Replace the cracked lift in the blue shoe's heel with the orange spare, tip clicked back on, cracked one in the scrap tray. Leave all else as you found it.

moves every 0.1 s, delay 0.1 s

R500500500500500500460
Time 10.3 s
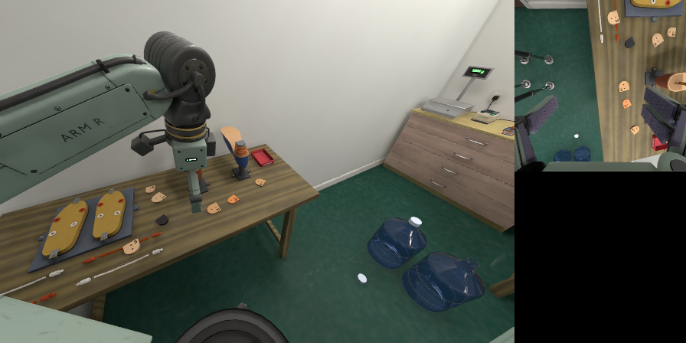C539 R462569321481598507462486591120e415537254

R502500502502500500460
R504500504505500499460
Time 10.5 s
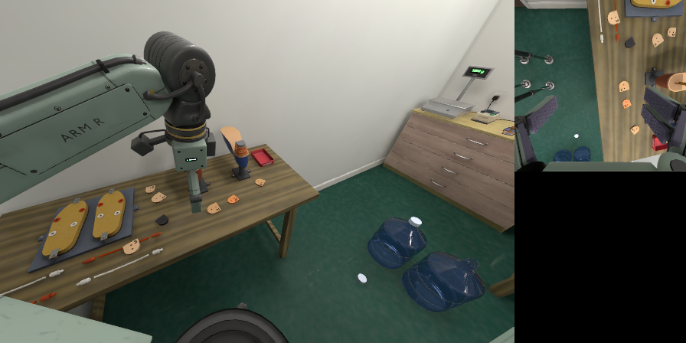C539 R462569321481598508462485591118e415537254

R507500507511500498460
R511500511516500497500
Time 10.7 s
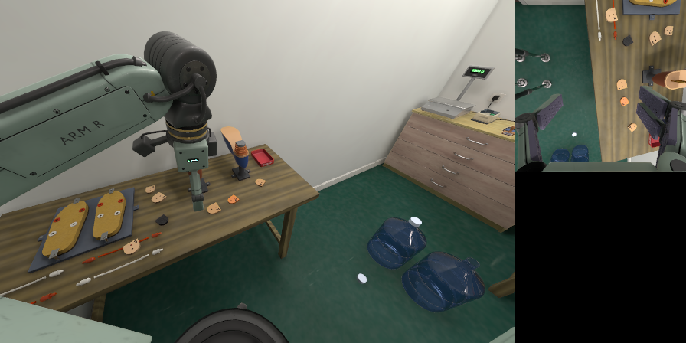C539 R463569322481598512462482591105e415537254

R515499516522501496500
R519499519526501494500e490520488
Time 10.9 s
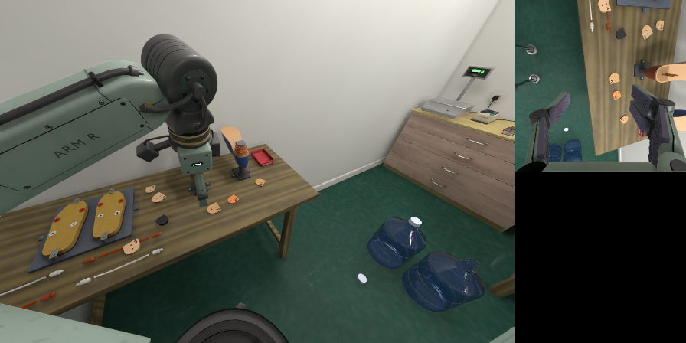C539 R466569325483595525462471588087e414540253

R521499521529501493500e490523487
R522498521530501493500
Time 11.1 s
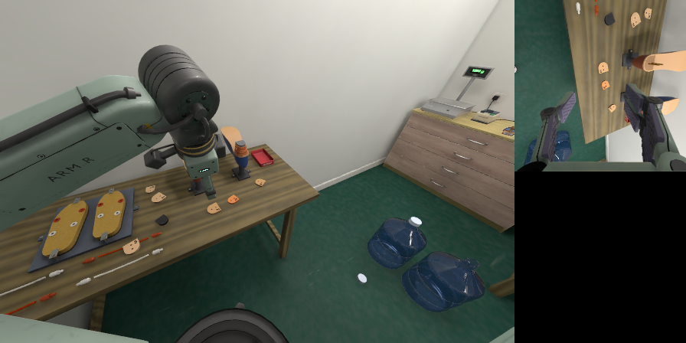C539 R470568329487589543461456581076e412543251

R519498519527501494500
R516499516523501495500
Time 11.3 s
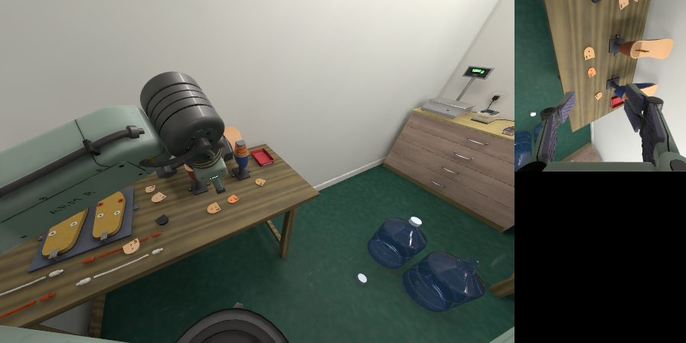C539 R474568334491579560459442570076e410548248

R512499512518501496500
R508499508512501497500
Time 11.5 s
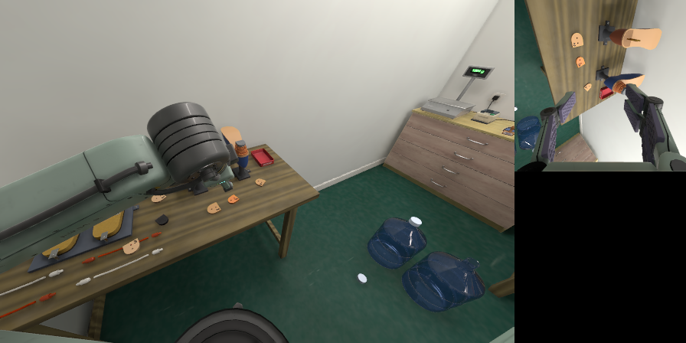C539 R477568337494569572457433561076e408552247

R505500505506500498500
R502500502502500499500
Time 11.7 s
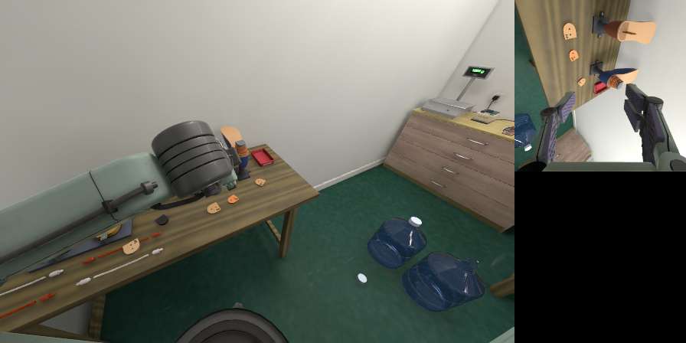C539 R479567338495564577457429556076e407555247

hold
hold
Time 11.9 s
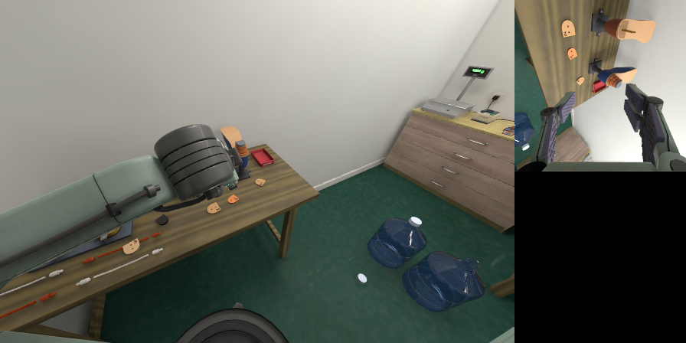C539 R479567339495563577456429555076e407556248

hold
B504498500
B515493500
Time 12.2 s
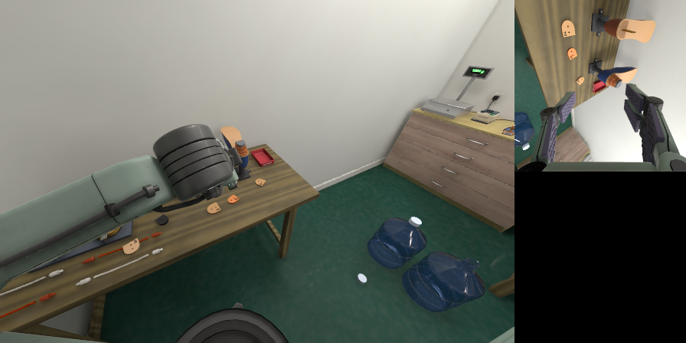C539 R479567339495563577456429555076e407556247

B530486500
B543479500
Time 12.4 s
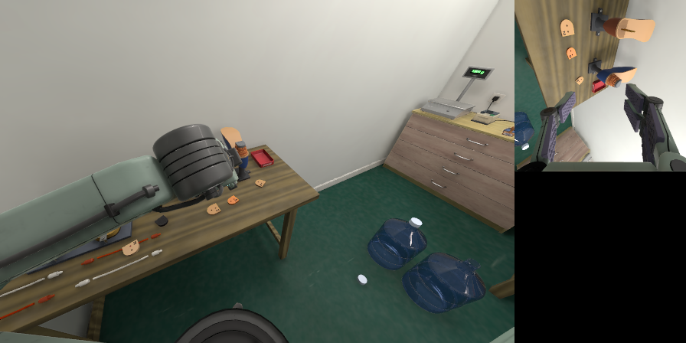C539 R479567339495563578456429555076e407556248

B551475499
B553475499
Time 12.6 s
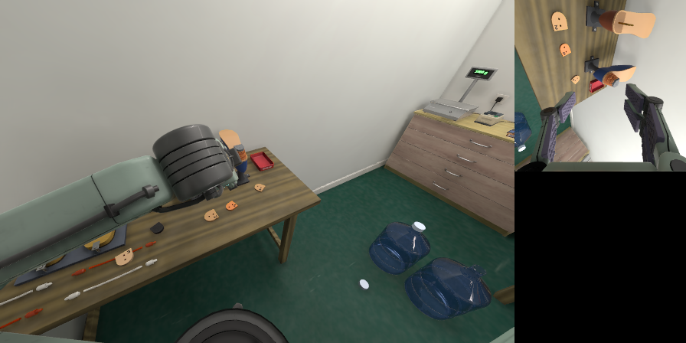C539 R479567338495563577456429555076e407556248

B546478500
B536483500
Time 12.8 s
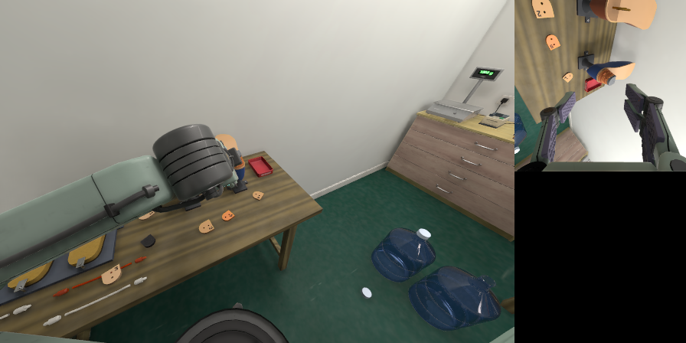C539 R479568338495563577456429555076e407556247

B522490500
hold
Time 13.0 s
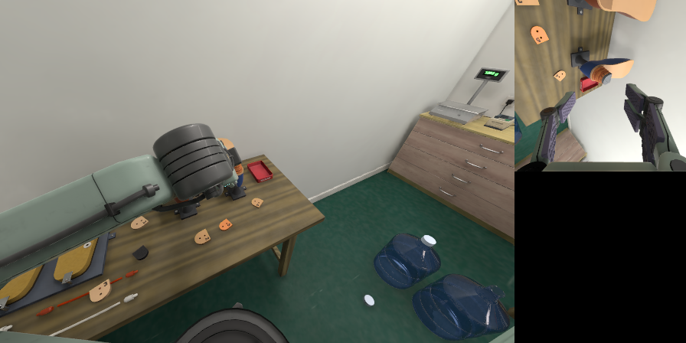C539 R479568338495563577456429555076e407556247

hold
hold
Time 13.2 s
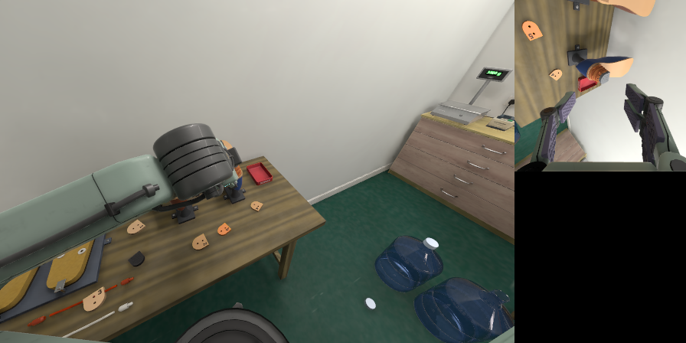C540 R479568338495564577456429556076e407556247

hold
hold
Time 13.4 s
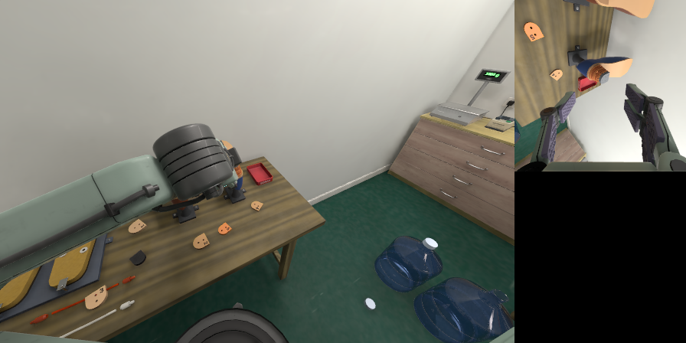C539 R479567339495563577456429555076e407556248

hold
R500501504497500500478
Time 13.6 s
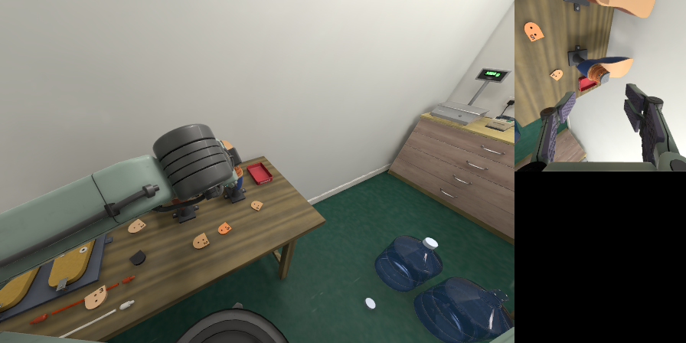C539 R479567338495563577456429555076e407556247

R500504509494500500500
R500506516489500499500
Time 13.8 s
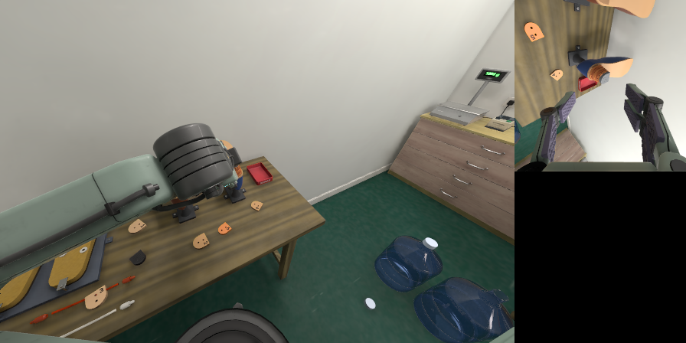C539 R479567339495563577456429555076e407555248

R500507521485500499500
R500509529480500499500
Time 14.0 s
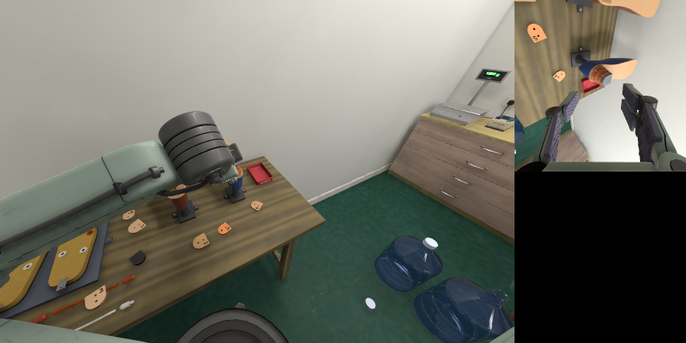C539 R479569342496569572456434561063e408553252

R500512534477499499500
R500512536475499499500
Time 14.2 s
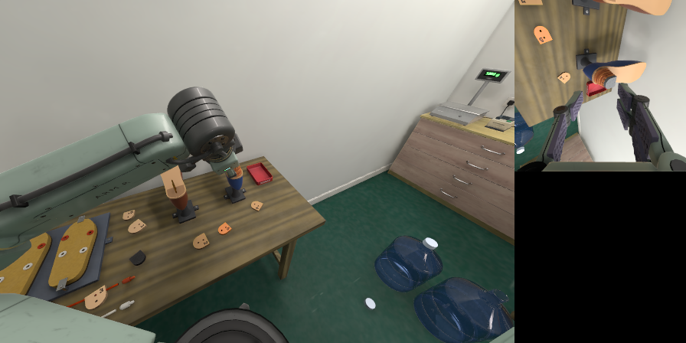C539 R479571348497579561455444570054e411549260

R499512537474499499500e525482552
R499512537474500499500e529487554
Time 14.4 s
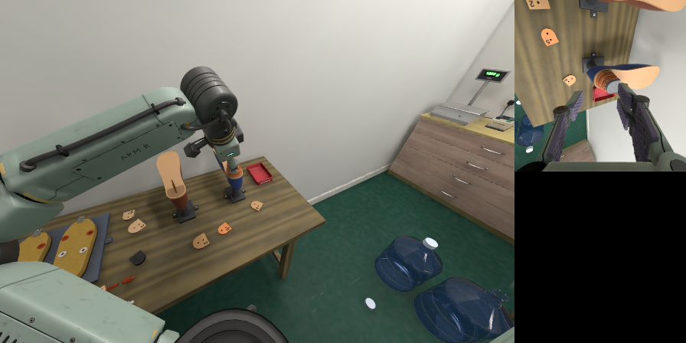C539 R478573355497589546454458578054e415545270

R499512535475500499500e530493552
R500510530479500499500
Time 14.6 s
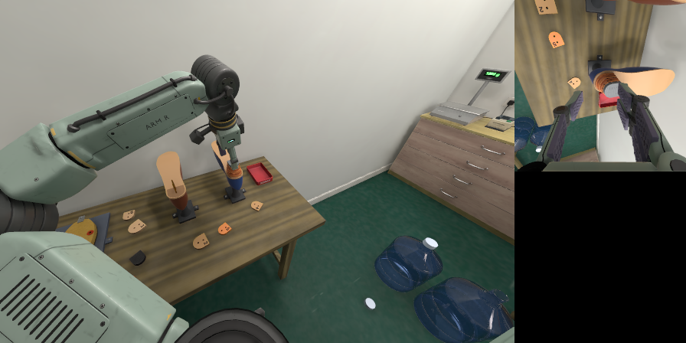C539 R478576363498596529454474585054e420542282

R500507524484499499500
R500505517489499500500
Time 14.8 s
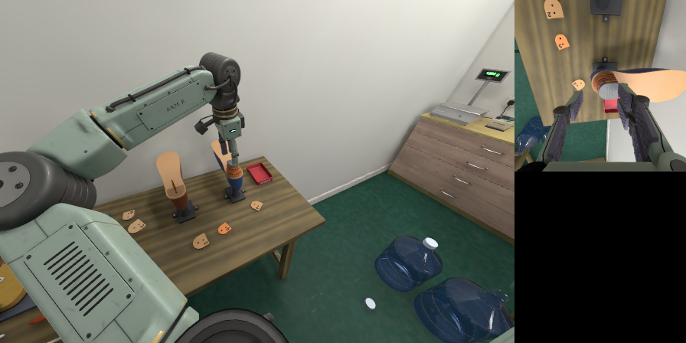C539 R478578369499599512454489588054e426542292

R500504510493500500500
R500502505
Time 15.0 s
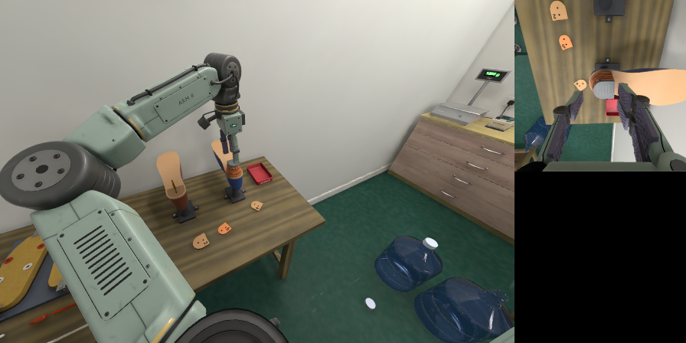C539 R478579373500600503453497588054e431543298

hold
hold
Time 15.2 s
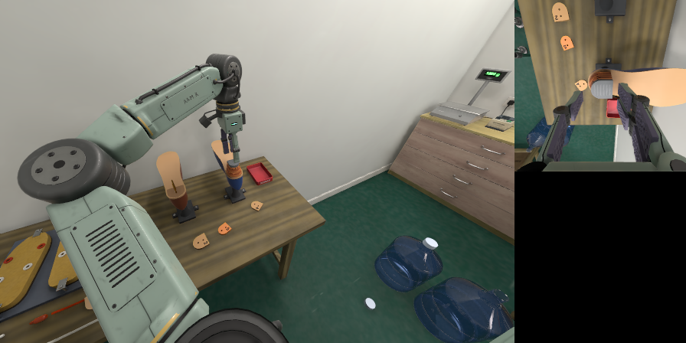C539 R478580374500600500453500588054e432543300

hold
R500505501
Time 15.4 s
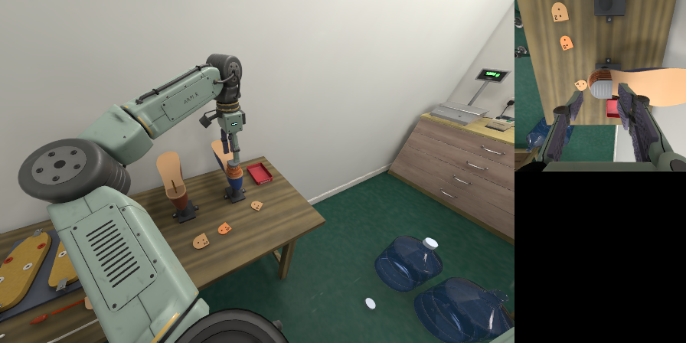C539 R478580374500600500453500588054e432543300

R499510501
R499515501
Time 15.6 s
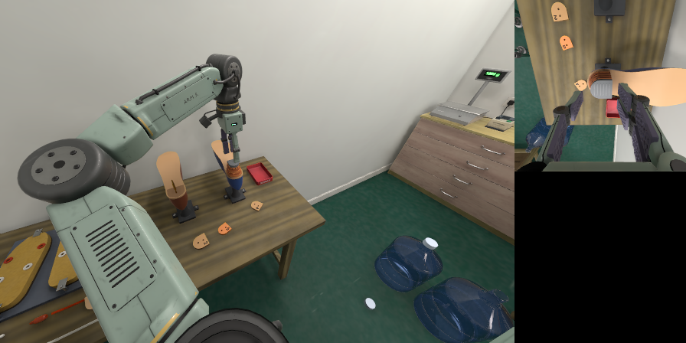C539 R478580374500600501453499588054e432544300

R499516501499499500500e498505501
R500514501e498503499
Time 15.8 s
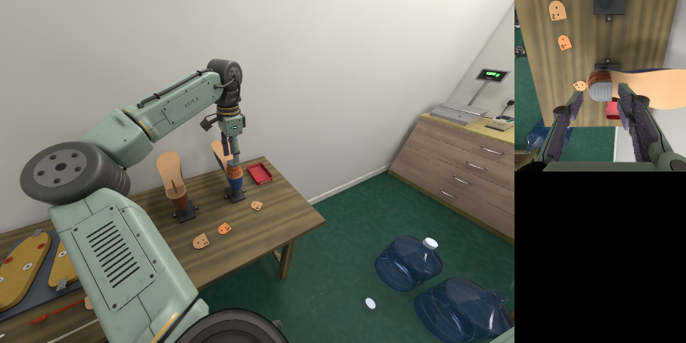C539 R478583375500600500453499588054e431545300

R500510501500500500500
R500506500
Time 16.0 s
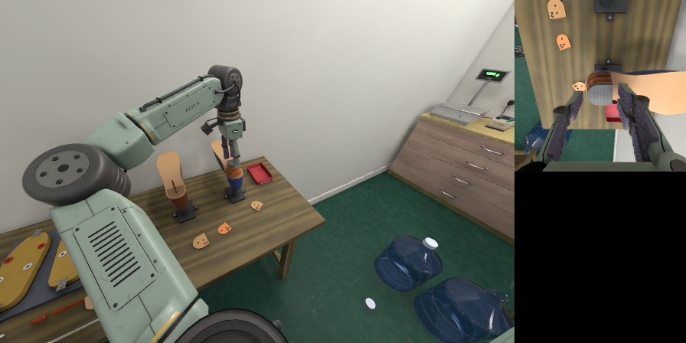C539 R478586375500600500452500588054e431546301

hold
hold
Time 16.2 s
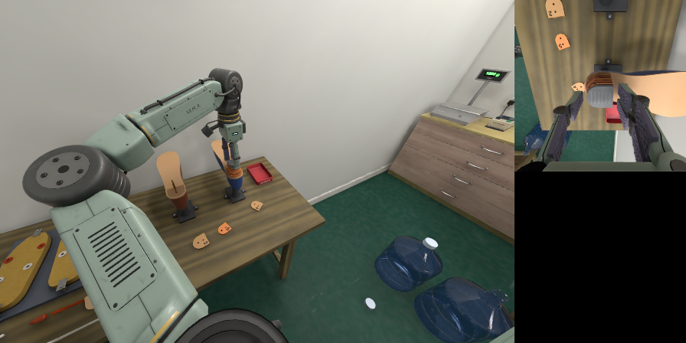C539 R478588375500600500453500588054e431546301

R500500500500500500475
hold
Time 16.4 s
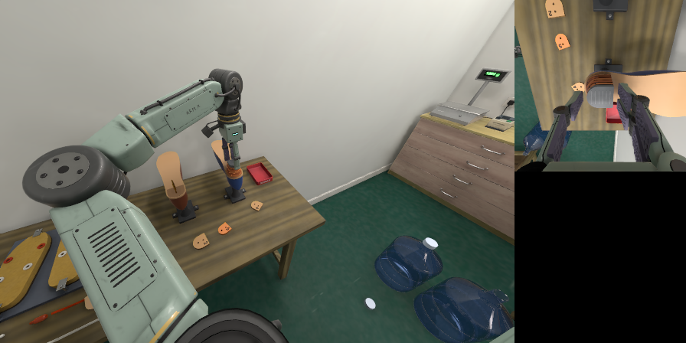C539 R478588375500600500453500588054e431546301

R500500500
hold
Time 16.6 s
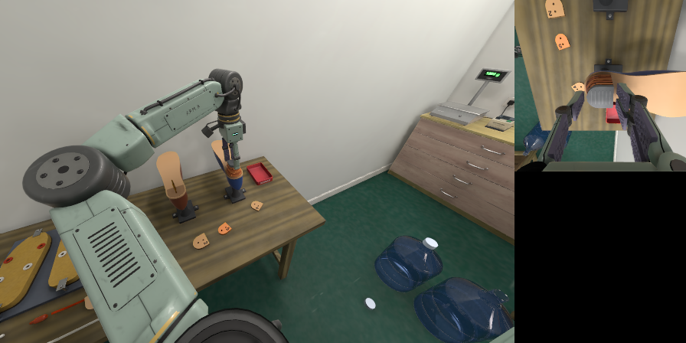C539 R478588375500600500453500588047e431546301

hold
hold
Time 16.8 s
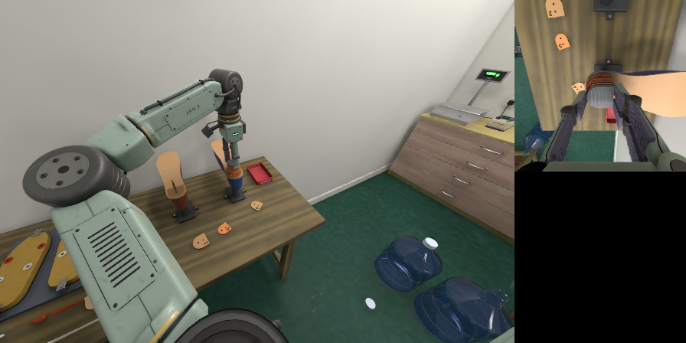C539 R478588375500600500453500588040e431546301

hold
hold
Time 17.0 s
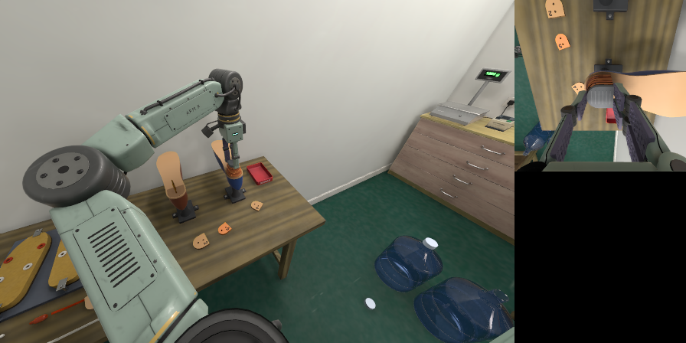C539 R478588375500600500453500588040e431546301

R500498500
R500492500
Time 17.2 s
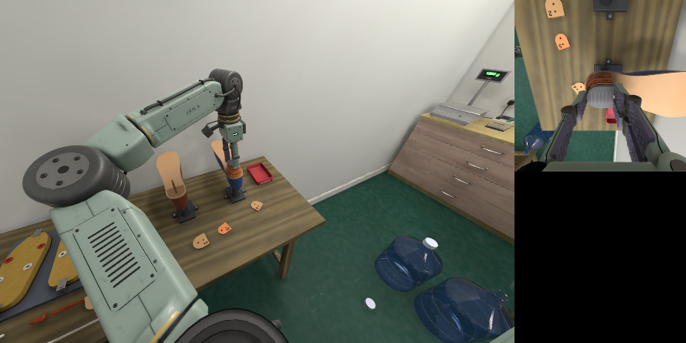C539 R478588375500600500453500588039e431546300

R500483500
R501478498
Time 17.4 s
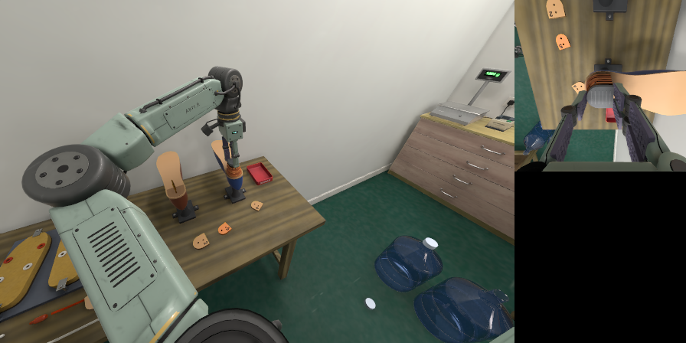C539 R478586375500600500453500588039e431546301

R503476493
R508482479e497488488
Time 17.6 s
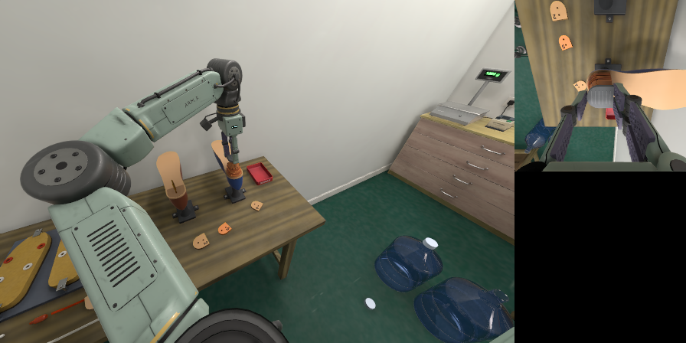C539 R478581374500600500453500588040e432544300

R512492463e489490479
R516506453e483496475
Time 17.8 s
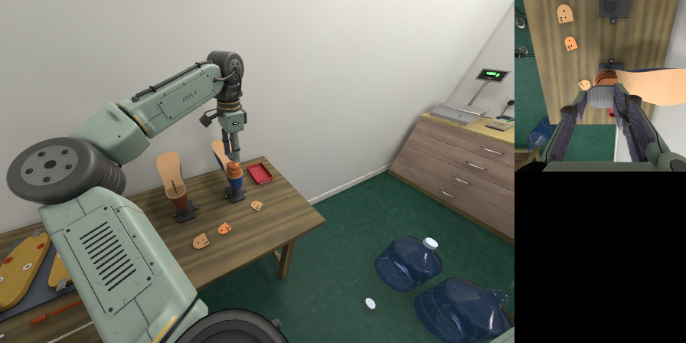C539 R480577369500600500453500588040e432542299

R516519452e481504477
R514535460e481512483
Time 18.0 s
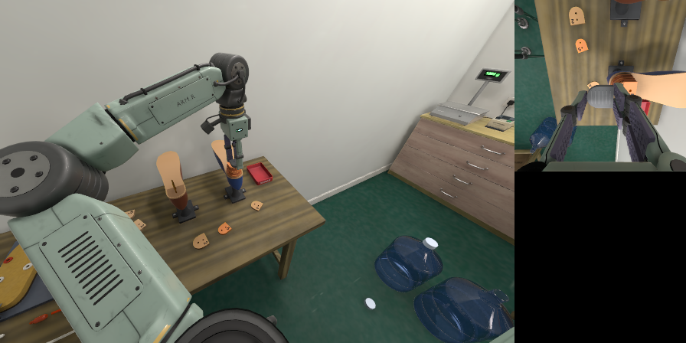C539 R483579359499600501453499588040e428540293

R510547470e483518489
R507556481e486523495
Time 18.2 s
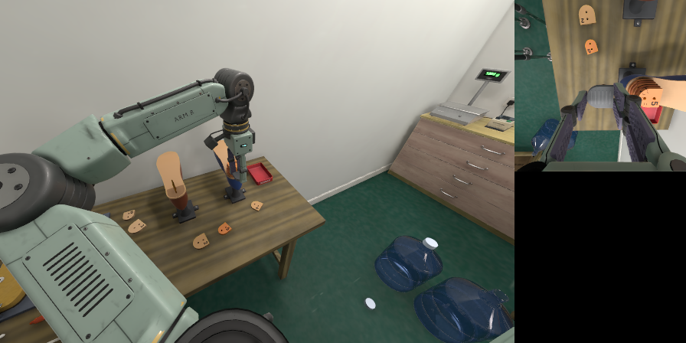C539 R486587352499600501453499588039e425543290

R504558489e488525498
R502558494e491526502
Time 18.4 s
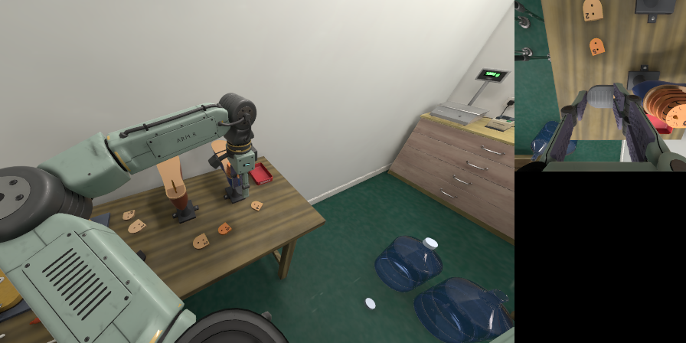C539 R487599348499600500453500588039e422547288

R501557497e492526503
R500555499e494526504
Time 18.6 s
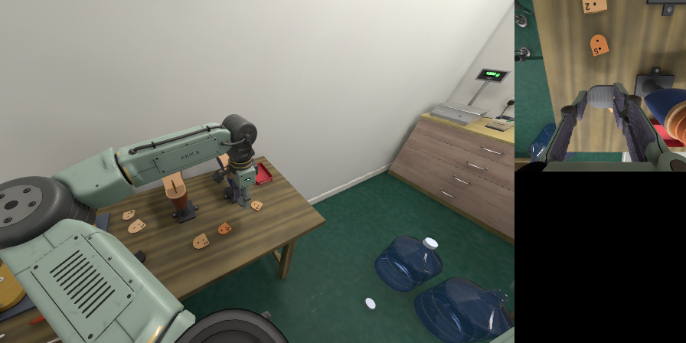C539 R488611347500600499453500588039e420552289

R500551500e496523504
R500538500501500500500e498516503
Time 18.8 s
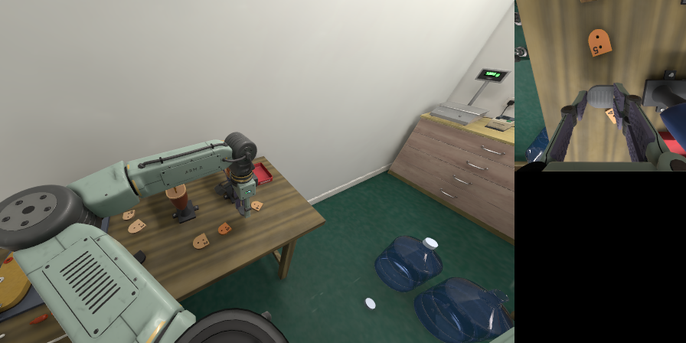C539 R488623347500600499453500588039e419558290

R500528500
R500518500
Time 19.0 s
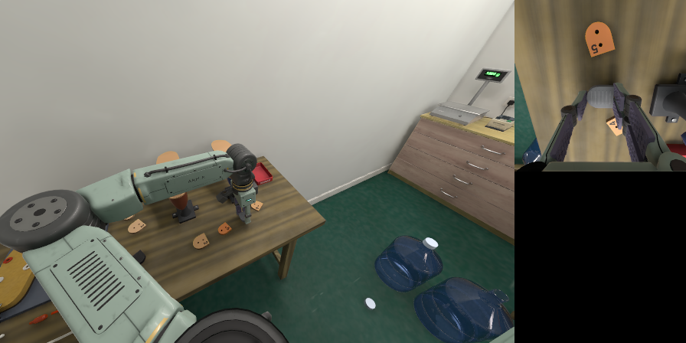C539 R488630347500600500453500588039e418562290

R500513500
R500507500
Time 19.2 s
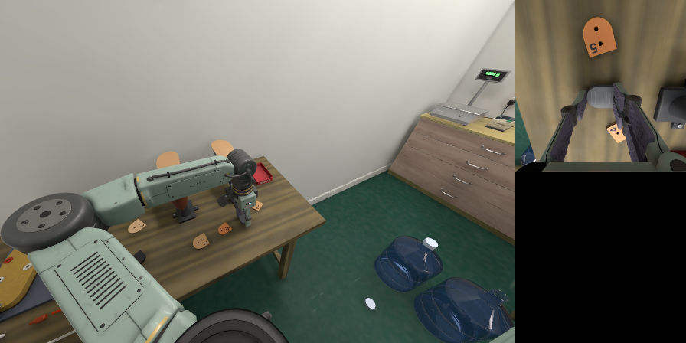C539 R488634347500600500453500588039e418564291

hold
hold
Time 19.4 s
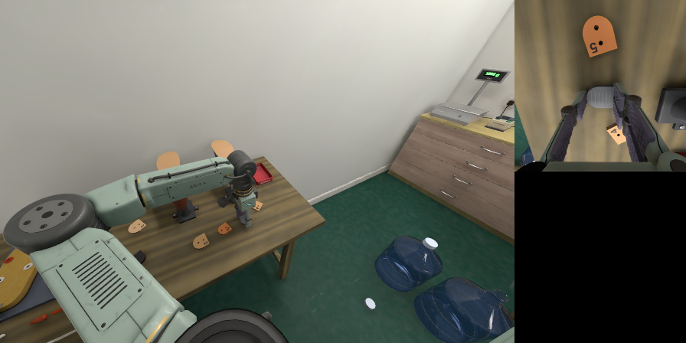C539 R488634347500600500453500588039e418564291

R500502500
R500501500500500500513
hold
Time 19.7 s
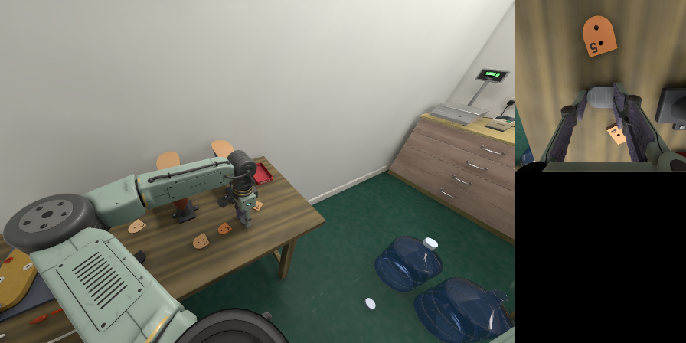C539 R488634347500600500453500588039e418564291

hold
R500500500
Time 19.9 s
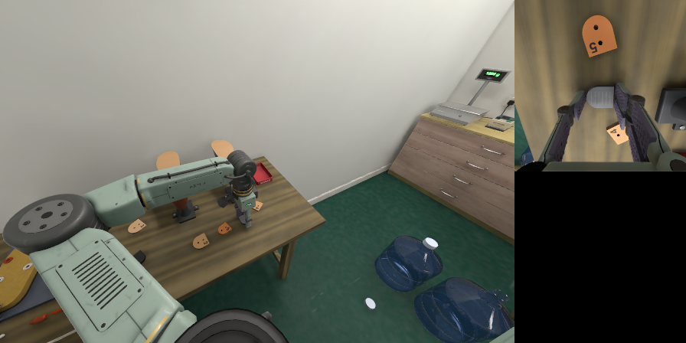C539 R488634347500600500453500588050e418564291

R500498500
R500491500
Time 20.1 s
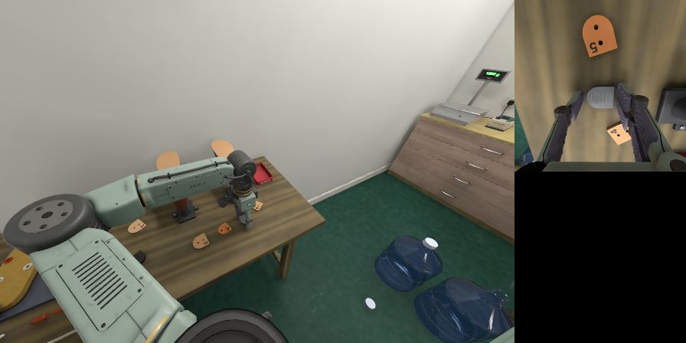C539 R488634347500600500453500588052e418565291

R500481500
R500468500e502483497
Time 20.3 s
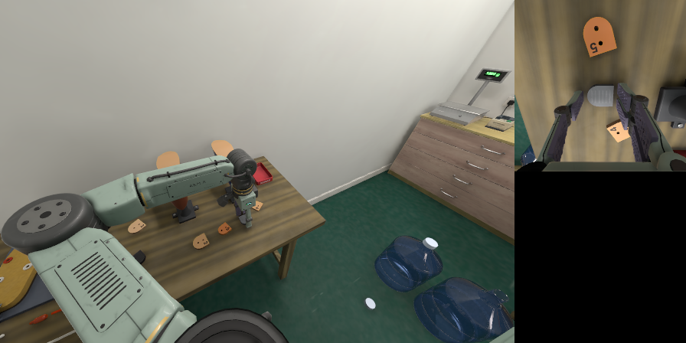C539 R488632347500600500453500588053e418564291

R500456501e503478496
R499447501e505474495
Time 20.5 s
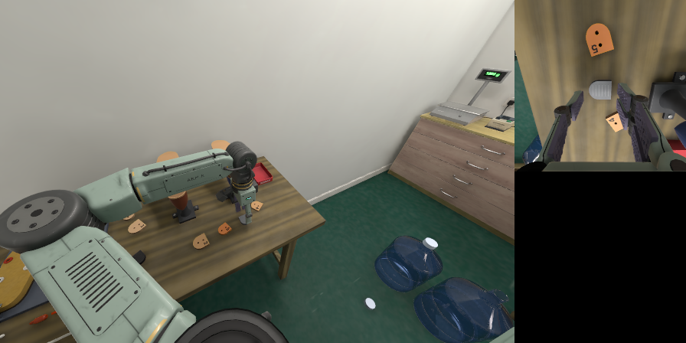C539 R488625347500600500453500588052e418561290

R499443502500500500503e506475496
R499441504500500500503e508474497
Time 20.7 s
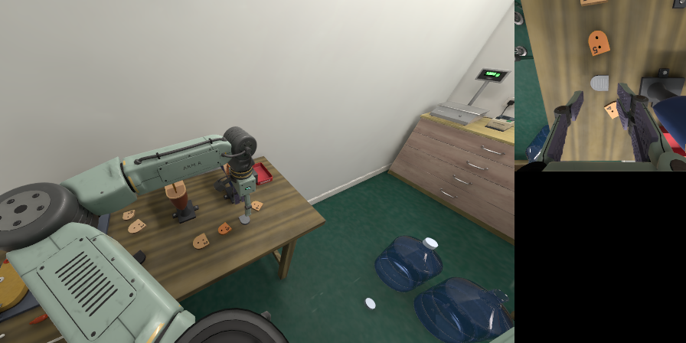C539 R488613348500600501453499588053e419556289

R498440506e510474499
R497441508e512475501
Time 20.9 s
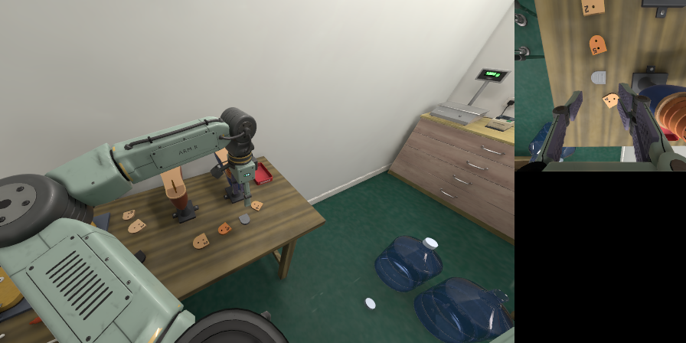C539 R487601348500600501453499588055e420550288

R496444512499500500500e513476503
R493447520e516479509
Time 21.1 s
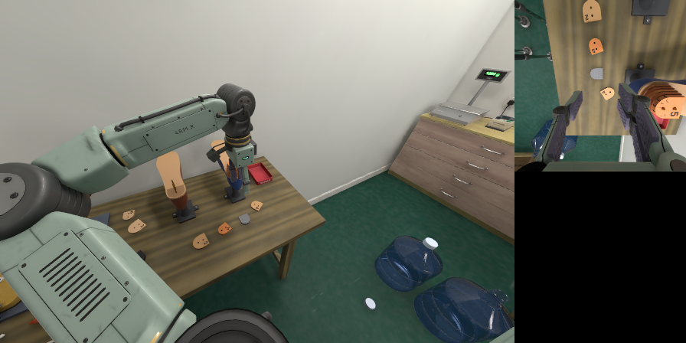C539 R487589350500600501453499588055e422545288

R490451529e519482514
R486469540e520491520
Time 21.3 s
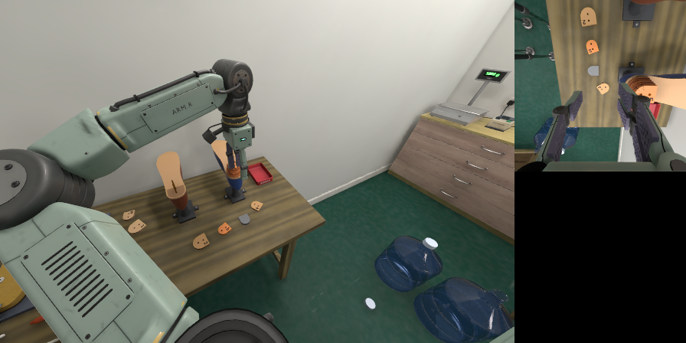C539 R485578355500600500453500588055e425541289

R483488548e519499524
R485511544e513509523
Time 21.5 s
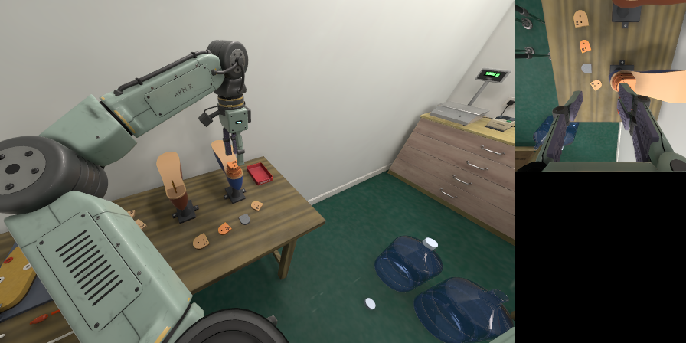C539 R482572363500600500453500588055e429538293

R489527532e505514516
R493530518
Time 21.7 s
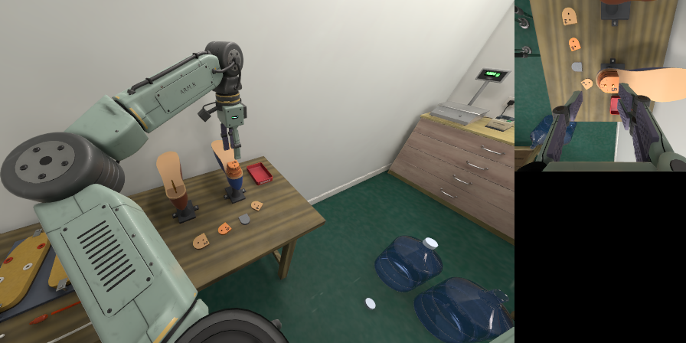C539 R479575372500600499453501588055e433540298

R496523508
R499513502
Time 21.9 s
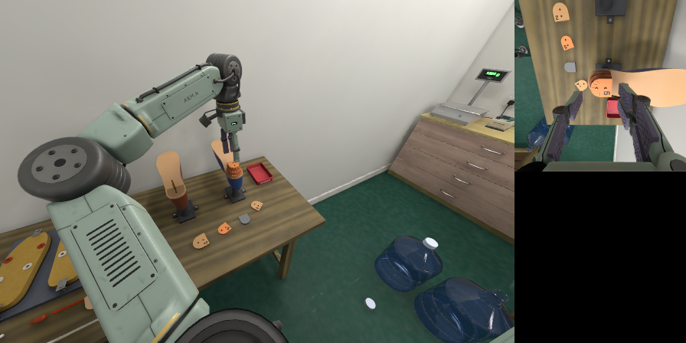C539 R478581375500600499453501588055e433543300

hold
hold
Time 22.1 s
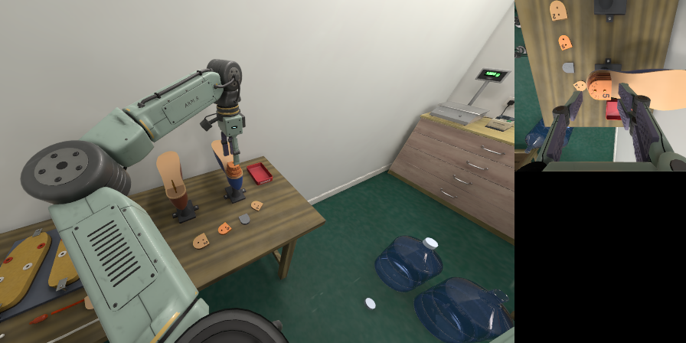C539 R478583375500600500453500588055e432544301

hold
R500505500
R500509500
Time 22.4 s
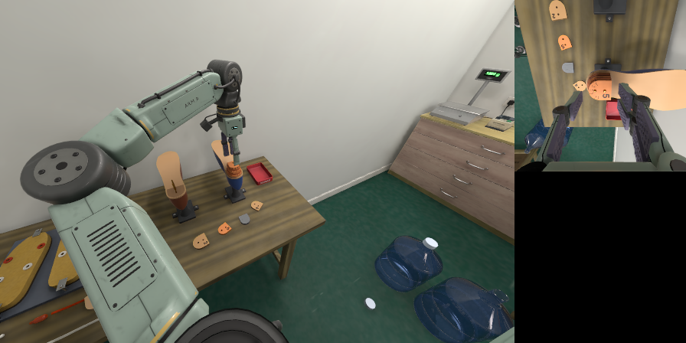C539 R478583375500600500453500588056e432544300

R500512500
R500512500
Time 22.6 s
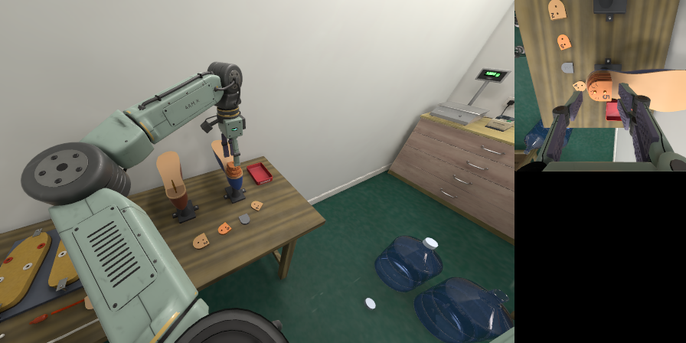C539 R478585375500600500453500588055e431545301

R500512500
R500510500
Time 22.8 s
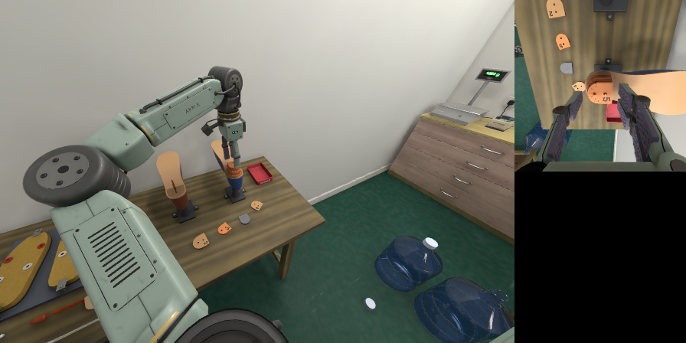C539 R478587375500600500453500588055e431547301

R500506500
hold
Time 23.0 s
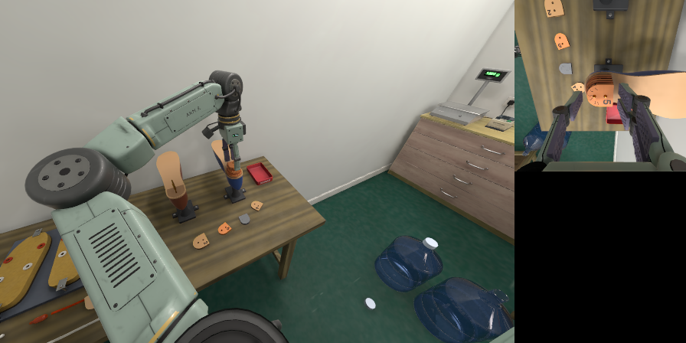C539 R478589375500600500453500588056e430548301

hold
R500500500500500500481
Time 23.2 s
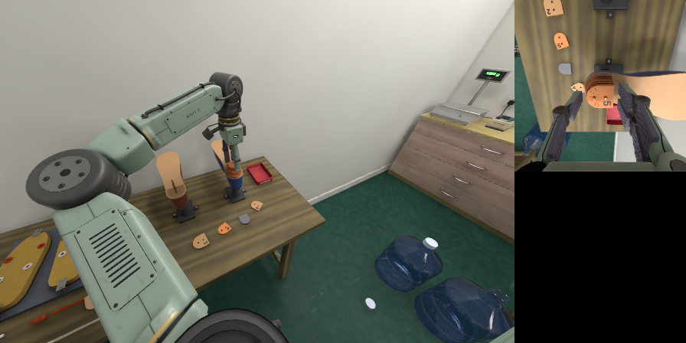C539 R478590375500600500453500588056e430548301

hold
hold
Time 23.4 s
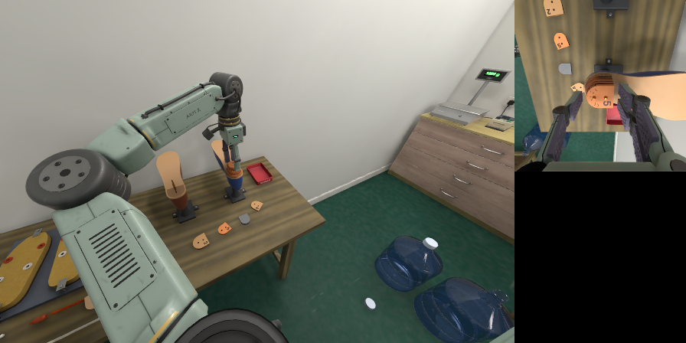C539 R478590375500600500453500588055e430548301

hold
hold
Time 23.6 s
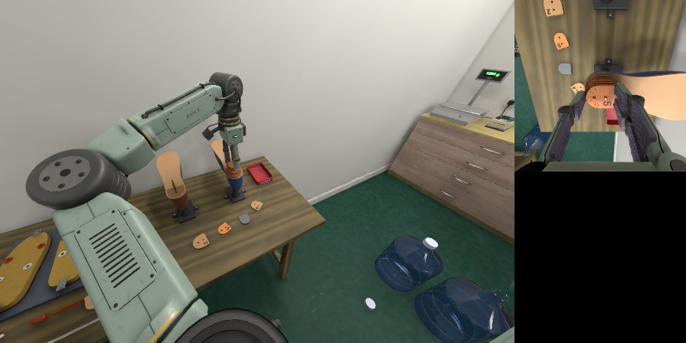C539 R478590375500600500453500588041e430548301

hold
R500498500500500500494
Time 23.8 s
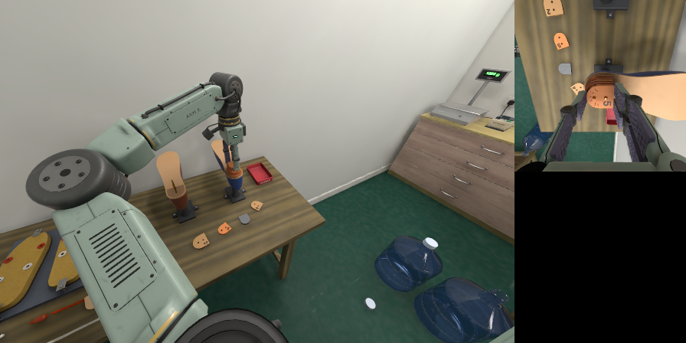C539 R478590375500600500453500588040e430548301

R500492500e502493499
R500484501e505489499
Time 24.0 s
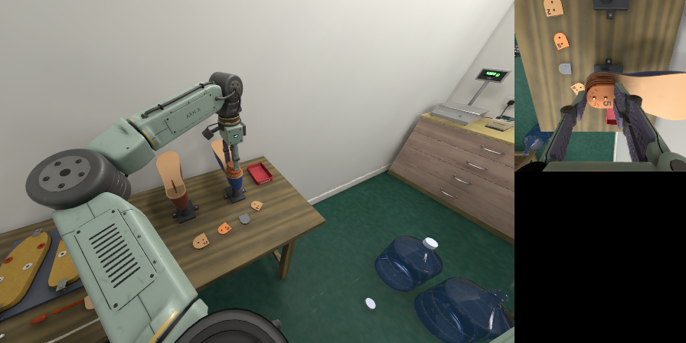C539 R478589375500600500453500588040e430548301

R503478505e509488503
R507476511
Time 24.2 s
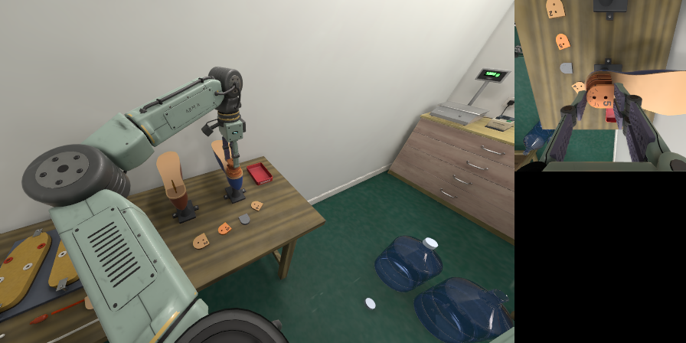C539 R478585375500600500453500588040e431546301

R516480525500501500500
R524489538
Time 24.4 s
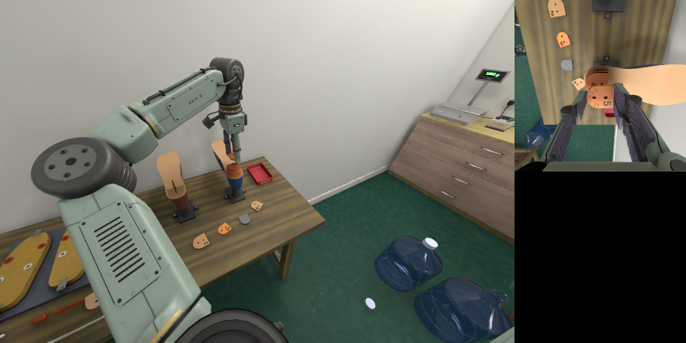C539 R480581378500600500453500588040e434544302

R529502545
R530513546e545507535
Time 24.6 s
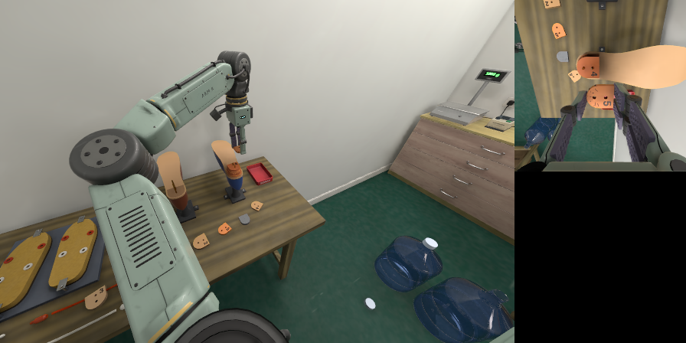C539 R485579387500600499453501588040e441544309

R526526541501501501500e539512529
R522537536e531519524
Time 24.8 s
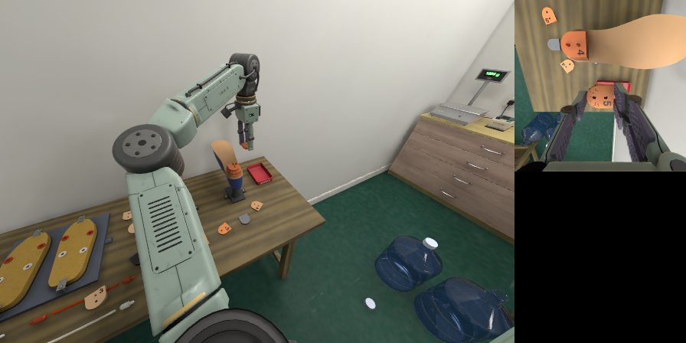C539 R491582396500600499453501589040e451545317

R519546531501501500500e523525520
R516550526e518526517
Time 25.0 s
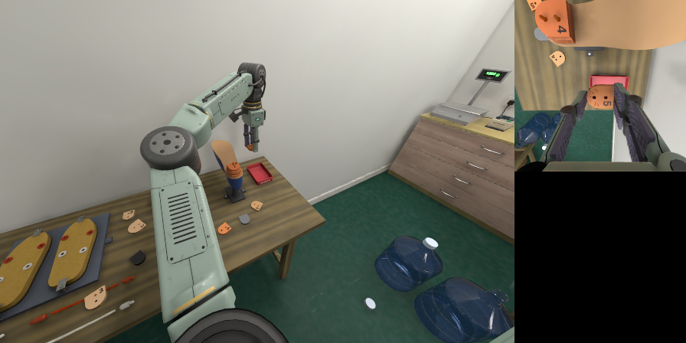C539 R495590403499600499454500589040e458548322

R513553522e514527514
R511554519e512527512
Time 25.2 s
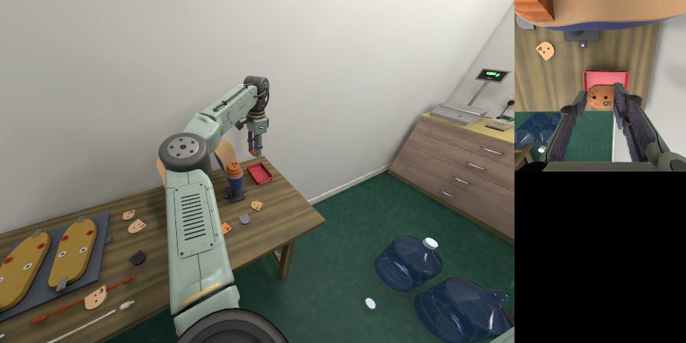C539 R498600408500600499455501589040e462554326

R508552514501501500500e507526509
R505546509e502523505
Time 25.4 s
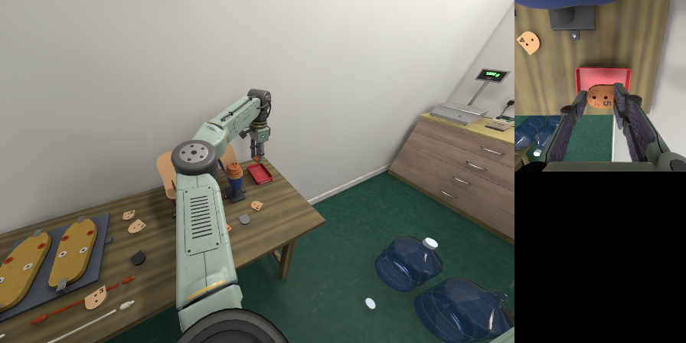C539 R500611412500600499455500589040e465559329

R502533504e498517502
R501522501e497510500
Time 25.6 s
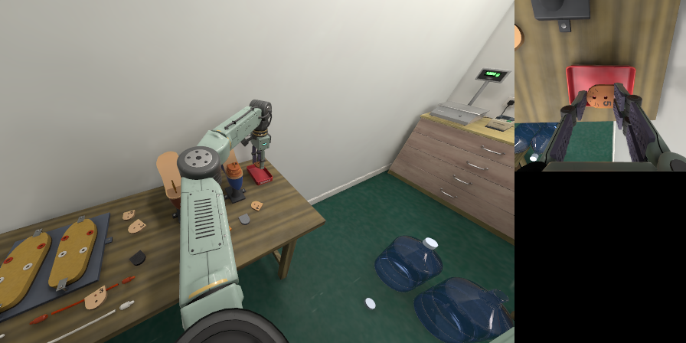C539 R501620413499600500455500590040e466564330

R500511500
hold
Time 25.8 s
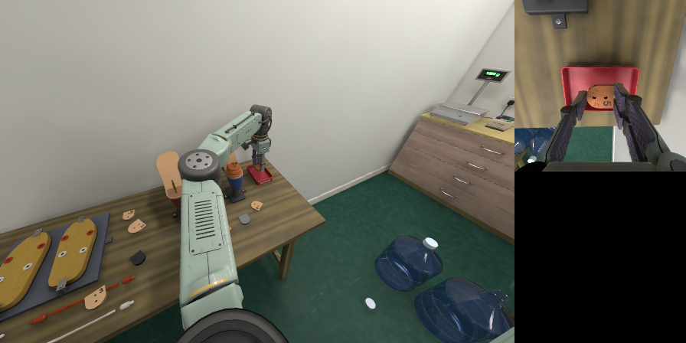C539 R501624413499600500455500589040e465566330

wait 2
R500500500
R500501500
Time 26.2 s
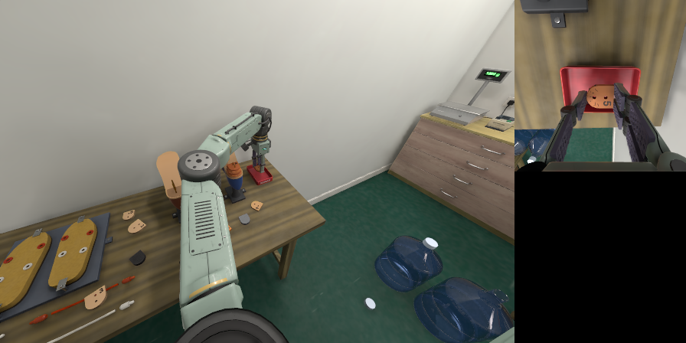C539 R501624413500600500455500589040e465567330

R500506499
R500512498500501500500
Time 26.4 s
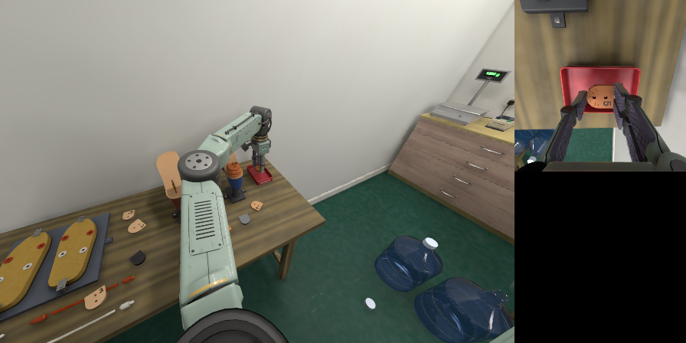C539 R501624413500600500455500589040e465567330

R500517499
R500517500
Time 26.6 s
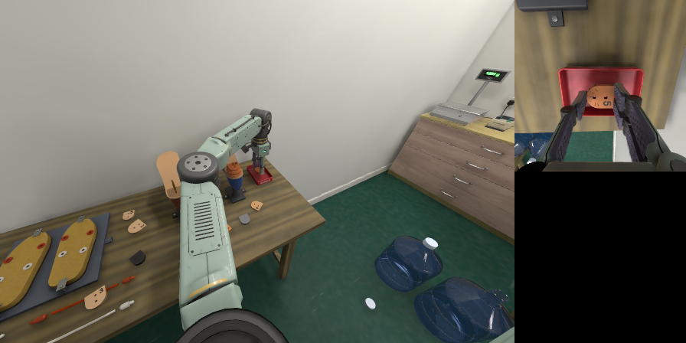C539 R501627413499600500456500590040e464568330

R500515500
R500510500
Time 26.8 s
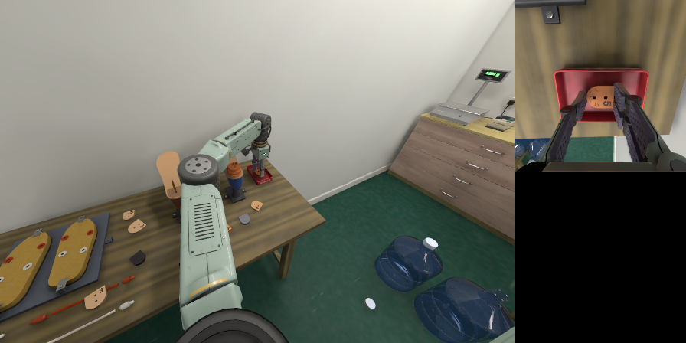C539 R501631413500600500456500590040e464570330

R500506500
R500502499500500500510
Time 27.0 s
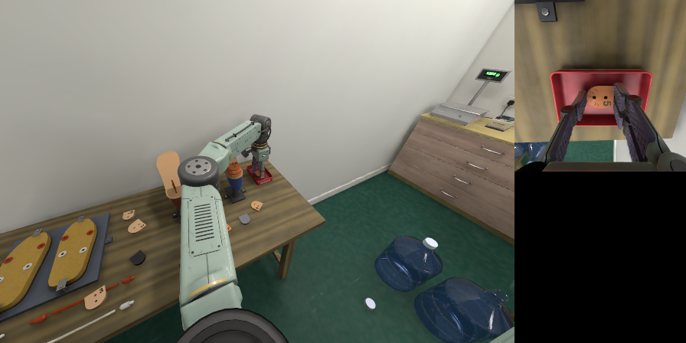C539 R501633413499600500456500590040e464571330

hold
R500500500
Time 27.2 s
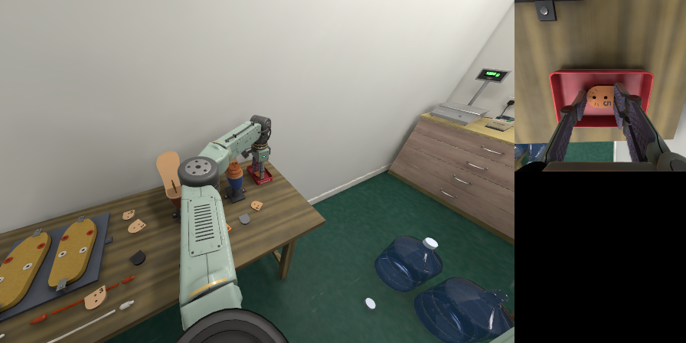C539 R501633412499600500456500590042e464572330

hold
R501499500
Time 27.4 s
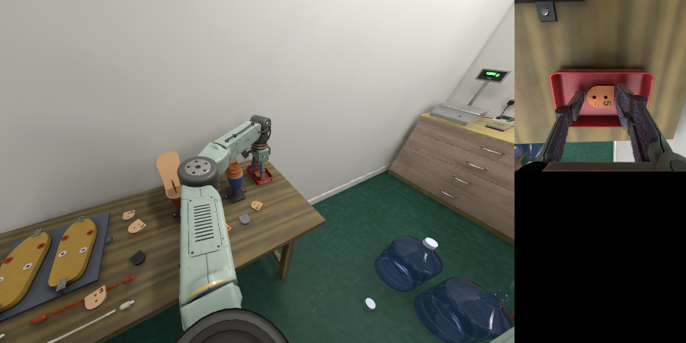C539 R501633413499600500456500590050e464572330

R500492500
R500483500
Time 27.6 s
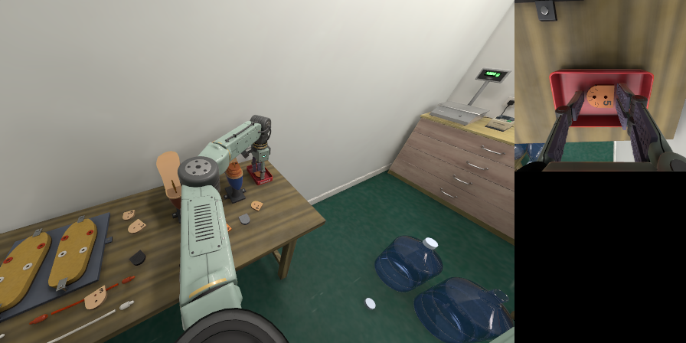C539 R501633412499600500456500590050e464572330

R500472499
R500463498500501500500e502480498
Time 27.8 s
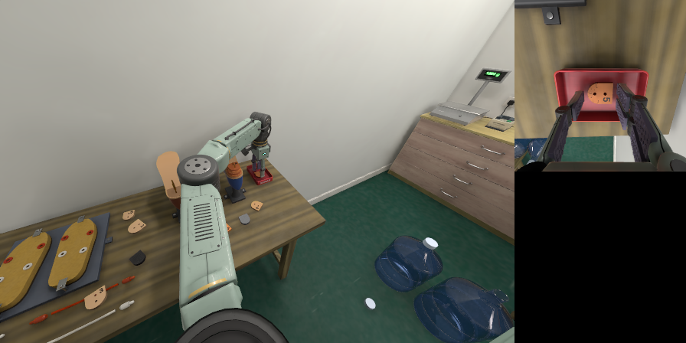C539 R501629413500600500456500590050e464570330

R497454493500504500500e497474495
R494449487500507500504e491473492
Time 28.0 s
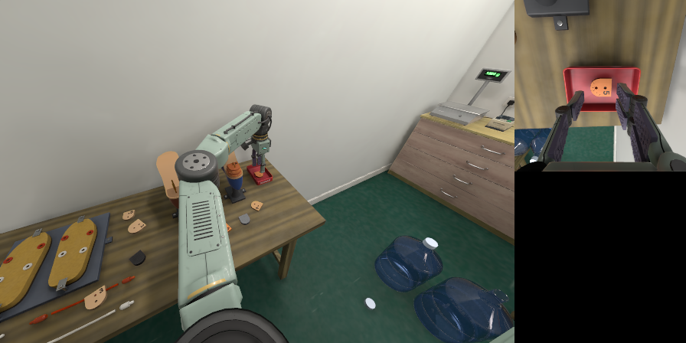C539 R501620412499600500457500590050e464567330

R490451478500511500500e480474486
R486456469500514500500e471477482
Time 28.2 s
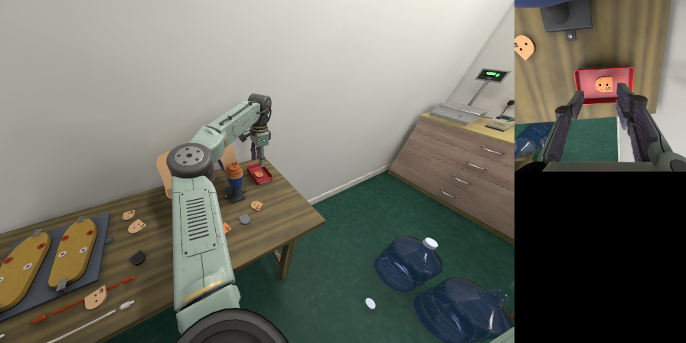C539 R500610409500600501462499593052e462561328

R482465461499518500500e463480476
R480473457499520500500e461484473
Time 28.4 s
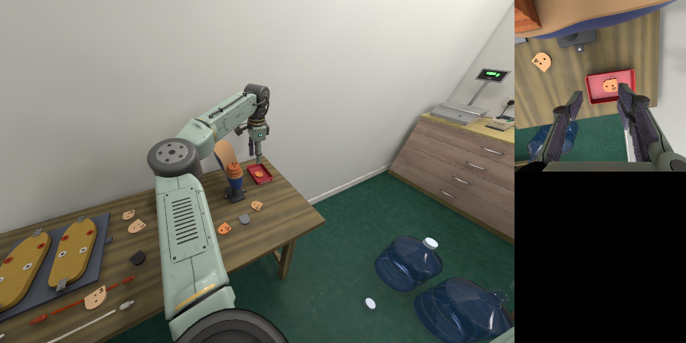C539 R497601402500600501473499596054e456556324

R479482455499522500500e460490471
R480489455499522500500e462495470
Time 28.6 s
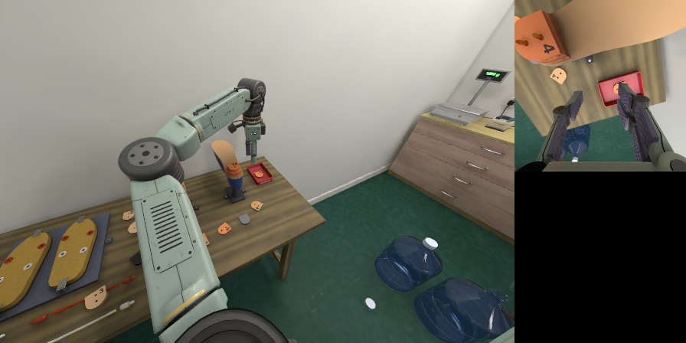C539 R493596393499600501487499599054e448552318

R480494454499522500500e463498469
R480497454499522500500e465502468
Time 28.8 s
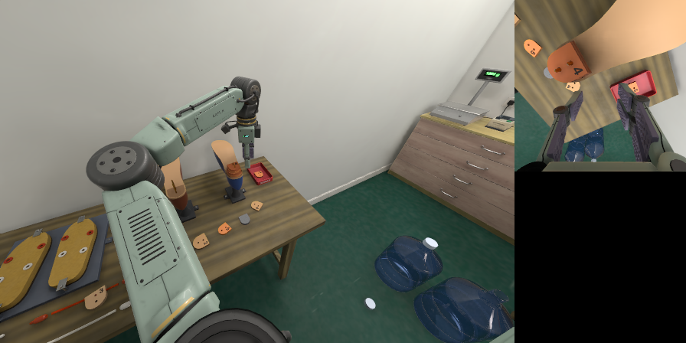C539 R489594383499600501503499600054e440551312

R479499454499522500500e467505468
R480500455498522500500e469507467
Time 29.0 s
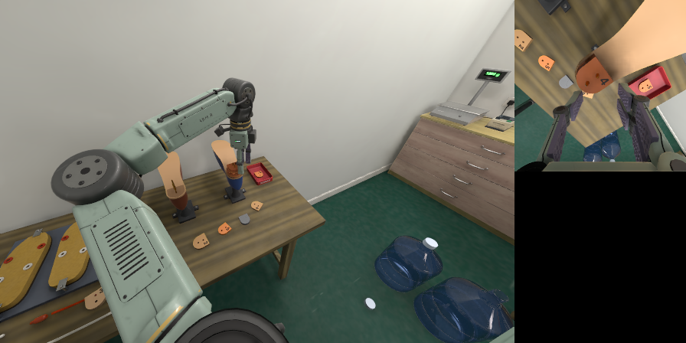C539 R485593374499600502519499598054e433551305

R478501451497522501500e471507466
R473500444496520502500e471505461
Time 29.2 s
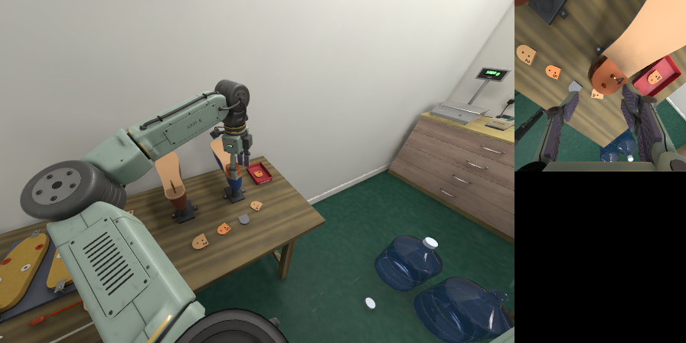C540 R483593367501600504536496593069e426552298

R467501438495518503500e473495452
R501497509501495499500e505499507 B500500500
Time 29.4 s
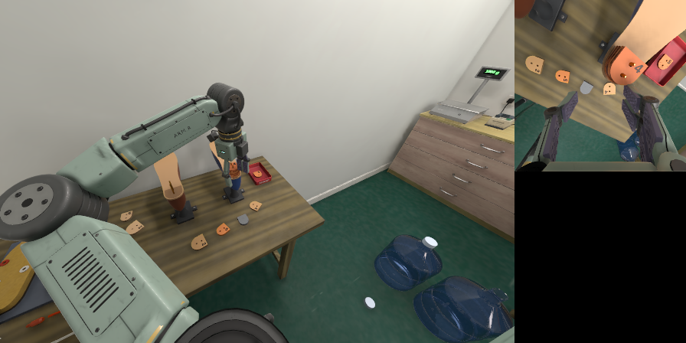C539 R478593356501600503552497585057e421554292

R523500540503488497518
hold
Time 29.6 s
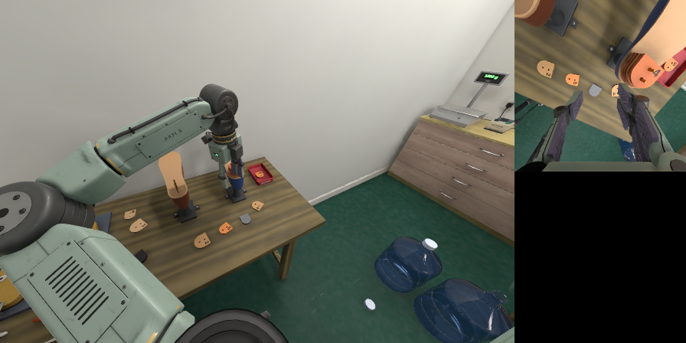C539 R482591362504600507548492588054e420554289

R500504500
R499501499499500499500
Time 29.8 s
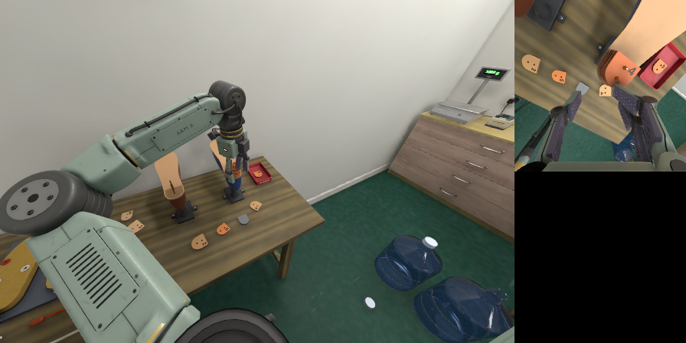C539 R482592363502600506545494589063e422553294

hold
R501500501497500500482
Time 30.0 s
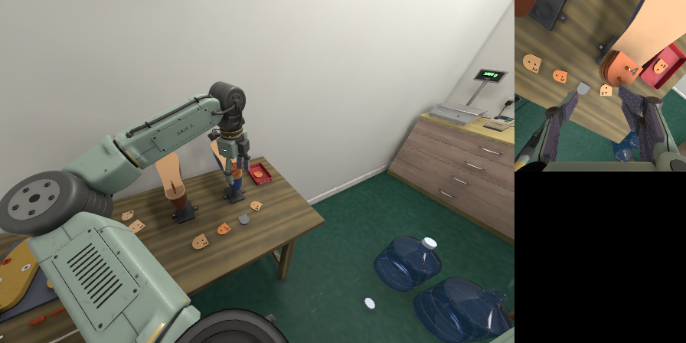C539 R482592363502600506545494589069e423554294

R500497499495500501500
R500487499494500502500
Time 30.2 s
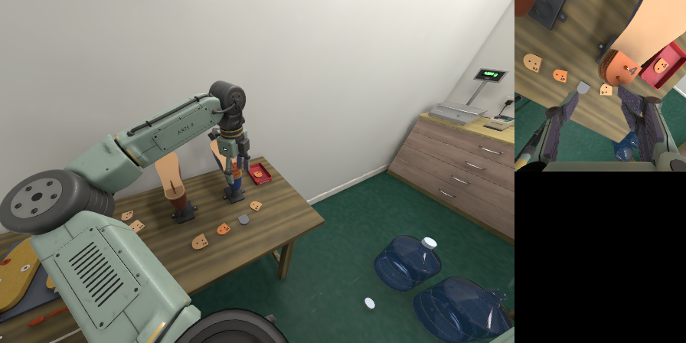C539 R482592363502600504545496589066e423554295

R499472497
R494464489498503501500e503482494
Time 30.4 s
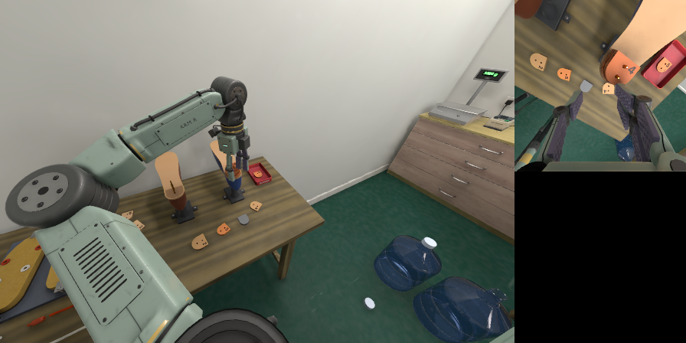C539 R482589363501600500545500589053e425552296

R487468476500507500500e492487481
R481486465500510500500e482496470
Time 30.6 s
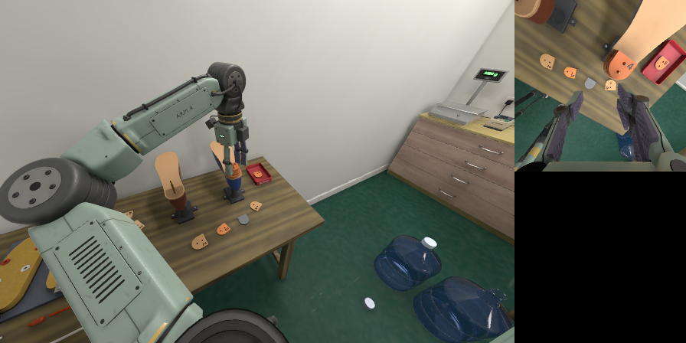C539 R481581360500600499548501588054e426549296

R479509459500512500500e476500458
R480529461499513500500e475509459
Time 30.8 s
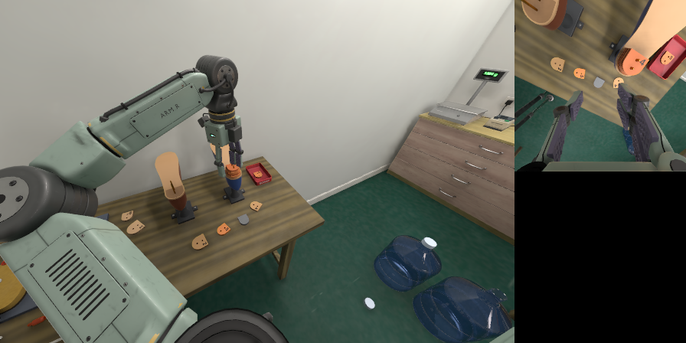C539 R477579352500600500555500584054e422547290

R483540465499512500500e476517463
R487545474499510500500e482513468
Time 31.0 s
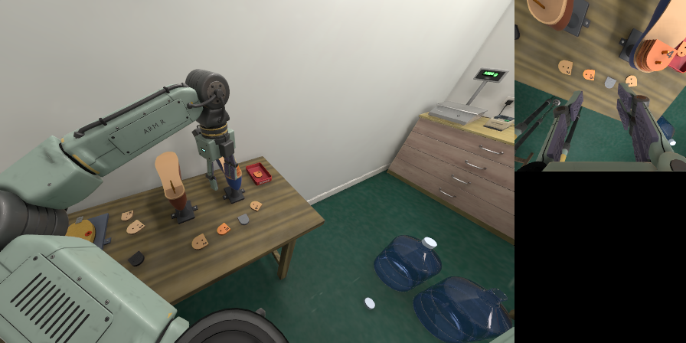C539 R473586344500600500562500578054e417548280

R491551481499507500500e486513474
R495553488500504500500e489519484
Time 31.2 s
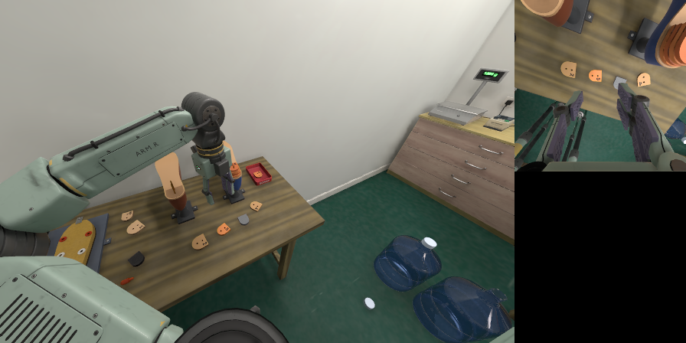C539 R470596339500600499567500574054e413552274

R497556493500502499500e490527492
R498553496e493527497
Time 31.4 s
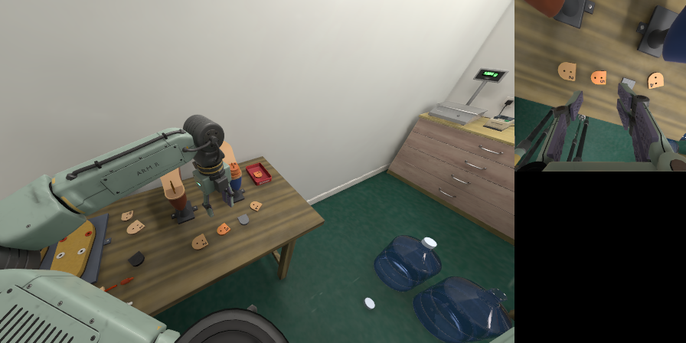C539 R470607337500600499569500572054e411555270

R500548498500501500500e495523500
R500537499
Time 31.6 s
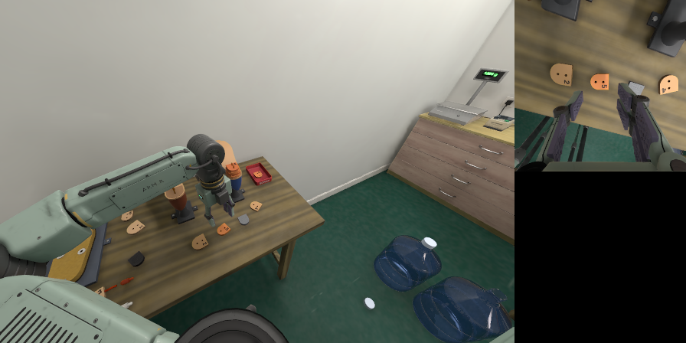C539 R469618336501600499569500572054e409561269

R500526500
R500516500
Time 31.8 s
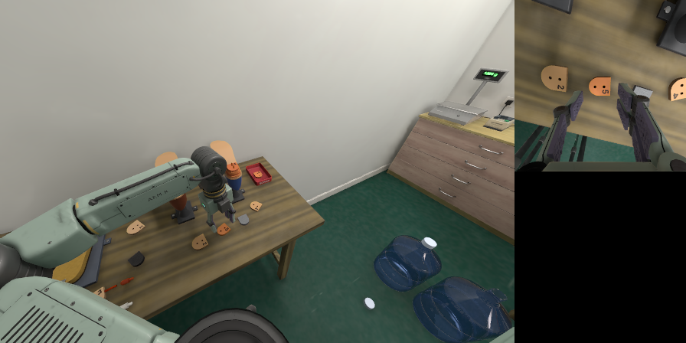C539 R469626336501600499570500572054e408565269

hold
hold
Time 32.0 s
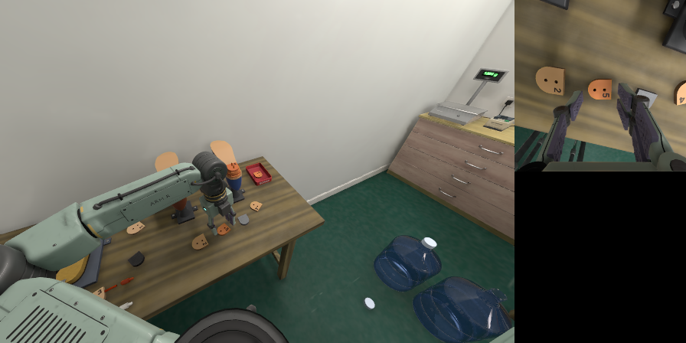C539 R469628336501600499570500572054e408567270

hold
hold
R499506500
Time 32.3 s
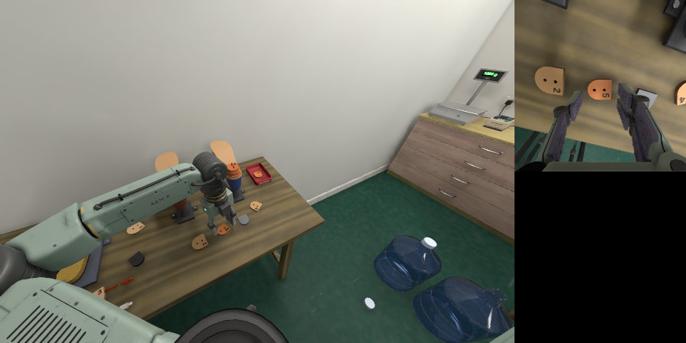C539 R469628336501600499570500572054e408568270

R498512501
R498514501500499500500
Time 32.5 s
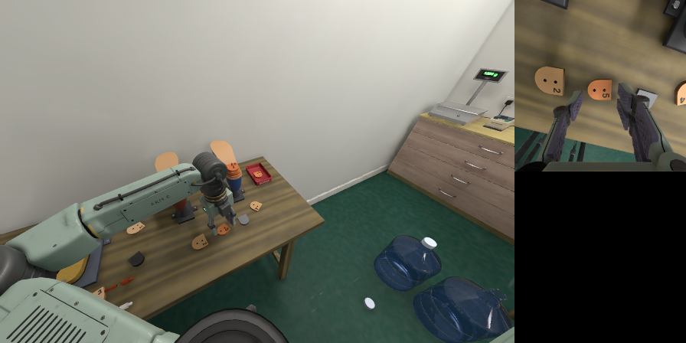C539 R469629336500600499570500572054e408568270

R498512501501499500482
R499508500
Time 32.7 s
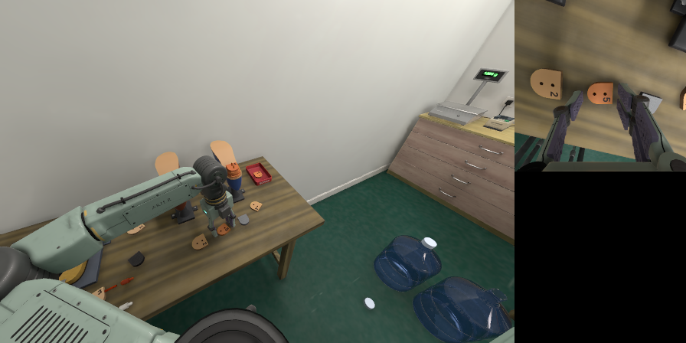C539 R469631336501600499570500572054e408570270

hold
hold
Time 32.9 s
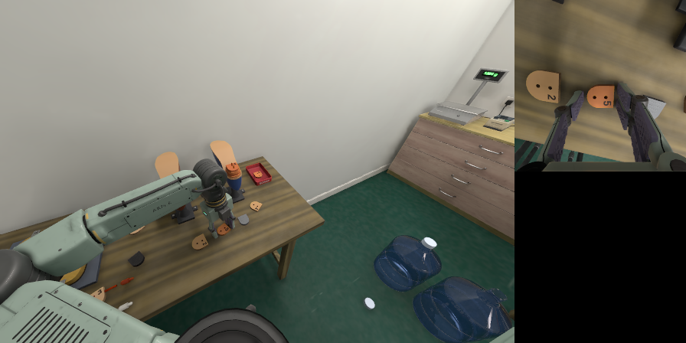C539 R469634336501600500569500572049e408571269

hold
hold
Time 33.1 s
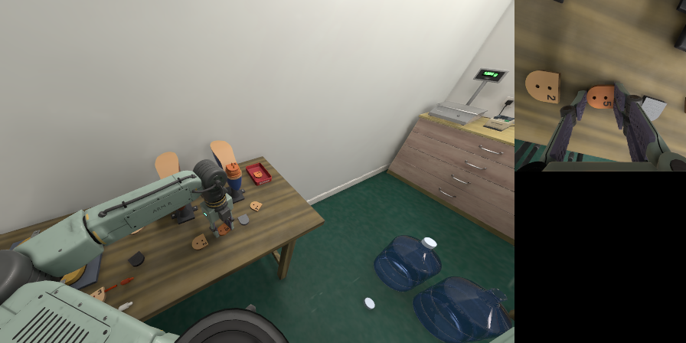C539 R469634336501600500569500572041e408571269

R500498500500500500494
R500492500e501493500
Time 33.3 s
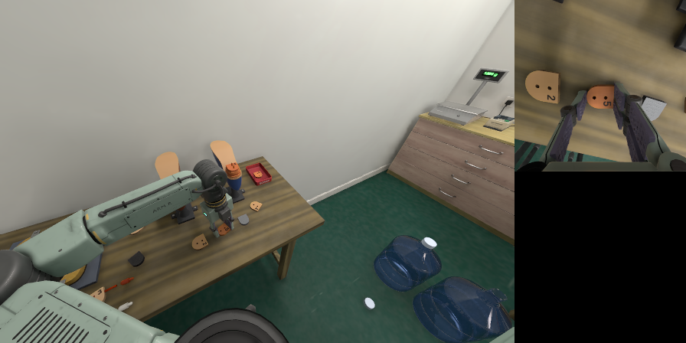C539 R469634336501600500569500572040e408571269

R500483500e502487500
R500471500
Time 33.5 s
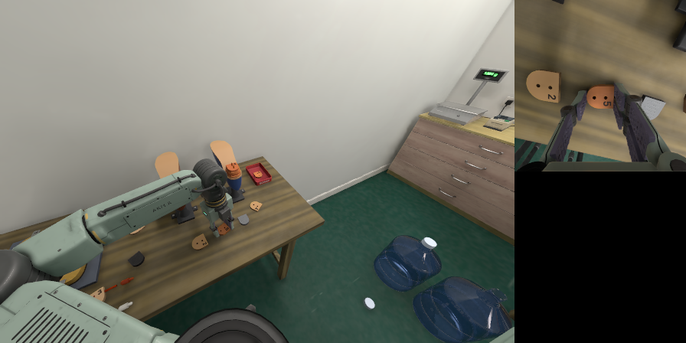C539 R469633336500600500569500572040e408570269

R500461501500499500500
R500452502499497500500e505476502
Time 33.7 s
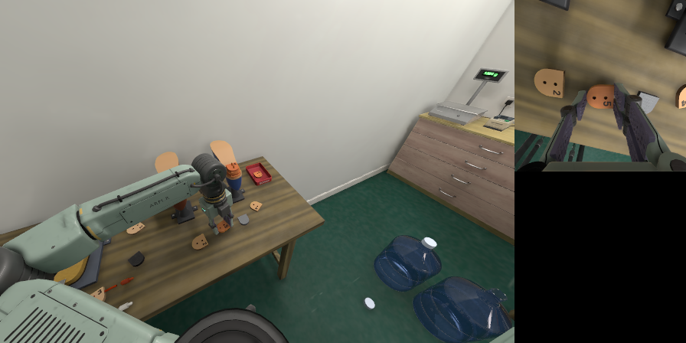C539 R469627336500600500569499572040e408567269

R501447505499495500500e507472504
R502444508500492500500e510469506
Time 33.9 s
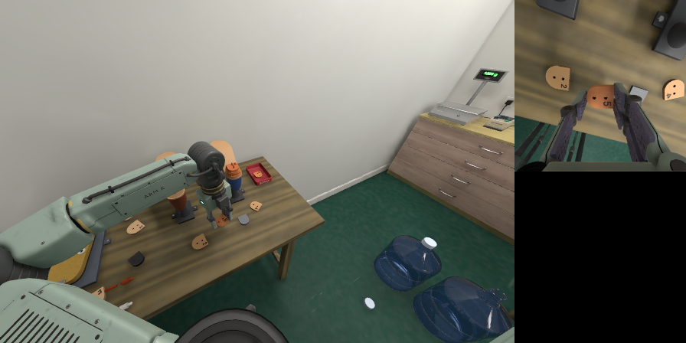C539 R469618337500600500568500573040e409562269

R503447510500489500500e511471508
R504450515500483500500e515468512
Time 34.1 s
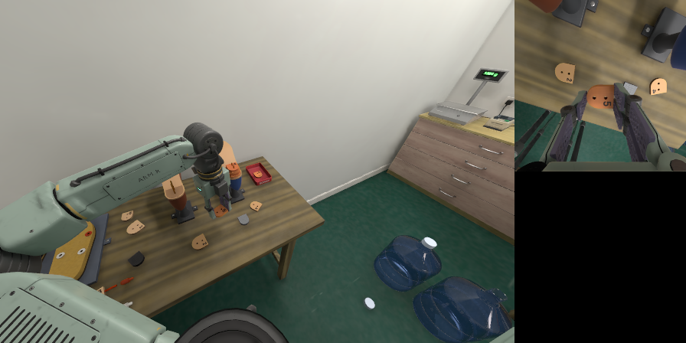C539 R469606338501600500564500577040e411556270

R505455520499478500500e517468515
R505464524500474500500e519471517
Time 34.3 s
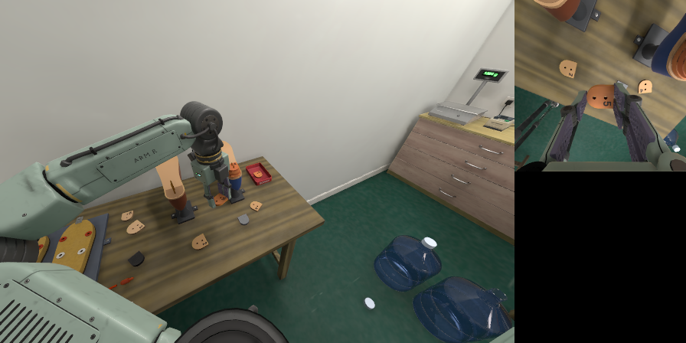C539 R470595341500600500555500583040e413550272

R506473526500473500500
R506480527500472500500e515490523
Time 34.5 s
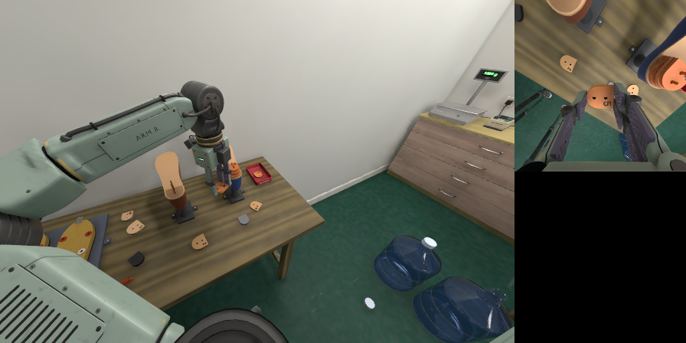C539 R471587346501600500539500592040e417543275

R506484528500472500500e514496525
R506490529501472501500
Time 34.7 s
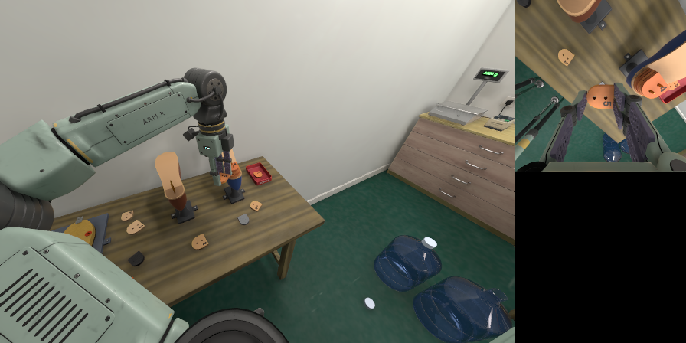C539 R472583351501600499520501598040e420540280

R507494531501473501500
R508498532501473500500e515501526
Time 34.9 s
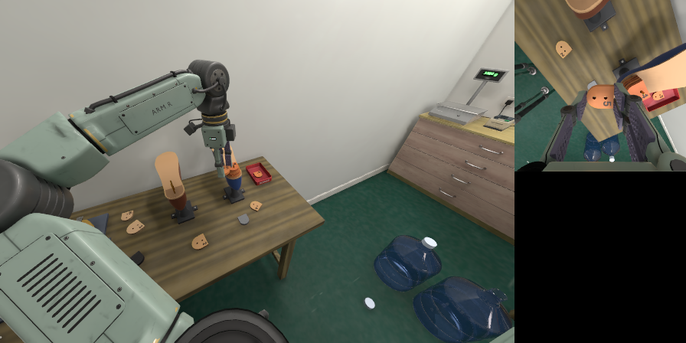C539 R473580357500600499501501600040e423539285

R507502531501474500500e514507527
R506505528500477500500e513505522
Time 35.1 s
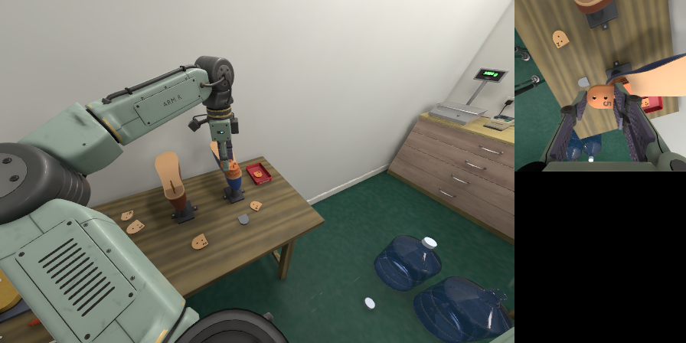C539 R474580364500600499481501598040e427539290

R506506523500481500500e513500517
R504507516501487500500
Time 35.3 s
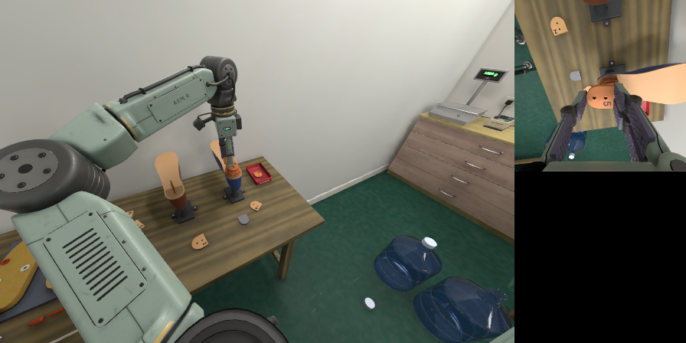C539 R476581370500600499465501594040e430540295

R502509509501493500500
R500506504501497500500
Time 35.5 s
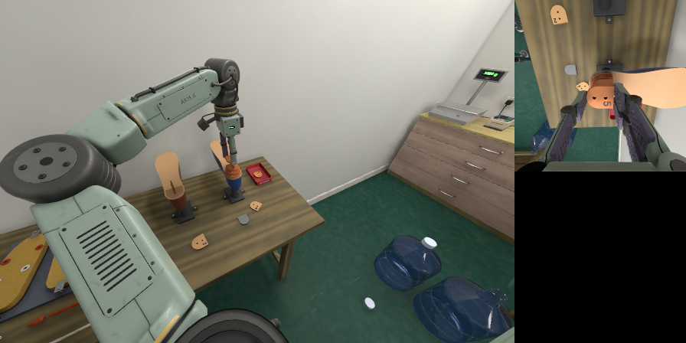C539 R477582373500600499455501589040e432540298

hold
R500500499
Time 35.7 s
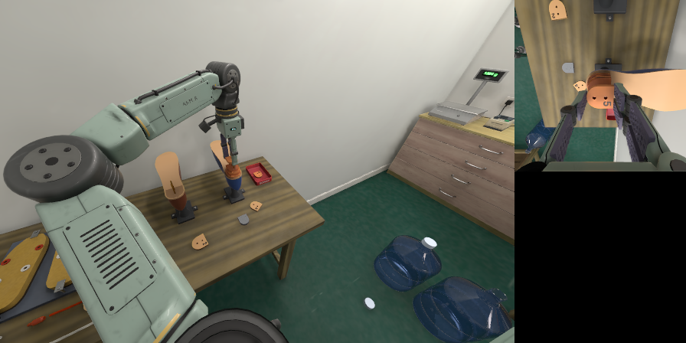C539 R477584374500600500453500588040e432541298

R501500499500500500500
hold
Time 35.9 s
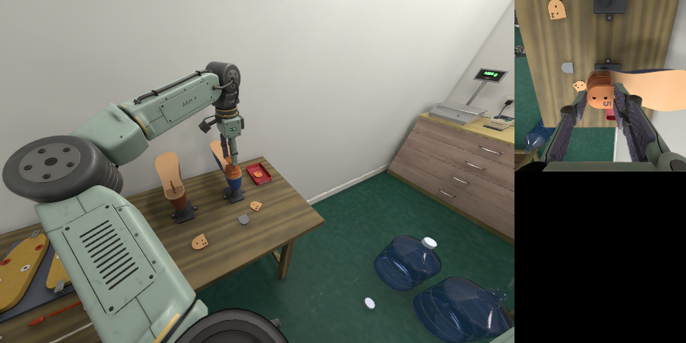C539 R477584374500600500453500588040e432541298

R500501500
R500504500
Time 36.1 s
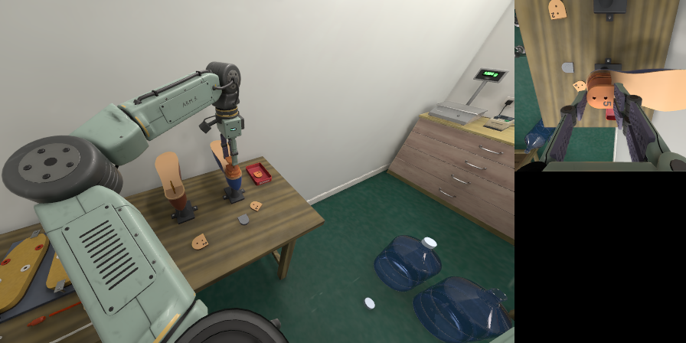C539 R477584374500600500452500588040e432541298

R500508500
R500511500
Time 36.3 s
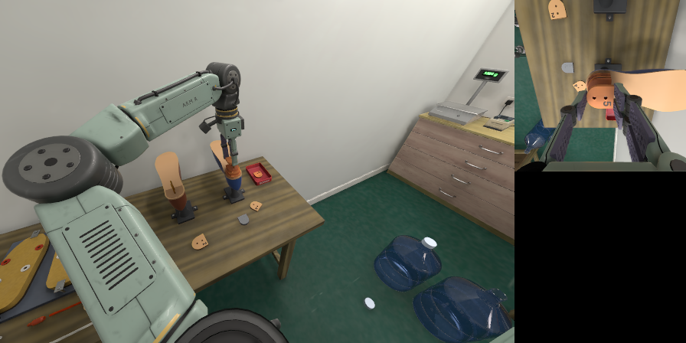C539 R477584374500600500452500588040e432541298

R500511500
R500511500
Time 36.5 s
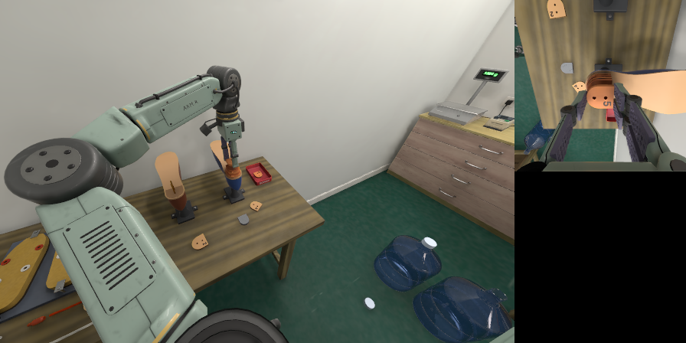C539 R477587374500600500452500588040e431542298

R500509500
R500505500
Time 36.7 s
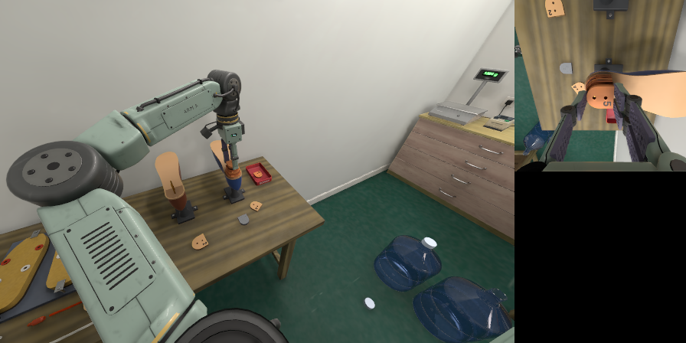C539 R477589374500600500452500588040e430544298

R500502500500500500513
hold
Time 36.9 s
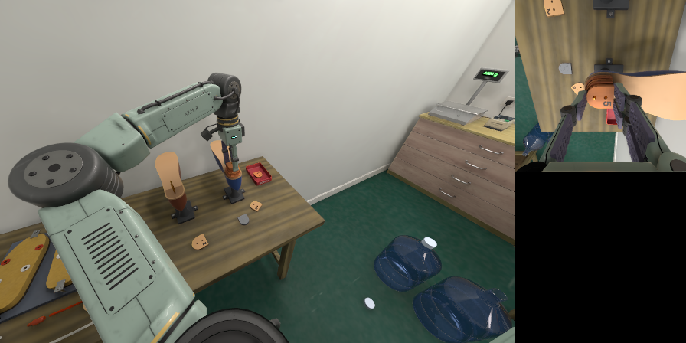C539 R477590374500600500452500588040e430544298

hold
hold
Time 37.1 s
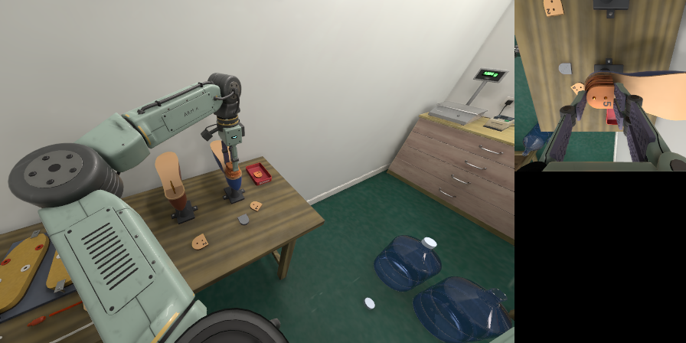C539 R477590374500600500452500588044e430544299

hold
hold
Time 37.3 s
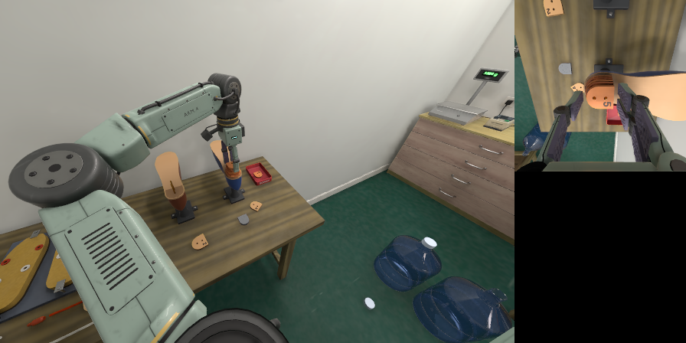C539 R477590374500600500452500588053e430544298

R500498500
R500492500e503494499
R500484499e504490498
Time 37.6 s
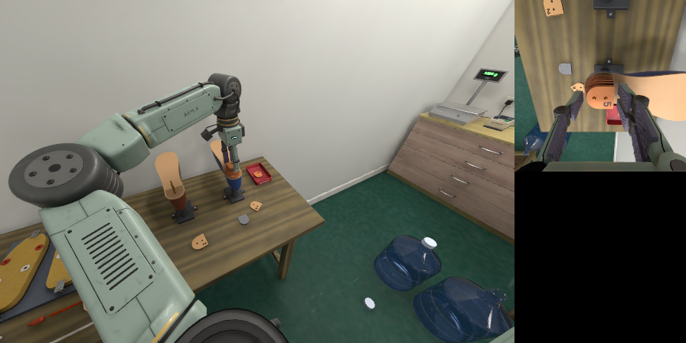C539 R477590374500600500452500588053e430544298

R502473495e505486496
R504466488e504484493
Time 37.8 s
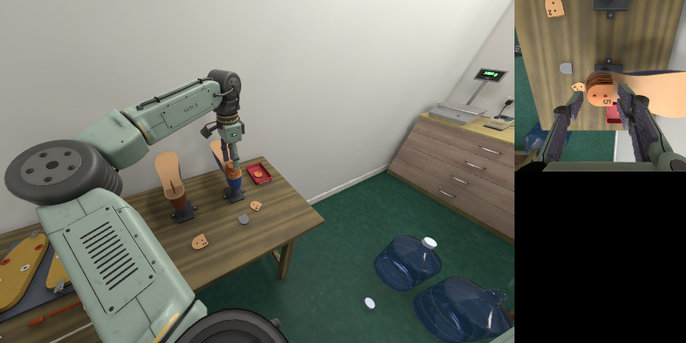C539 R477587374500600500452500588053e431542298

R510473472
R514486458e486501483
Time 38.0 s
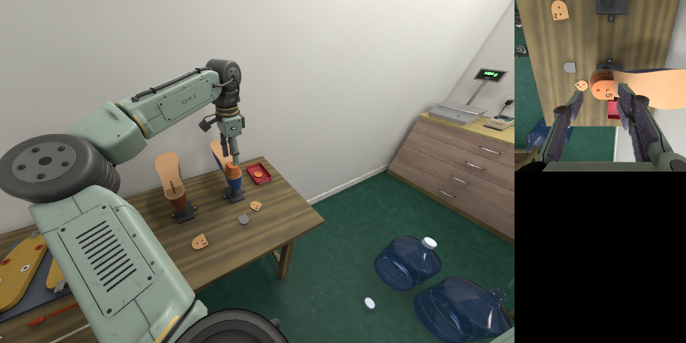C539 R478580372500600500452500588053e432539297

R516506454e481511483
R515523457e481513484
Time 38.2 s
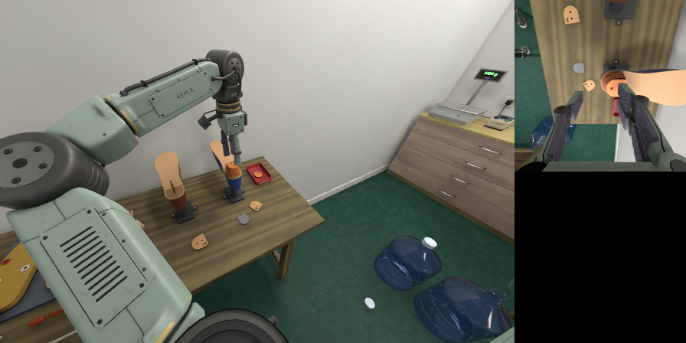C539 R481577364500600501452499588053e429538293

R512538465e483515486
R508547476e485518491
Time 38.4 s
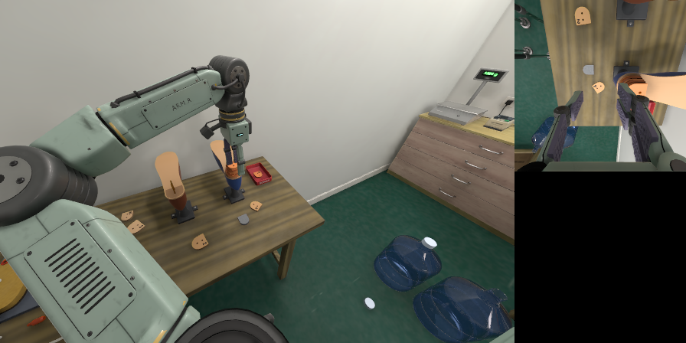C539 R484581355500600501452499588053e425541289

R505553486e488522497
R504555491e489524500
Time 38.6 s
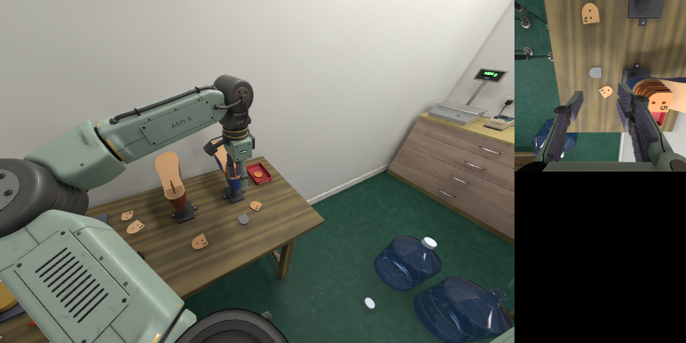C539 R486590350500600501452499588053e422544287

R502555495e491525502
R501554497e493524503
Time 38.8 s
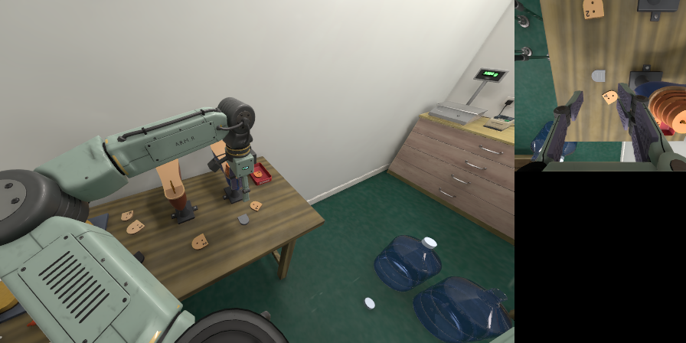C539 R487601348500600500452500588053e420549287

R501550499e495522504
R501542499e496520504
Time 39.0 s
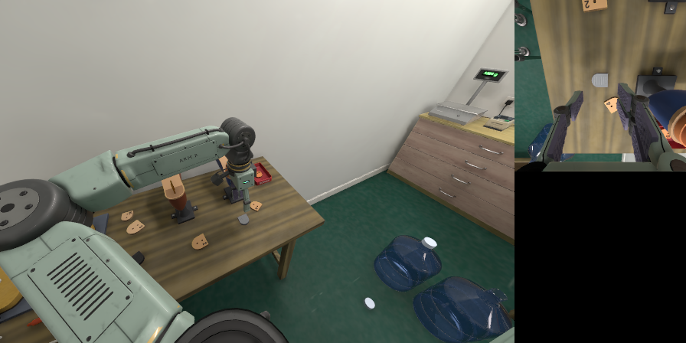C539 R487613347500600500452500588053e419554288

R500531500e497513502
R500520500e498509501
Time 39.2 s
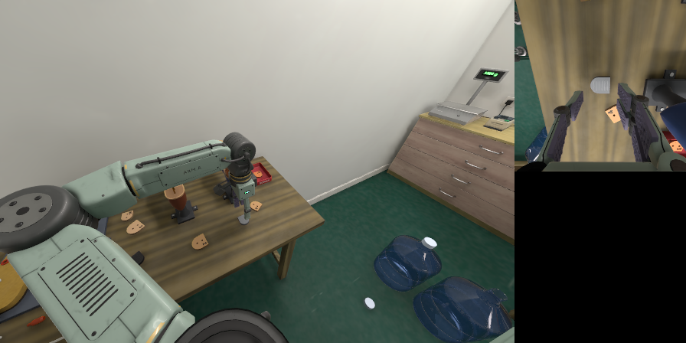C539 R487622347500600500452500588053e418558289

R500510500
hold
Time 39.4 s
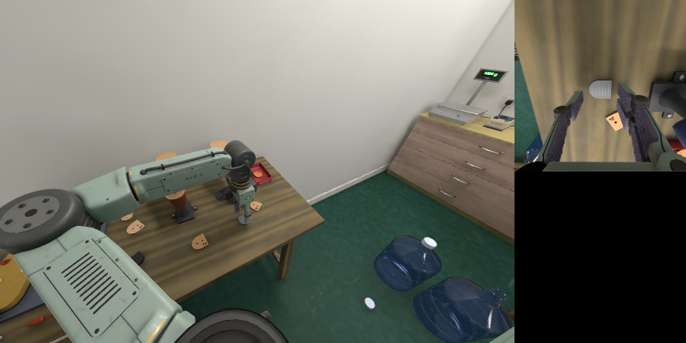C539 R487627347500600500452500588053e418560289

hold
hold
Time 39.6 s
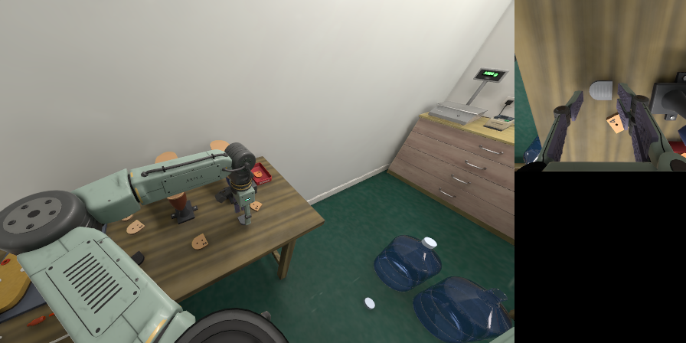C539 R487628347500600500452500588053e418561289

hold
R500504500
R499508500
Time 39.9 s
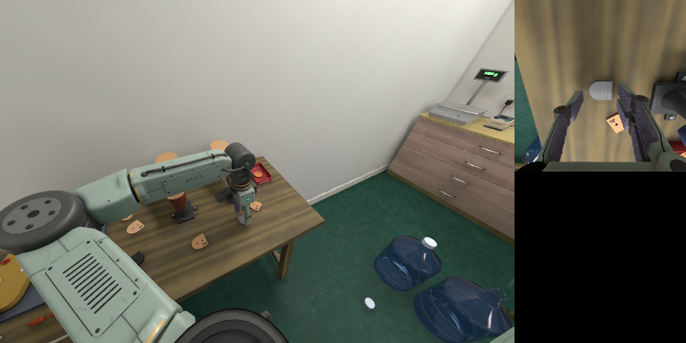C539 R487628347500600500452500588053e418561289

R499511501
R500511500
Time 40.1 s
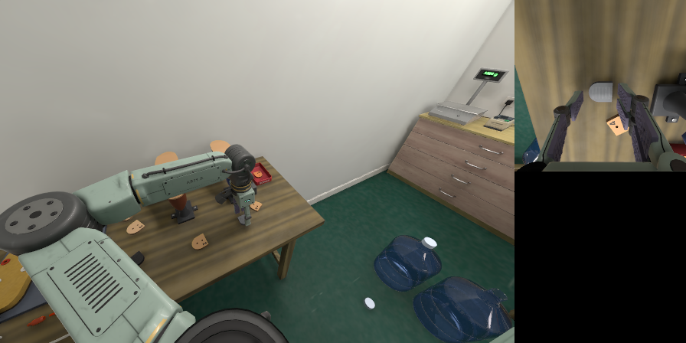C539 R487630347500600500452500588053e417562289

R501510500
R500508500
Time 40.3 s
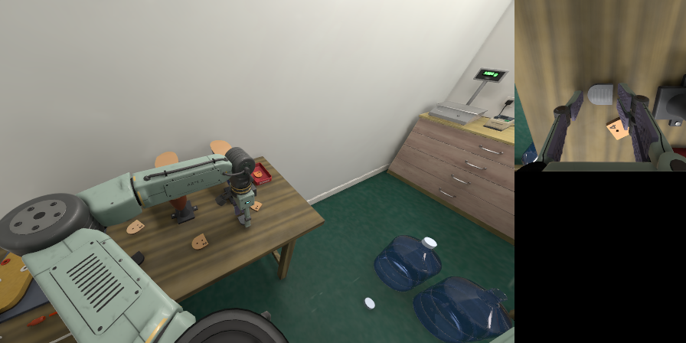C539 R487632347500600500452500588053e417563290

R500505500
hold
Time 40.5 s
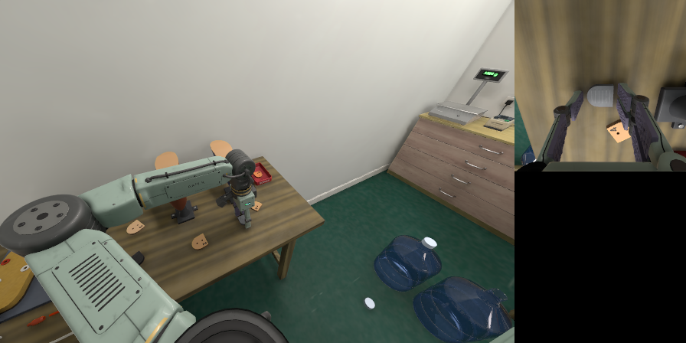C539 R487633347500600500452500588053e417564290

hold
R500500500500500500476
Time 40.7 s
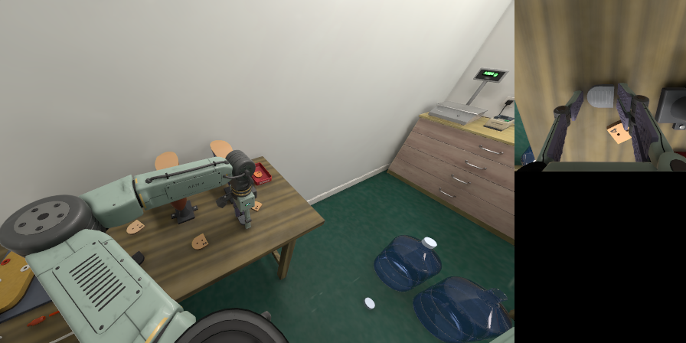C539 R487634347500600500452500588053e417564290

hold
hold
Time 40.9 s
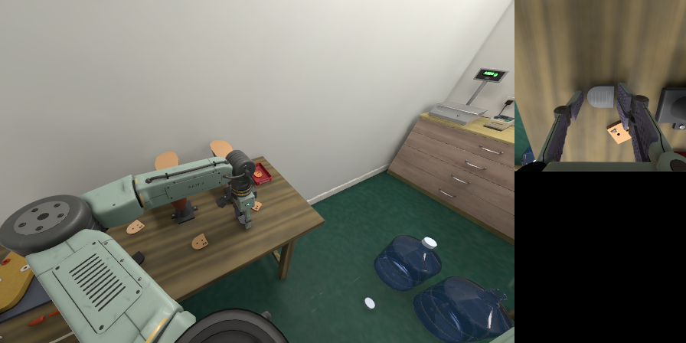C539 R487634347500600500452500588051e417564290

hold
hold
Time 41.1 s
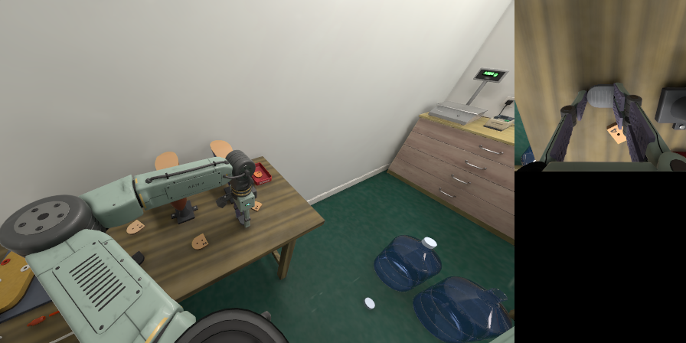C539 R487634347500600500452500588040e417564290

hold
hold
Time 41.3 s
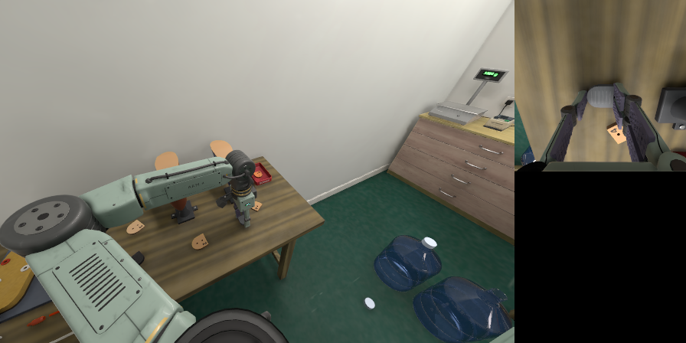C539 R487634347500600500452500588040e417564290

hold
R500499500
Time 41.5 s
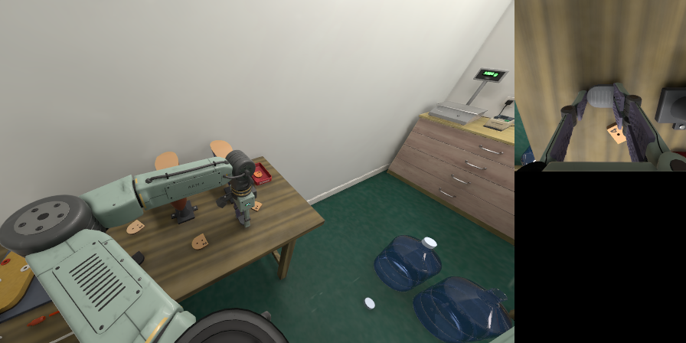C539 R487634347500600500452500588039e417564290

R500492500
R500484500
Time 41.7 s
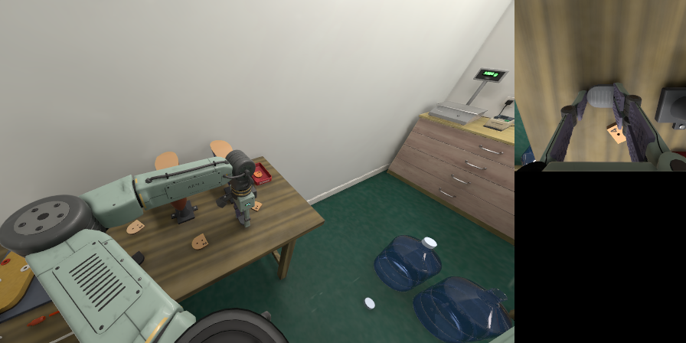C539 R487633347500600500452500588039e417564290

R499472500e502485497
R499462501e503479496
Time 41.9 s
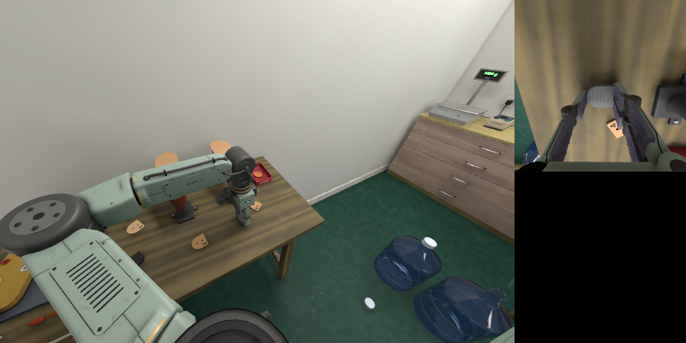C539 R487629347500600500452500588039e417563290

R499453501e505475496
R500448502e505476496
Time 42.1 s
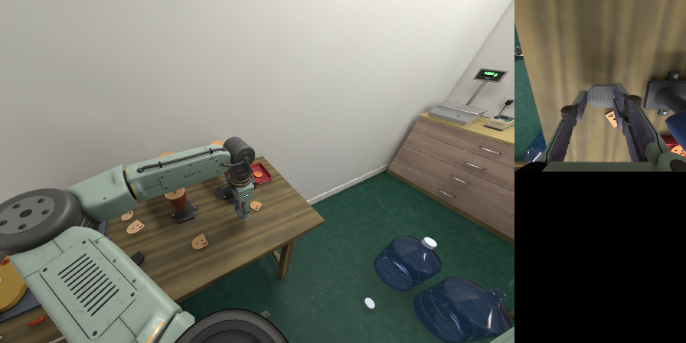C539 R487621347500600500452500588039e418559289

R499446503e507477498
R499445505e508477499
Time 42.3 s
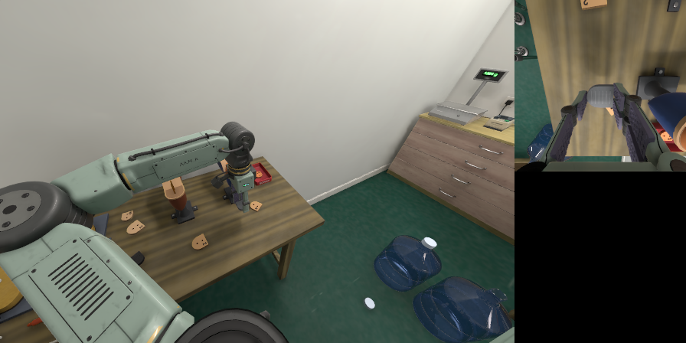C539 R487610347500600500452500588039e419554287

R498446507e510477500
R497448511e512478503
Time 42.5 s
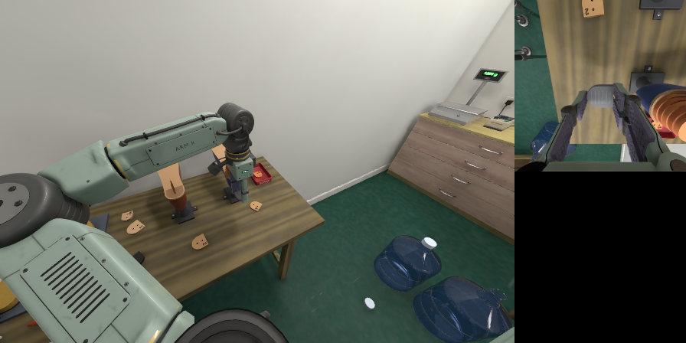C539 R486599348500600500452500588039e420549287

R494451519e514481507
R490457527e516484512
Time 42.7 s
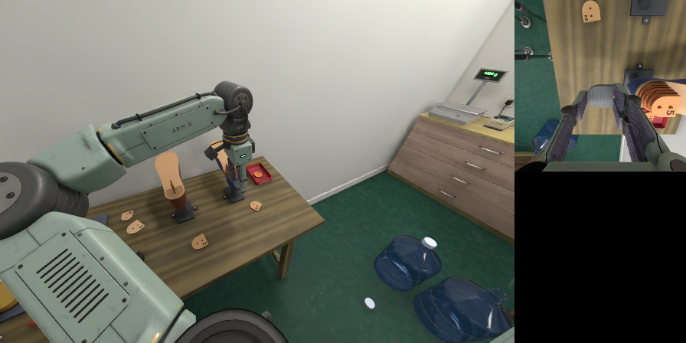C539 R485587351500600500452500588039e422544287

R487471537e517491518
R485486544e517498523
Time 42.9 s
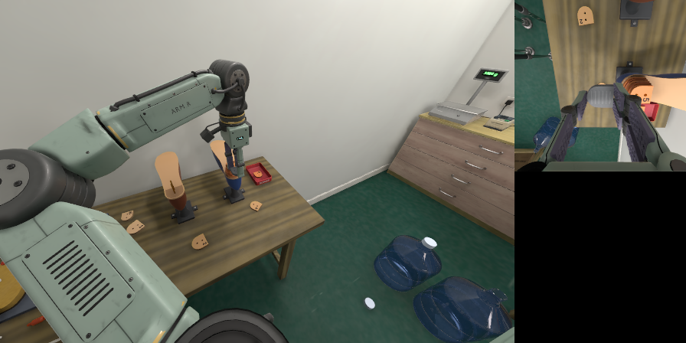C539 R483579357501600500452501588039e426541290

R485502544e514505523
R487513538e510509519
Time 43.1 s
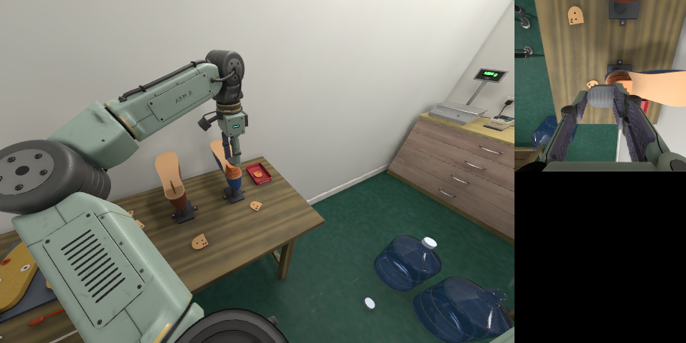C539 R480577366501600499452501588039e429540294

R492518523
R496517511
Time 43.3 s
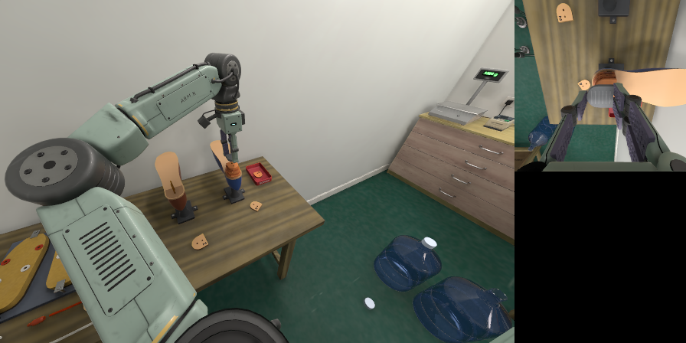C539 R478580373501600499452501588039e431542298

R499511503
hold
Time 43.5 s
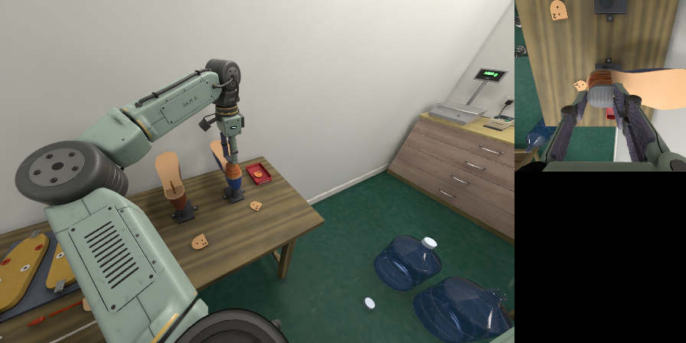C539 R477583374500600500452500588039e431544300

hold
hold
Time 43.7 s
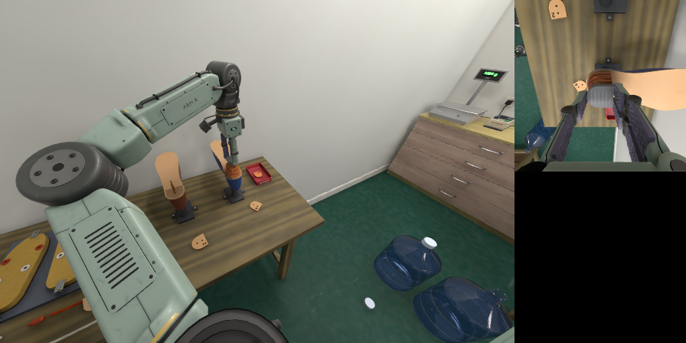C539 R477583374500600500452500588039e431544300

R499505501
R499509501
R499511500
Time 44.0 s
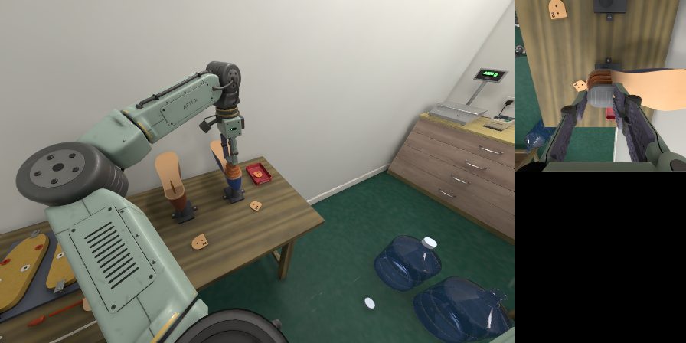C539 R477584375500600500452500588039e431545300

R500510500
R500511500
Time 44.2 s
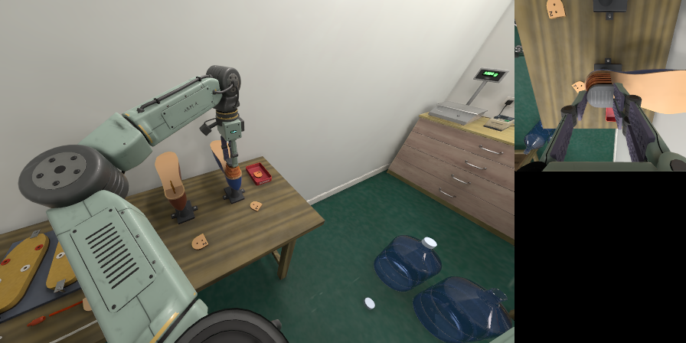C539 R477586375500600500452500588039e430546300

R500512500
R500516500e497504499
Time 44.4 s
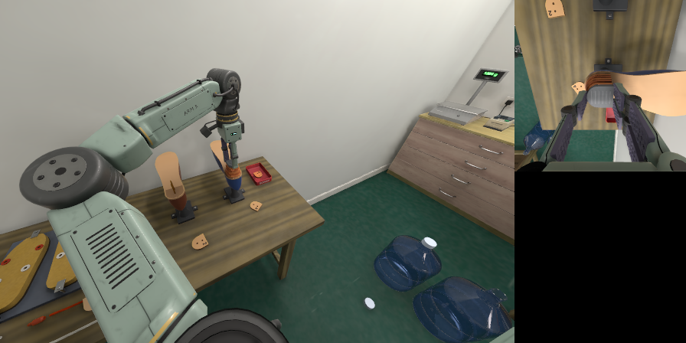C539 R477588375500600500452500588039e430547300

R500519500
hold
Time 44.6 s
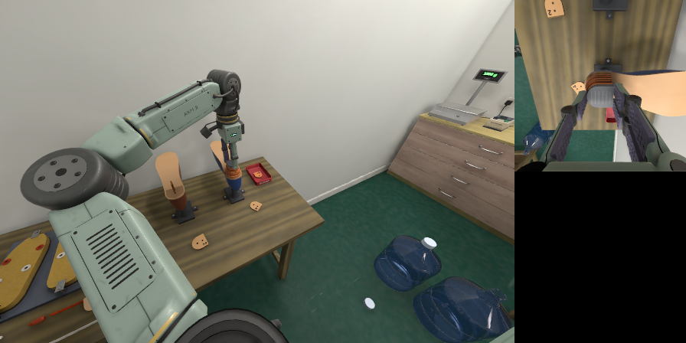C539 R477588375500600501452500588039e430547300

hold
R500514501
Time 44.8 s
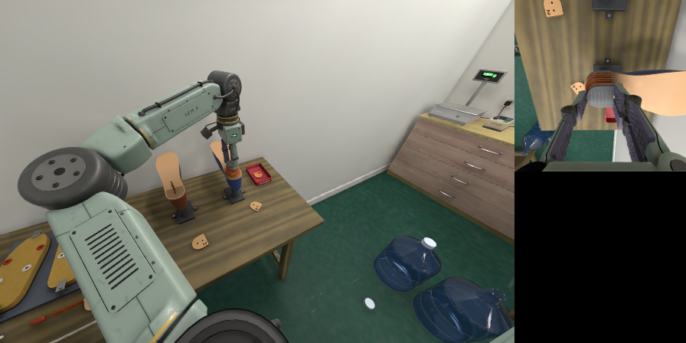C539 R477588375499600502452498588039e430547300

R500508501
R500503501
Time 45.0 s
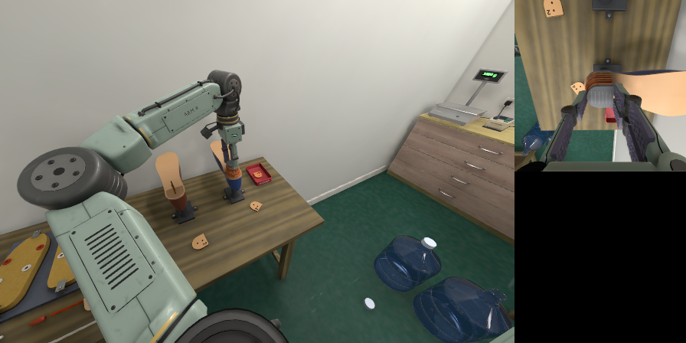C539 R477588375499600501452499588039e430547300

R500498500
R500497500
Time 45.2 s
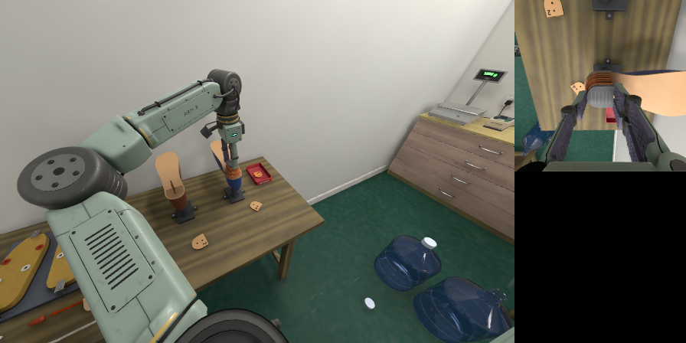C539 R477588375499600501452499588039e430546300

hold
hold
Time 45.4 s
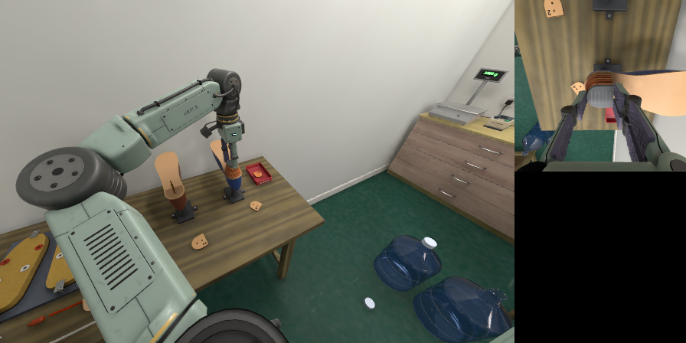C539 R477588374499600501452499588039e430546299

R500497500499500499515
hold
hold
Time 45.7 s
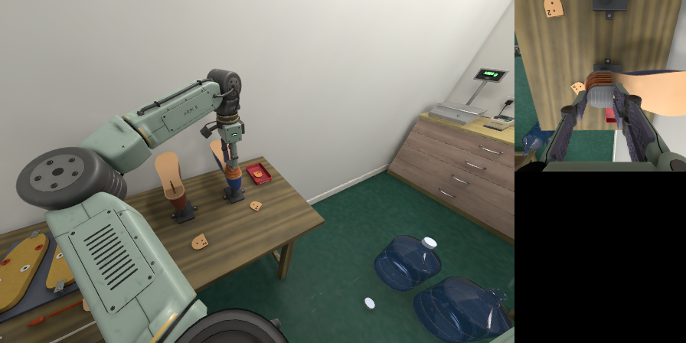C539 R477588374500600501452499588040e430546299

hold
R500501501499500500500
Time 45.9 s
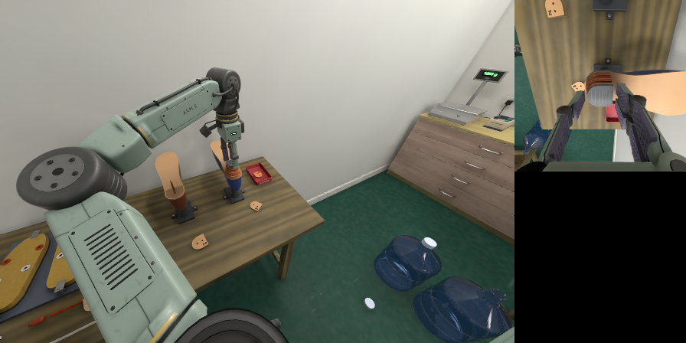C539 R477587374500600501452499588052e430546300

hold
R500496500
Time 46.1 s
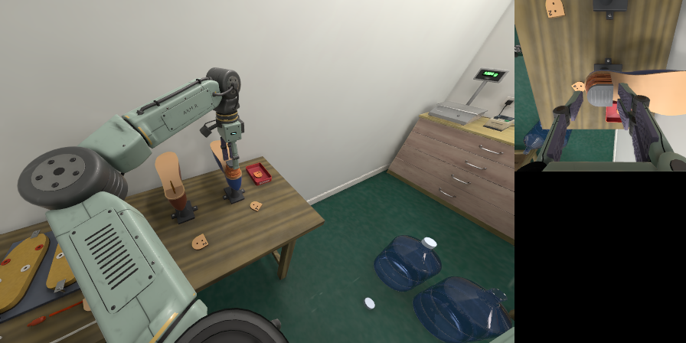C539 R477587375500600500452500588055e430546300

R500488499
R500479497503500500500e502487494
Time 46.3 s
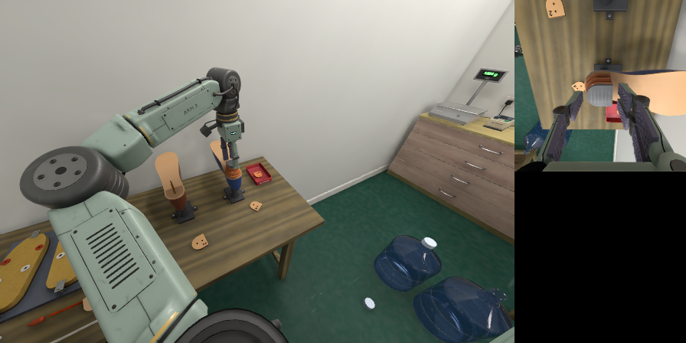C539 R477587375500600500452500588055e430546300

R501473494508500501500
R501474488516500502500
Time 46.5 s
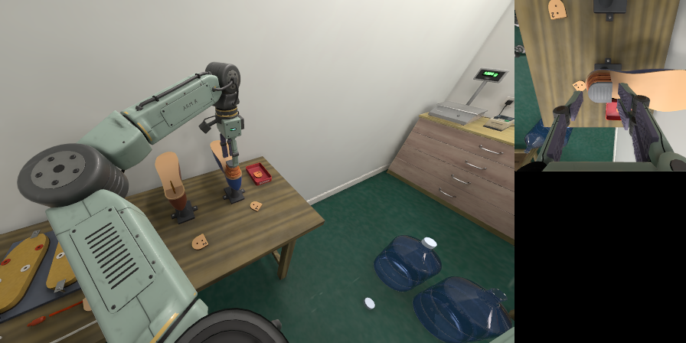C539 R477583374500600501452499588054e431544299

R502479483523500503500e475499464
R502485479527500503500e470510461
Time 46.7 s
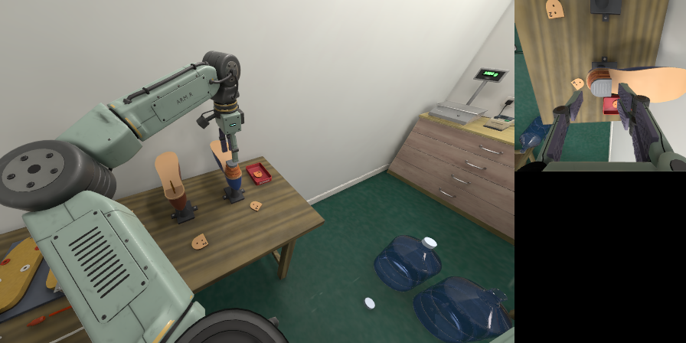C539 R477577372499599511452489587055e428541294

R503487478529500503500
R503488478529500504500
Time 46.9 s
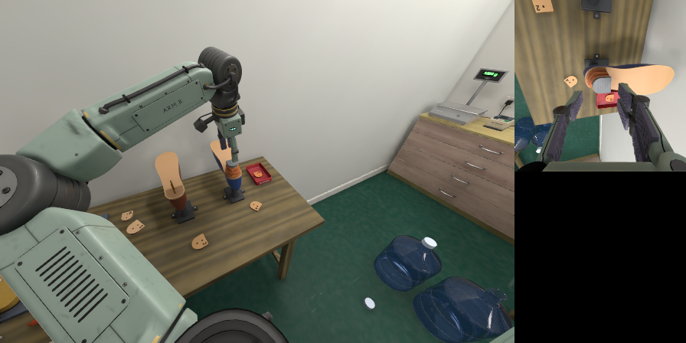C539 R478574368496595530453472584054e422543286

R503488478528500504500
R503489479527500503500
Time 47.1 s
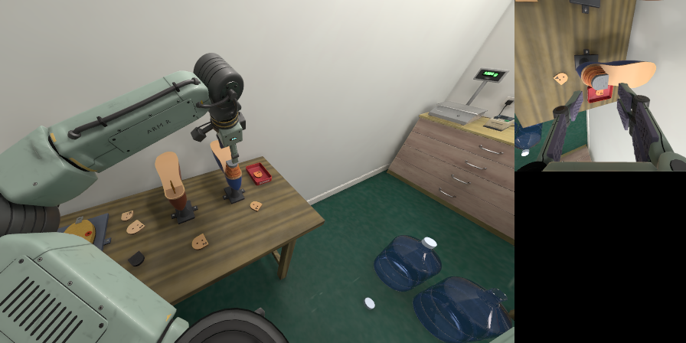C539 R478571364493587549454453575054e417544277

R502490481524501502500
R502492485519501502500e491509474
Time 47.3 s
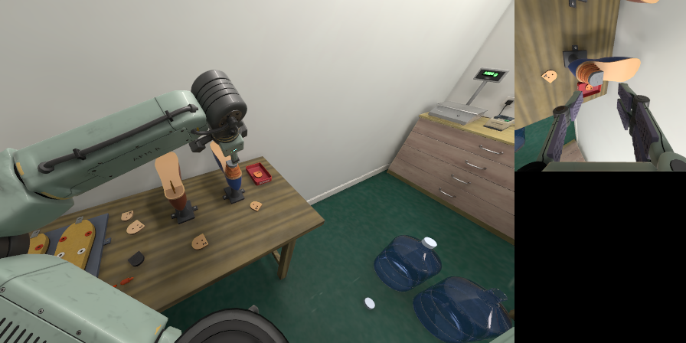C539 R479568359491575566455438564054e413547268

R501495490513500502500
R501497494507500501500
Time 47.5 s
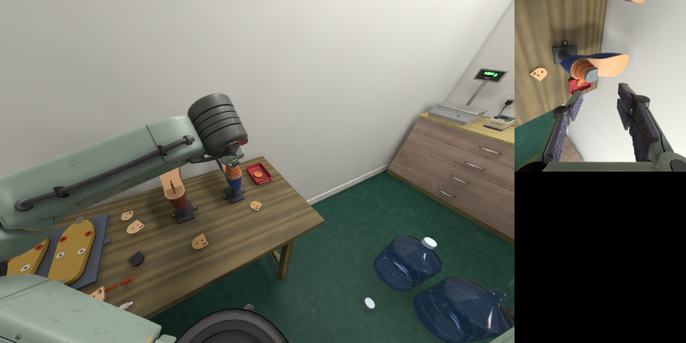C539 R479567356490564576457428555054e411549262

hold
hold
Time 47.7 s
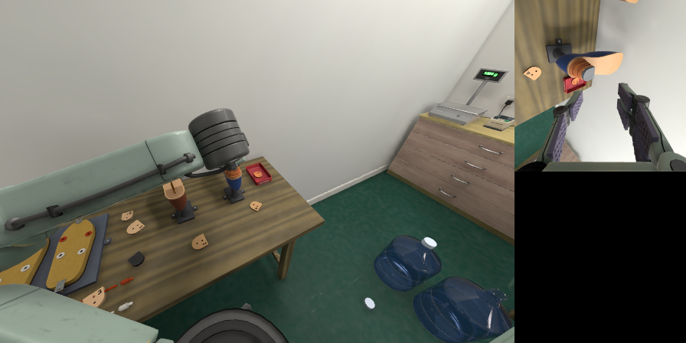C539 R480566354489559580458424550054e410550260

hold
hold
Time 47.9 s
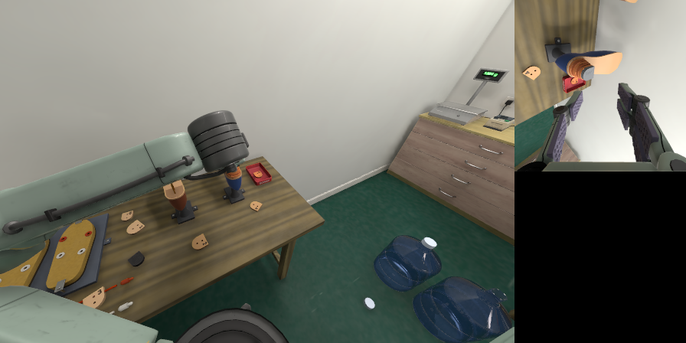C539 R480566354489559580458424550054e410550260

hold
hold
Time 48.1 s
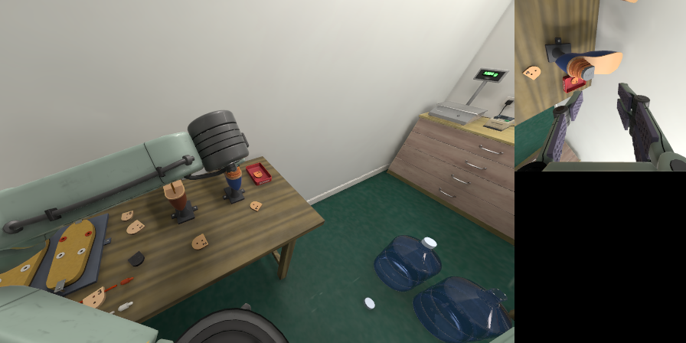C539 R480566354489559580458424550054e410550260

hold
hold
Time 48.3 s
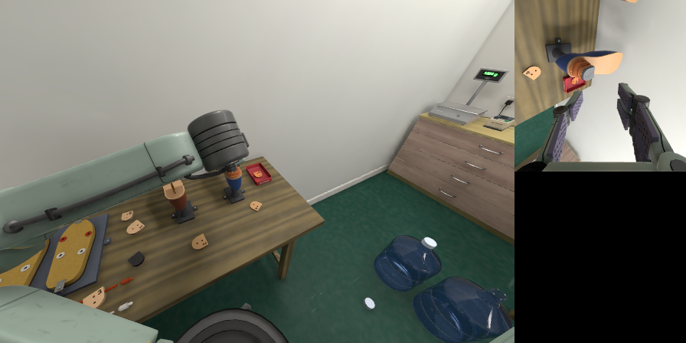C539 R480566354489559580458425550055e410550260

hold
hold
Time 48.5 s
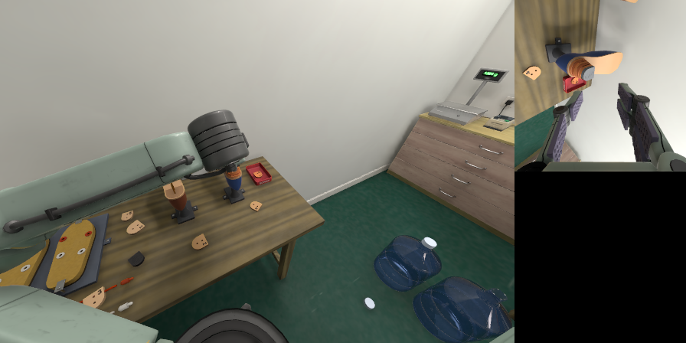C539 R480566354489559580458425550055e410550260

done
